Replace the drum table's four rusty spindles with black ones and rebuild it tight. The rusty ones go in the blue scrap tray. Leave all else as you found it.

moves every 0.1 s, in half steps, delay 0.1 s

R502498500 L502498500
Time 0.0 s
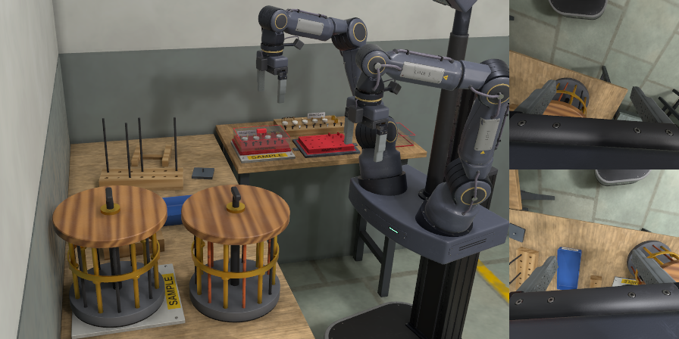C526 R516652690500600500548500412110e580613732 L571656598500600500547500412110e648611604

R502494500 L502494500
R502480500e500482500 L502482500e500482500
R504464500e500464500 L504464500e500464500
R504450500e500454500 L504450500e500454500
R502448502e498458498 L502448502e496458500
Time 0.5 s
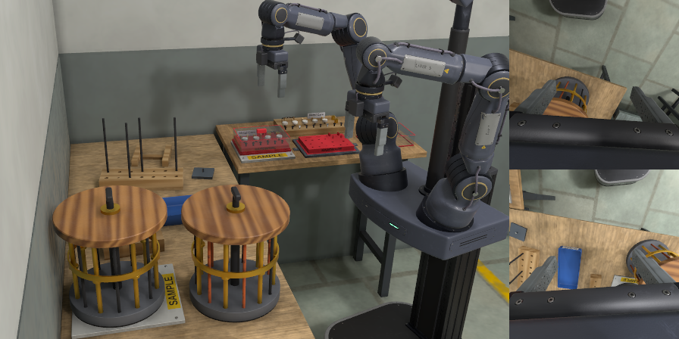C526 R516646690500600500548500412110e579609732 L571651598500600500547500412110e648607604

R500450502e498458498 L500450502e496458500
R502454500e498458498 L502454500e498458500
R504458500e500458500 L504458500e500458500
R504460500e500458500 L504462500e500458500
R502472502e502460502 L502472500e502460500
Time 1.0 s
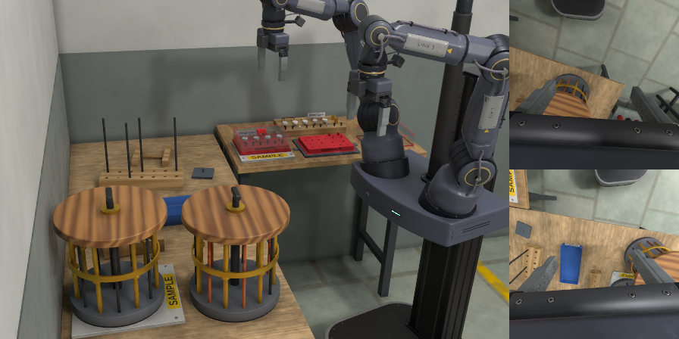C526 R516634690500600500548500412110e579598732 L571638598500600500547500412110e648596604

hold
hold
hold
hold
hold
B501500500
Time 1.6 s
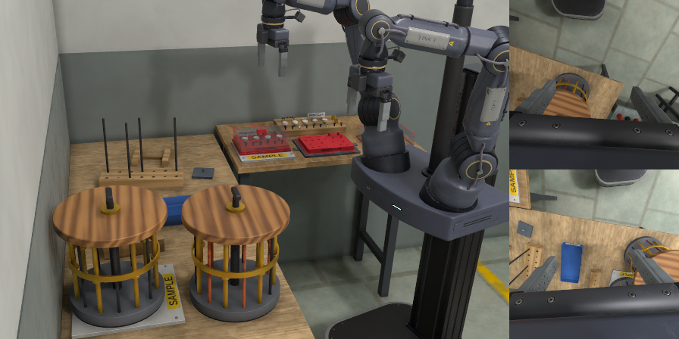C526 R516632690500600500548500412110e580592732 L571636598500600500547500412110e648591604

B505497501
B514492504
B524486507
B532481509
B540476511
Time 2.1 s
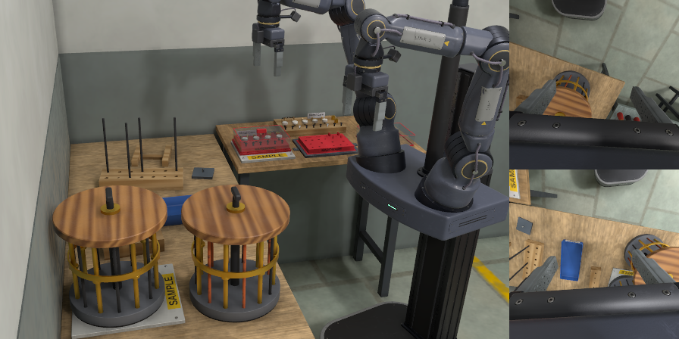C526 R509631689500600500549500413110e568592731 L565636597500600500548500413110e639591605

B547473513
B552471514
B557468515
B558467516
B560466516
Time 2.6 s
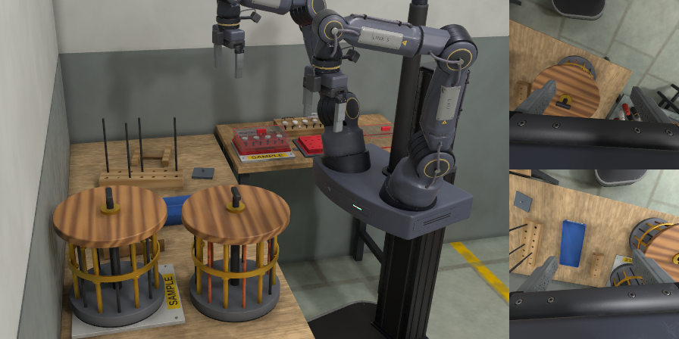C526 R480632683500600500553500415110e541592729 L541636594500600500552500415110e617591605

B560466516
B556468515
B553470515
B547474513
B540477511
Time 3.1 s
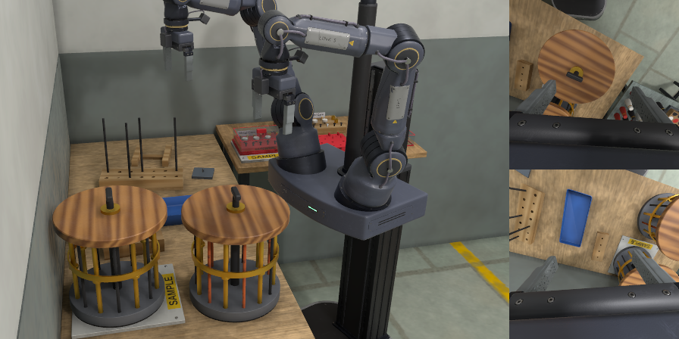C526 R445632674500600500558500418110e504592723 L511636589500600500557500418110e587591604

B532481509
B523486507
B514492504
R508496499
hold
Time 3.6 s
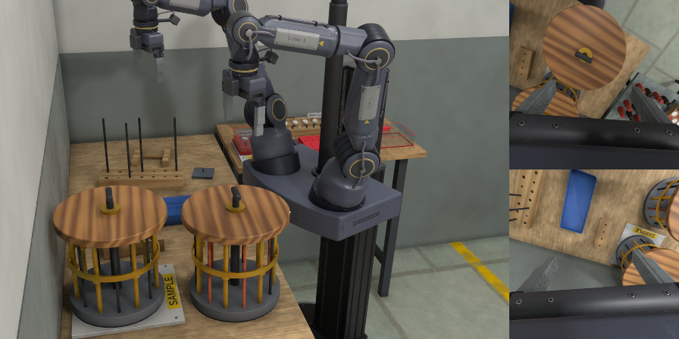C526 R428632668500600500560500420110e485592719 L495636585500600500560500420110e571591603

hold
hold
hold
R518518480498500504462 L509518491509498507460
R540536458495502506500 L522536484519498516460
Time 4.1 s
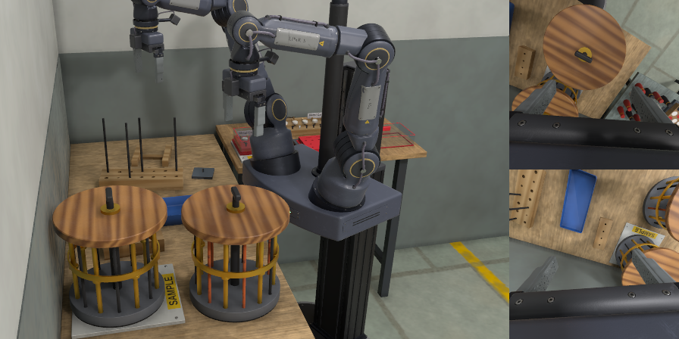C526 R428632668500600500560500420110e484592719 L496636585500600500560500420110e571591603

R556546441493502507500 L531548475524498520460
R563550432493502507500 L531556471528496523500
R565550426495502506500 L531560471530496525460
R568546420498502504500 L533562471530496525460
R572538421 L535560473530496525465
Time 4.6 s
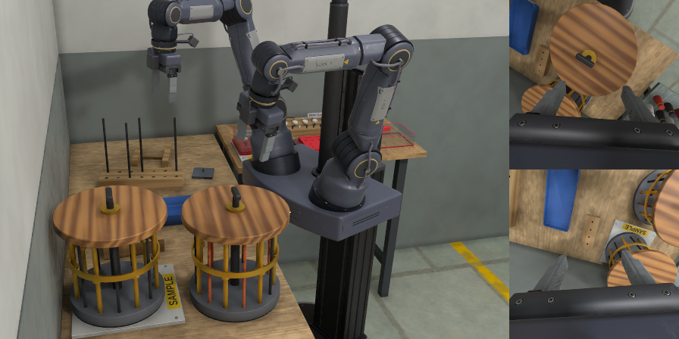C526 R443645650494600496558500419072e487591719 L503651578480595525559532425067e583592602

R574534421500498498500 L535560475530494525500
R576532421500498496500 L535560475530494527500
R574530423502498496500 L534560477528494527500
R576530423502498496500 L534560481528494525500
R578532421 L536562483528492527500
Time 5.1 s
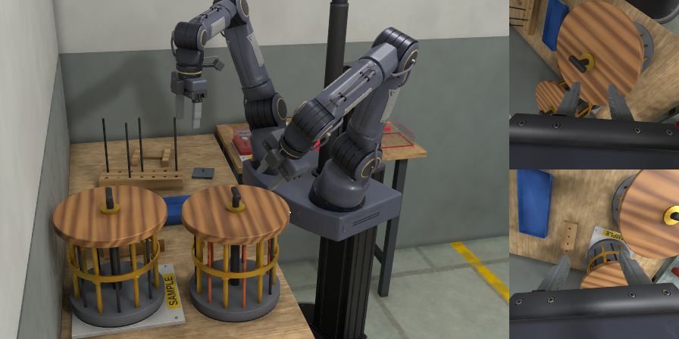C526 R460653631495600497559500419072e485592708 L511665571460580545552560440039e584592600

R576532425500500498500 L534560485526492527500
R578532425500500496500 L535562487528492527500
R575530427 L531562491526494527500
R577532427 L529564495525494529500
R579532429500498498500 L524562500525492529500
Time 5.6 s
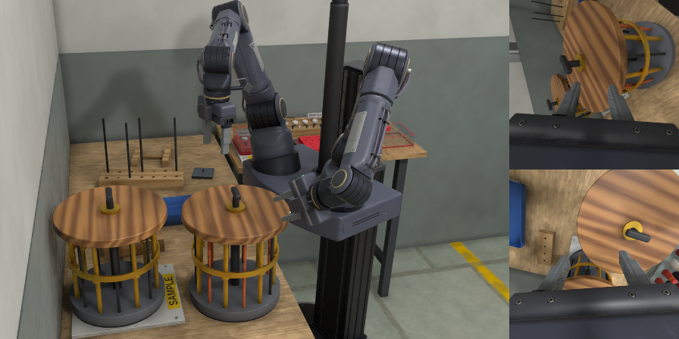C526 R480662610498600499559500420072e486594689 L520682567439554559538584462039e577598587

R579534429 L522558502525492529500
R573538433500500498500 L516550506525492529500
R562540442500500498500 L510538505526492527500
R544538462500500498500 L503524506524492526500
R526534480500500498500 L499512508522492524500
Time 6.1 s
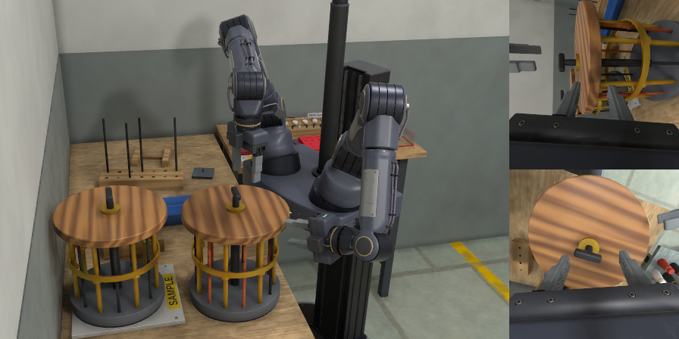C526 R500672591499600500560500420072e492601669 L524697567425521563515598486039e573615566

R511520495 L497502508516494520500
L495498508511496513500
L495498506505498507500
L500498504
hold
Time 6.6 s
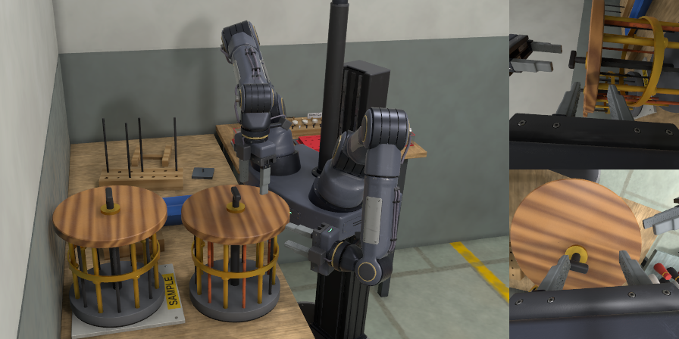C526 R503677588500600500560500420072e493603665 L524699568420500560500600500039e574625559

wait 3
R499498506 L499498506
hold
hold
L502496504
hold
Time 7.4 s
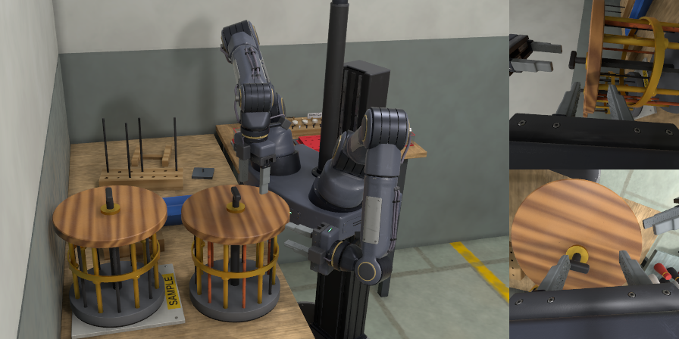C526 R503677588500600500560500420072e493603665 L524699568420500560500600500039e574624559

R502502504 L497498506
R502518504 L480496518
R502534504 L460494534500500502500
R500538502 L448494543
R500530502 L445498545e469494505
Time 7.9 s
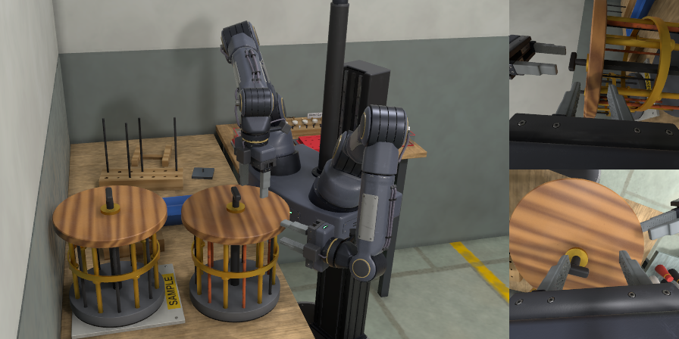C526 R503682588500600500560500420072e493604664 L518698572420500560499600500039e571623560

R500518502 L454498538
L467498529
L485498515
R502498504 L495498508
hold
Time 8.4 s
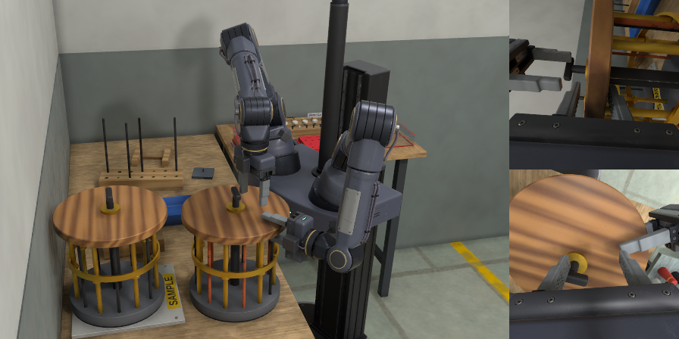C526 R503685588500600500560500420072e493604663 L509698579420499560499600500039e567622561

hold
R479498512 L500498502500500500460
R456498518
R447498505
R449498483500498500500
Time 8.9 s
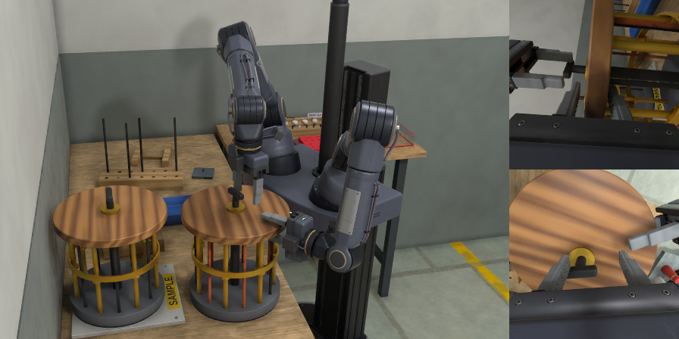C526 R496685590500600500560500420072e489604665 L509698579420499560499600500039e567622561

R467498463
R489500453
R515498453 L502498502
R536498463
R552498481498498500500
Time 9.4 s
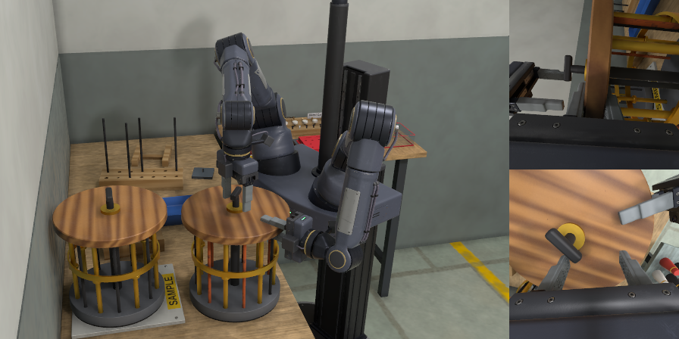C526 R494685580500600501560500420073e490610657 L509698579420500560500600500022e567622561

R556498505
R547496531
R531498549
R507498557500500500500
R485498553500498500500
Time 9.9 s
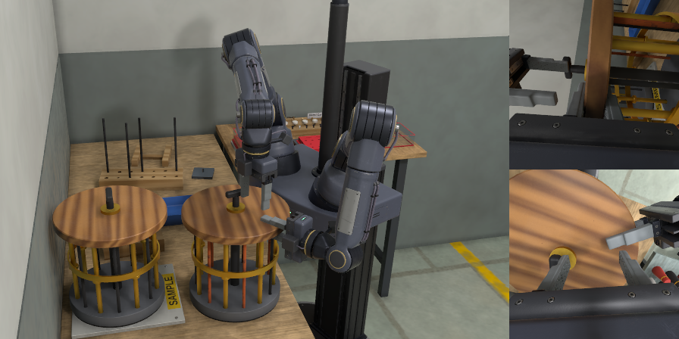C526 R504685586500600500562500421071e494605661 L509698579420500560500600500022e567622561

R462498539
R448498519
R446498493e473516491
R457498472
R478498456500498500500
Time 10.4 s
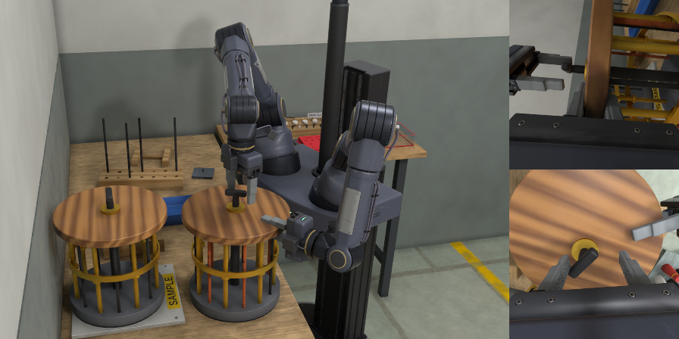C526 R494685589500600500562500422072e489604665 L509698579420500560500600500022e567622561

R501498450
R528498459
R545498470
R555498495500498500500
R552498519
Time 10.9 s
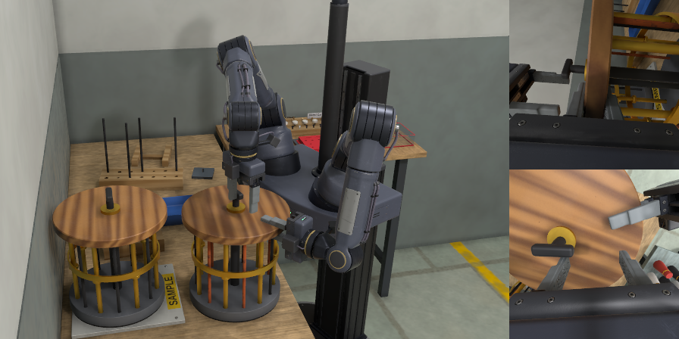C526 R498685578500600500563500422072e491611655 L509698579420500560500600500022e567622561

R538498540
R519498554498500500500
R493498556
R471498547
R453498528502500500500
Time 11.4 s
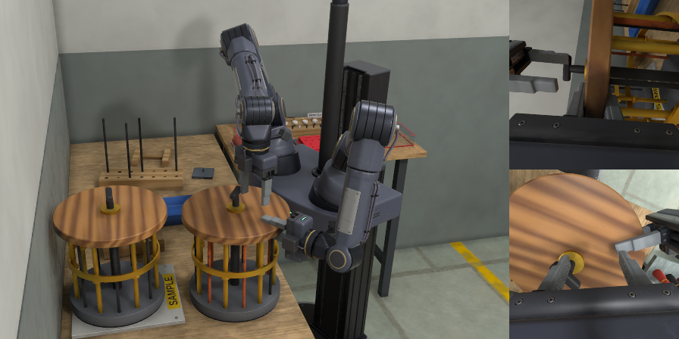C526 R502685589500600499564499423072e492604664 L509698579420500560500600500022e567622561

R445498507502498500500
R452498481
R465498462
R493498453
R515498451
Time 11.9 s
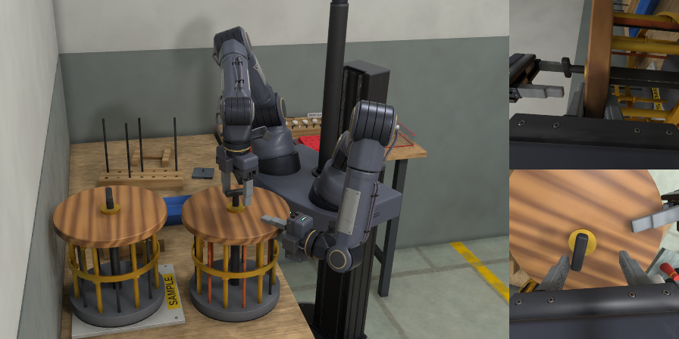C526 R492684583500600501564500423072e489608660 L509698579420500560500600500022e567622561

R538498465498498500500
R552498481498498500500
R556498507
R547498531500498500500
R529498549
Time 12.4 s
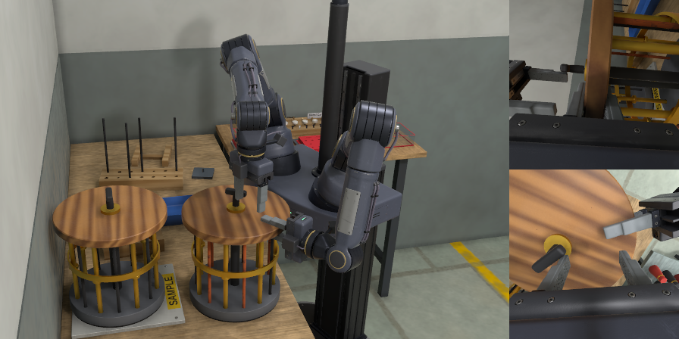C526 R502685579500600500565500424072e493610655 L509698579420500561500600500022e567622561

R509498557
R481498550
R462498540500500500500
R448498517
R446498495500498500500
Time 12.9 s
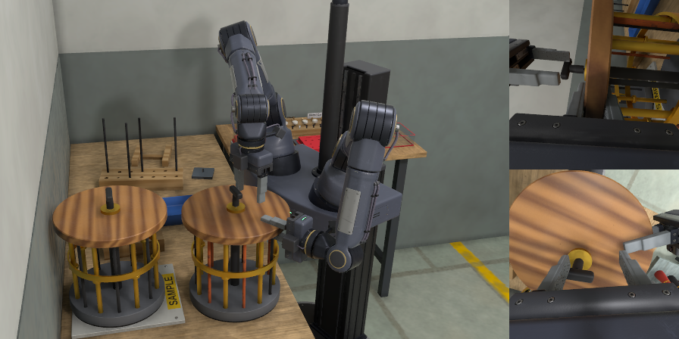C526 R499684591500600500566500425072e490603666 L509698579420500560500600500022e567622561

R457498470
R476498455
R503498450
R526498456
R545498474500498500500
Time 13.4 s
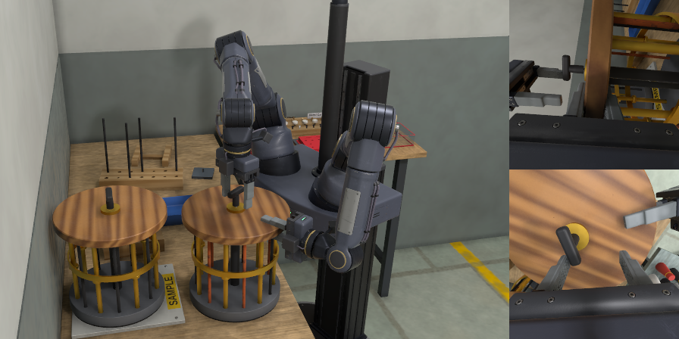C526 R493684581500600500566500425073e489609659 L509698579420500560500600500022e567622561

R555498495
R552498521e509488509
R540498540
R515498552
R495498556500498500500
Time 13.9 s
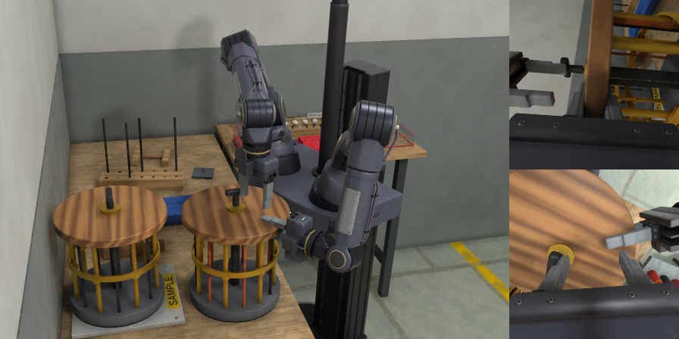C526 R505684583500600500567500426072e493608658 L509698579420500560500600500022e567622561

R471498545
R457498534
R457498532500500500500
R469498531
R474498516
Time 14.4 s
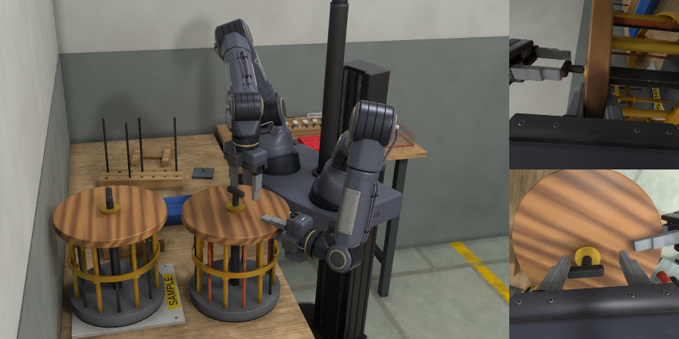C526 R497684593500600500568500427072e489603667 L509698579420500560500600500022e567622561

R474498495
R485500492
R494498497
hold
hold
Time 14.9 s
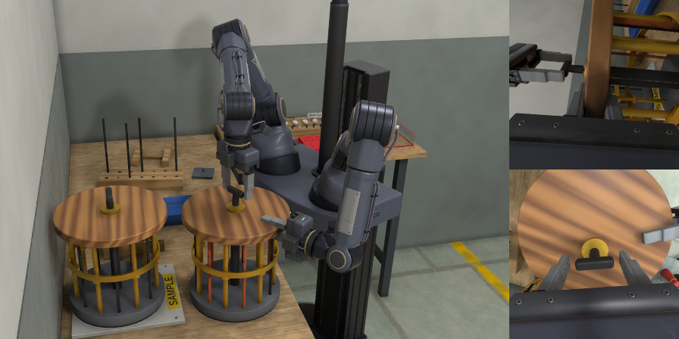C526 R493684593500600500568500427072e487603668 L509698579420500560500600500022e567622561

R500500504500500500480
hold
hold
R502498502
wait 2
R500496504
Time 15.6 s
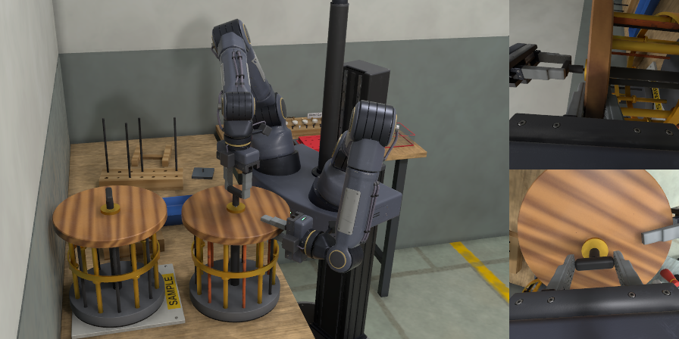C526 R493684593500600500568500427056e487603668 L509698579420500560500600500022e567622561

R500484504
R500474502
R502480502
hold
R502498504
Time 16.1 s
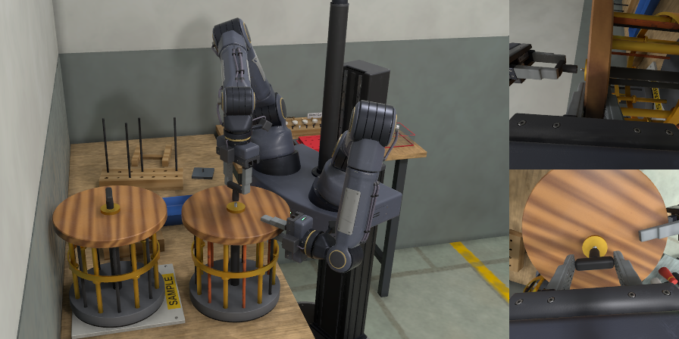C526 R493681593500600500568500427056e487602669 L509698579420500560500600500022e567622561

hold
R500492504 L500494504
R500466502 L500478504
R502438502 L500458504
R501426506500500498500 L500434504
R500430516505500494500 L504426500503498506500
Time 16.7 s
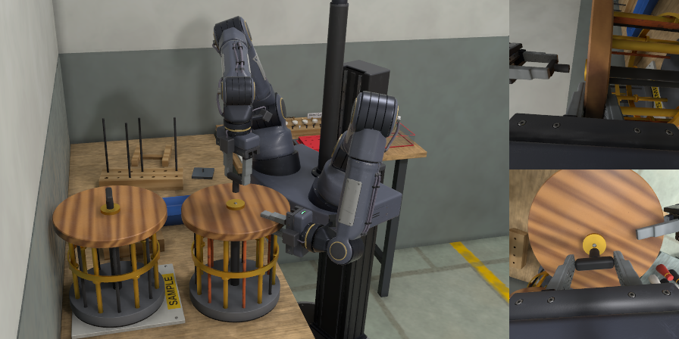C526 R493672593500600500568500427056e488601670 L509693579420504560503600498022e568618564

R494448544509502489500 L512436485503488506500
R489470575512502485500 L526458462501476506500
R484484599514502483500 L544476440501472506500
R481492611513502485500 L558486425501474506500
R479502614511502487500 L565492414501474508500
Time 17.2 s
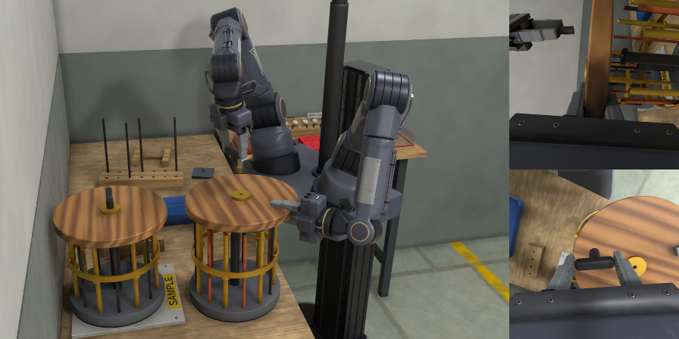C526 R490663612513599510567499426056e484596685 L518683567410504544503600497022e578609573

R479514612511502489500 L565492414503474508500
R480532607511502489500 L564492418503474506500
R480548605511502489500 L567494414504470504500
R483564593511502489500 L567496414502470504500
R484574581511502489500 L568496416501472506500
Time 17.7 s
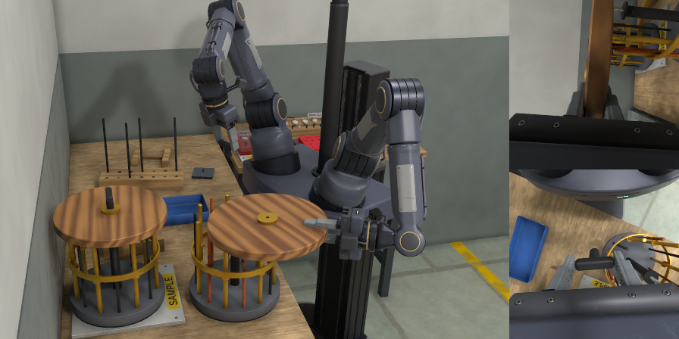C526 R485671637522596518565499424056e482593700 L533682546403504522504600499022e583611571

R485584571511504489500 L574498419501472506500e516530475
R488588561509504489500 L576500425501472506500e520532476
R491594553509502489500 L577502431500476504500e540534480
R493600550509502491500 L585502432499478506500e550538483
R498602542509502491500 L588502438499482508500e560542484
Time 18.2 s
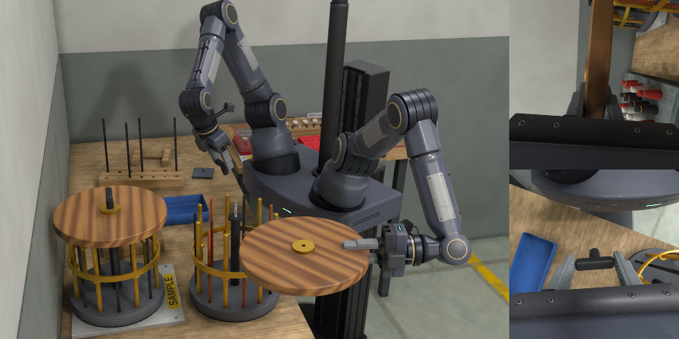C526 R482695653533591526563499423056e477596702 L553684525400506499506600500022e590617567

R499604534509502491500 L590500444499486508500e571544491
R499604526507502491500 L587498454499488508500e577544497
R500606522507502493500 L582498462499490510500e568546499
R500606518509502493500 L563494474497494510500e556540499
R500606516509502493500 L544494482497496508500e542530502
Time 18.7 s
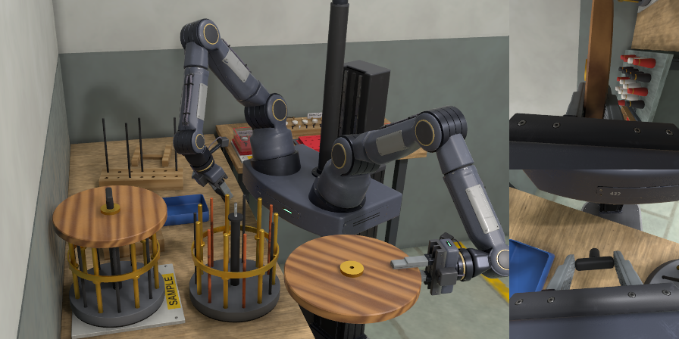C526 R482723660541585533562500421056e464607688 L576686511401504488504600501022e606626565

R501604512507502493500 L521492492e526520501
R501590510505502494500 L506492501
R501570508505502494500
R500548504
R500524502
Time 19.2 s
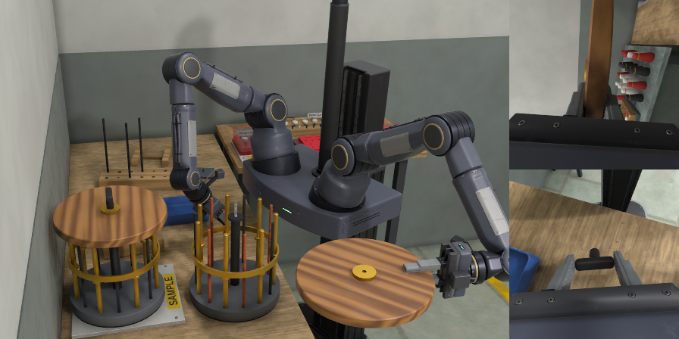C526 R482747663547580537561501420056e452627673 L580686509401504486504600501022e611629566

R502508502500500500500
hold
hold
R500514502 L500492504499500508500
R498528500
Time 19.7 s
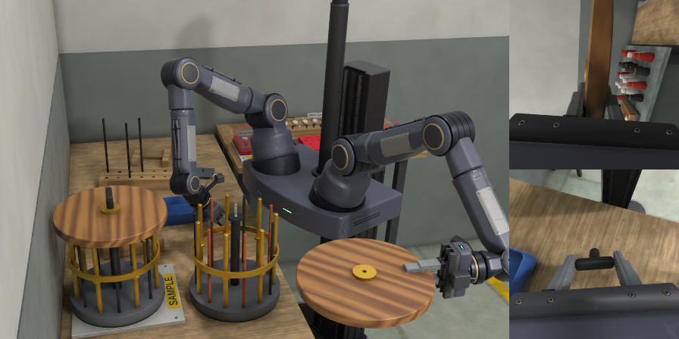C526 R482750662547580537561501420056e451631671 L580686509401504486504600501022e611629566

R494528497
R489520493
R485516490e490522497
R483518490
R487520493
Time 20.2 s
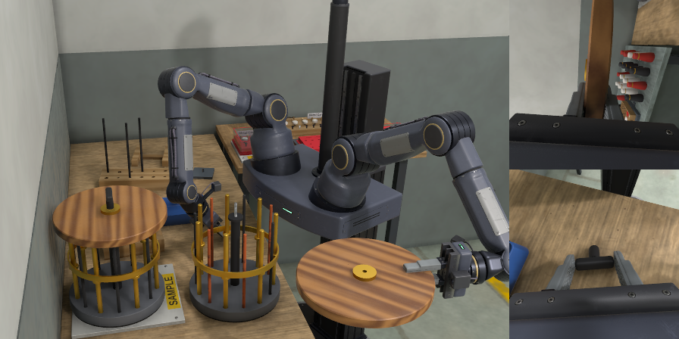C526 R479756660548580537561501420056e448637669 L580686509401504486503600501022e611629566

R490520495
R492520497
R494516499
R498510500
hold
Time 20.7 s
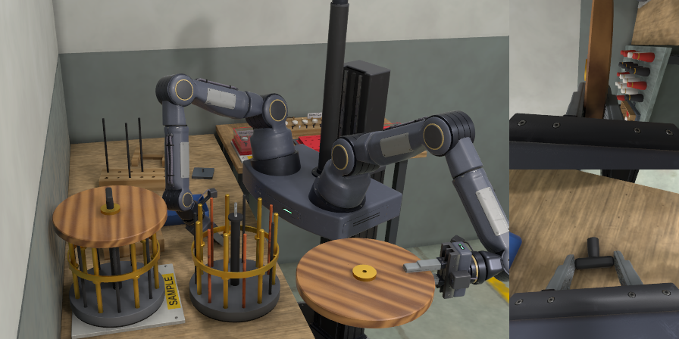C526 R477760659548580537560501420056e447641668 L580686509401504486503600501022e611629566

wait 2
R502500502498500500510
R502500502498500500508
hold
R500500502500500500500
hold
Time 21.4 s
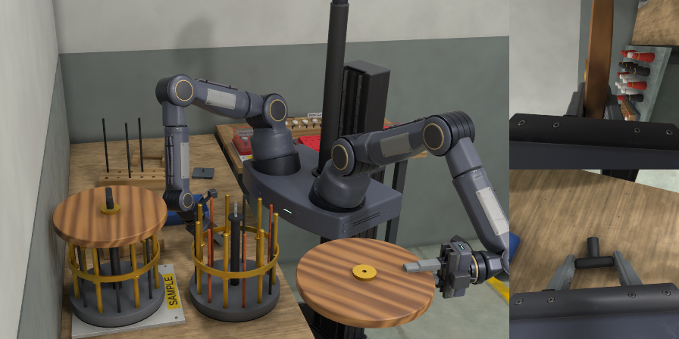C526 R477760658547580537561501421056e447641668 L580686509401504486503600501022e611629566

hold
hold
hold
hold
hold
R500486504
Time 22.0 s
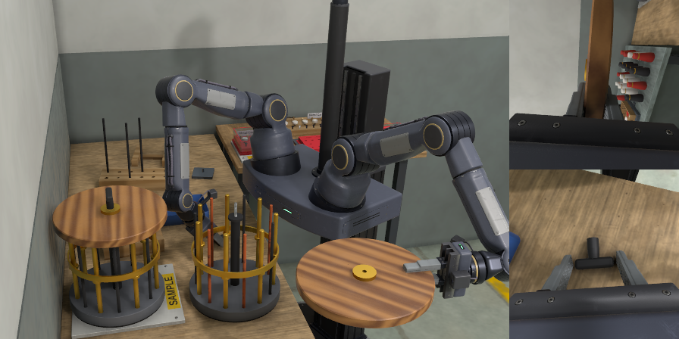C526 R477760658547580537561501421064e447642668 L580686509401504486503600501022e611629566

R500466504
R502450502
R502444502 L500492504497500510500
R500448502 L500492502497500512500
R500458504
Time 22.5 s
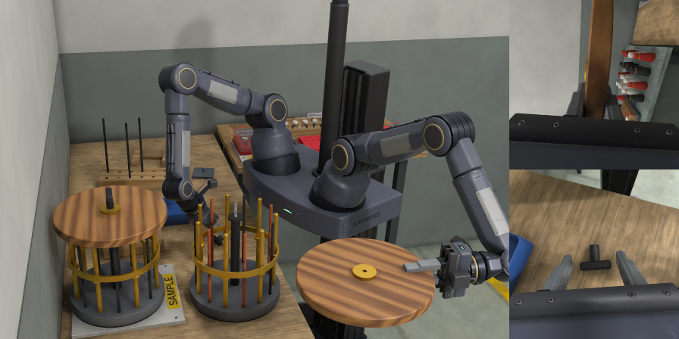C526 R477749658547580537561501421064e450632672 L580686509401502486502600500022e612629566

R500472502
hold
hold
hold
hold
R512474497497504508460
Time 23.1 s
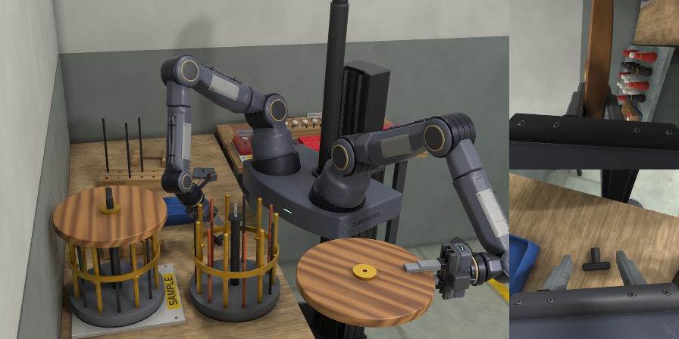C526 R477745658547580537561501421064e451629673 L580686509401502486502600500022e612630566

R527448489494508516460
R538426480492512521460
R543416476492514523500 L500492504499500510500
R543412472492514523462 L500492504
R543410470492514525500
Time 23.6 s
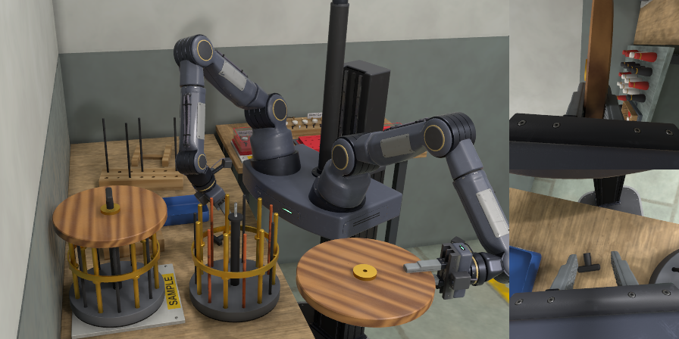C526 R484732654538588530554505416041e462613677 L580686509401501486501600500022e612630566

R543412466492514525500
R544414464492516525500
R542418460490516525500
R543418452489516527500
R541424446489516527500
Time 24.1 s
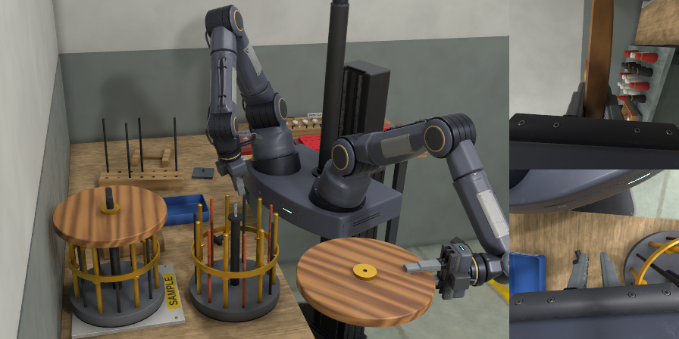C526 R497706643517597517538509408018e487594690 L580686509401501486501600500022e612630566

R542428440489518529500
R541440434489518529500
R539454425489518529500
R538472417489520529500
R536486415489520531500
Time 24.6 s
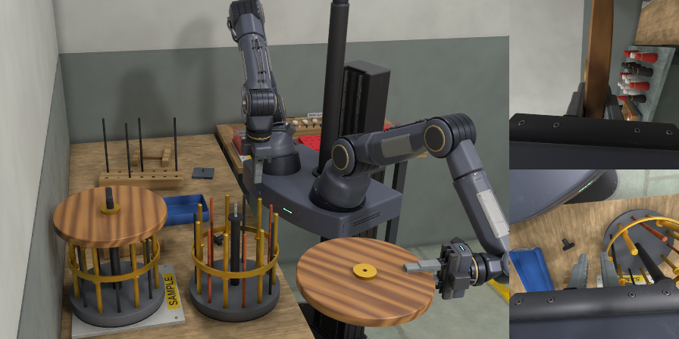C526 R506691626495600508522509403018e499591688 L580686509401501486501600500022e612630566

R534500419489518531500
R527508430489518531500e565526432
R517512449489518529500
R509514469491516527500
R504512484492512521500
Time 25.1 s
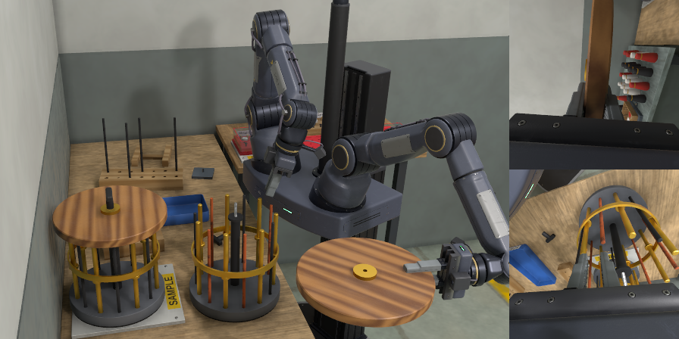C526 R514692606466594502502503400018e518597669 L580686509401501486501600500022e612630566

R501510494495508514500
R498504502497504506500
R498500504498502502500
hold
hold
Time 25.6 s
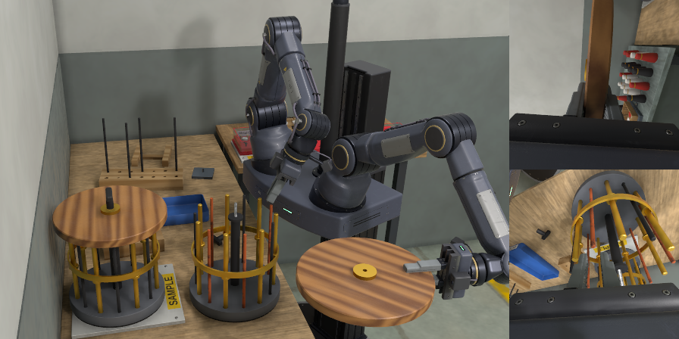C526 R514694604458591502496500400018e522598668 L580686509401501486501600500022e612630566

R502524504
R502548504502500500500
R502550504
R502538504
R500518504
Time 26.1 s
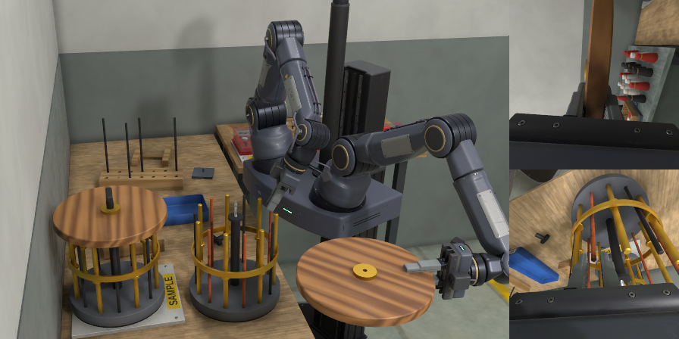C526 R514701604458591503496501400018e523601664 L580686509401501486501600500022e612630566

R500506504
hold
hold
R502498504498500500482
hold
hold
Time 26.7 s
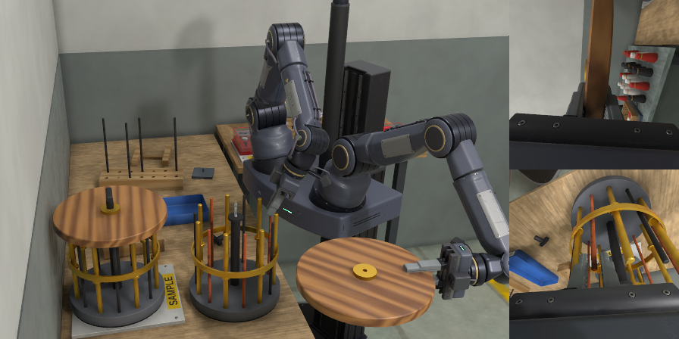C526 R514704604458591502496500400017e524602663 L580686509401501486501600500022e612630566

hold
hold
hold
R500486502
R500464502
R500440502
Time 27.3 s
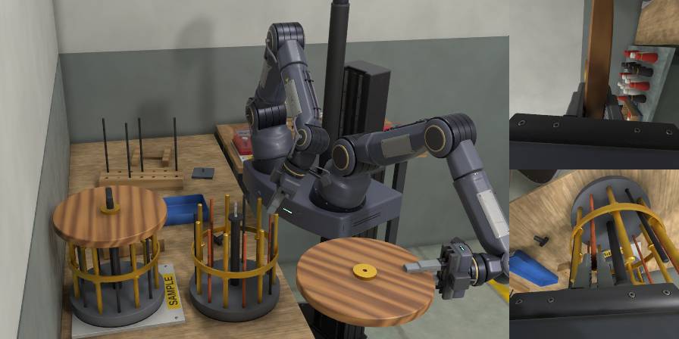C526 R514703604458591502496500400007e524601663 L580686509401501486501600500022e612630566

R500422502
R496408502
R492398499
R490390497
R488390497
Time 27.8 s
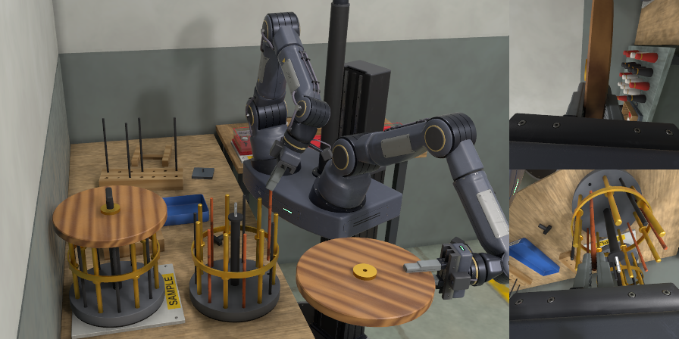C526 R514682603458591502496500400007e520596672 L580686509401501486501600500022e612630566

R485400505501498492500
R484422519500494478500
R474446542501490468500
R459472566503490468500
R449492586505492472500
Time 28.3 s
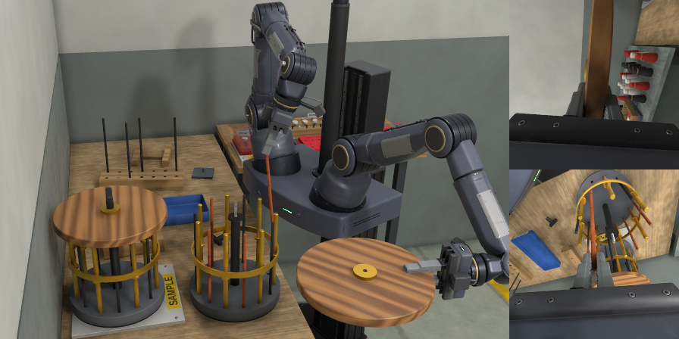C526 R509660606471596501500501400007e511591683 L580686509401501486501600500022e612630566

R447508591504492480500
R445518591504494484500
R441524589503494486500
R436526584503494488500
R432528582503496488500
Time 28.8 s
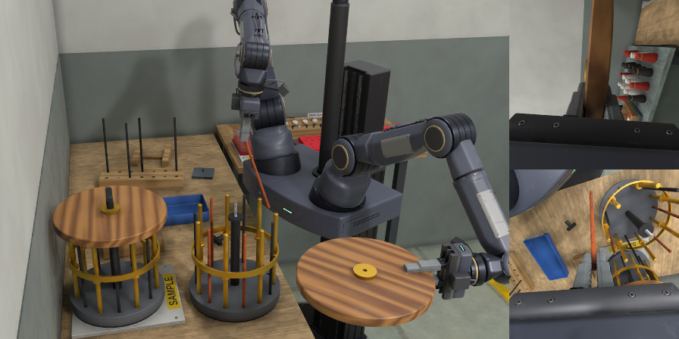C526 R495662629490599503508503400007e499588705 L580686509401501486501600500022e612630566

R428530579503496490500
R426532575503496492500
R427532571501496494500
R425534571501496494500
R422536575501496494500
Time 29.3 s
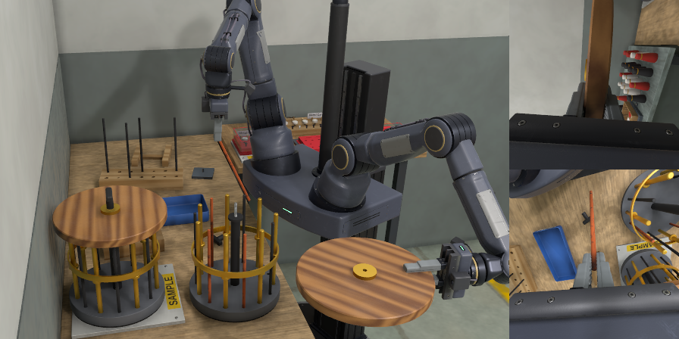C526 R476671649498600504512504401007e495589720 L580686509401501486501600500022e612630566

R425534573500496496500
R427536573500496496500
R429536573500496496500
R429534573500496496500
R428534575500496496500
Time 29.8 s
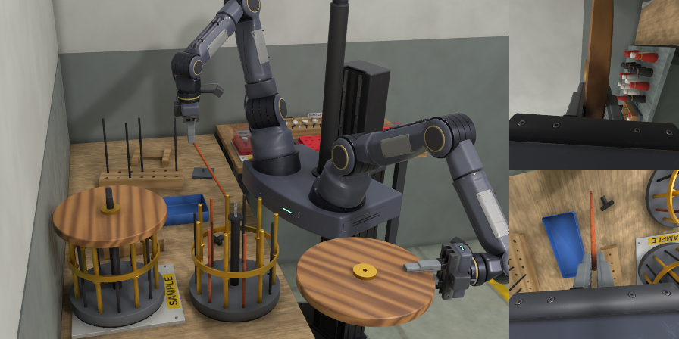C526 R456681668503600504516504401007e493591725 L580686509401501486501600500022e612630566

R430536576500496496500
R430540576498496496500
R435546572499494494500
R444554563499494494500
R457552548499494494500
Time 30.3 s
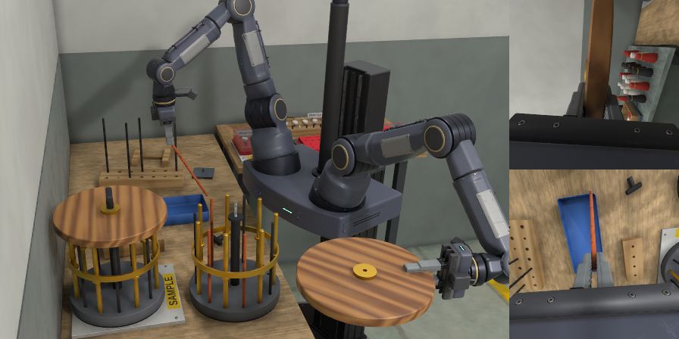C526 R437691687508600504520502402007e488592722 L580686509401501486501600500022e612630566

R477544528499494494500
R490532515498496496500
hold
hold
R502498502
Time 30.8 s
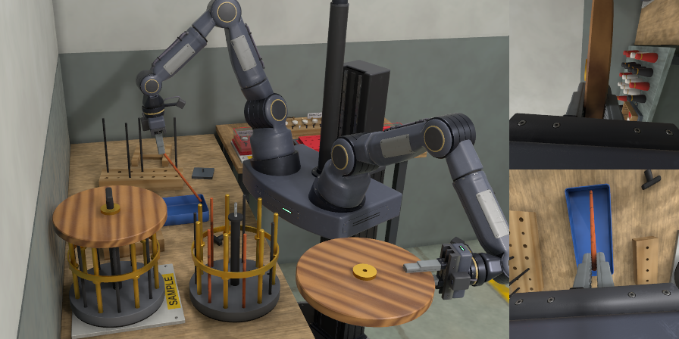C526 R431702693512599503524500403007e480594716 L580686509401501486501600500022e612630566

hold
hold
R500524502
R500546502 L500492504
R500550504
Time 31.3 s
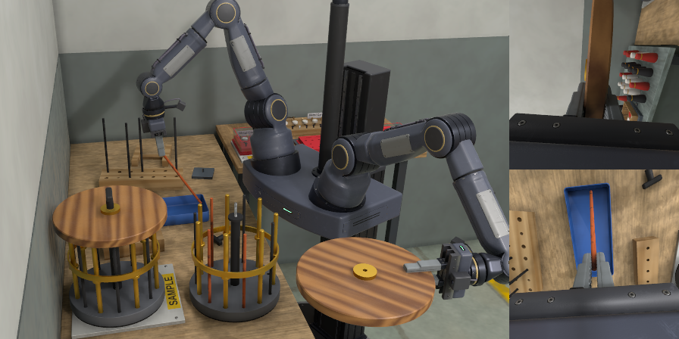C526 R431707693512599503524500403007e477595714 L580686509401501486501600500022e612630566

R498536504
R496526502
R488526499
R468532495500500502500
R447544491498500504500
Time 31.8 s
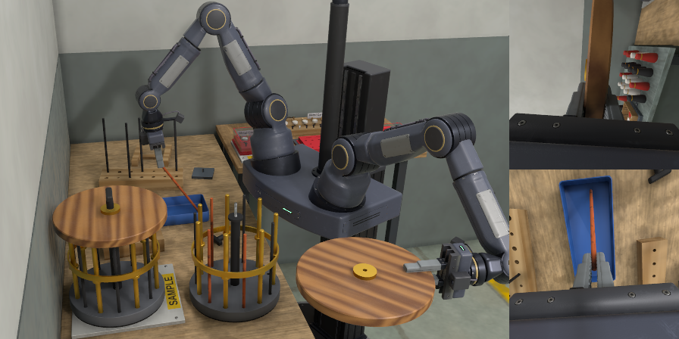C526 R429714693512599503524500403007e472598710 L580686509401501486501600500022e612630566

R433562487497500508500
R427576487497500510500
R433586487497500510500
R441592488497500510500
R451598491497502510500
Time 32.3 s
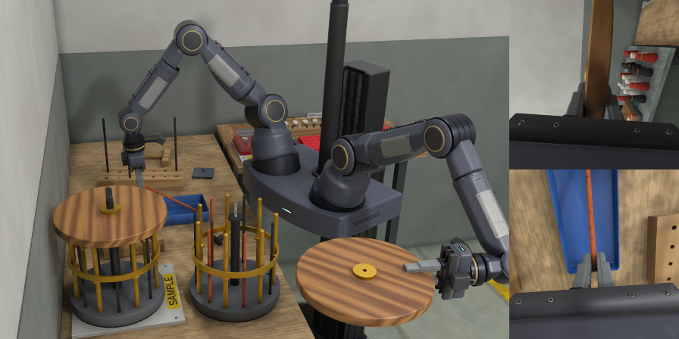C526 R411735688507600502524500403008e452614700 L580686509401501486501600500022e612630566

R461598492497500510500
R472590495497500510500
R482574498
R490554501499500506500
R494538501499500506500
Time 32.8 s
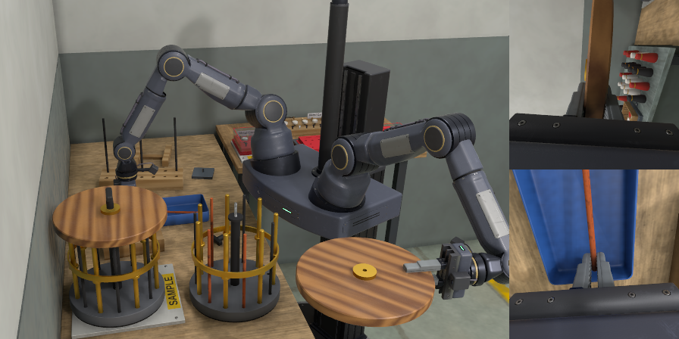C526 R404756687502600500524500403008e442629696 L580686509401501486501600500022e612630566

R496518502
hold
hold
hold
R500500502498500500510
R500500502498500500508
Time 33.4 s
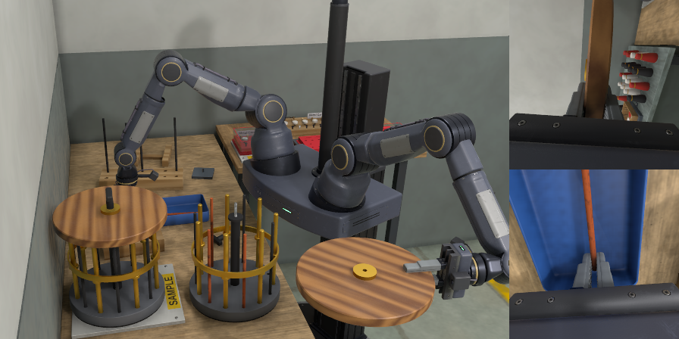C526 R404759687501600500524500403007e440632696 L580686509401501486501600500022e612630566

hold
R500500502500500502500
R502484502
R502456502
R501430506498496500500
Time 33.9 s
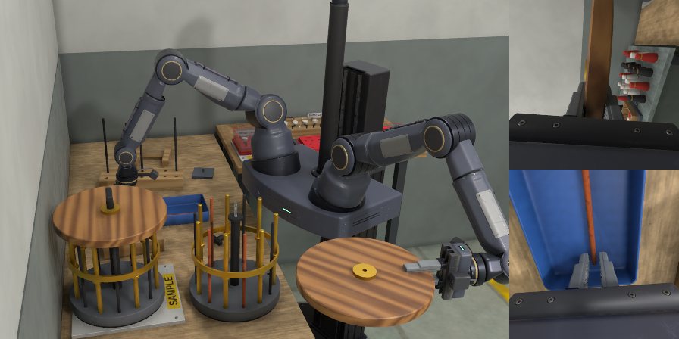C526 R404755687500600500524500403015e442629696 L580686509401501486501600500022e612630566

R503416514496490502500
R509414531496486504500
R517416554493484505500
R523426573493486505500
R526432585496486504500
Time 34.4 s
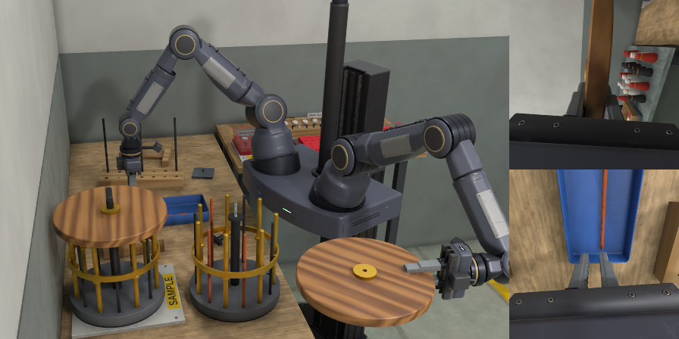C526 R406736695497600495534497406015e451615706 L580686509401501486501600500022e612630566

R527440589496486504500
R527442589496488504500
R529440591498488504500
R529440589498488504500
R531440589497488506500
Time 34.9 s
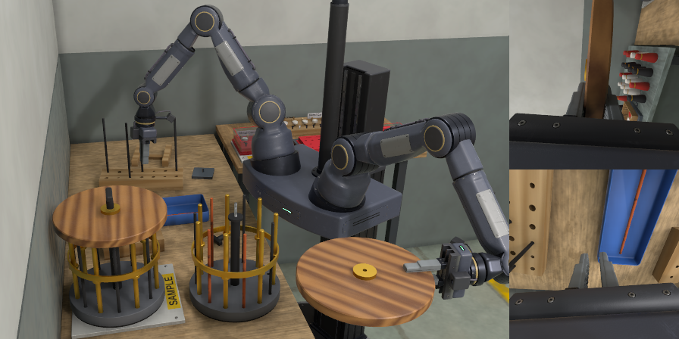C526 R414719718493599492545496411015e467603724 L580686509401501486501600500022e612630566

R532444587497488506500
R533444590497488506500
R535446590497488506500
R537446592497488506500
R537450590497488508500
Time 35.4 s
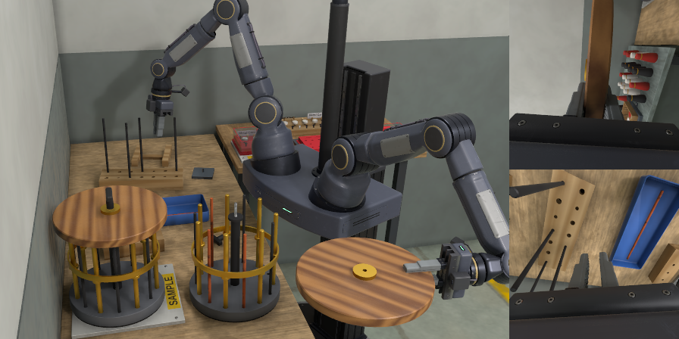C526 R424703743488599488556496417015e488594734 L580686509401501486501600500022e612630566

R539452590497488508500
R538458586497484510500
R529472569497484510500
R516492542497486510500
R506502521499490506500
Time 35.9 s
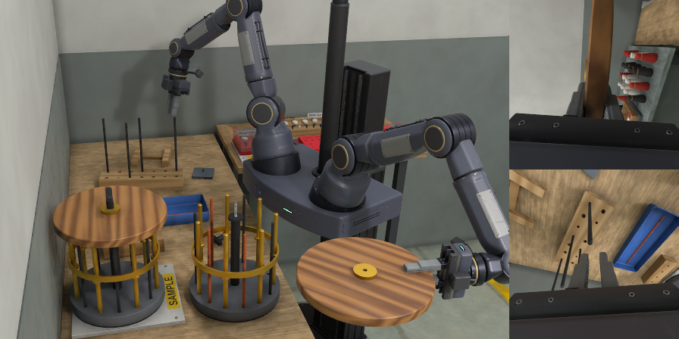C526 R432694761482597484565499424015e495592734 L581686509401501486501600500022e612630566

R501504508500494502500
hold
hold
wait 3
R502502502
hold
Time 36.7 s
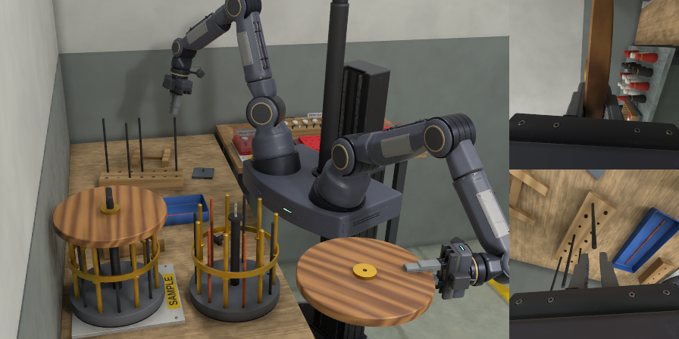C526 R432694762481597483568500427015e494592734 L580686509401501486501600500022e612630566

R500502502
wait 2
R502530502498500500505
R502560502
R502576504
R500576504
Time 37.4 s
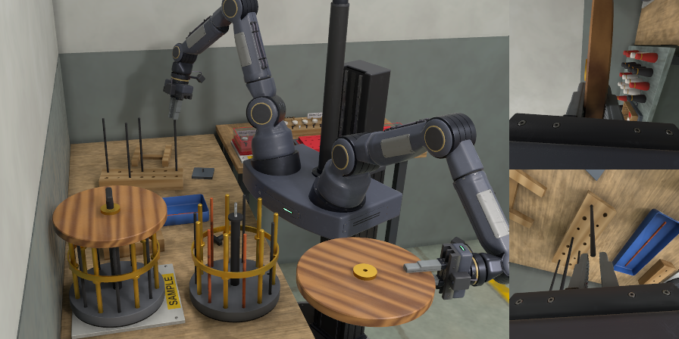C526 R433701761481597482568500427020e490594735 L581686509401501486501600500022e612630566

R502566502
R500546502
R500524502
hold
hold
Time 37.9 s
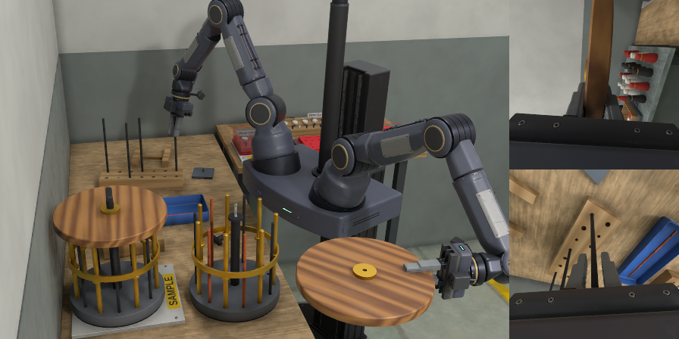C526 R432715762481597482568500427020e480599738 L580686509401501486501600500022e612630566

hold
hold
R502500504500500500480
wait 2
R500500502
hold
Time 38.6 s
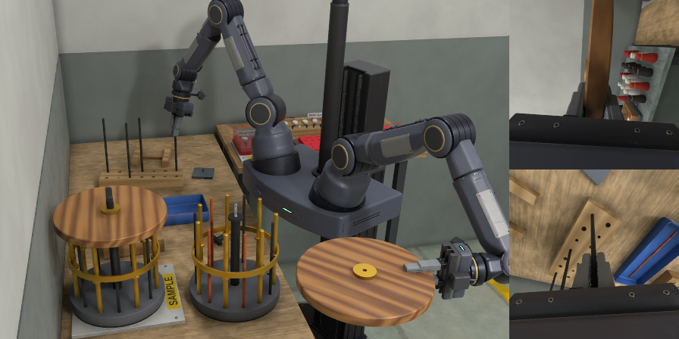C526 R433715762481597482568500427008e481599738 L580686509401501486501600500022e612630566

hold
R500496502
R500472502
R500446502
R502430502
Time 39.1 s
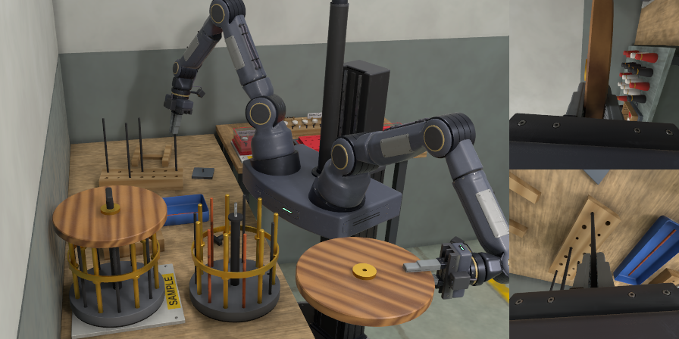C526 R432709762481597482568500427008e484596737 L580686509401501486501600500022e612630566

R502424498500500498500
R502416484503500492500
R503414466503500488500
R504418442501500488500
R506428422501500492500
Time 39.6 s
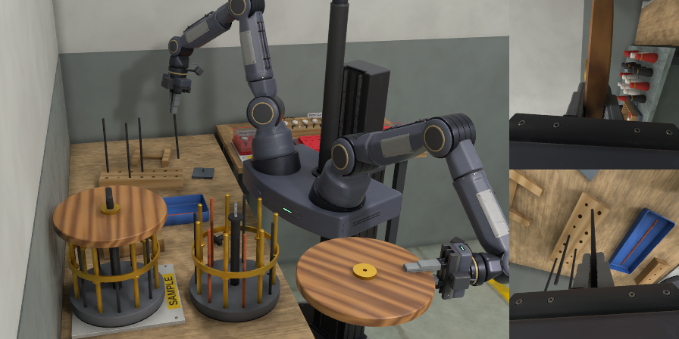C526 R433690756487598484568497427008e497592733 L580686509401501486501600500022e612630566

R505440406501500494500
R504452400
R502460398498498498500
R504464394
R506464394
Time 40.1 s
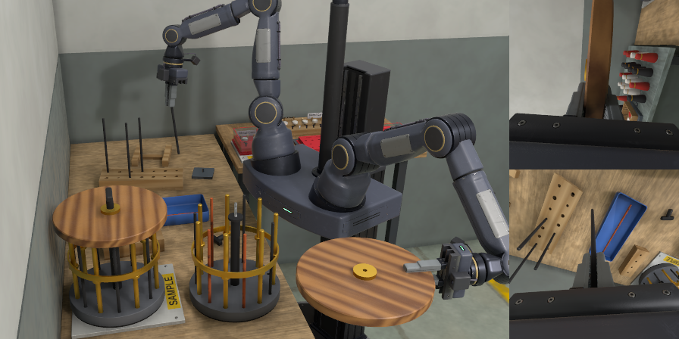C526 R434675730491598485568495427008e511590733 L580686509401501486501600500022e612630566

R508466396496500500500
R514466397
R518464397
R522462398
R526460398496498500500
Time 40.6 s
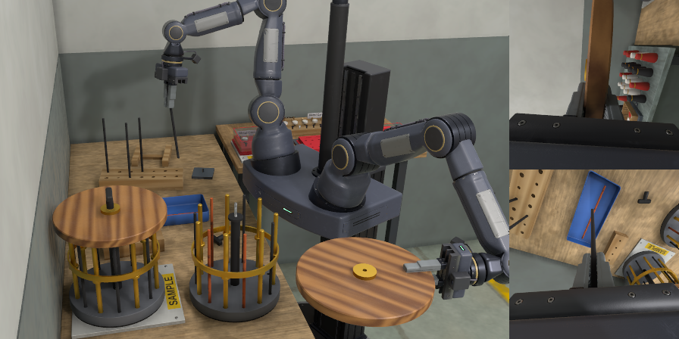C526 R437666701491598484568494427008e515590735 L580686509401501486501600500022e612630566

R530460398
R534460401
R537458405
R543458408496500498500
R547460408
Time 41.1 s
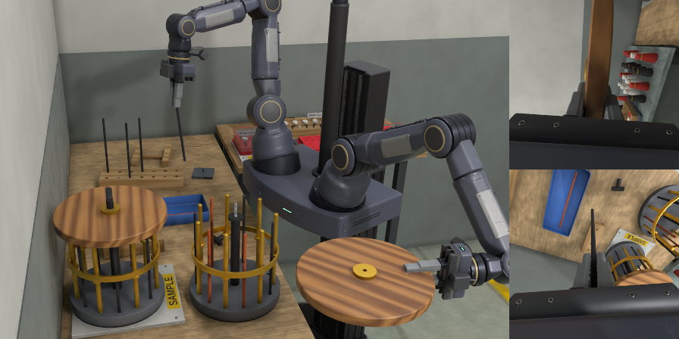C526 R447654672491598482569493428008e508591737 L580686509401501486501600500022e612630566

R551462409496500500500
R555466409
R559472409496500502500
R561478411
R567482414496500500500
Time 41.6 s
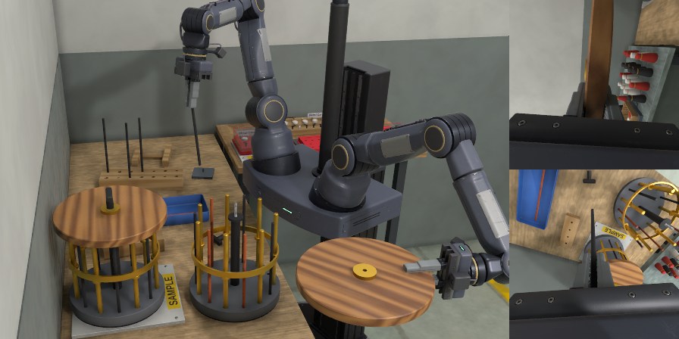C526 R460647649491598480569492428008e497592734 L580686509401501486501600500022e612630566

R568488416496500500500
R572494417496500502500
R574500419496500502500
R578504421494500501500
R576510425494500501500e470510417
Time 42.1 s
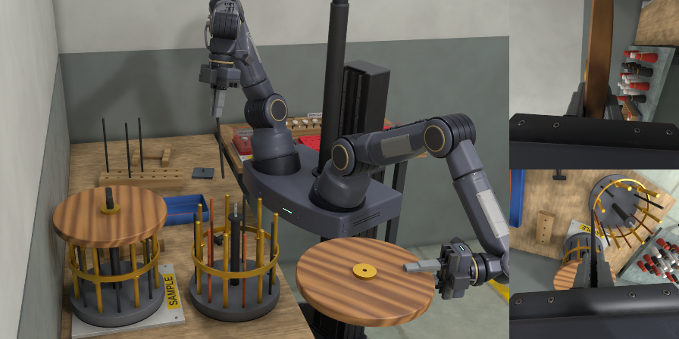C526 R481646623489597477569491428008e480594715 L580686509401501486501600500022e612630566

R577518427496500504500e479512410
R579528431498500504500e491512405
R579540435500500504500e503512404
R572558447500502504500e509514410
R562574458504502504500
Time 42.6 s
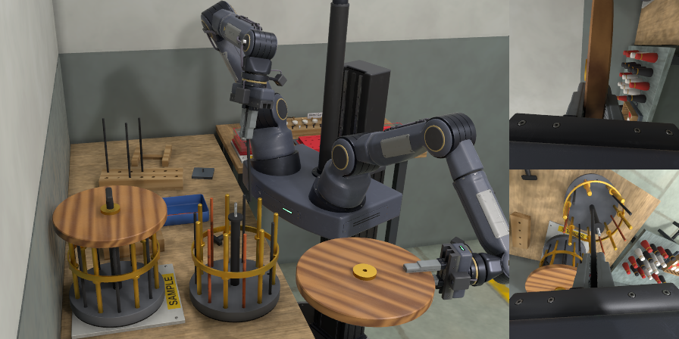C526 R501655604485596477569493428008e478597690 L580686509401501486501600500022e612630566

R551590475505502507500
R537598490507502507500
R530604503506502505500
R519596510e500522458
R515588513502500500500
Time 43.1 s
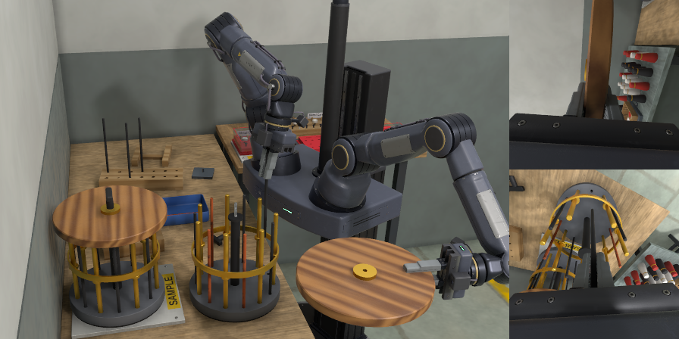C526 R511681600481596482568500426008e481602675 L580686509401501486501600500022e612630566

R513578511
R515564512
R513544509
R507524507
hold
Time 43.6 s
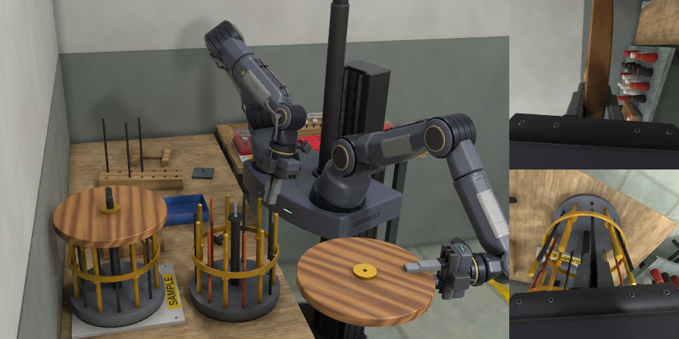C526 R514696602481597483568500426008e482605669 L580686509401501486501600500022e612630566

R500498504
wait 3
R500496504
R500494504
hold
hold
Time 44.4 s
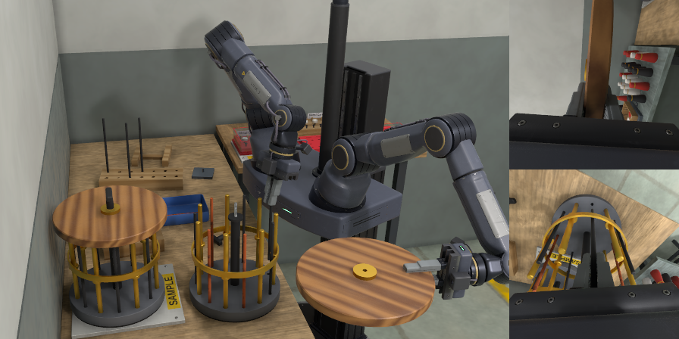C526 R514696602481597483568500426008e482605669 L580686509401501486501600500022e612630566

hold
R502516504
R502536504
R502542504
R502536504
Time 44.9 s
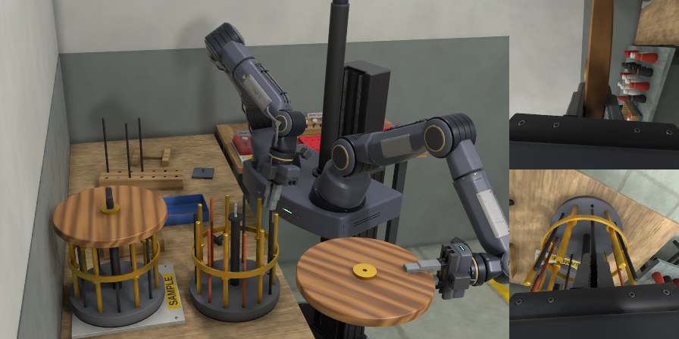C526 R514702602481597483568500426008e483607666 L580686509401501486501600500022e612630566

R500530504
R500522504
R500516504e495510487
R502512504
R500506504
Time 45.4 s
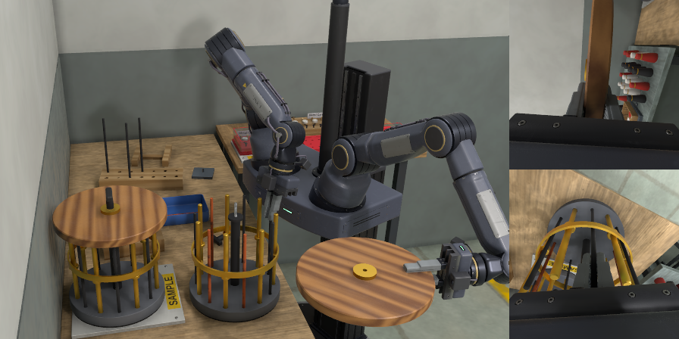C526 R514709602481597483568500426008e482609663 L580686509401501486501600500022e612630566

hold
hold
hold
R502512504
R502526504
R502530502
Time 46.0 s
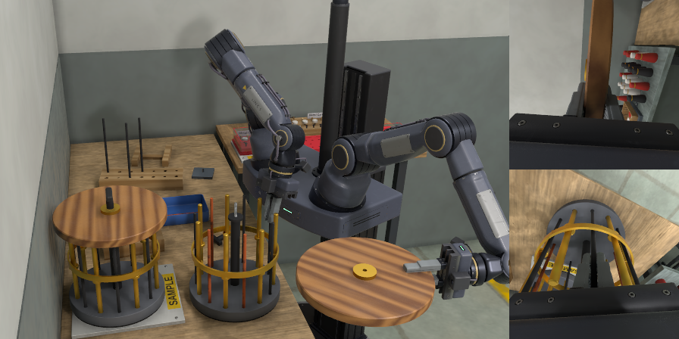C526 R514711603481596482568500426008e482609662 L580686509401501486501600500022e612630566

R500522502
hold
R500502504
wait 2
R502498504500500500512
hold
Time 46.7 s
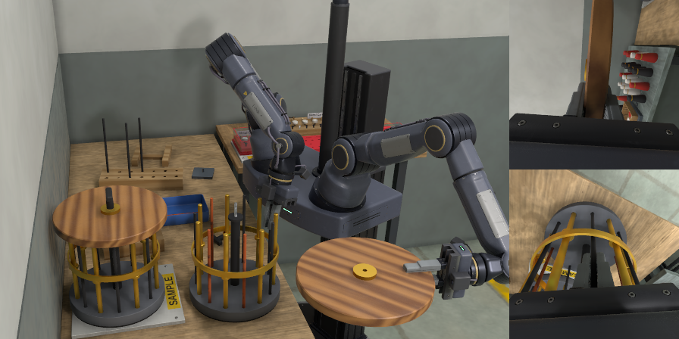C526 R514715602481597483568500426008e483611659 L580686509401501486501600500022e612630566

hold
hold
hold
hold
R500482502
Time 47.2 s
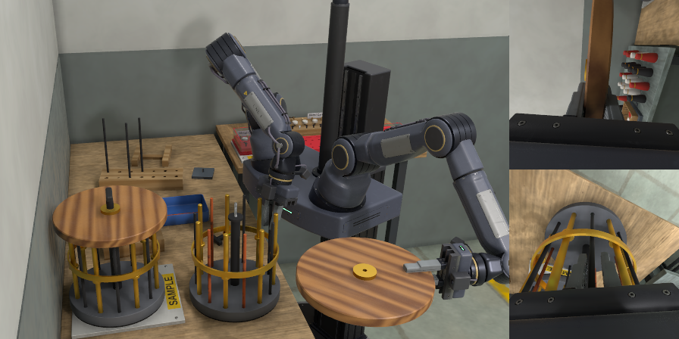C526 R514715603481597483568500426020e483611659 L580686509401501486501600500022e612630566

R500452502
R500426502498500500500
R500412504e492476539
R496422498500502502500
R490440483498508504500
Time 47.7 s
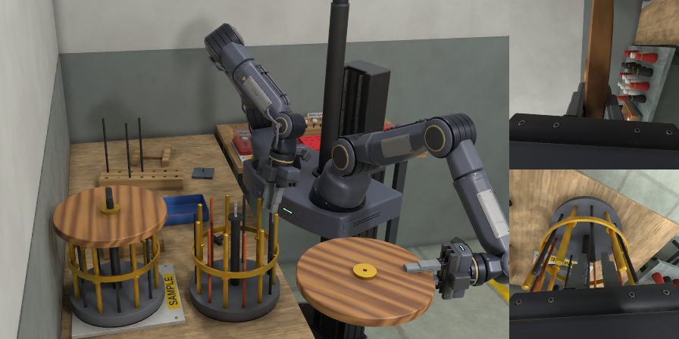C526 R514698602480596482567500426020e482605668 L580686509401501486501600500022e612630566

R480464460495512508500
R468478433495514508500
R460488412493516507500
R453490403491516509500
R455492405491516509500
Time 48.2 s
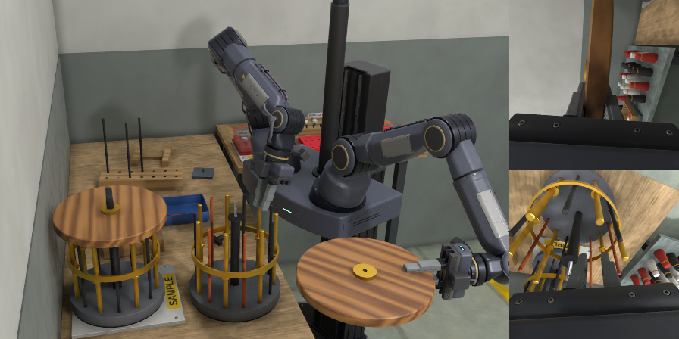C526 R506692586473594481558500419020e485608662 L580686509401501486501600500022e612630566

R459496410493514509500e520546440
R469504429493514509500e519544448
R478512454493512507500
R490512479495508506500
R497506494
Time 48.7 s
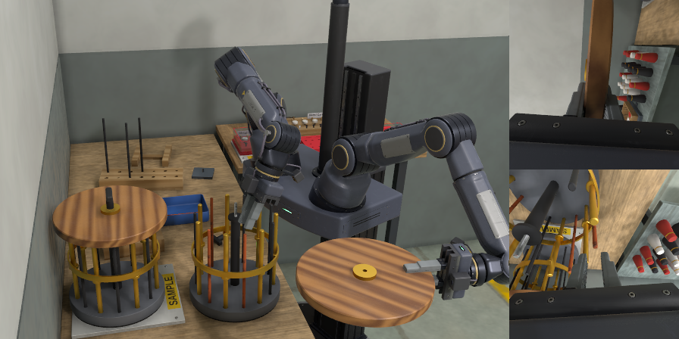C526 R497693566463591480547500412020e490618648 L580686509401501486501600500022e612630566

hold
hold
R500498504
R500506504
R500528504500502500500
R500544504
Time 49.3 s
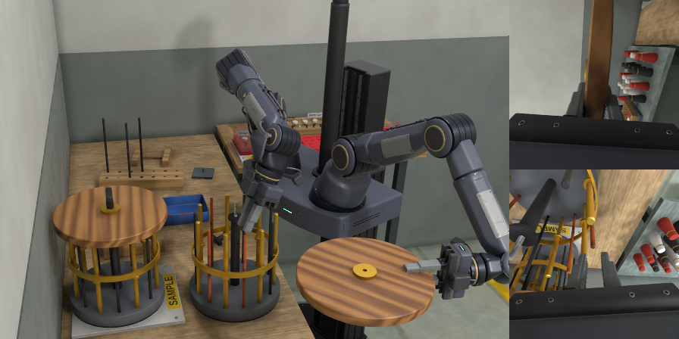C526 R497695566463591480547500412020e490620647 L580686509401501486501600500022e612630566

R500544504
R500534504
hold
R502502504
R502498504
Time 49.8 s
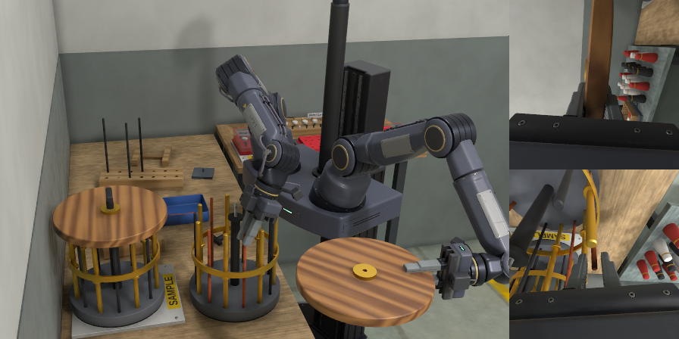C526 R497704566463591481546500411020e491622645 L580686509401501486501600500022e612630566

hold
R500498504498500500480
hold
hold
hold
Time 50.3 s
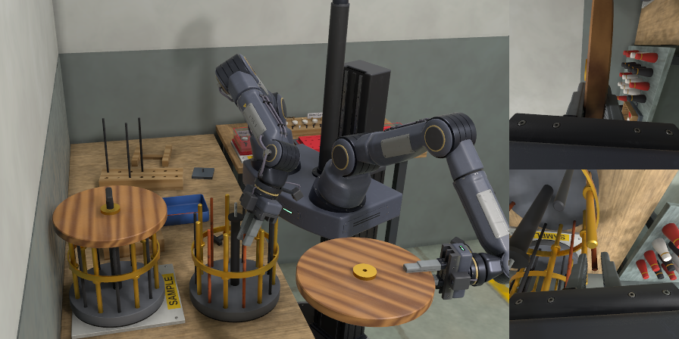C526 R497704566463591480546499411019e490622646 L580686509401501486501600500022e612630566

hold
hold
R502490502
R502470502
R500446504
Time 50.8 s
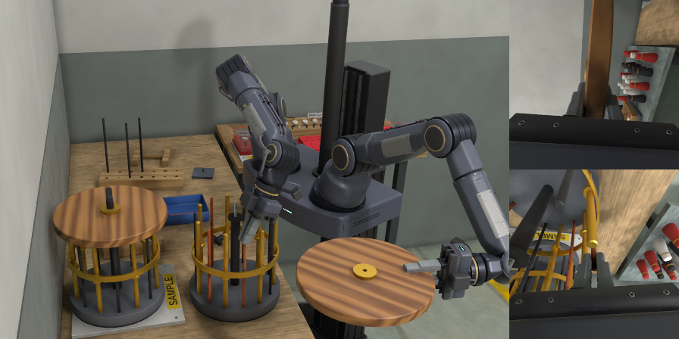C526 R497703566463591480546500411007e490622646 L580686509401501486501600500022e612630566

R500424504
R499408506e502478518
R499398512e502476522
R496394516e506474523
R498388516500500500500e510472521
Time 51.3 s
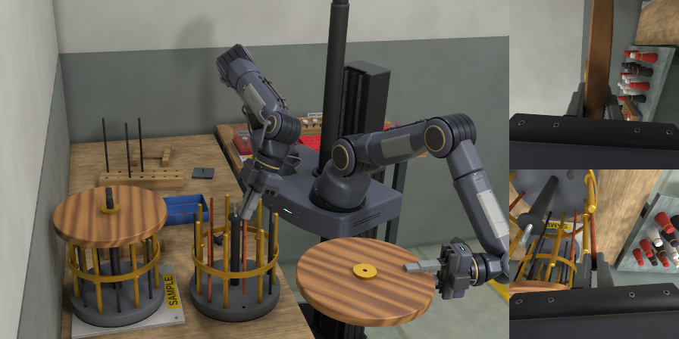C526 R497684567463591480546500411007e491615651 L580686509401501486501600500022e612630566

R498390520502500498500e508476519
R493394529503502488500e500480522
R488400543504504480500e489480531
R480414562506504478500e476476542
R472428578506504478500
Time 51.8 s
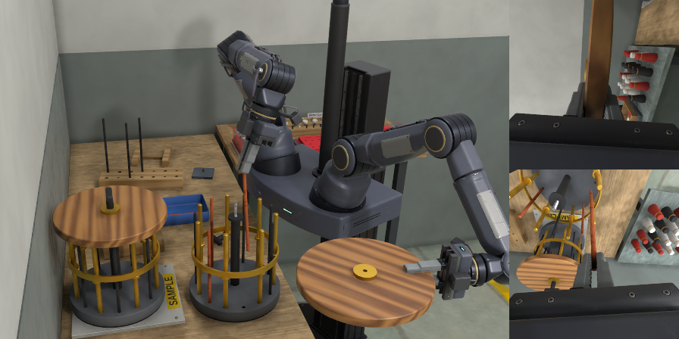C526 R495653575472595483545497411007e489607662 L580686509401501486501600500022e612630566

R467442587506504480500
R463454595504504480500
R460466599504504482500
R458476602506504484500
R454484604506504484500e467484587
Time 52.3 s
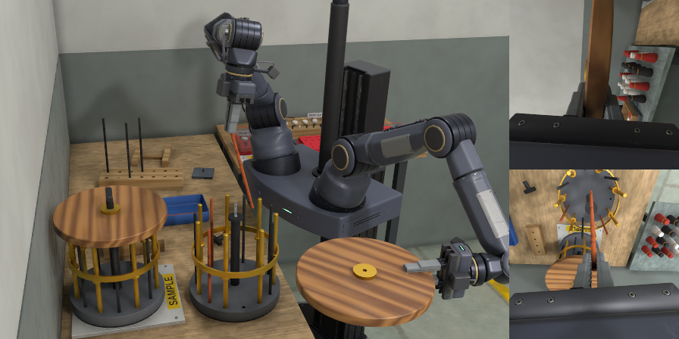C526 R487641596487598488541494409007e480600679 L580686509401501486501600500022e612630566

R452496602505504486500e473488588
R448508601507504489500e483490589
R448518599507504491500e494490586
R447526595505504492500
R447534591505504494500
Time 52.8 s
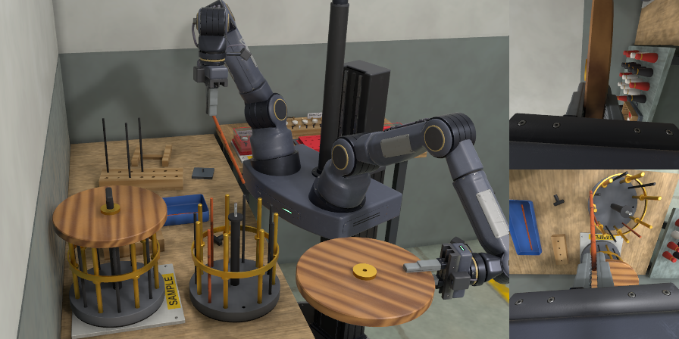C526 R472642624499600493537494407007e476596709 L580686509401501486501600500022e612630566

R447540589506504497500
R445546589506504497500
R445548589504506496500
R447548587504504496500
R449550587504504496500
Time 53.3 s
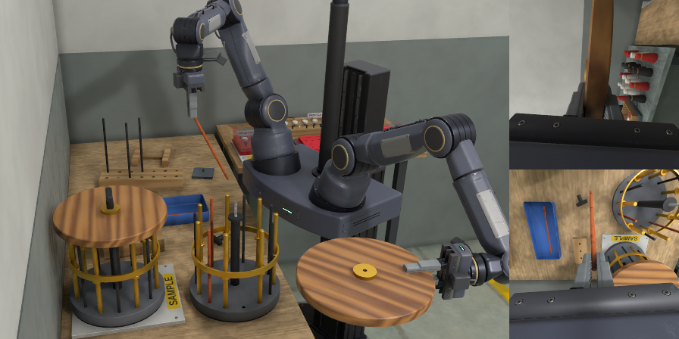C526 R459653645502600497534496406007e481594722 L580686509401501486501600500022e612630566

R451550586504504496500
R451552588504504496500
R451550588504504498500
R453552586502504498500
R453554586502504498500
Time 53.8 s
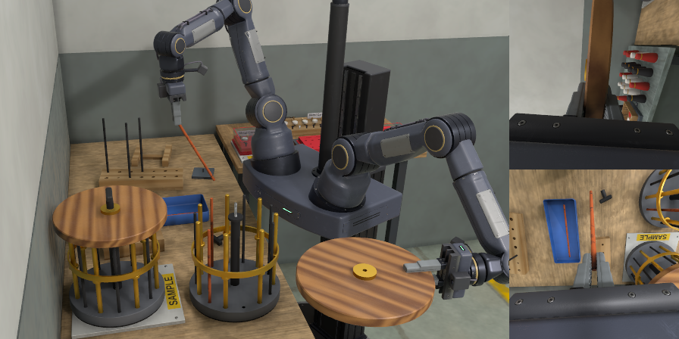C526 R446667667505600501530499405007e488593730 L580686509401501486501600500022e612630566

R456556584502504496500
R458560582502504496500
R458568578502504496500
R465572569502504496500
R472578558502504496500
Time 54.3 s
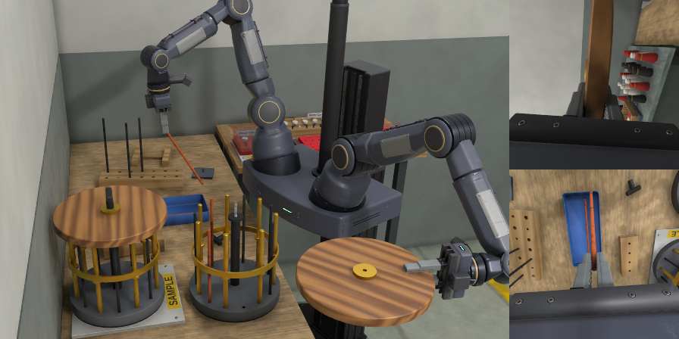C526 R434683689508600502527500404007e487594731 L580686509401501486501600500022e612630566

R480576542502504496500
R490562525
R497542512500502498500e471516505
R499520506
hold
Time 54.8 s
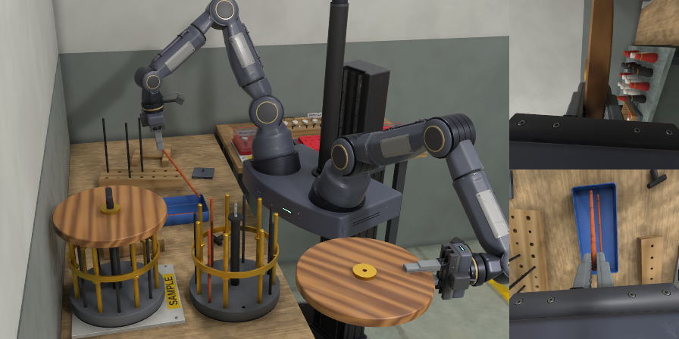C526 R430701698511599503524500403007e477598731 L580686509401501486501600500022e612630566

hold
R500522502
R500546504
R502548504
R502536504
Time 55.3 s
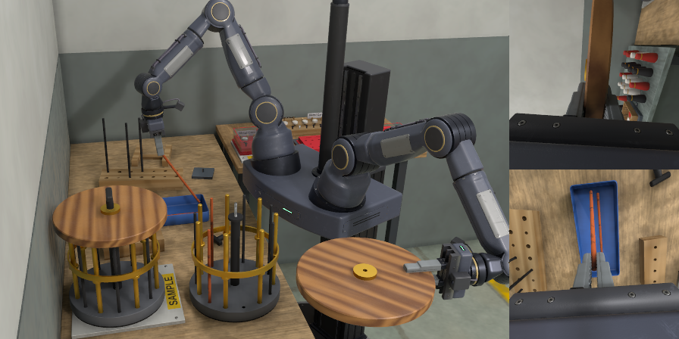C526 R429707698511599503524500403007e473600731 L580686509401501486501600500022e612630566

R496526502
R488526499
R466532495498500502500
R447544491498500504500
R433564487497500508500
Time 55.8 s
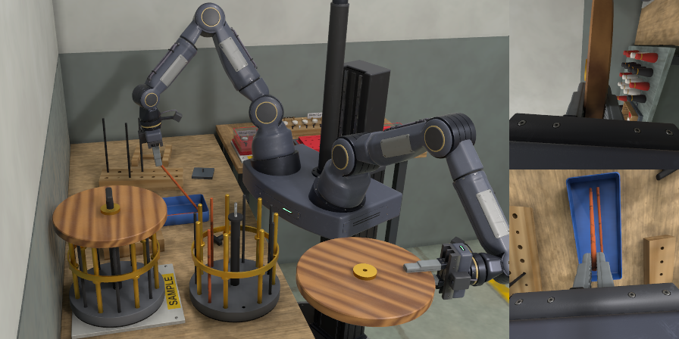C526 R425716697511599503524500403008e463607730 L581686509401501486501600500022e612630566

R431578485497500510500
R433588485497500510500
R441592488497500510500
R451600491497500510500
R461600492497500510500
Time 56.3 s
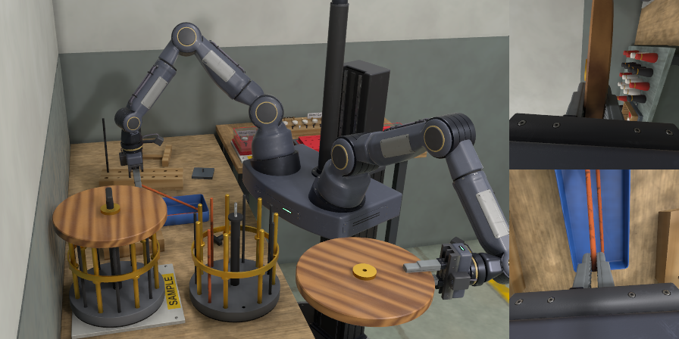C526 R408738693506600501524500403008e445624724 L580686509401501486501600500022e612630566

R472590495499500508500e457564484
R482572498499500508500
R490556501
R494540501497500506500
R498520502
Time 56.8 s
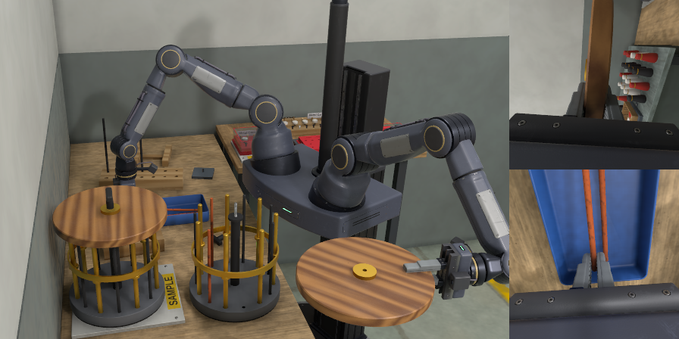C526 R403758691501600500524500403008e438636721 L580686509401501486501600500022e612630566

hold
hold
R500500502500500500510
R500500502500500500508
hold
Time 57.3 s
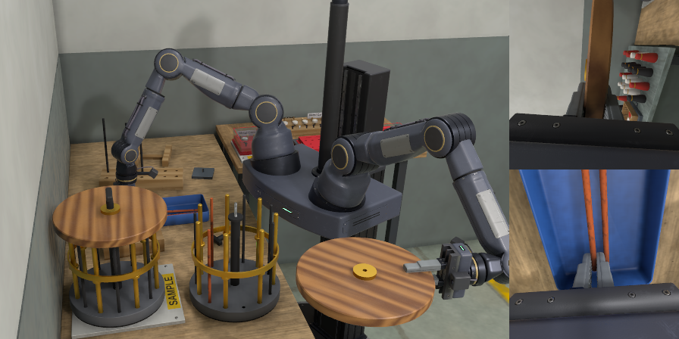C526 R402760691500600500524500403007e437637720 L580686509401501486501600500022e612630566

hold
R500494502
R500472504
R500446504
R499424506500496502500
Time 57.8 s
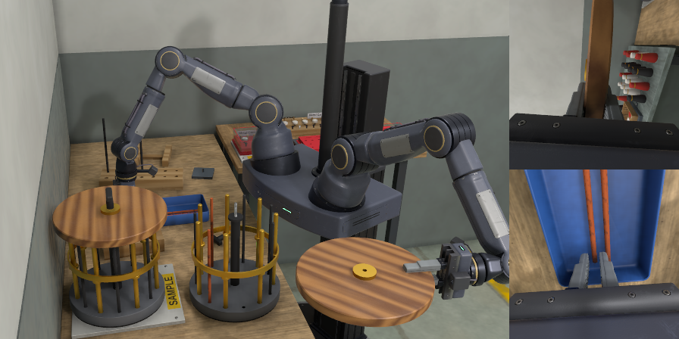C526 R402754692500600500524500403015e440633721 L580686509401501486501600500022e612630566

R499414510500490502500
R495410526498486504500
R490408543498484504500
R488414559500484504500
R485416567499486506500
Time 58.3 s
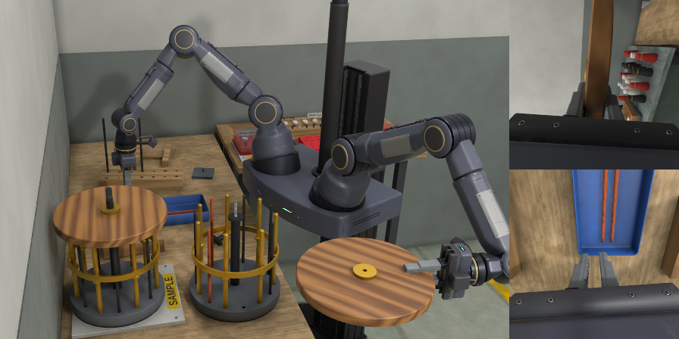C526 R401732698497600499534500406015e449621728 L580686509401501486501600500022e612630566

R485422571497486506500
R485422575497486506500
R485424575497486506500
R485426575497484508500
R484428579495484508500e547480533
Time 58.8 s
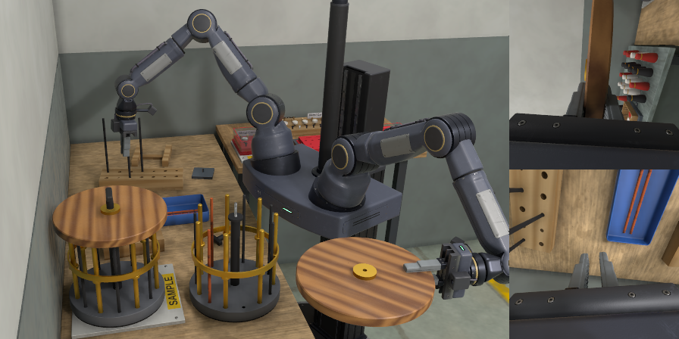C526 R397712716491600496546501411015e462610738 L580686509401501486501600500022e612630566

R486432583495484508500
R485442589495484508500
R485450587493484507500
R486460583491482509500
R489474571491480509500
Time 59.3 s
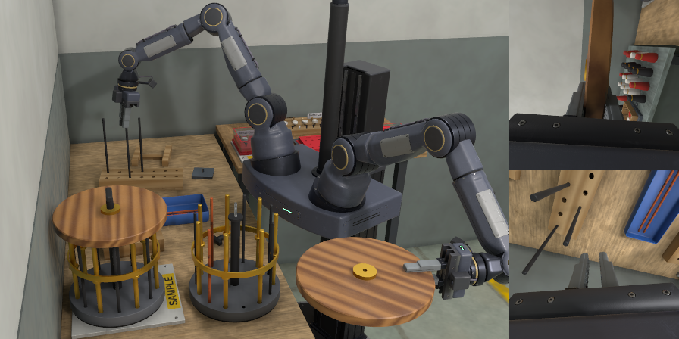C526 R393696738485598490559500419015e473606745 L580686509401501486501600500022e612630566

R493492548493482509500
R496504522493488507500
R499504508496494504500
hold
hold
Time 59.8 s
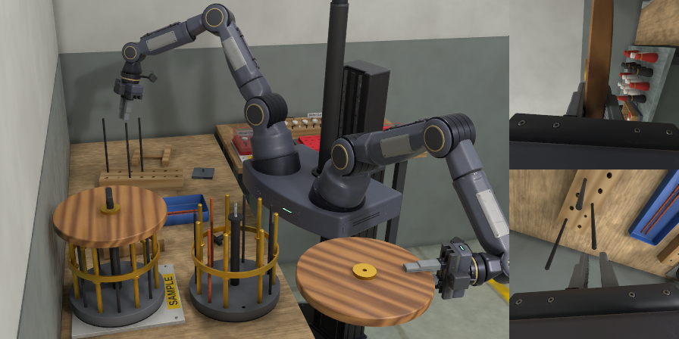C526 R392694746481597482568500426015e475607749 L580686509401501486501600500022e612630566

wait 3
R502502502
hold
R502502502
hold
hold
R502528502500498500505
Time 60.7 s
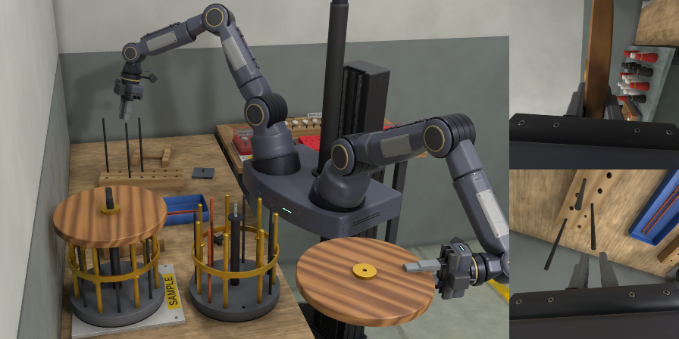C526 R392694746481597482568500426015e475607749 L580686509401501486501600500022e612630566

R502558502
R500576502
R500576502
R502564502
R502546502
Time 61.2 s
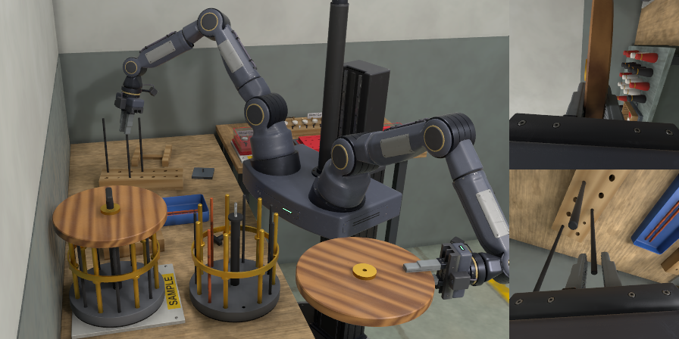C526 R392709746481597482568500427020e470612752 L580686509401501486501600500022e612630566

R502524502
hold
hold
hold
hold
R500498504
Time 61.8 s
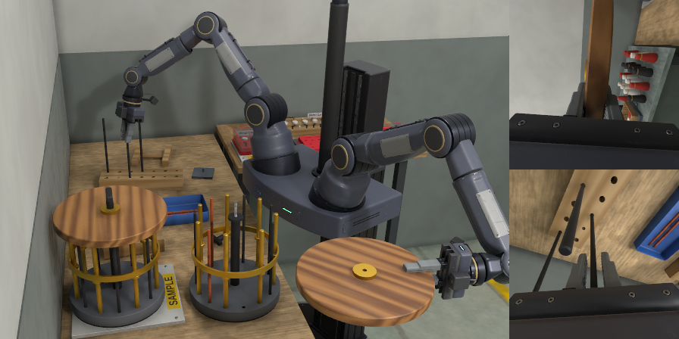C526 R392715746481597482568500427020e468615753 L580686509401501486501600500022e612630566

hold
hold
hold
R502500504500500500480
hold
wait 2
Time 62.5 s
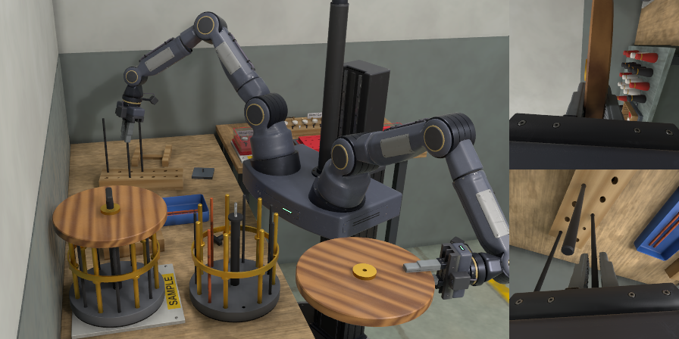C526 R392715746481597482568500427008e468615753 L580686509401501486501600500022e612630566

hold
hold
R502484502
R500458502
R500436502e523478494
R502428502
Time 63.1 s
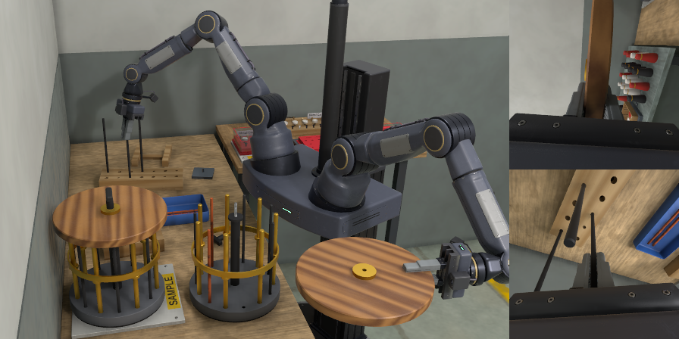C526 R392711746481597482568500427008e469613752 L580686509401501486501600500022e612630566

R505424494500502496500
R510420477501502492500
R518420456503500490500
R525424434501500492500
R528436420501500494500
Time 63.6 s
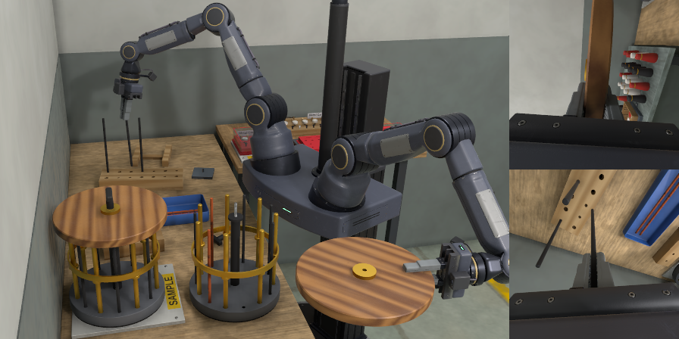C526 R394690741485598484568498426008e475606747 L580686509401501486501600500022e612630566

R529444412498500496500
R531452407498500496500
R531458405
R532462403496500498500
R534462403
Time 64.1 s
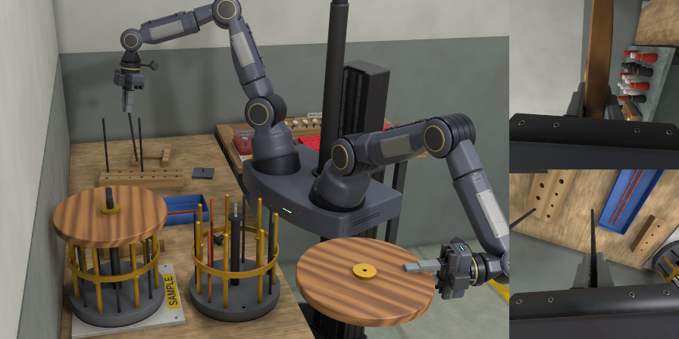C526 R401676717489598484567495426008e482599739 L580686509401501486501600500022e612630566

R533464405496500498500
R536464403
R535464405496500500500
R537462405
R539464407496498500500
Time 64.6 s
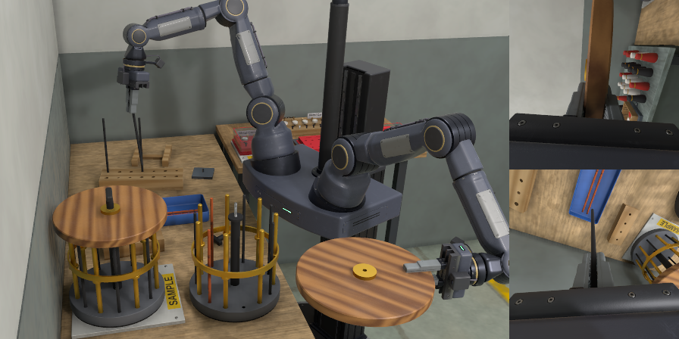C526 R410667690490598481567493426008e485596735 L580686509401501486501600500022e612630566

R541464406
R543464408496500502500e483504492
R545462406496500502500
R547464410496498502500
R547464408496498502500
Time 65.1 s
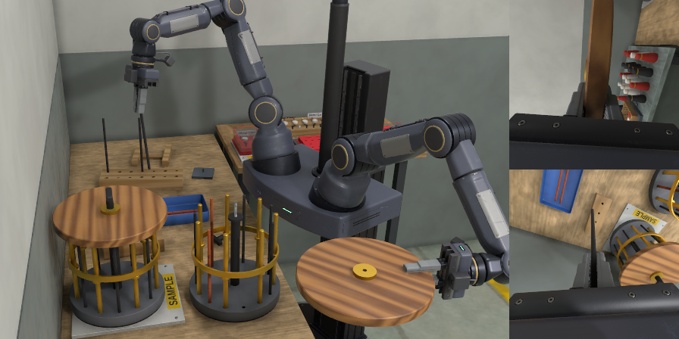C526 R421657664490597479567491426008e482596733 L580686509401501486501600500022e612630566

R549464412496500502500
R553466411494500501500
R555470413
R559474411496498504500
R560478415
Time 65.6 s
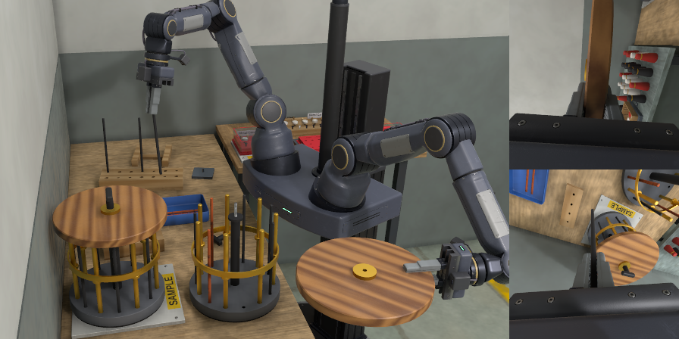C526 R436648636488596476568490427008e473598722 L580686509401501486501600500022e612630566

R564482416
R566488418498500502500e478510436
R570492416496500504500e483510432
R572496421e491510429
R574502425
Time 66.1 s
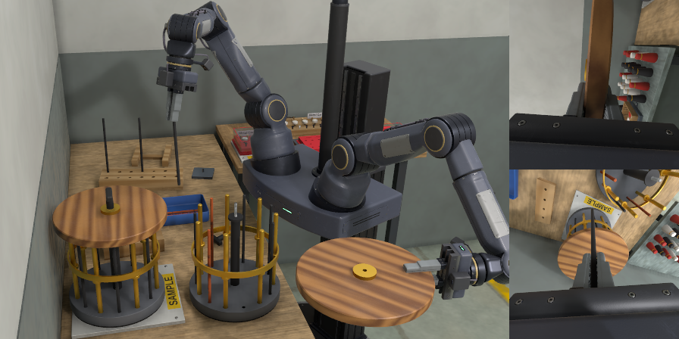C526 R453645613485595474568491428008e468600704 L580686509401501486501600500022e612630566

R578508425500500502500
R577510427
R579514429500498502500
R577520431
R575528435500500502500e522520418
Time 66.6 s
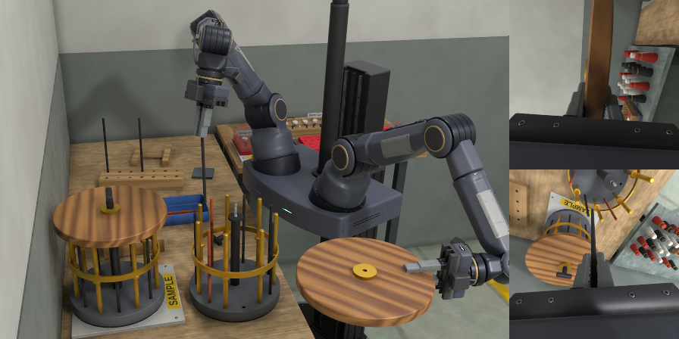C526 R471647594484595474569492428008e471602687 L580686509401501486501600500022e612630566

R575538435502500502500e526526414
R570548437502500502500e532530415
R562558442504502502500e534534419
R553574449506502503500
R538586461508502501500
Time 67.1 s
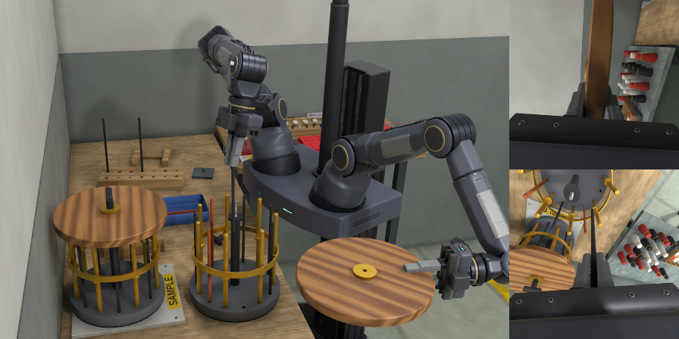C526 R492661575482596478568496427008e480611661 L580686509401501486501600500022e612630566

R525596472508500501500
R512596481504500500500
R507592487
R503582490e495536471
R503566490e495534473
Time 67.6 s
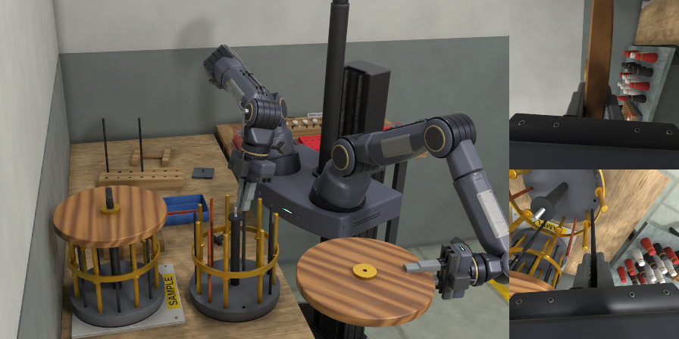C526 R496686567481597482568500427008e482620651 L580686509401501486501600500022e612630566

R505552492
R502532496
R500514500
hold
hold
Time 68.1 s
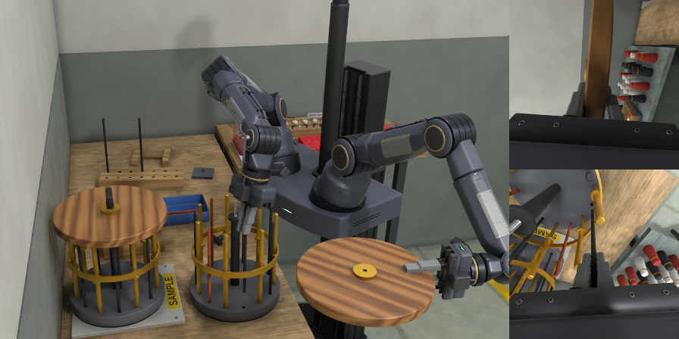C526 R497696565481597482568500427008e481624648 L580686509401501486501600500022e612630566

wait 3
R502496504
hold
hold
R500496504
hold
R500500504
R500516504
R500534504
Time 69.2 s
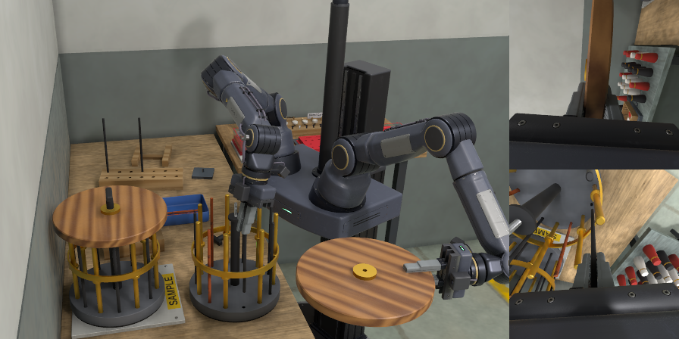C526 R497697565481597482568500427008e481624648 L580686509401501486501600500022e612630566

R500540504
R500538504
R500530504
R502524504
R502516502500500500500
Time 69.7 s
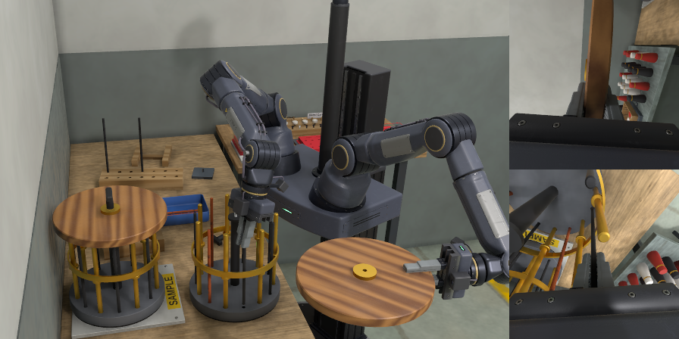C526 R497707565481597482568500427008e480627646 L580686509401501486501600500022e612630566

R500512502
R500506504
hold
hold
hold
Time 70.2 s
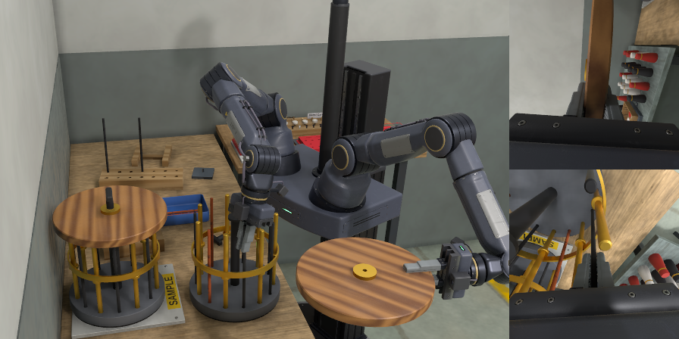C526 R497709565481597482568500427008e480628646 L580686509401501486501600500022e612630566

R502512502
R502526502
R500528504
R500518504
R500508504
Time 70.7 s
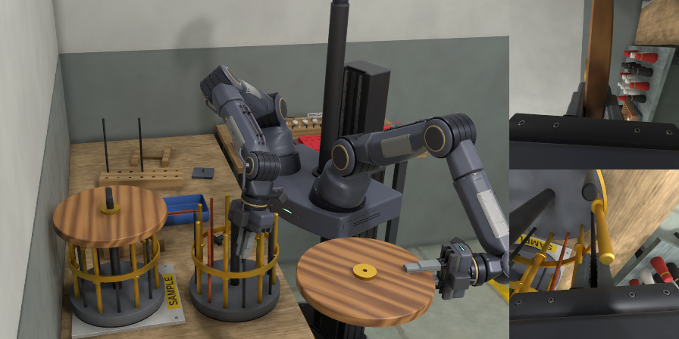C526 R496714565481597482568500427008e480630645 L580686509401501486501600500022e612630566

R502502504
hold
hold
R500498502500500500513
hold
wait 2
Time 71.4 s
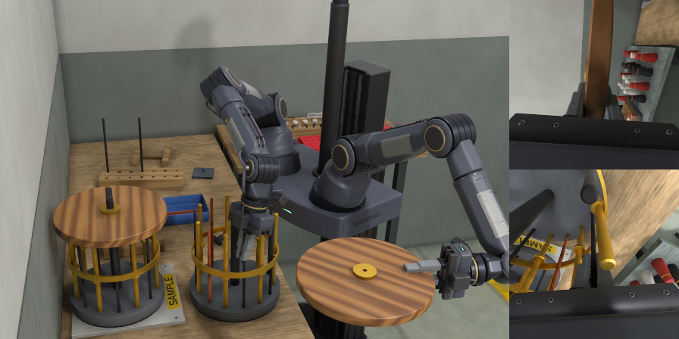C526 R497715565481597483568500427008e480630644 L580686509401501486501600500022e612630566

hold
hold
R500492504
R500466504e498496504
R502438504
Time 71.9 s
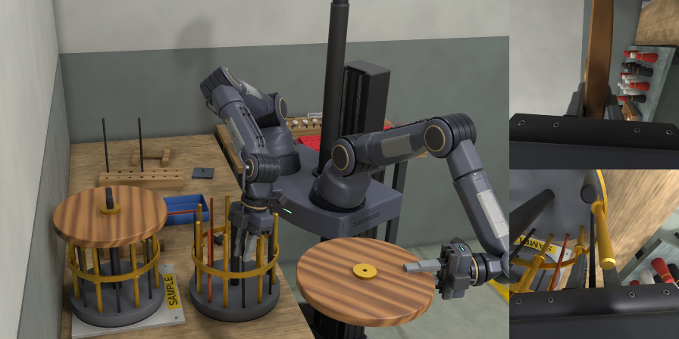C526 R496715565481597483568500426021e480630644 L580686509401501486501600500022e612630566

R502418504
R500412504
R490428515498506504500
R477450530495510506500
R459468554493512507500e475462548
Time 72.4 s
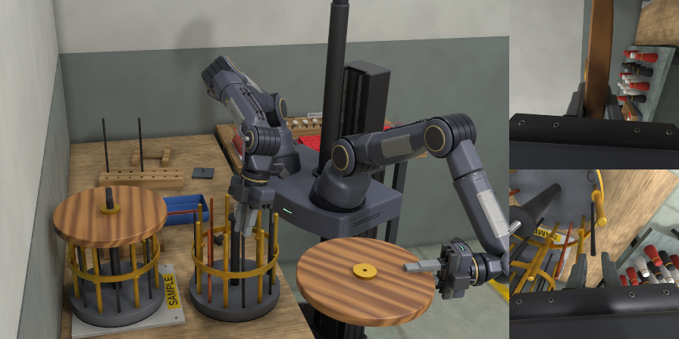C526 R496696566480596482567500425021e481623649 L580686509401501486501600500022e612630566

R444478577493512507500
R439484592495514508500
R442490597495514508500
R450494602497512506500
R458496604497512506500e484462581
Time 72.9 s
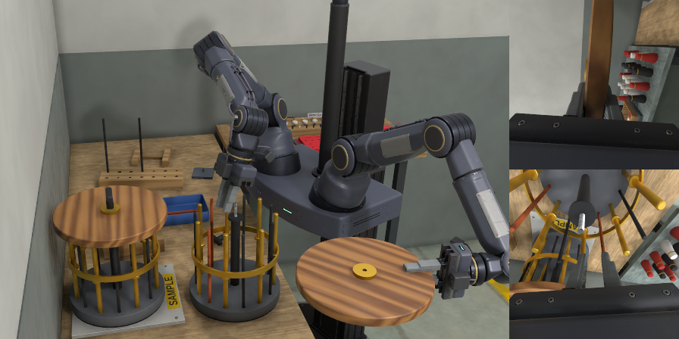C526 R482690585471594480558500418021e474610668 L580686509401501486501600500022e612630566

R470502602497512506500e491466575
R481508595497512506500e500470564
R487514571497510506500
R492518545498510504500
R498512522498506502500
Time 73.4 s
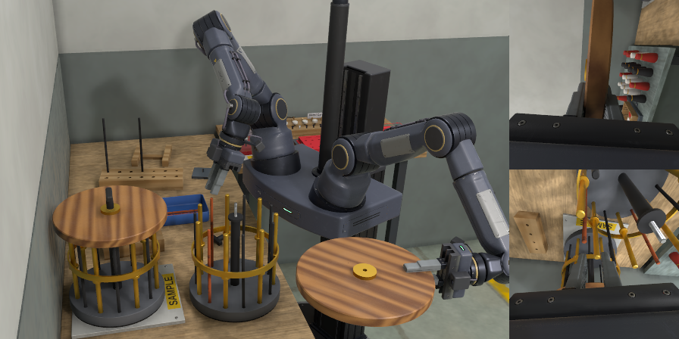C526 R475692609464591480549500413021e473601687 L580686509401501486501600500022e612630566

R499504508
hold
hold
R500522504
R502544504
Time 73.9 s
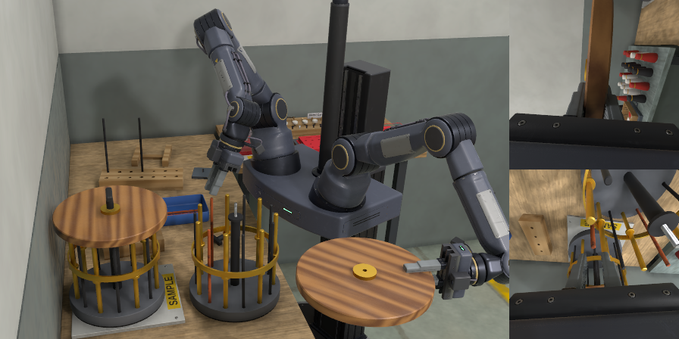C526 R474694612463591480546500411021e473601687 L580686509401501486501600500022e612630566

R502548502
R500538504500500502500
R500520504
hold
hold
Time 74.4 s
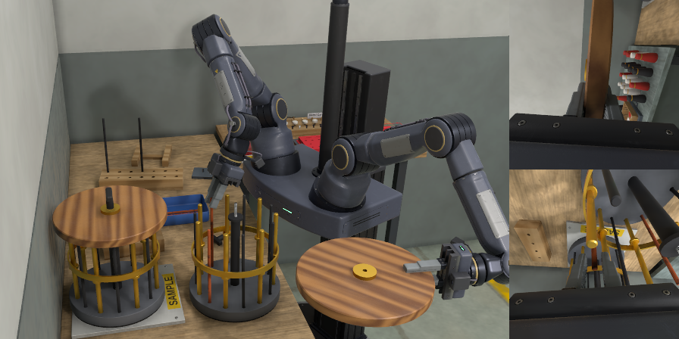C526 R474704612462590480547500411021e472603682 L580686509401501486501600500022e612630566

hold
R502498504500500500479
hold
hold
R500498502
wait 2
R500486504
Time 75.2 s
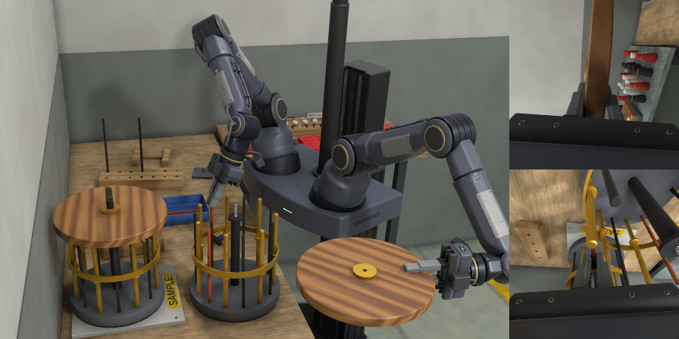C526 R474704612462591481547501411007e472603681 L580686509401501486501600500022e612630566

R500462504
R502436502
R502420500
R504406498e510484539
R506396497e511486535
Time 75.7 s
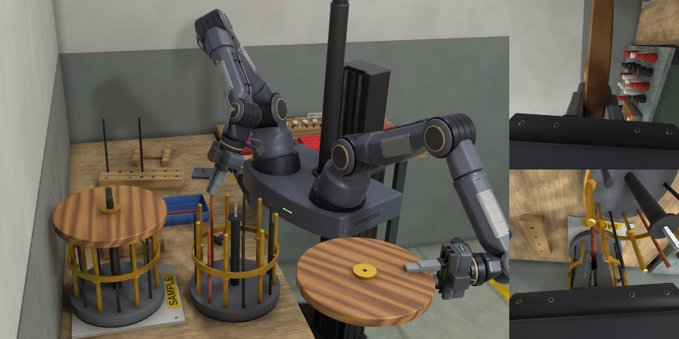C526 R474692612462591481546500411007e474600688 L580686509401501486501600500022e612630566

R507390495
R509398495
R502416502500502498500
R490438517501504494500
R470466543501506490500
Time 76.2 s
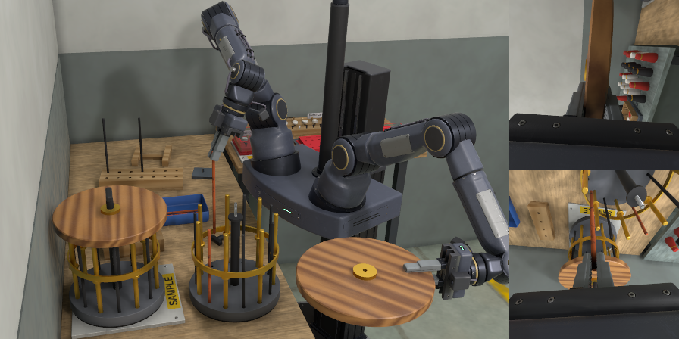C526 R476666610463591481546500411007e478596696 L580686509401501486501600500022e612630566

R451492570503508488500
R439510587505508486500
R439522591507508487500
R441528593509508487500
R443534593507506487500
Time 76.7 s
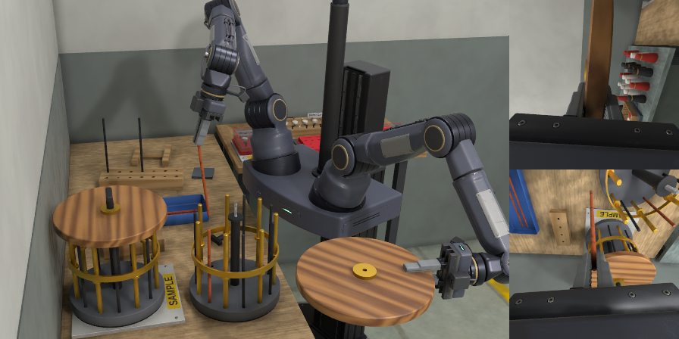C526 R464665627472595487540499408007e479594713 L580686509401501486501600500022e612630566

R445538591507506487500
R447542595508508485500
R451544594508508485500
R453544594507506487500
R455544594507506487500
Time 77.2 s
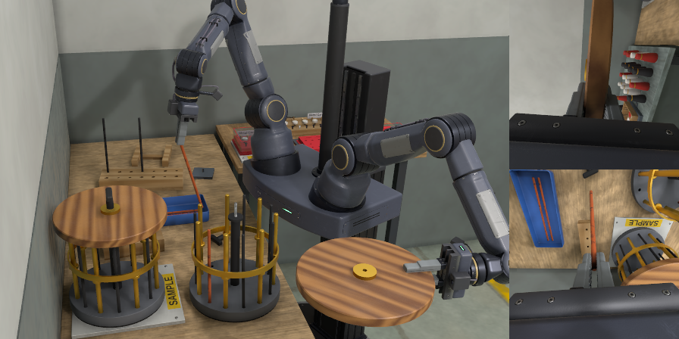C526 R448677654486599495534500406007e485594726 L580686509401501486501600500022e612630566

R455544594505506486500
R457546594505506486500
R459546594505506486500
R461550591506508484500
R466554577504508484500e461518506
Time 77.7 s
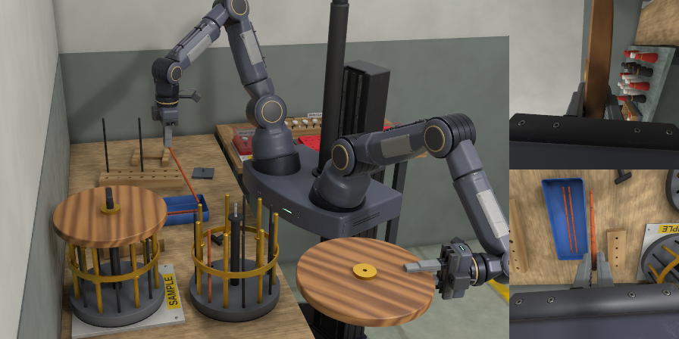C526 R436690678499600501529501404007e483595729 L580686509401501486501600500022e612630566

R474554558504506484500
R486550539504506484500
R496532518501504490500
R501514506500502496500
hold
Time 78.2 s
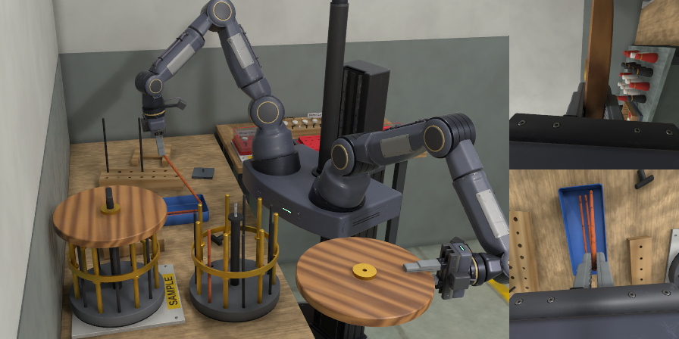C526 R432702689512599503524500403007e474599729 L580686509401501486501600500022e612630566

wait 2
R500498504
R500502504
R500524504
R500544504
R502546502500498498500
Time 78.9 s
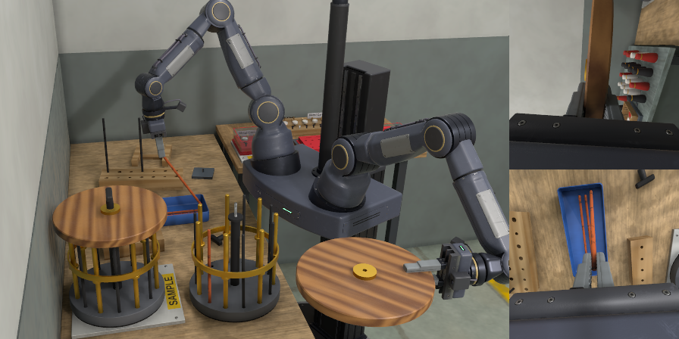C526 R432705689512599503524500403007e471601729 L580686509401501486501600500022e612630566

R500536502
R496526502
R488526501
R468532495500502504500
R449544489497502506500
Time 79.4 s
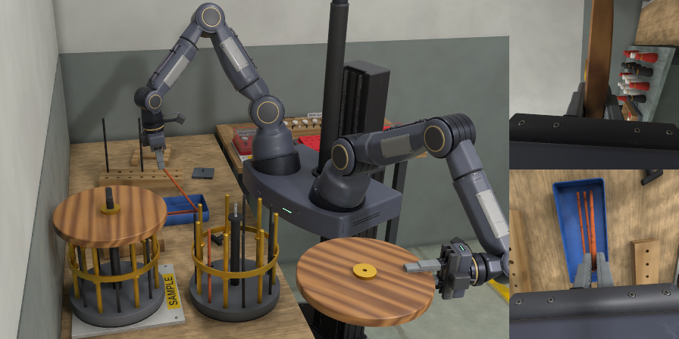C526 R431713688512599503524500403007e466604727 L580686509401501486501600500022e612630566

R433562485497500508500
R429578485497500508500
R431588485497500510500
R441594488497500510500
R451596491497500510500
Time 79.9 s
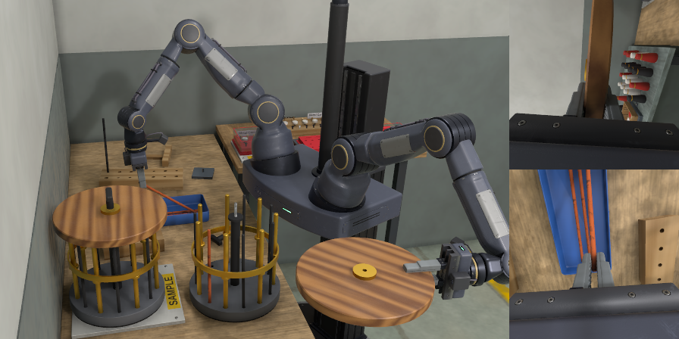C526 R414730684508600502524500403008e450617721 L580686509401501486501600500022e612630566

R461598492497500510500e450572479
R472590495497500510500
R482576498497500508500
R490556501
R494538501500500504500
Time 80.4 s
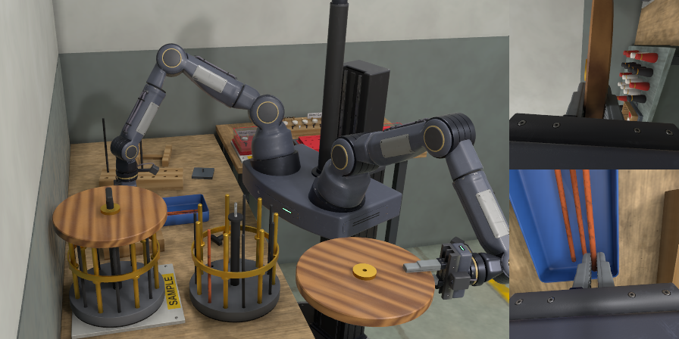C526 R405756682502600500524500403008e438636715 L580686509401501486501600500022e612630566

R498518502
hold
R500500502498500502500
hold
hold
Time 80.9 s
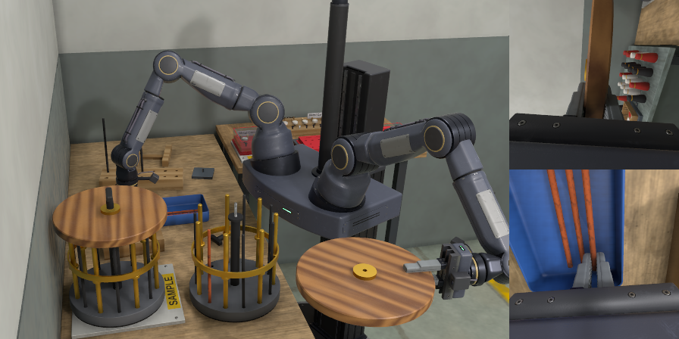C526 R405759682501600500524500403007e437637715 L580686509401501486501600500022e612630566

R500498502500500502500
hold
R500500504500500500510
R500500504500500500508
hold
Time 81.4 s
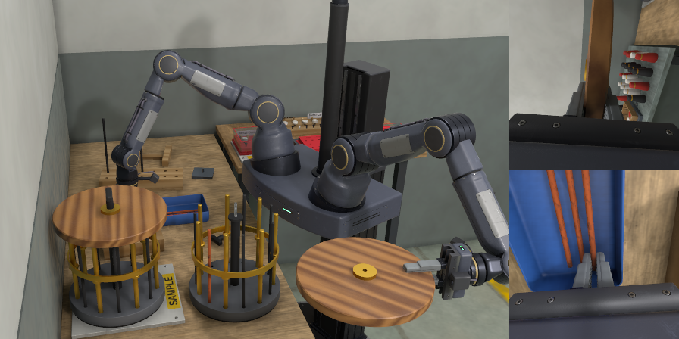C526 R404759682500600500524500403008e437637715 L580686509401501486501600500022e612630566

hold
R502486502
R500458502
R499432506
R499418512
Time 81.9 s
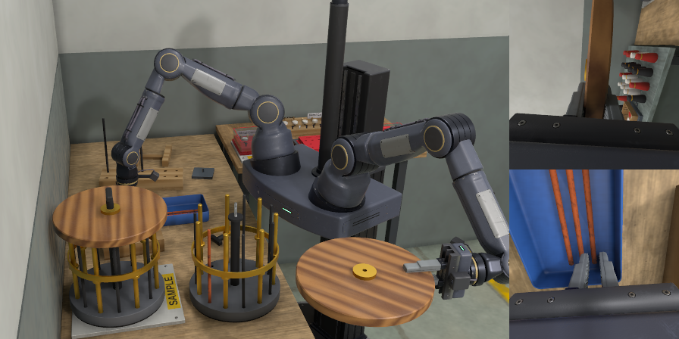C526 R404754682500600500524500403015e440631716 L580686509401501486501600500022e612630566

R499416526500500498500
R497416550
R497422570500502498500
R496430582
R495434588500500498500
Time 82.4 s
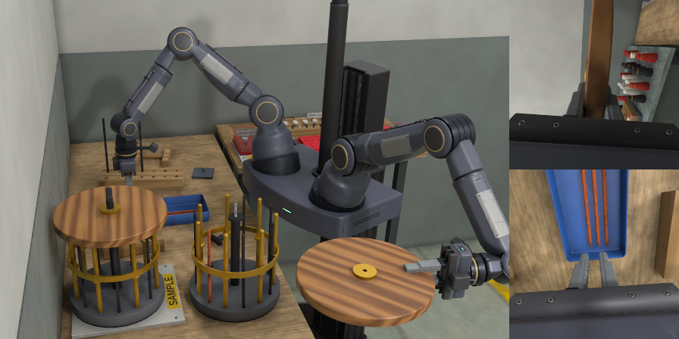C526 R404732694501600501523500403015e451618727 L580686509401501486501600500022e612630566

R495438588500500498500e542470548
R495438590e544472544
R495438590
R497440588502502500500
R497440588
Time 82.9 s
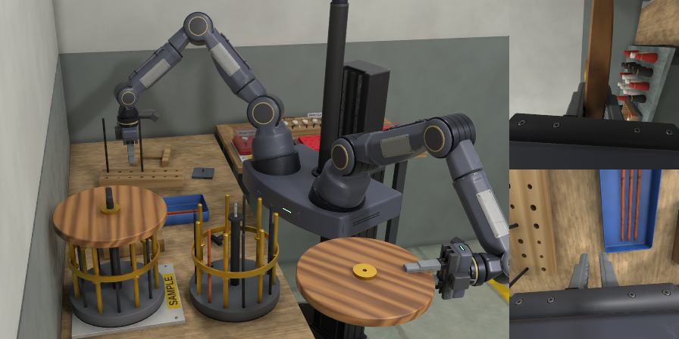C526 R403717714501600501523500403015e461611736 L580686509401501486501600500022e612630566

R499442592
R499444596
R499450596
R498452598
R499458594500502502500
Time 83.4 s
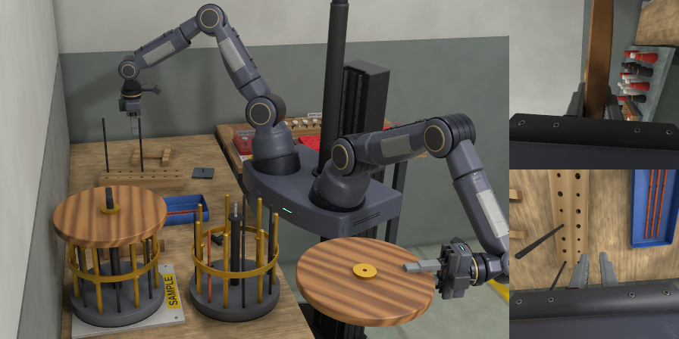C526 R403702738501600501522501403015e470606741 L580686509401501486501600500022e612630566

R499466588
R501476574
R501492556498500502500
R501502532
R500502516
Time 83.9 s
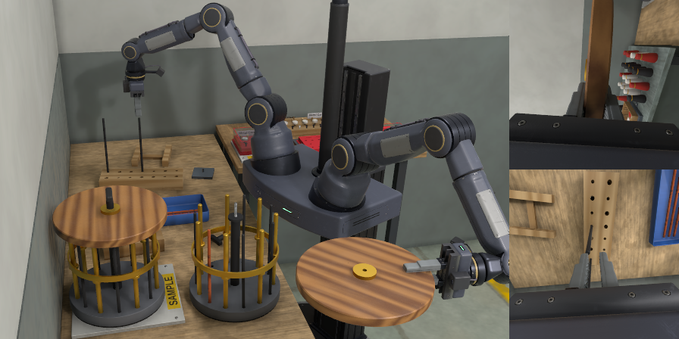C526 R403694758500600501522501402015e473605744 L580686509401501486501600500022e612630566

hold
hold
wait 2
R502502502
R502504502
hold
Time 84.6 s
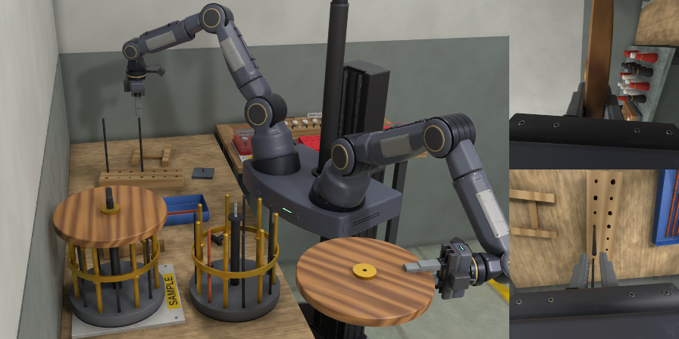C526 R403695760500600500522500402015e473606745 L580686509401501486501600500022e612630566

hold
R500500502
hold
R502514502498500500505
R502542502
R502566504
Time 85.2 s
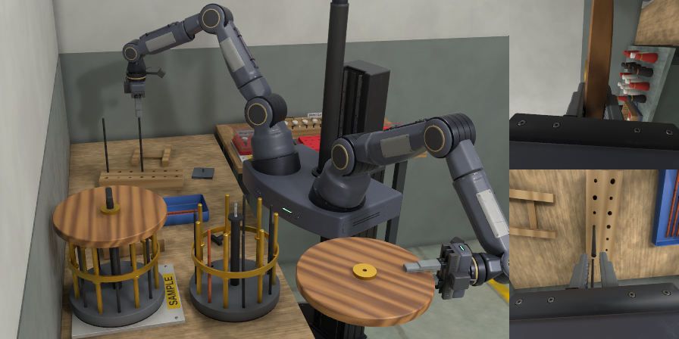C526 R403699760500600500522500402016e472607746 L580686509401501486501600500022e612630566

R500576504e476528518
R502572502e478528518
R502558502
R502534502
R502514502
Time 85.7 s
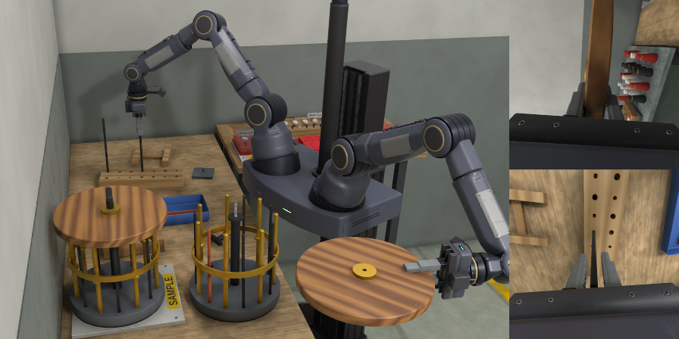C526 R403714760500600500522500402020e467612749 L580686509401501486501600500022e612630566

hold
hold
hold
R502500504500500500480
hold
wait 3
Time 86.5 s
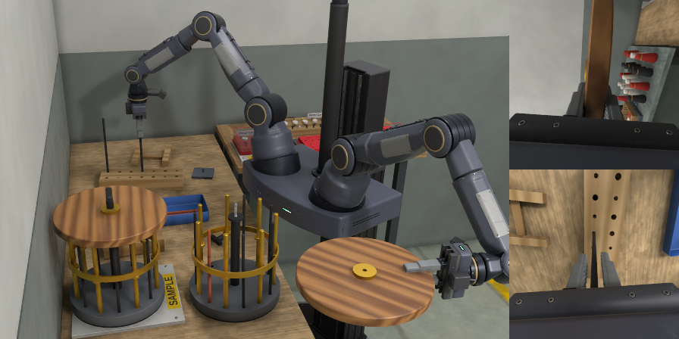C526 R403715760500600500522500402012e467613749 L580686509401501486501600500022e612630566

hold
R500494502
R500470502
R500444502
R502430500
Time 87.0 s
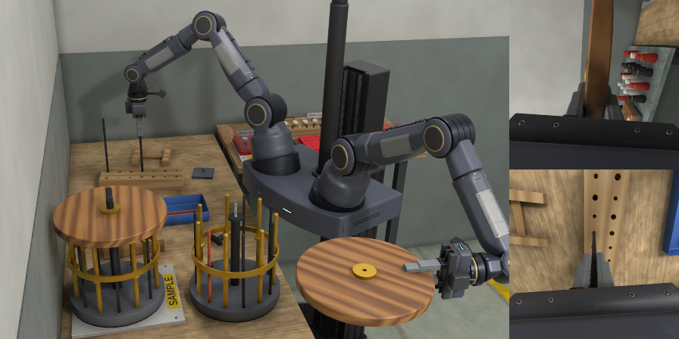C526 R403711760500600500522500402008e469611748 L580686509401501486501600500022e612630566

R504430496500500498500
R513438473502500496500
R523446446504500496500
R534456421502500496500
R539466409500502496500
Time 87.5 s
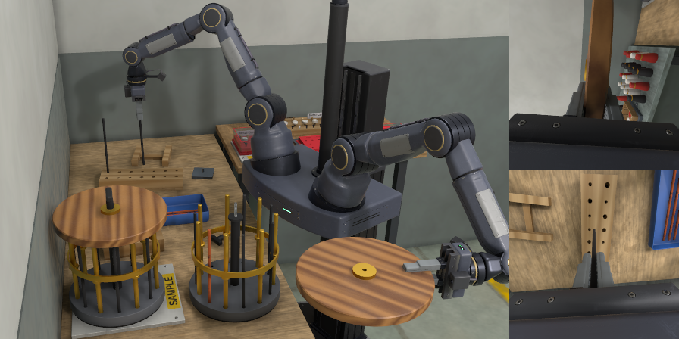C526 R405696754502600502522501402008e474604743 L580686509401501486501600500022e612630566

R542472402500502496500
R542474400
R544476398498500498500
R544478402
R544478400498498498500
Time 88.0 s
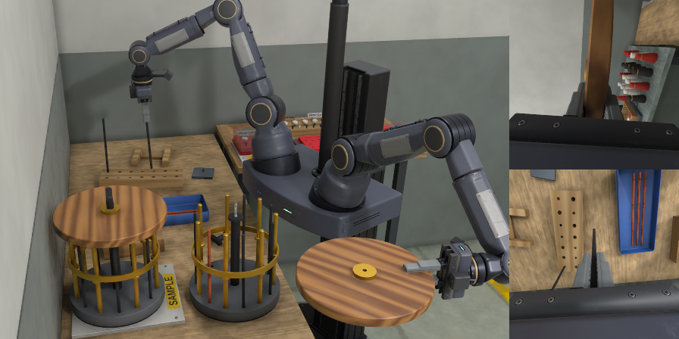C526 R416688727504600503521502402008e483597736 L580686509401501486501600500022e612630566

R544478402
R546478402
R548476402498500498500
R550476402
R548478404
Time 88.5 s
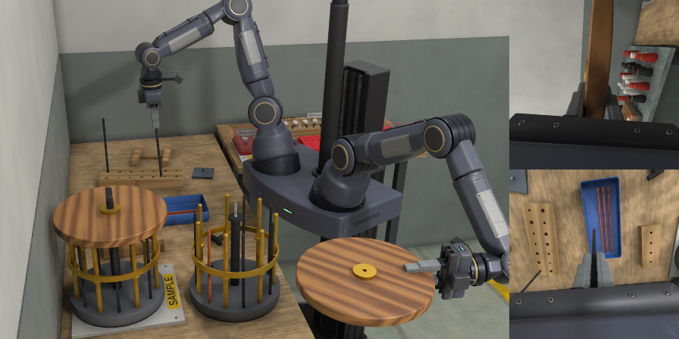C526 R428682700505600503522501402008e488594733 L580686509401501486501600500022e612630566

R550478402498498498500
R550478404
R552478403e471506489
R554480403496500500500e465508485
R553482407e464510476
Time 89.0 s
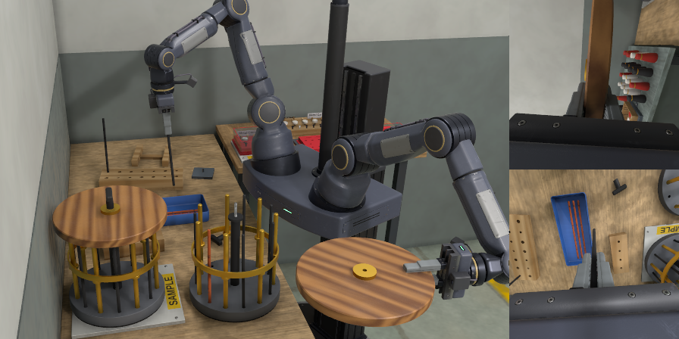C526 R442676670506600502522501403008e482595730 L580686509401501486501600500022e612630566

R555482405e461510466
R557482405498498502500e458512456
R557484405
R557486407496500502500
R557488407
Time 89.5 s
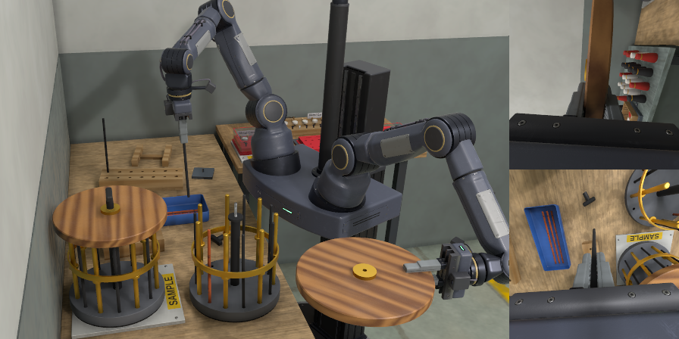C526 R457672644505600501523499403008e471599717 L580686509401501486501600500022e612630566

R559488407
R561492406498500502500
R561496408498500504500
R559502413498500504500e491522411
R547514428500500504500
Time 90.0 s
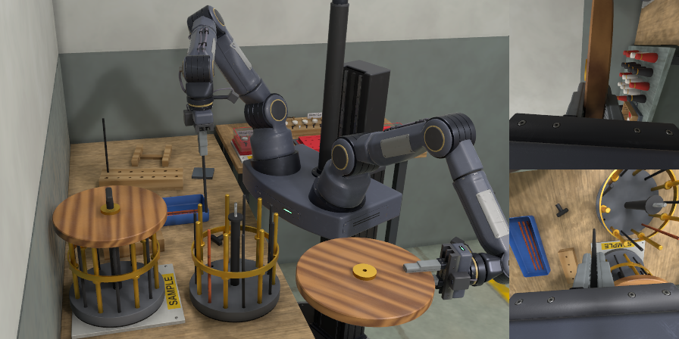C526 R471670621503600499523499403008e467602699 L580686509401501486501600500022e612630566

R531530451502502504500
R512554481
R498574504500500502500
R490580515
R490574517
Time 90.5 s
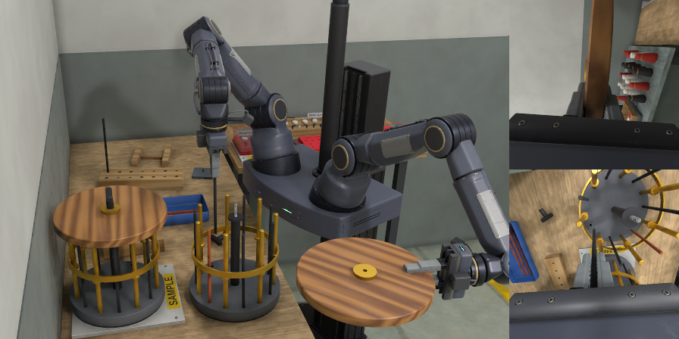C526 R477684610500600500522500402008e465607685 L580686509401501486501600500022e612630566

R490562515
R493548513e482516494
R497524510
hold
hold
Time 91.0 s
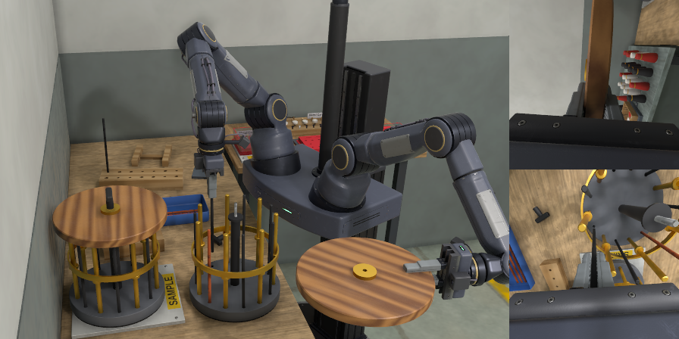C526 R475697612500600500522500402008e462610684 L580686509401501486501600500022e612630566

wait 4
R500496504
hold
hold
hold
R500518504
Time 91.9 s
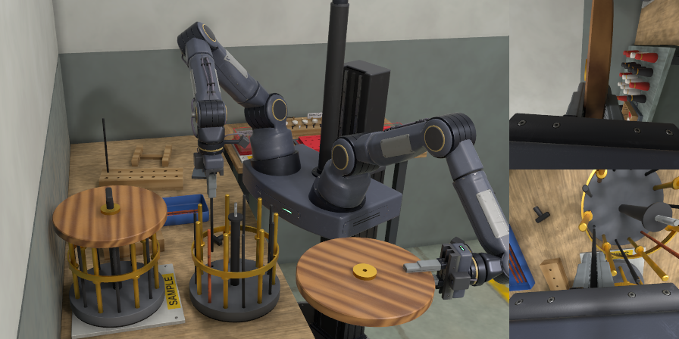C526 R475696612500600500522500402008e462610685 L580686509401501486501600500022e612630566

R500536504
R500542504
R500536502
R502530504
R502524504
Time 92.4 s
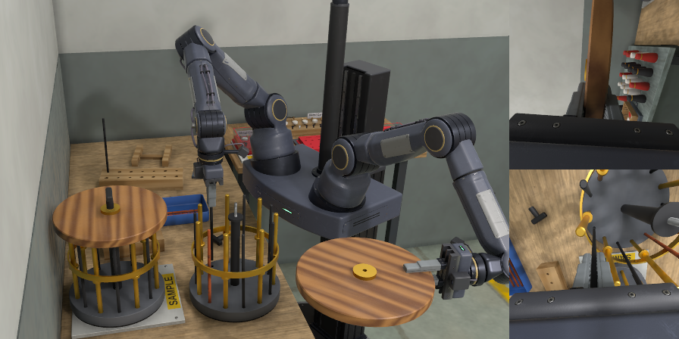C526 R475705612500600500522500402008e460613681 L580686509401501486501600500022e612630566

R502518502
R500514504
R500506504
hold
hold
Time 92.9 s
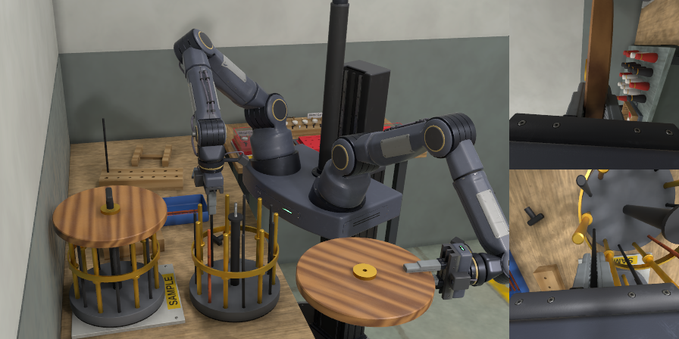C526 R475710612500600500522500402008e460614680 L580686509401501486501600500022e612630566

R500512502
R500526502
R502528504
R502520504
R502510504
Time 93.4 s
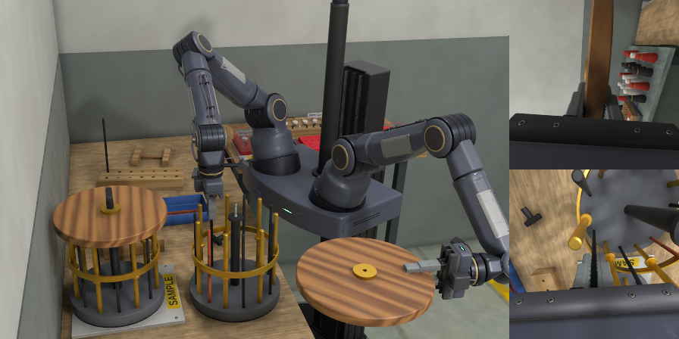C526 R475714612500600500522500403008e459615678 L580686509401501486501600500022e612630566

hold
hold
R500498504500500500513
hold
hold
hold
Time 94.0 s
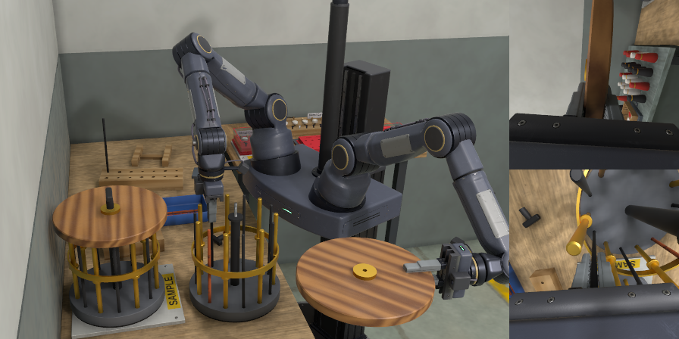C526 R475716612500600500522500402021e459616678 L580686509401501486501600500022e612630566

R500494502
R500466502e501494512
R500436502e506482525
R500414504e513472529
R500408500498500502500e518470526
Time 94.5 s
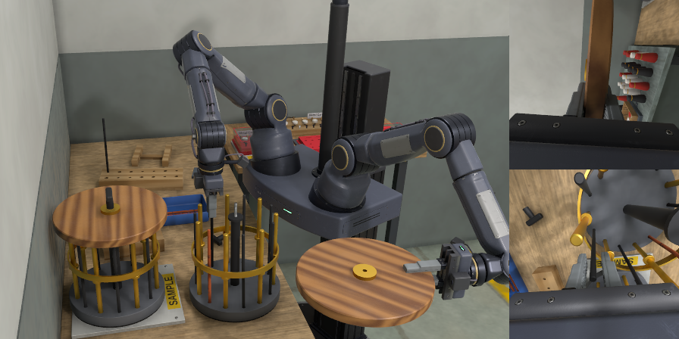C526 R475707612500600500522500402021e460612682 L580686509401501486501600500022e612630566

R502430484495494510500
R500456462494488518500
R499480430494486523500
R500488401490484525500
R501492390490484525500
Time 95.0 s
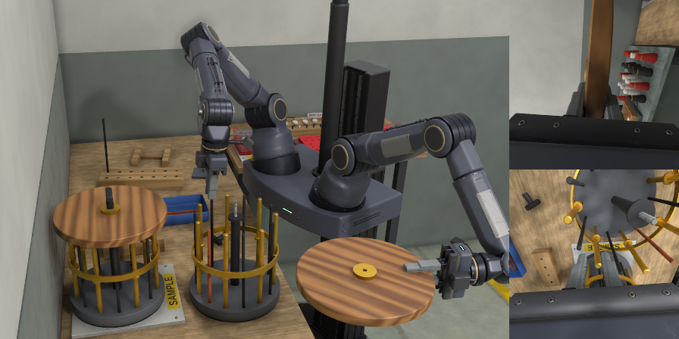C526 R475693601487599495530499405021e467611675 L580686509401501486501600500022e612630566

R501492390488484525500
R502496396488484525500e538534423
R501498408490484525500e537534431
R500506438492488521500
R499510472494492516500
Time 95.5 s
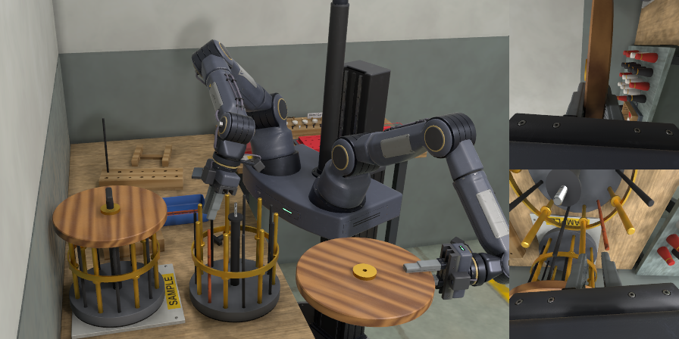C526 R475692573467593483544499410021e476618656 L580686509401501486501600500022e612630566

R499506492495494510500
hold
hold
hold
R500524504
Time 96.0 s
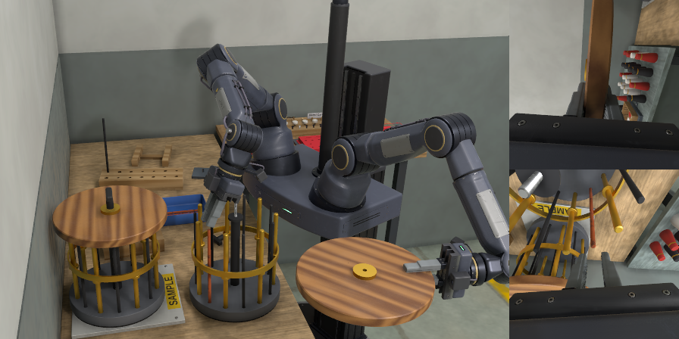C526 R475694571463591480547500412021e477618656 L580686509401501486501600500022e612630566

R500546504
R500552504
R502538504
R502520504
hold
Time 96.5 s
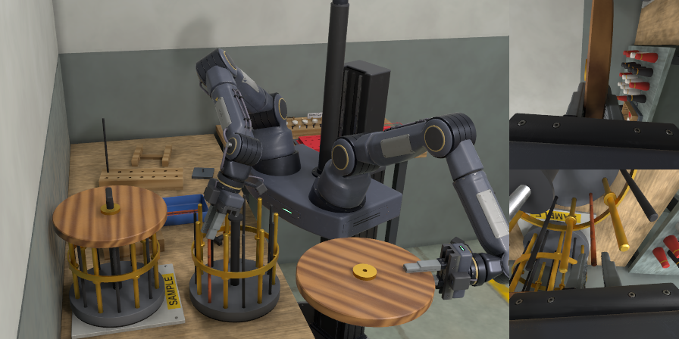C526 R475704571463591480547500412021e477621653 L580686509401501486501600500022e612630566

hold
hold
R500498504500502500479
hold
R502498504500500500500
hold
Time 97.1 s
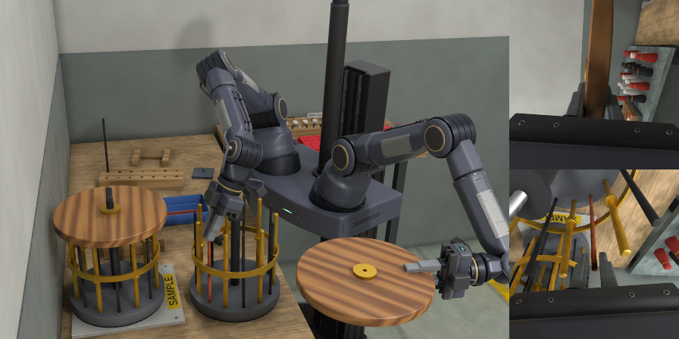C526 R475704571462591481546500411008e477621653 L580686509401501486501600500022e612630566

hold
hold
R500484502
R500460502
R502436504
R503418506e502480518
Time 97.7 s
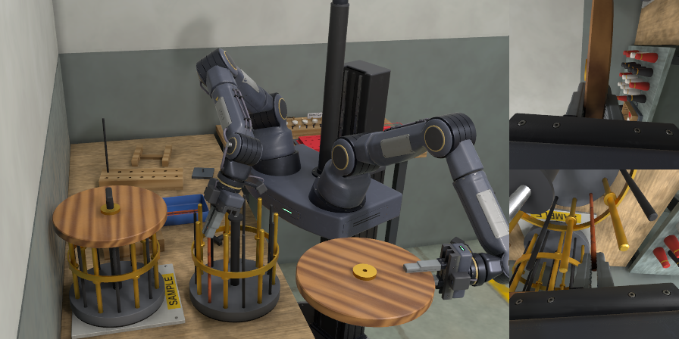C526 R475701571463591481546500411007e477620654 L580686509401501486501600500022e612630566

R503402508
R505394511
R509386513
R509382515498500498500
R504390522499502494500
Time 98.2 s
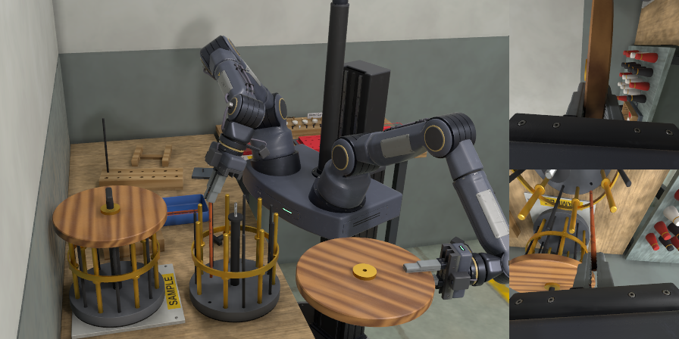C526 R476675572463591481546500411007e480612660 L580686509401501486501600500022e612630566

R495392536499504490500e499478528
R485402553499504488500e488478541
R473416570501504488500e481474554
R464430583501504488500
R457446590501504490500
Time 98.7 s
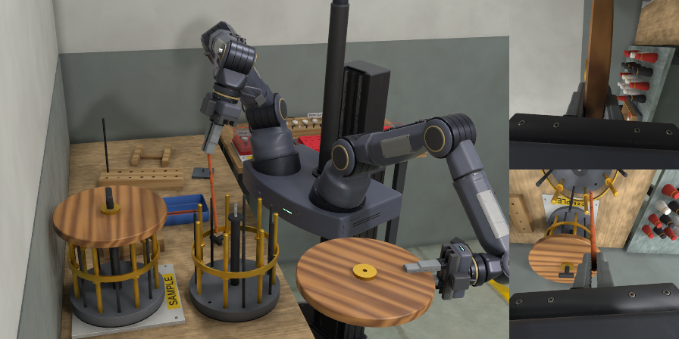C526 R474648583471594481544496410007e479605671 L580686509401501486501600500022e612630566

R452456596503504490500
R452466600505504490500
R452478600503504490500
R452492604505504490500
R452504606505504490500
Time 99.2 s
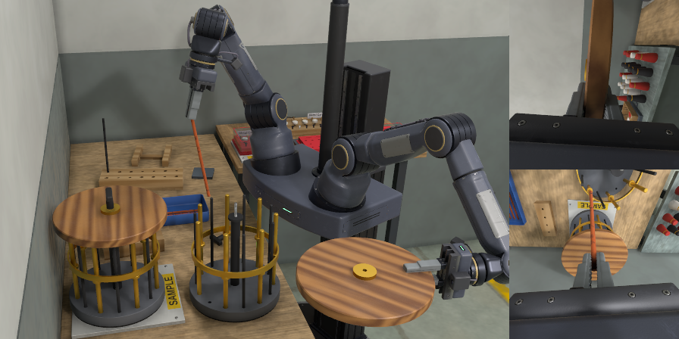C526 R460638610480597484540493409007e474597699 L580686509401501486501600500022e612630566

R454518606505506490500e502494583
R458530602507506493500
R460542603507504493500
R464548597507504493500
R464554599507504491500
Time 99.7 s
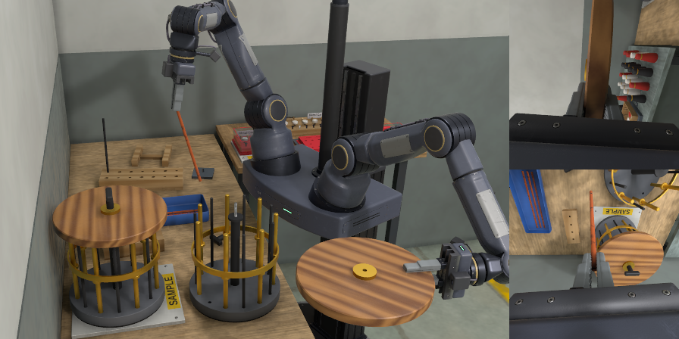C526 R450644634486598489536495407007e477595716 L580686509401501486501600500022e612630566

R465554595507504491500
R466558599507504493500
R468558597505504492500
R468558599505504492500
R470556598505504492500
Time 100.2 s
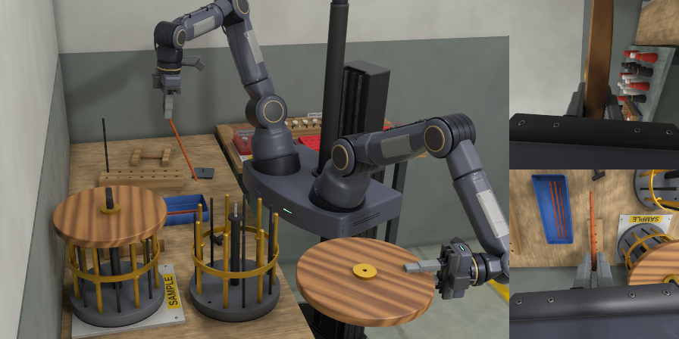C526 R441659660494600495532497405007e486594729 L580686509401501486501600500022e612630566

R473558596507504493500
R473560596505504492500
R473562596505504492500
R475566592505506490500
R478572584505506490500
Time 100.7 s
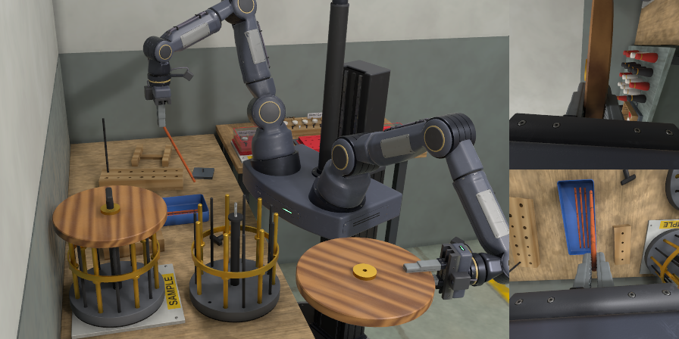C526 R433676685501600499529499404007e491593732 L580686509401501486501600500022e612630566

R481578572503504490500
R486584559503504490500
R492578543503504490500
R496560524503502492500
R499536510
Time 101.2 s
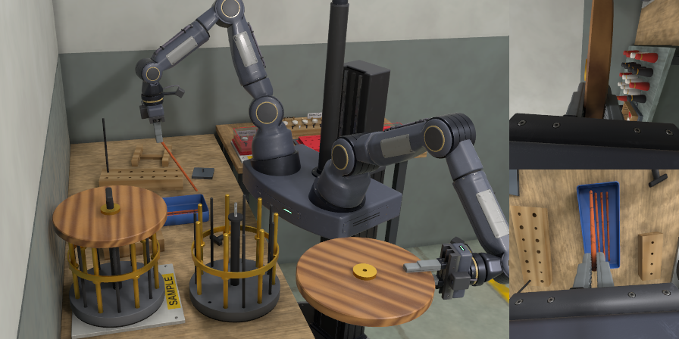C526 R428698702511599503524500403007e479598732 L580686509401501486501600500022e612630566

R501516506
hold
hold
hold
R500524502500502498500e481510506
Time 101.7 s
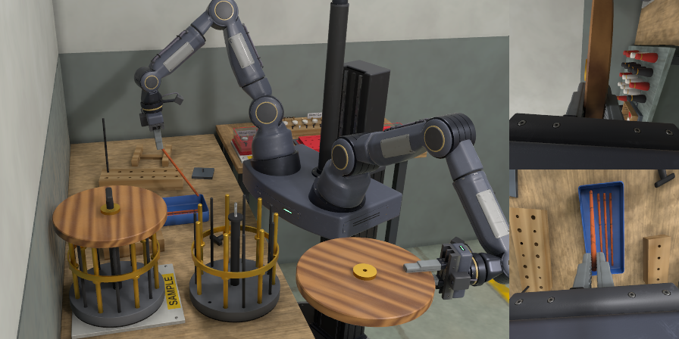C526 R428702703511599503524500403007e478598732 L580686509401501486501600500022e612630566

R502548502
R502550504
R500536504
R496526502
R488524499
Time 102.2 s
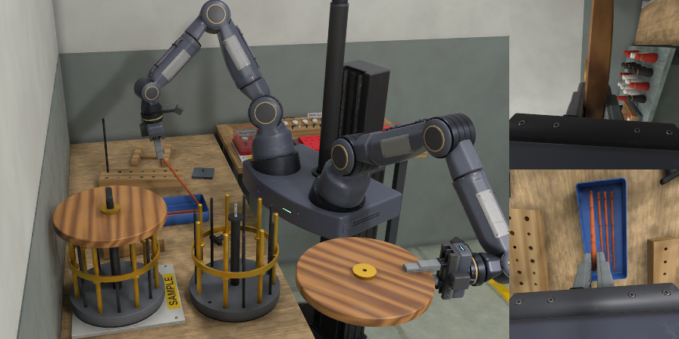C526 R428712703512599503523500403007e470602732 L580686509401501486501600500022e612630566

R468532495498500502500
R447544491497500506500
R433564487497500508500
R431576485497500510500
R433588485497500510500
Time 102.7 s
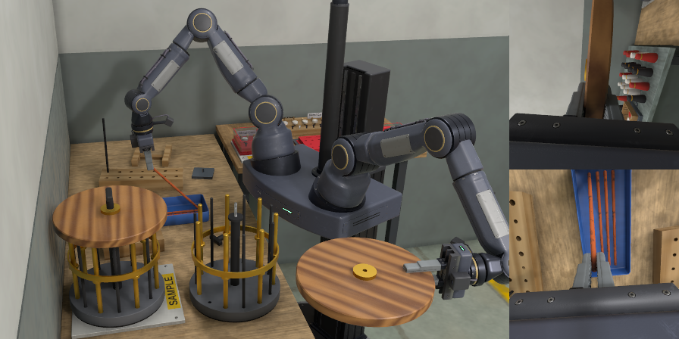C526 R416724700510599502524500403008e456613729 L580686509401501486501600500022e612630566

R441592488497500510500
R451596491497500510500
R460598494497500510500
R472590495497500510500e457566488
R482576498
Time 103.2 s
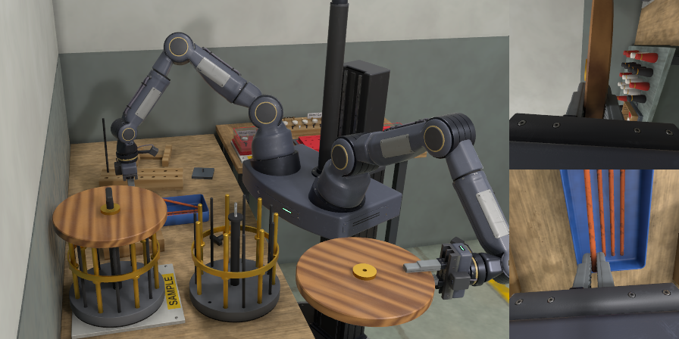C526 R404746697505600501524500403008e443627725 L580686509401501486501600500022e612630566

R488554501499500506500
R494540501499500506500
R498520500
R500506502
hold
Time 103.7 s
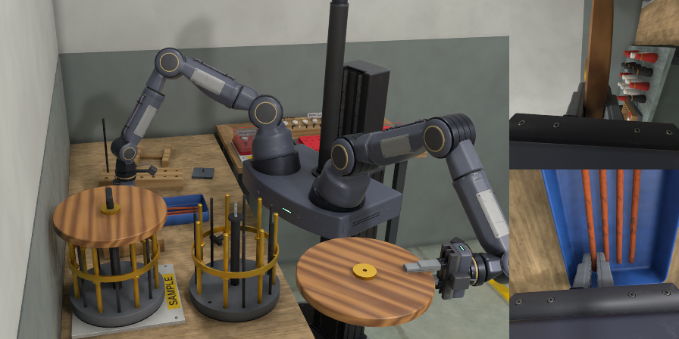C526 R401760696500600500524500403007e438637723 L580686509401501486501600500022e612630566

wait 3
R500500502
hold
hold
R500500502500500500510
R500500502500500500508
hold
hold
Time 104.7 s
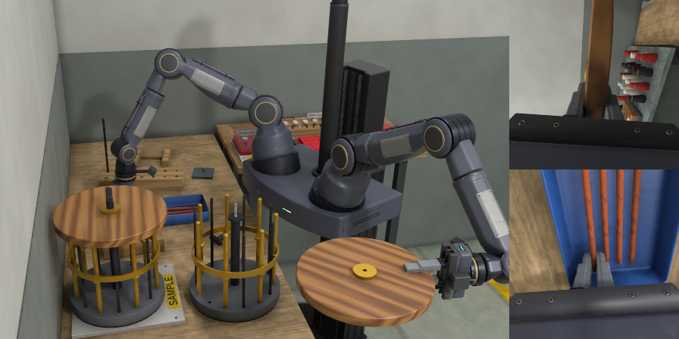C526 R401760696501600500524500403007e438637722 L580686509401501486501600500022e612630566

hold
hold
R500484502
R500456502
R499430506498498502500
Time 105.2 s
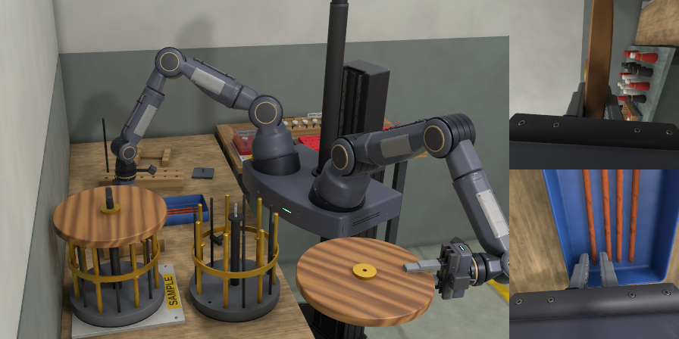C526 R401756696500600500524500403015e439634723 L580686509401501486501600500022e612630566

R495416512498496504500
R486410525498494504500
R474410542495492506500
R464416561495492506500
R459422570497494506500
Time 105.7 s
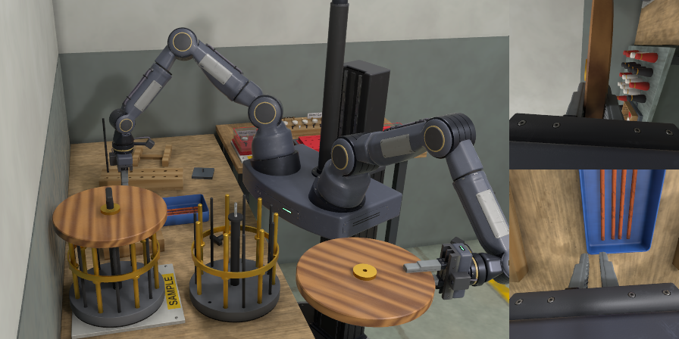C526 R396733704496600497529499404015e450621732 L580686509401501486501600500022e612630566

R457428574499494506500
R454430576497494508500e528486539
R456430576497494508500e524492539
R458430576497494508500
R458430578499494508500
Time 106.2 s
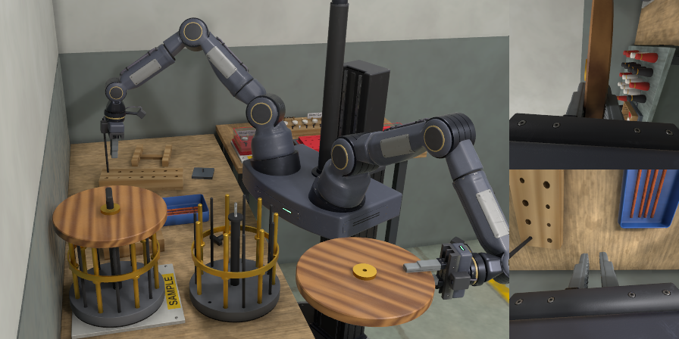C526 R384714723490599495535499406015e457617741 L580686509401501486501600500022e612630566

R460434581499494508500
R462438583497492508500
R461442591497492510500
R461450589497494510500
R464460581497494510500
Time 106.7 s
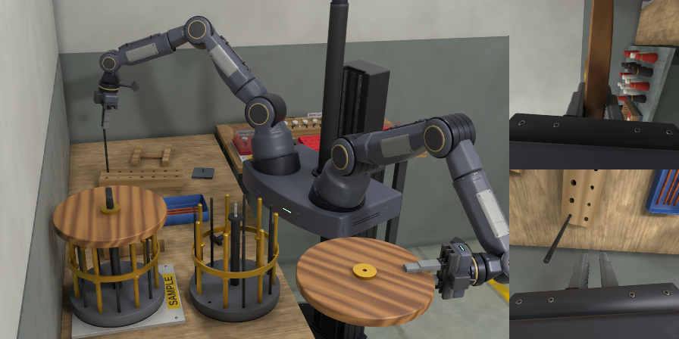C526 R374698745482598492541500409015e460618747 L580686509401501486501600500022e612630566

R471474570495492510500
R481490550495490508500
R489500529495492506500
hold
hold
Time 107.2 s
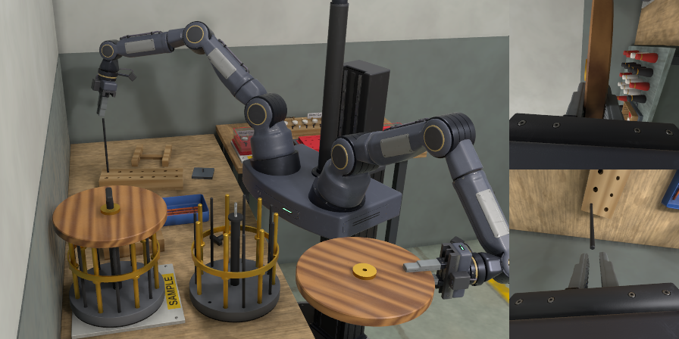C526 R369695757477597487547499412015e458623752 L580686509401501486501600500022e612630566

hold
hold
hold
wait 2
R502528502500500500505
R502558502
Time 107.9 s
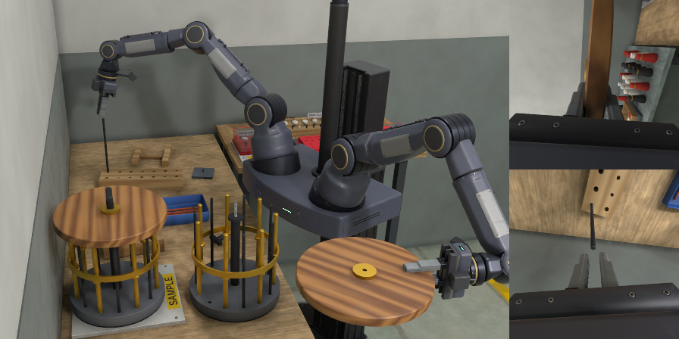C526 R369695756477597488546500411015e458623752 L580686509401501486501600500022e612630566

R502576502
R502574502
R502566502
R502544504
R502522504
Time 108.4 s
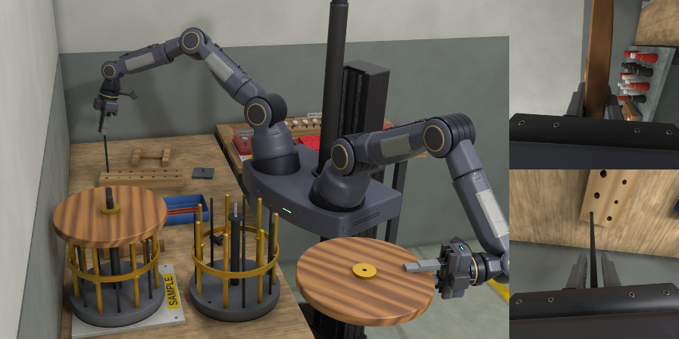C526 R369713756478597488547499412020e455628754 L580686509401501486501600500022e612630566

hold
R502500502
hold
R502500502500500500480
hold
R500498502
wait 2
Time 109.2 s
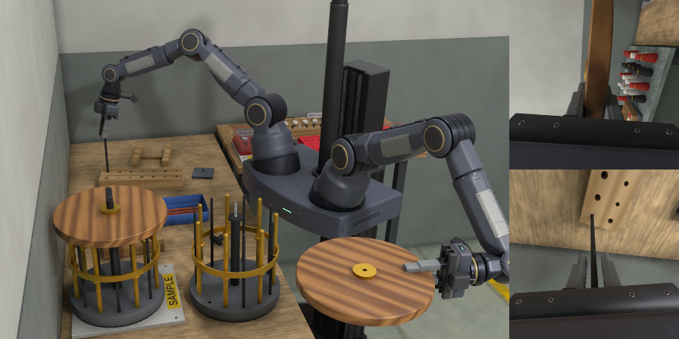C526 R369715756477597488547500411015e455630754 L580686509401501486501600500022e612630566

hold
R502496502
R502472502e508492503
R502444502
R502428502
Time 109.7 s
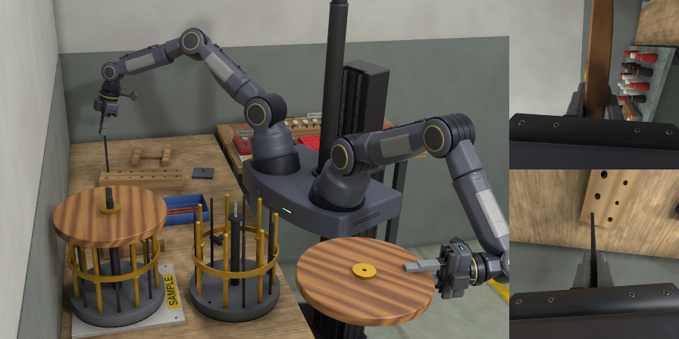C526 R369709757477597488546500411008e456628754 L580686509401501486501600500022e612630566

R502424496502500500500
R508416481502502496500
R518412464503502494500
R528418442503500494500
R535430427503500494500
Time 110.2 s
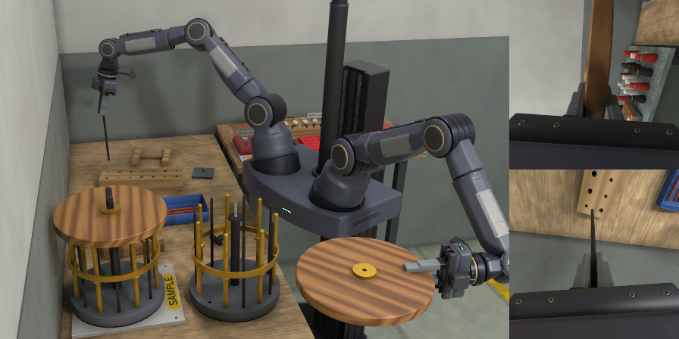C526 R372690751480597490546500411008e460620750 L580686509401501486501600500022e612630566

R539438411
R539448407500500496500
R539454407498500496500
R542456404498500496500
R544458402498500496500
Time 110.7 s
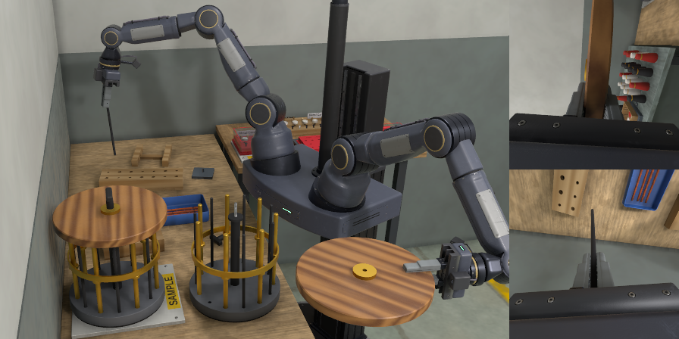C526 R382675727483598491545500411008e468607741 L580686509401501486501600500022e612630566

R544460402e520480482
R543462406498498498500
R545464406498498496500
R547462406
R549462406
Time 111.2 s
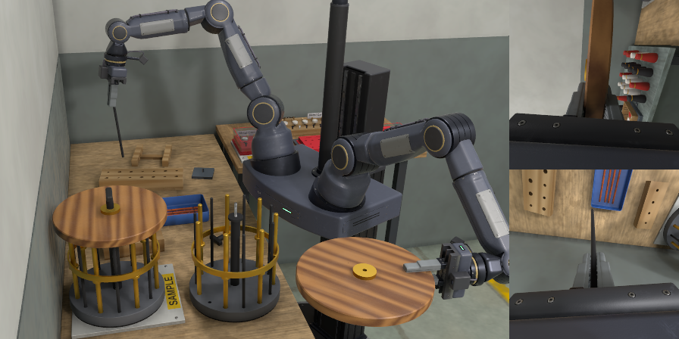C526 R393665700486599491546498411008e474601735 L580686509401501486501600500022e612630566

R551462407
R553462407498498498500
R553464411
R555464409
R555464411496500500500
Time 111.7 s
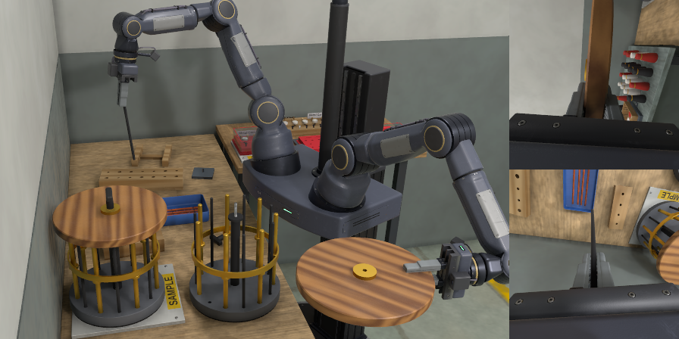C526 R407656674487599490547497412008e476598730 L580686509401501486501600500022e612630566

R557464411
R559466413
R561470413498498500500e481504470
R563472412
R565476412
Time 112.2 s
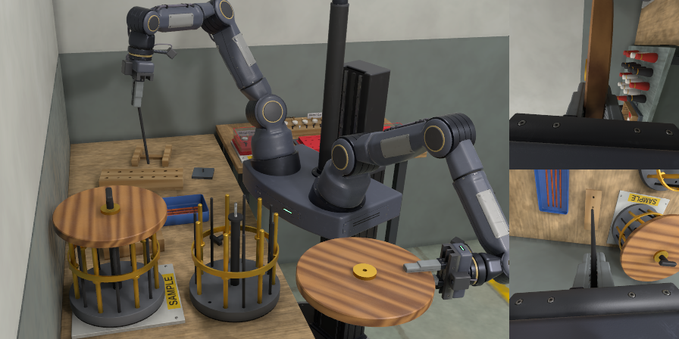C526 R422647650487599488547496412008e473598723 L580686509401501486501600500022e612630566

R567480412496500500500
R569484412
R569488414
R568492416498498502500
R571496414e491510431
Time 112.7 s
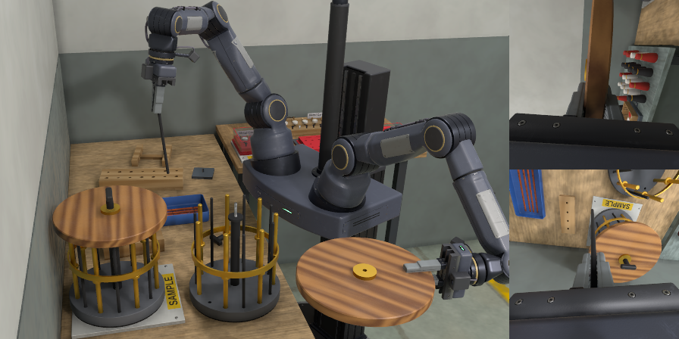C526 R440643625487598487547495412008e470599709 L580686509401501486501600500022e612630566

R573500415e495514427
R572506417498500500500e503514424
R574508417e512514421
R572514419498500502500e516516421
R572522419498500502500e520518418
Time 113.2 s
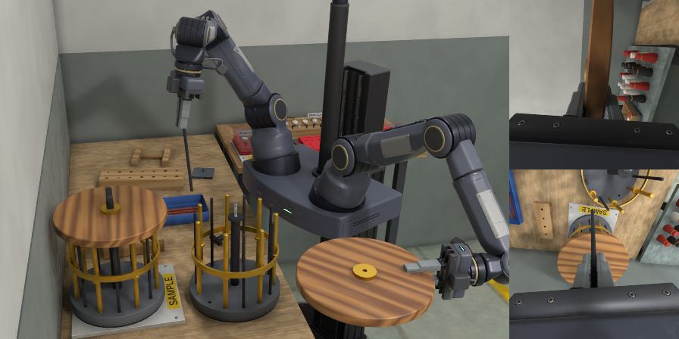C526 R459644602486598486548494412008e470602690 L580686509401501486501600500022e612630566

R568534420498500504500e522522418
R562546424
R553562431500500504500
R540574440501502506500
R525588452501502508500
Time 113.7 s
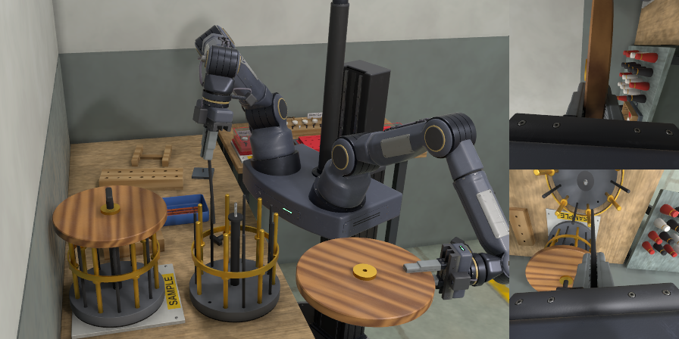C526 R475657581483598486547496412008e476608669 L580686509401501486501600500022e612630566

R509598465501502508500
R498604478501500506500
R493600487502500504500e487538469
R491590491
R491580491
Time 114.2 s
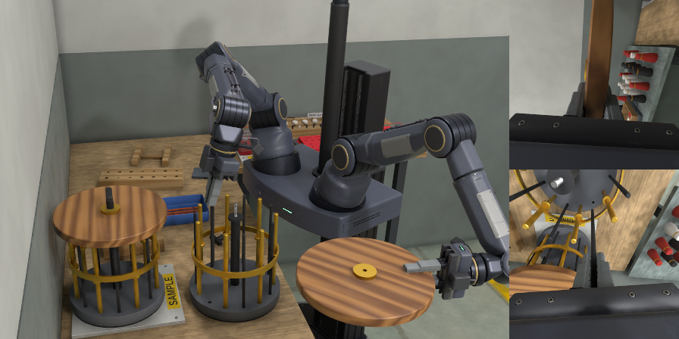C526 R476684572477597488546500411008e477617657 L580686509401501486501600500022e612630566

R493560493
R492544495
R496524500
hold
hold
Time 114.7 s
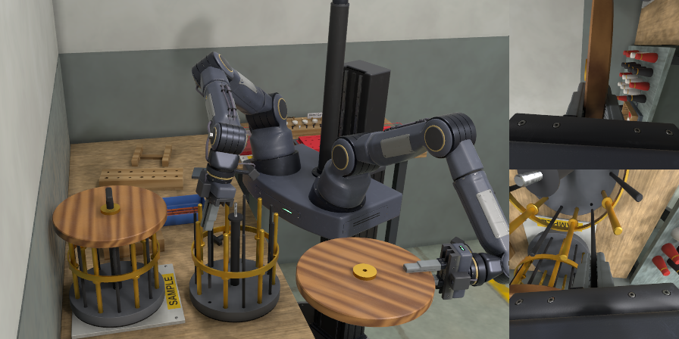C526 R474697570477597488546500411008e475623653 L580686509401501486501600500022e612630566

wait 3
R499496506
hold
R500496504
hold
hold
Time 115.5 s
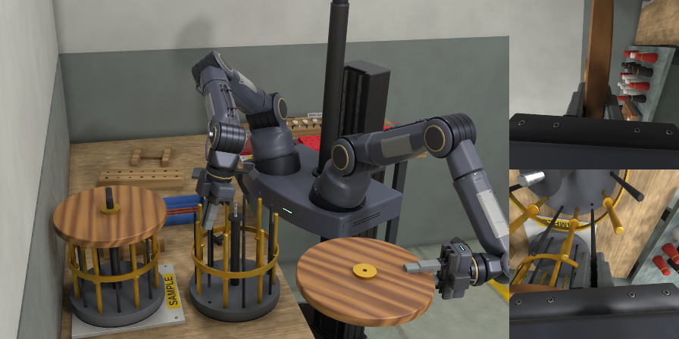C526 R474696570477597488546500411008e474623653 L580686509401501486501600500022e612630566

R502516504
R502534504
R500542504
R500536504
R500528504
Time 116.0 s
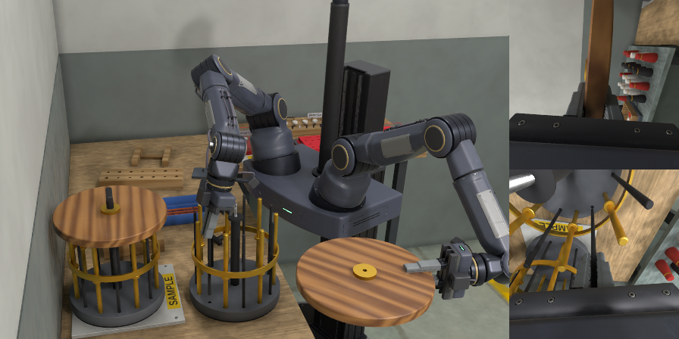C526 R474703570477597488546500411008e474624652 L580686509401501486501600500022e612630566

R502522504
R502516504
R500512504
R500506504
hold
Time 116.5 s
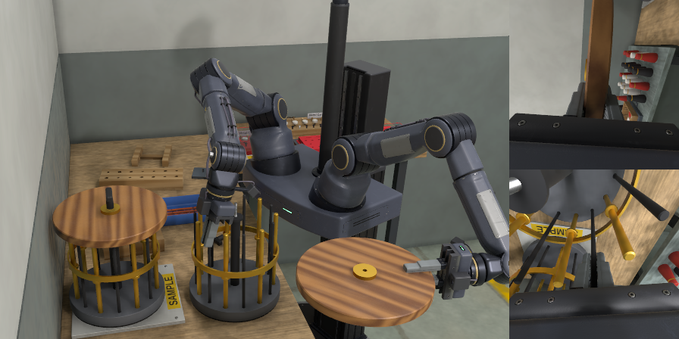C526 R474709570477597488546500411008e473627651 L580686509401501486501600500022e612630566

hold
hold
R500510502e494514495
R500524502
R500530504
R502522504
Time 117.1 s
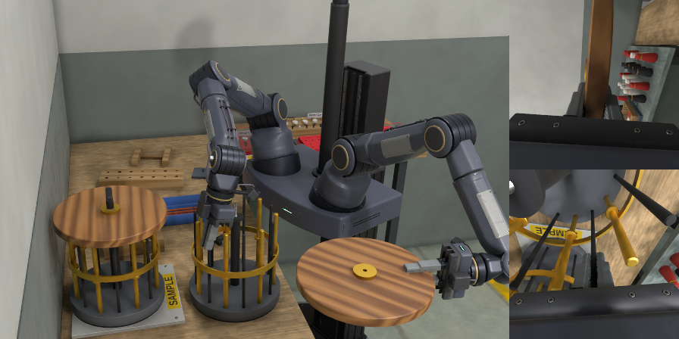C526 R474713570477597488546500411008e472629650 L580686509401501486501600500022e612630566

R502510504
hold
hold
R500498504500500500513
hold
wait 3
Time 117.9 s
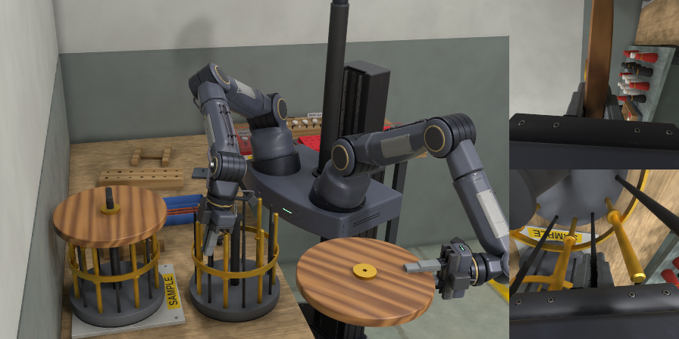C526 R474715570477597488546500411008e472630649 L580686509401501486501600500022e612630566

hold
R500494502
R500472502
R502446502
R502428504
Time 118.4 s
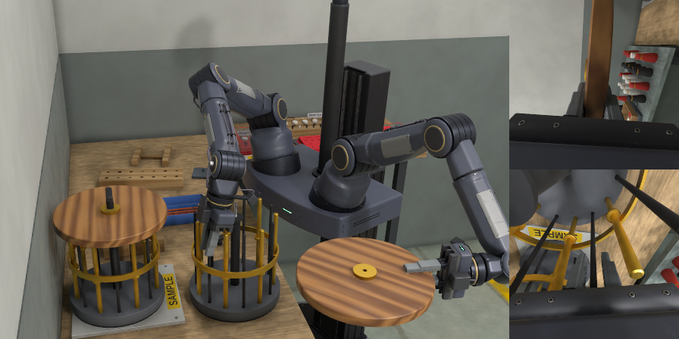C526 R474713570477597488546500411021e473629650 L580686509401501486501600500022e612630566

R502426504
R500438504
R500454502
R500476504
hold
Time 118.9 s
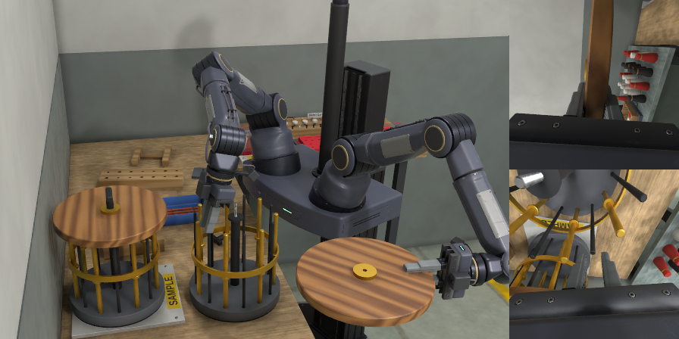C526 R474696570477597488546500411021e475622653 L580686509401501486501600500022e612630566

hold
hold
hold
hold
hold
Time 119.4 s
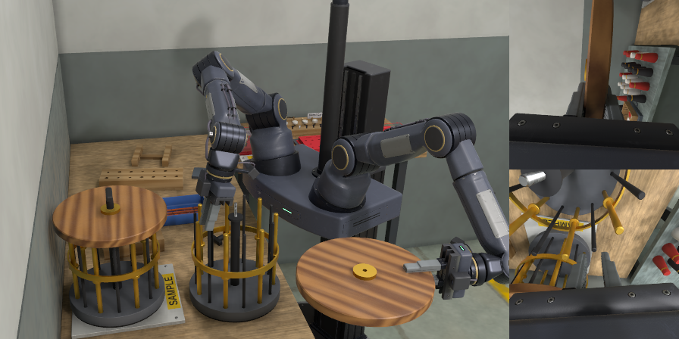C526 R474696570477597488546500411021e475622653 L580686509401501486501600500022e612630566

hold
R491486527501500494540
R482474557505498488540e464482543
R472468580508498485540e454476562
R469470593508498483540e455474572
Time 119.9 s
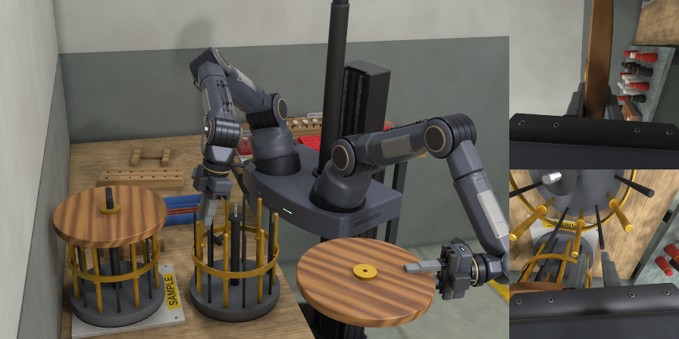C526 R472694576481598490547500412021e471620658 L580686509401501486501600500022e612630566

R468476599510498483540e458476576
R468484605512496483535e460482579
R470496606512496481500
R474506606512498481500
R480520605514498479500
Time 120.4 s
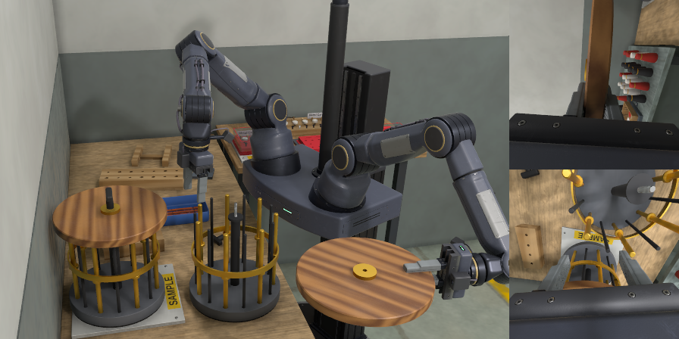C526 R463689604498600499549500413072e459613684 L580686509401501486501600500022e612630566

R488534603514496479500
R496548600516496479500
R507560591516496481500e470518535
R516568582514496481500
R521572578512496481500
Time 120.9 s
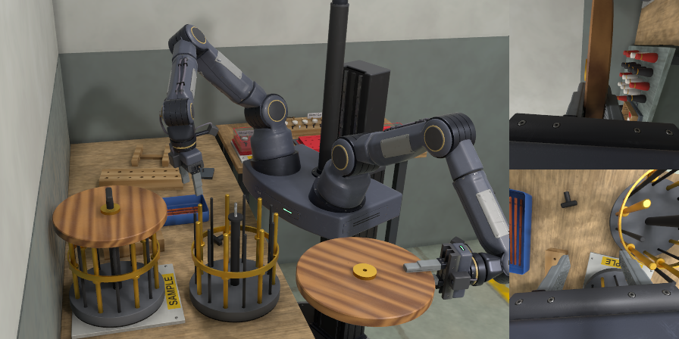C526 R462701629516598512552502415072e452616696 L580686509401501486501600500022e612630566

R525574575512496481500
R529574571514496481500
R534574568512496481500
R536578566512496481500e466550499
R534582560512496481500e463560492
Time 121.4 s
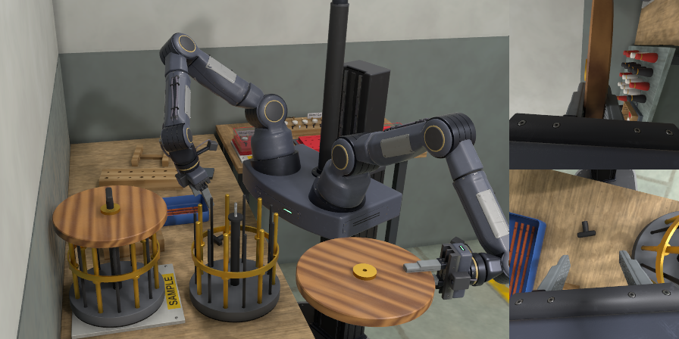C526 R470722648533592524556502417072e444625698 L580686509401501486501600500022e612630566

R531584551512496481500e463568484
R526584541512496481500
R519578530510496483500
R512564519507496487500
R505546511505498490500
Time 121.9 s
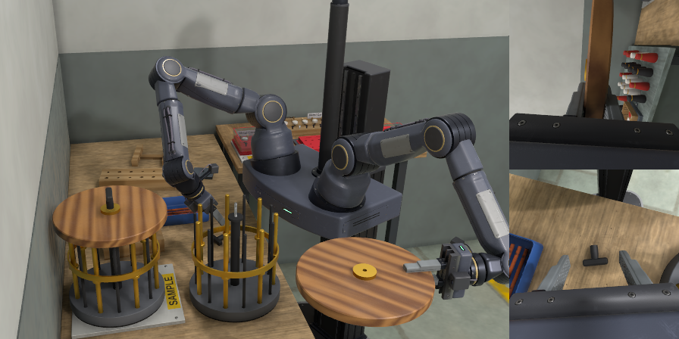C526 R477742658545583534559501419072e437640694 L580686509401501486501600500022e612630566

R502522504
hold
hold
hold
hold
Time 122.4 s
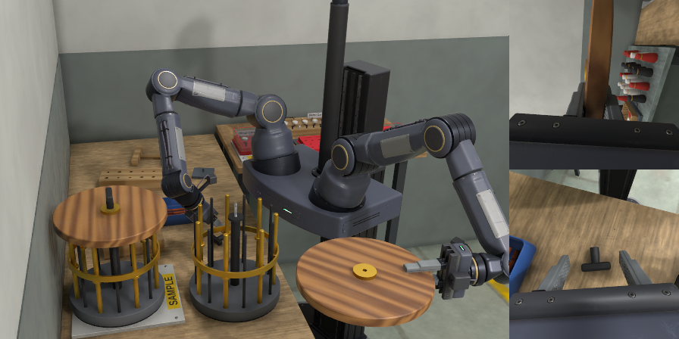C526 R477748659548580536560500420072e435646692 L580686509401501486501600500022e612630566

hold
R500500502
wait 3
R500528502
R500556502500498500500e492546481
R502562502e492552481
R500548502e493540491
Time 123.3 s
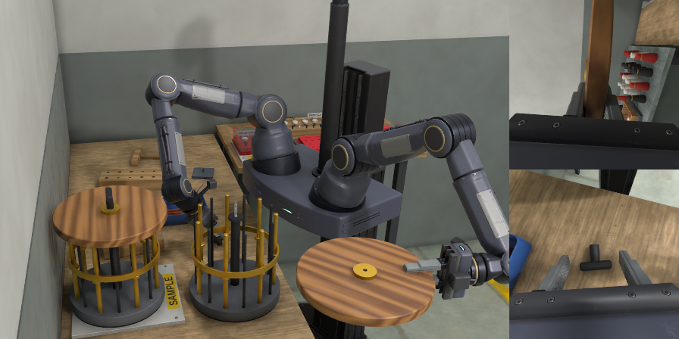C526 R477756658548580537560500420072e434654689 L580686509401501486501600500022e612630566

R500526502e496522496
R500508502e501506494
Re500498500
hold
hold
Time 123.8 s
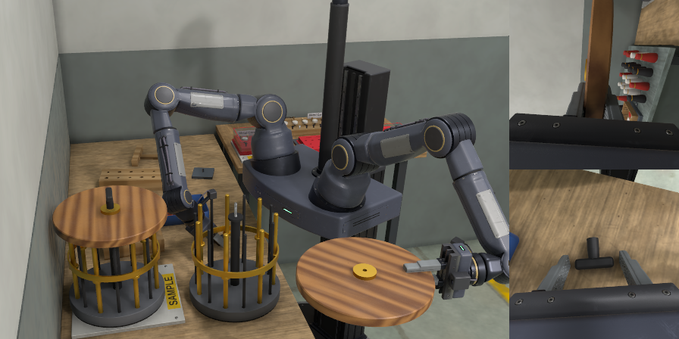C526 R477761658548580536560500420072e434656688 L580686509401501486501600500022e612630566

R502500502500500500460
R502500502500500500460
R500498502500500500460
hold
hold
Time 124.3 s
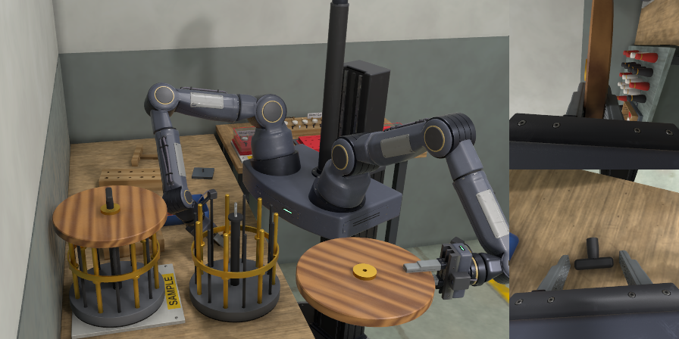C526 R477761658548580537560500420072e434656688 L580686509401501486501600500022e612630566

R500500502498500500460
R502496502498500500490 L495492508
R500474502500500500490 L476492522499506508500
R500448502498500502490 L452490540499512508500
R502426498491498509500 L432486556497516508500
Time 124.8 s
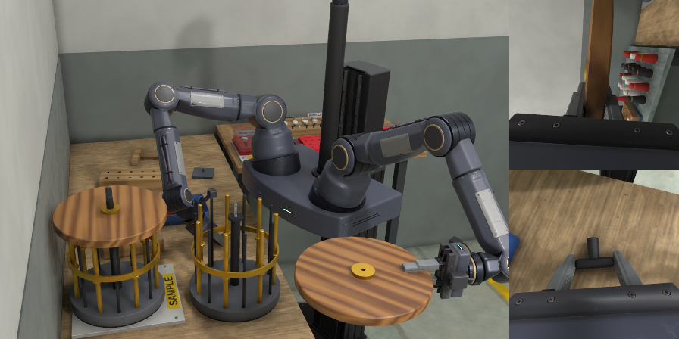C526 R477759658548580536560500420055e434655689 L579686510401501488501600501022e611629566

R507410495486494519500 L423484567499520508500
R515402485482492522500e536396520 L421484573499522508500
R524404478482492522500e542404518 L420486575499524508500
R533406469482492522500e549410511 L420484577499524510500
R542410464480494522500e556416503 L420484579501526510500
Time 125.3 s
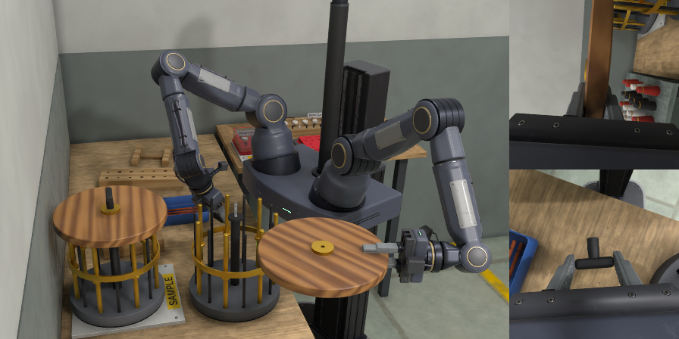C526 R480736655533590527564500423055e442631694 L559684527400501505501600500022e604621569

R548416460480494520500e556426501 L424484577501526510500
R552414461480494520500e558432502 L424484579501526510500
R553416467480494520500 L428486579501524510500
R555412471478494520500 L426486581501524508500
R552412477478494518500 L428488579501526508500
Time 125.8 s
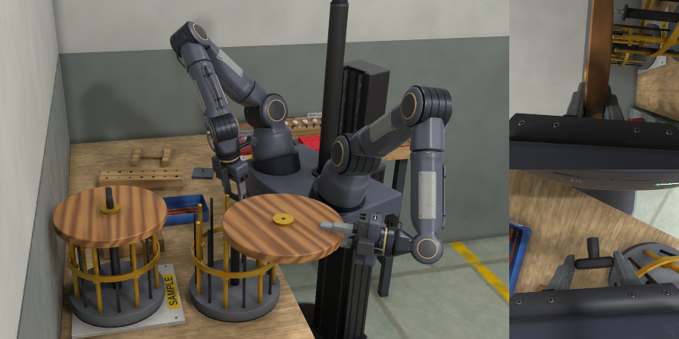C526 R494711643510599509569500428055e461606697 L536682549405499530499600500022e596614571

R552408483478494518500 L428488579503526508500
R554406487476494520500 L428494581503526508500
R553404491476492520500e560462548 L430498582501524508500
R547406491476492520500 L436502576501524506500
R538408484474494522500 L443506567502522504500
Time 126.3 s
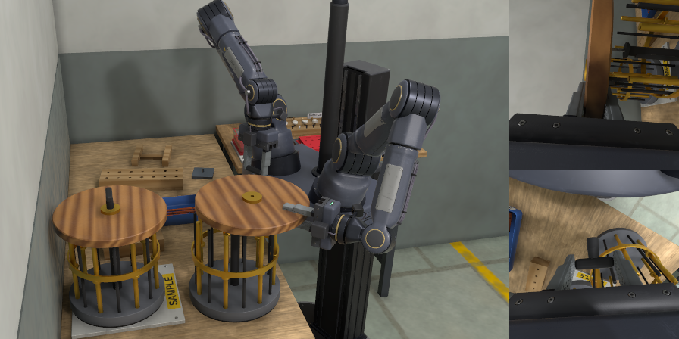C526 R508686639492599489574498432055e478595708 L518682570414500551499600499022e589613569

R527412470472494523500 L455508552502516504500
R514424459472492523500 L468506535503510506500
R495438445470492523500 L484500519
R480450436470494523500
R469462427470494523500
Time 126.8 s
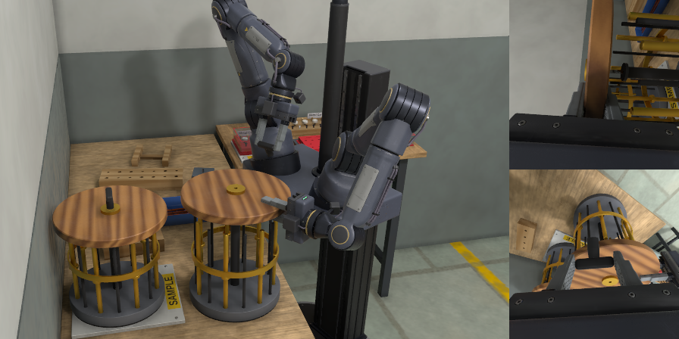C526 R512667629475590465578497438055e485592712 L509685579420501560499600498022e585615567

R460472418470492523500
R452486411472492523500e485510452
R447496406472492523500e480512442
R448506411472492521500e482514442
R453512423476492518500
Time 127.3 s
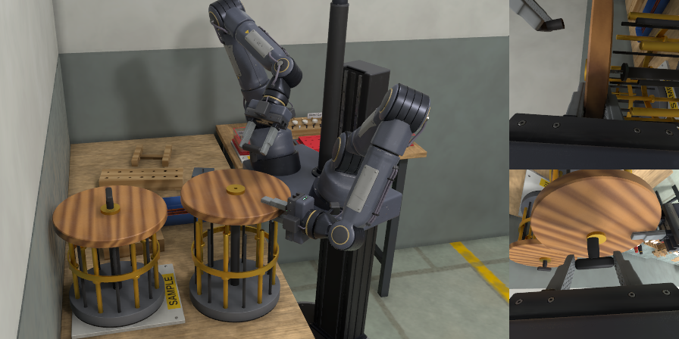C526 R500662606461571442582499443055e482593702 L509685579420501560499600498022e585615567

R464514440483494514500
R474510461489496509500 L500492504
R486506483
R494502497498500502500
hold
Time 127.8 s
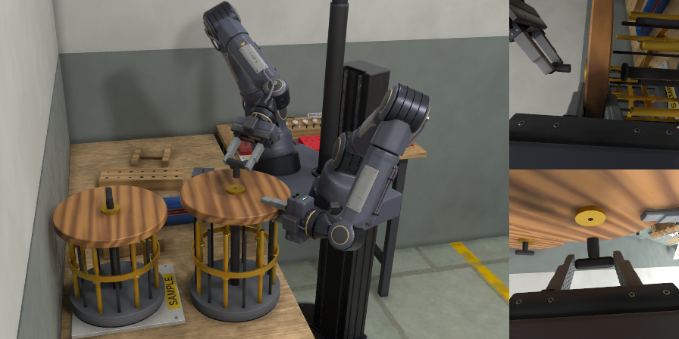C526 R492664592457558431585500447055e480596692 L509685579420501560499600498022e585615567

hold
hold
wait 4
L502500504506500505500
L502508504508500505500
L502510504
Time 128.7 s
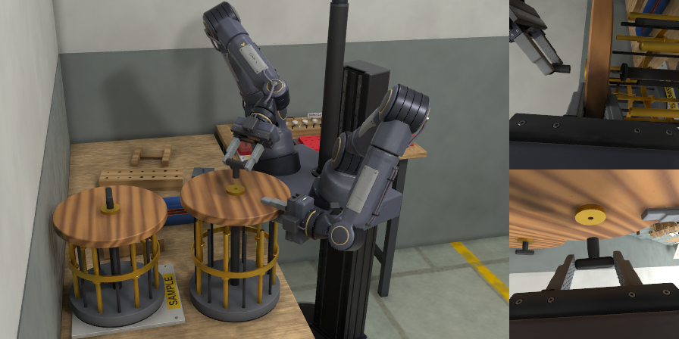C526 R492665592456558431585501447055e480596692 L509686579420501560500600498022e585615567

L500508504508500505500
L500506504
L500504504
L502500504505500507500
hold
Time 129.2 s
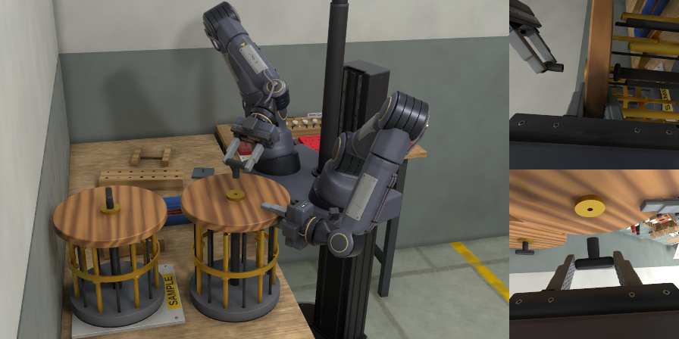C526 R492665592456558431585501447055e480596692 L509689579420500560500600501022e585619564

hold
hold
R502512504498500500500 L500504504
R502526504 L498518504501500506500
R502536504 L500524502
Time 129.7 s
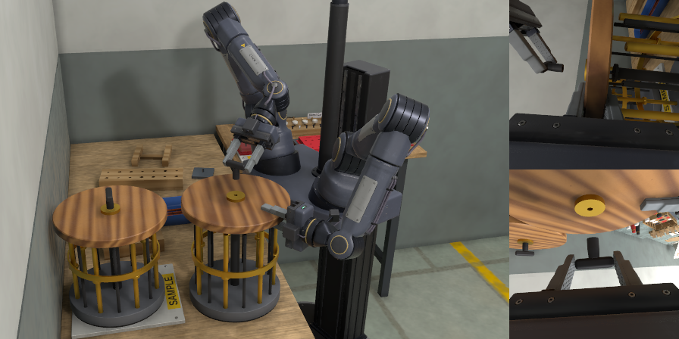C526 R492666592456557431585500447055e480596691 L509691580420500560500600501022e584620563

R500534504 L500518504
R502530504 L502514504
R502526504 L500510504504500504500
R502516504 L500508504
L500506504502500504500
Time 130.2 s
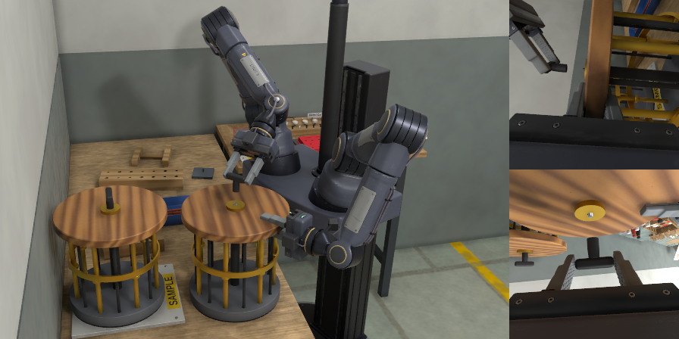C526 R492675592456557431585500447055e479598686 L509697579420501560501600500022e584624560

hold
hold
hold
R500516502 L502498502502500502500
R500534502
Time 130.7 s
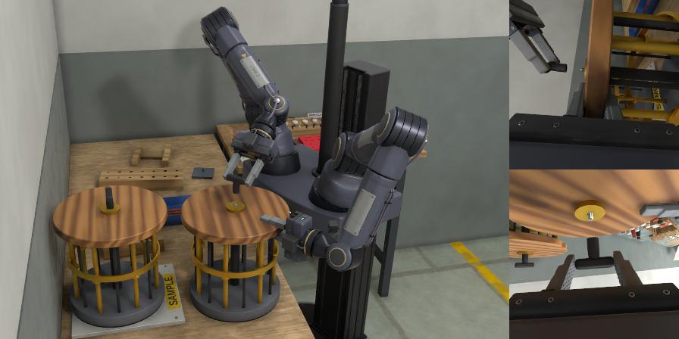C526 R492676592456557431585500447055e478599685 L509698580420500560500600500022e583626559

R500536502
R502526504 L500496504
R502520504
R500512504500502500500
R500506504500516500500
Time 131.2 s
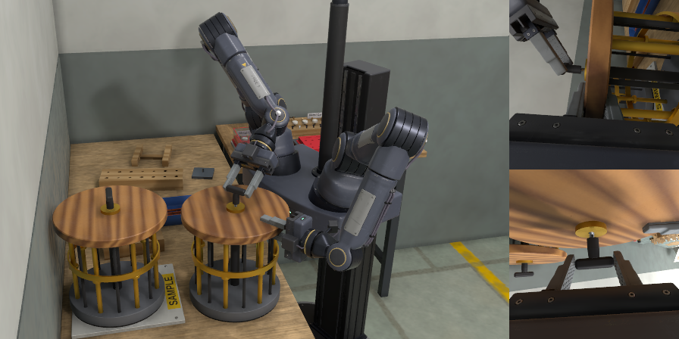C526 R492684592456557431585500447055e477601679 L509698580420500560500600500022e583626559

R500502502500530500500
R500498502500538500500
R500498502500534500500
R500498502500522500500
hold
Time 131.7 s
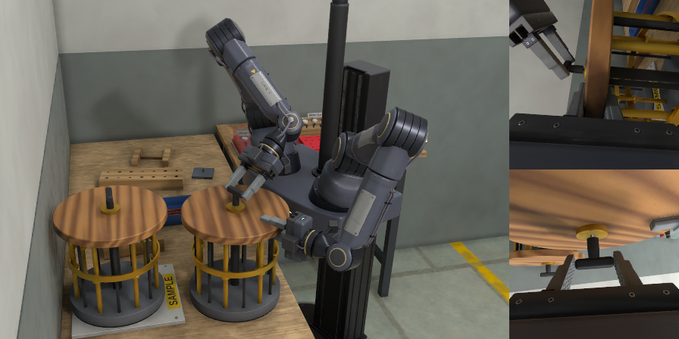C526 R492684592440558445568500427055e483604670 L509698579420500560500600500022e584626559

hold
R500498502500500502517
hold
hold
hold
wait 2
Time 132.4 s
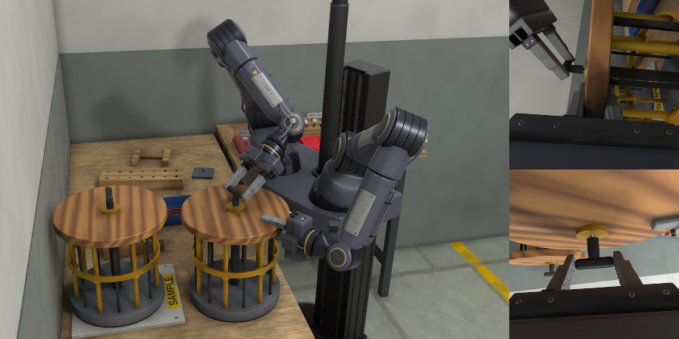C526 R492684592439557446566501425055e484604669 L509698580420500560500600500022e583626559

hold
R502500504
R503498506500500498500
R516490518509500487500
R534484525518500478500
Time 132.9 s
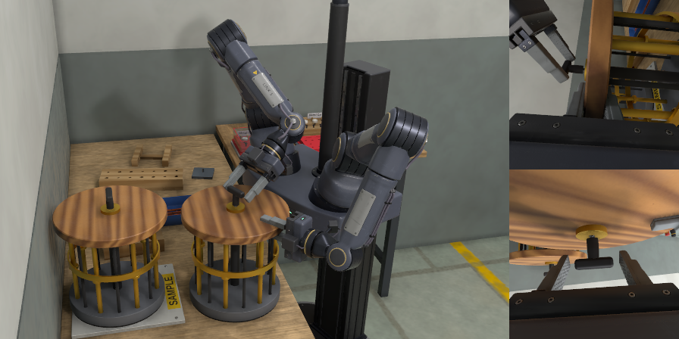C526 R492684592439558446566501425072e484604669 L509698580420500560500600500022e583626559

R548488503523500472500e488504501
R553496469525500470500e491524469
R545502448527500470500e491536451
R529502449527500472500
R505502450525500470500
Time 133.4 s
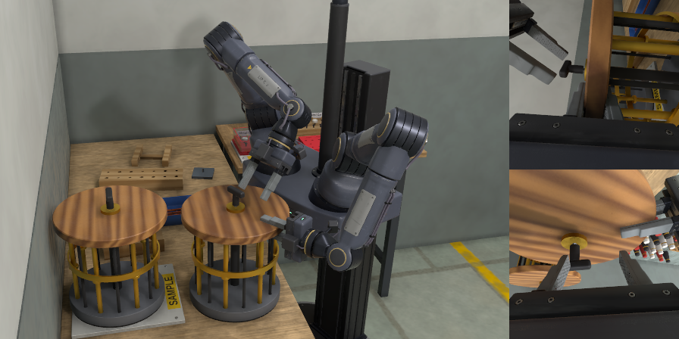C526 R503683588456580460566500425072e482607666 L509698580420500560500600500022e583626559

R482502454525500470500
R459502468525500470500
R449504489525500470500
R448504517525500470500
R460502538525498472500e453530509
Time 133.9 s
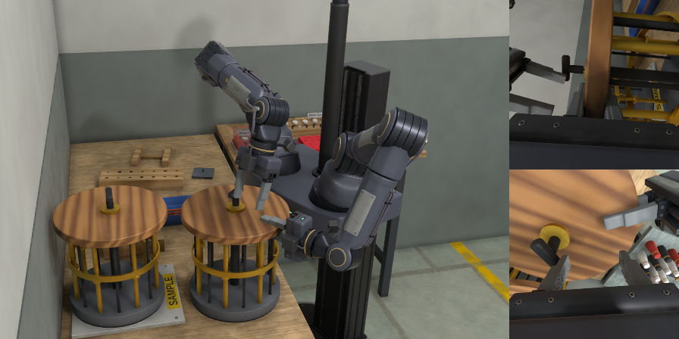C526 R498683578480596482566500425072e474617658 L509698580420500560500600500022e583626559

R481502554522498476500
R504502561518500482500
R531500549511502489500
R549498529504504496500
R556498501500504500500
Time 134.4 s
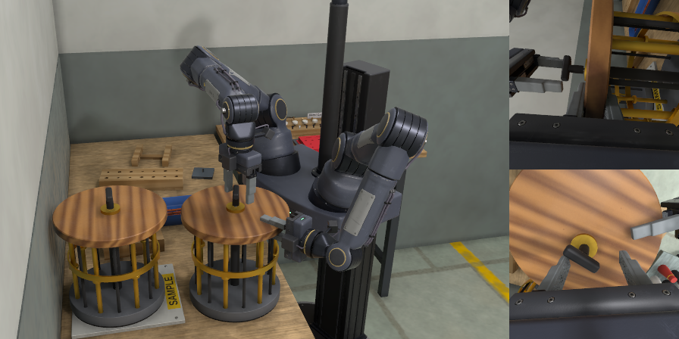C526 R497684590500600500566500425072e467620662 L509698580420500560500600500022e584626559

R548498477500504500500
R528500457500504500500e529522455
R505500448500506500500
R478500454
R457498466498504500500
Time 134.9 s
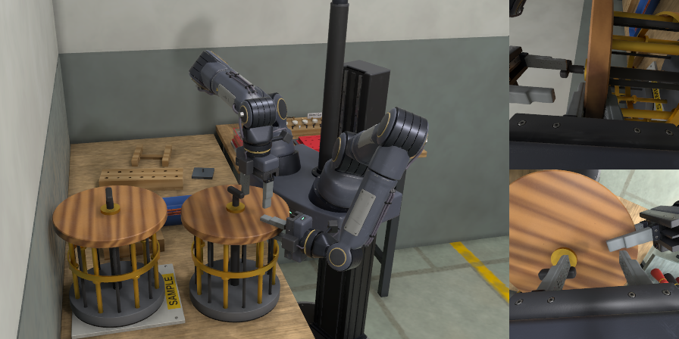C526 R504684582500600500563500422072e473623654 L509698580420500560500600500022e583626559

R445500491498504500500
R446500517498504500500
R460498540500504502500
R481498554500504502500e468484541
R509498555500504500500
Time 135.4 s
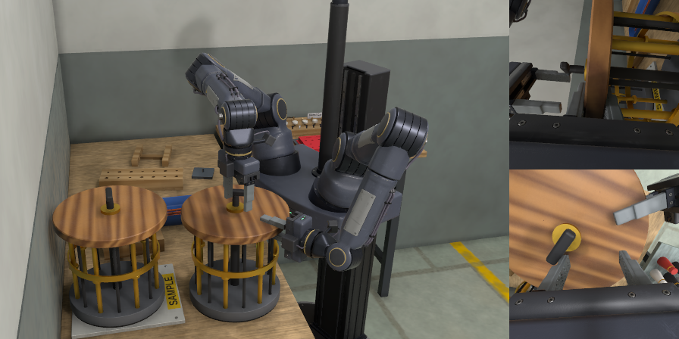C526 R493685581500600500560500420072e469623657 L509698580420500560500600500022e583626559

R532498547500504500500
R550498525500504500500
R554498499500504500500
R547500472500504500500
R528500457500504500500
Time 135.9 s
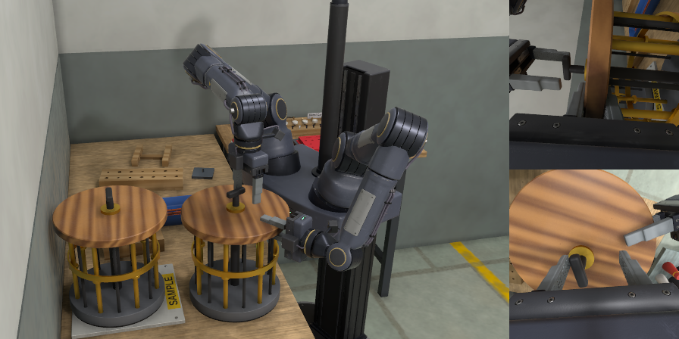C526 R500684589499600500557500418073e469619661 L509698580420500560500600500022e584626559

R501500448500504498500
R477498452500504498500e511532465
R457500470498504500500
R444500493498504502500
R448498521500504502500
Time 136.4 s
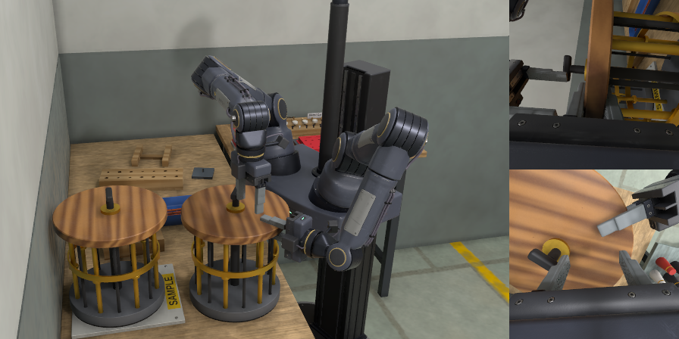C526 R499685577500600500554500416072e474625652 L509698580420500560500600500022e583626559

R460498540500504500500
R483498555500504500500
R509498557500504500500
R534498543500504500500e494484522
R552498525500504500500e508494501
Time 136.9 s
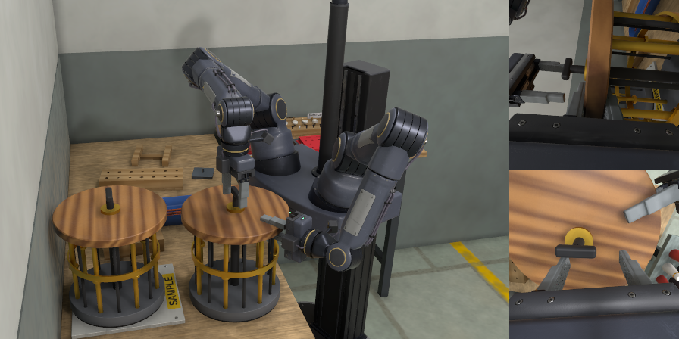C526 R492685586500600500550500414072e467621661 L509698580420500560500600500022e583626559

R555498497500504500500
R547498472500506500500
R522500456
R501500446500504500500
R474500455500504500500
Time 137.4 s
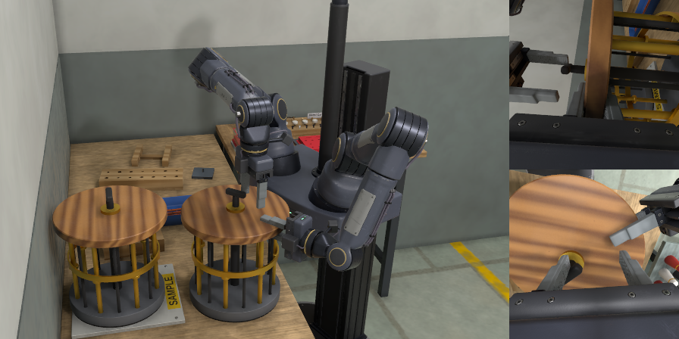C526 R503685584500600500547500412073e473621656 L509698580420500560500600500022e584626559

R455500469498504500500
R446498497498504500500
R446498521498504500500
R462498542500504500500e462490537
R485500555500504500500e466484541
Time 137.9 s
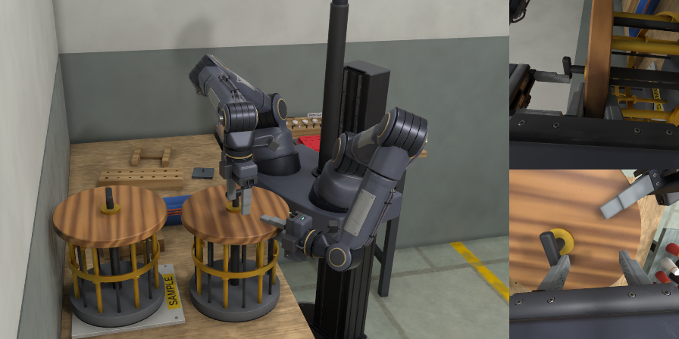C526 R491685579500600500543499410072e470624656 L509698580420500560500600500022e583626559

R513500555500504502500e480478536
R536498544500504500500
R552498521500504500500
R550500503500504500500
R503512512
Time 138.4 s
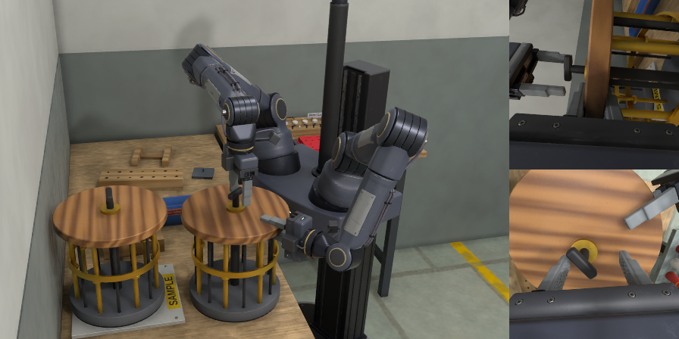C526 R496685589500600499539499408072e468619662 L509698580420500560500600500022e584626558

R453522530
R451516527
hold
hold
hold
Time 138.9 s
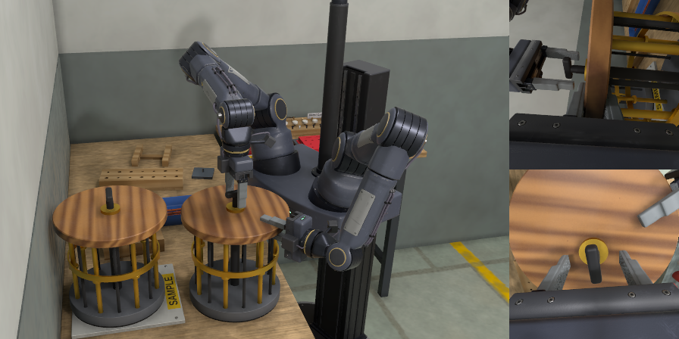C526 R492689592500600500539500408072e465619665 L509698580420500560500600500022e584626558

R500500504500500500460
R500500504500500500460
R500498504500500500460
hold
R502498502500500500460
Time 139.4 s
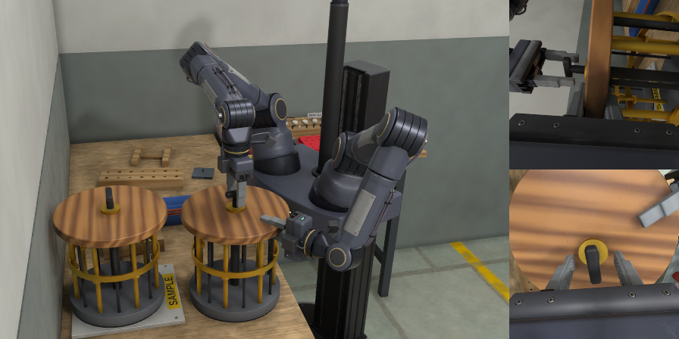C526 R492689592500600500539500408050e465619665 L509698580420500560500600500022e583626558

R502500502500500500460
R502500504500500500468
R500498504
hold
hold
hold
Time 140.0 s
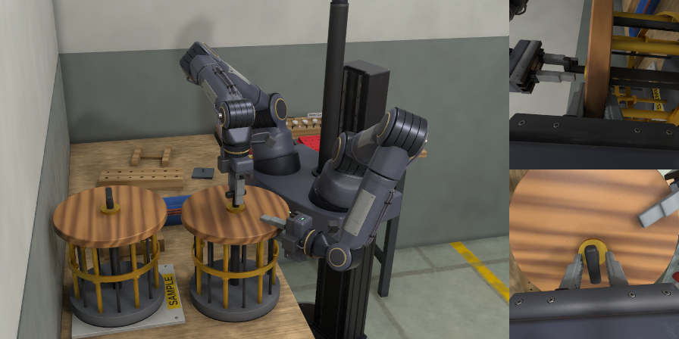C526 R492689592500600500539500408032e465619665 L509698580420500560500600500022e583626558

hold
hold
hold
R502498502500508500500
R502498502500544500500e504498498
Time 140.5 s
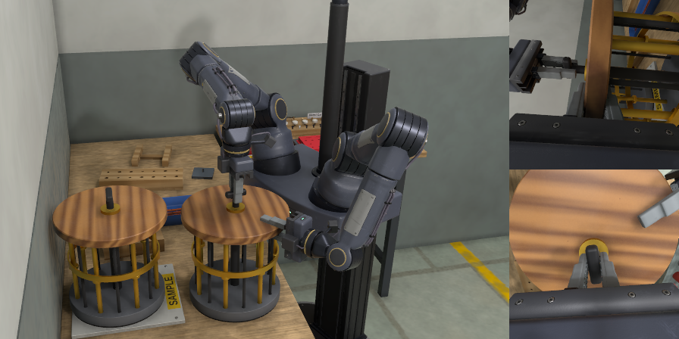C526 R492689592500600500538500408017e465619665 L509698580420500560500600500022e583626558

R502498502500582500500
R502498502500602500500
R502498502500604500500e520482502
R500498502500604500500
R500498502500604500500
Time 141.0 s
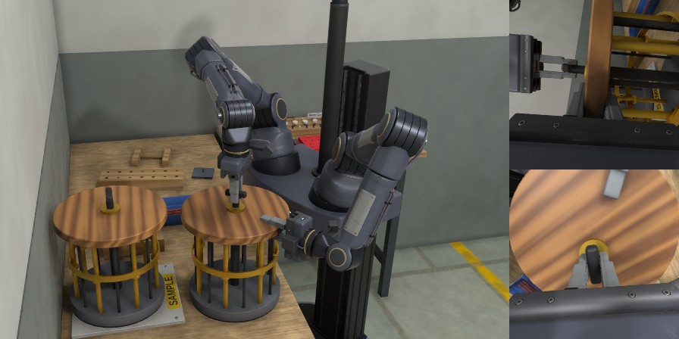C526 R492689592500600500462500408017e469615666 L509698580420500560500600500022e584626558

R502498502500604500500e524484500
R502498502500604500500
R502498502500584500500e542472500
R502500502500560500500e572458499
R502500504500548500500e595456495
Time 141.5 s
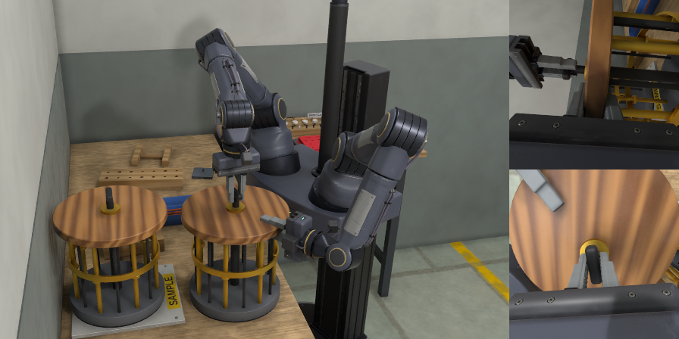C526 R492689592500600500405500469017e481607666 L509698580420500560500600500022e584626558

R502500504500544502500e597466493
R500498504500536502500e583478490
R500498504500522500500
hold
hold
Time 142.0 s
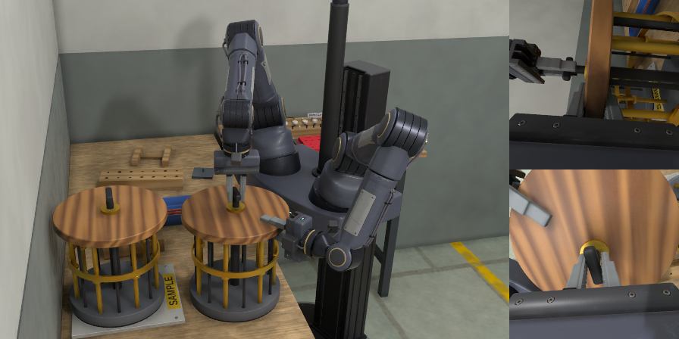C526 R492689592500600500400500490019e496602665 L509698580420500560500600500022e583626559

hold
hold
hold
R501498506500506500500
hold
hold
R500498504500500500500 L500494504503500506500
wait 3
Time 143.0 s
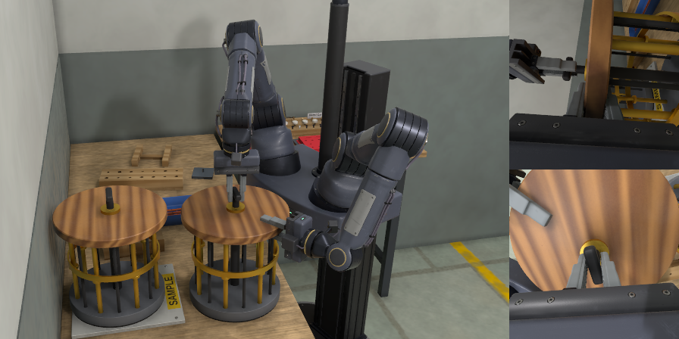C526 R492689592500600500401500489019e496602666 L509698580420500560500600500022e583626559

R502498504500504500517 L500498504500500500518
hold
hold
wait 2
L502500502
R500494502 L506500499
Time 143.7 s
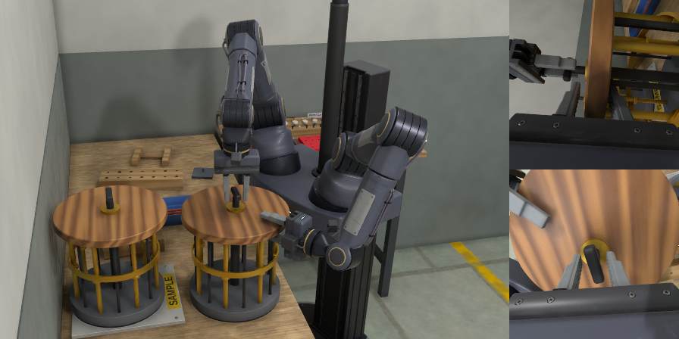C526 R492688592500600500400500490036e496602666 L509698580420500560500600500040e583626559

R500472504500504500500e512494503 L524500484496500496500
R500448504e525488510 L543500470
R499446506498494496500e521488512 L558498461
R497460510499482492500e507492513 L563498456
R482474522497476490500 L563500456
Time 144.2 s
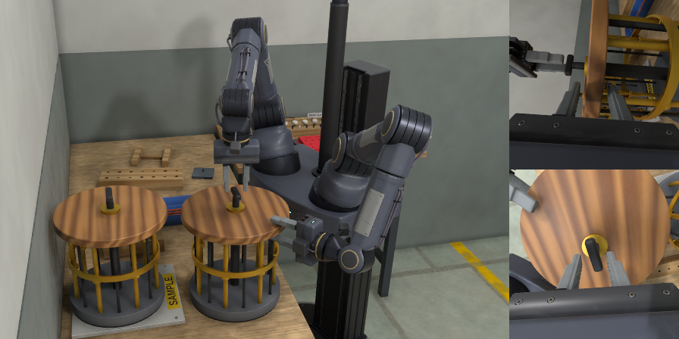C526 R492680593502600500401502489036e500599668 L518698573420502560502600499040e588625560

R464480537497474488500 L563500456
R450482559497480490500 L554498463
R448484577499488492500 L537498475
R465482589500500500500 L519498490
R489480589501514506500 L506498499
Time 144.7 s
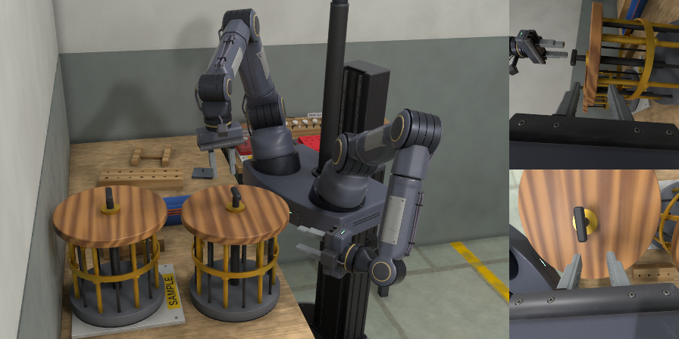C526 R483675604511599499404510472036e493596679 L531698563420502560502600499040e592626560

R513482576503524512500
R525486555505526513500
R525490535505522511500
R518494522503514508500
R511496513501508506500
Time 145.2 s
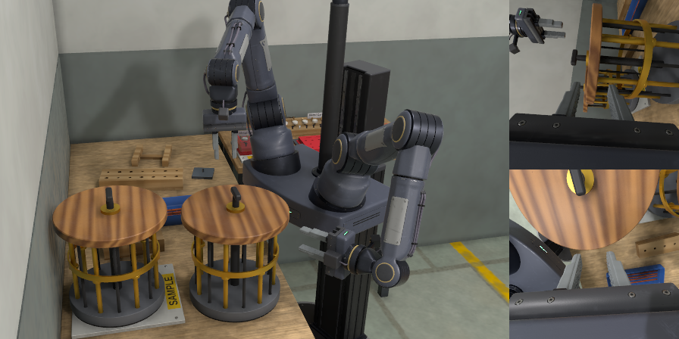C526 R485671620502600500401502489036e497590695 L532698562420502560502600499040e592627560

hold
hold
hold
hold
hold
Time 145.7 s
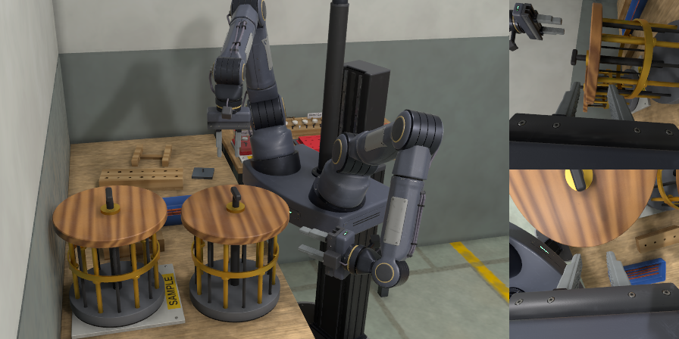C526 R486671622499600500400499493036e498589696 L532698562420502560502600499040e592627560

R502500502
hold
hold
hold
hold
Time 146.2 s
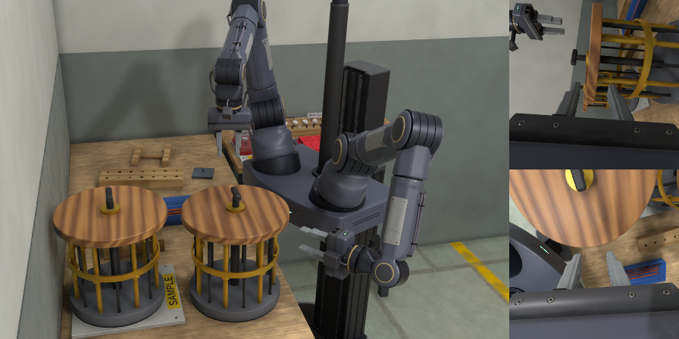C526 R486671622499600500400500493036e498589696 L532698562420502560502600499040e592627560

done
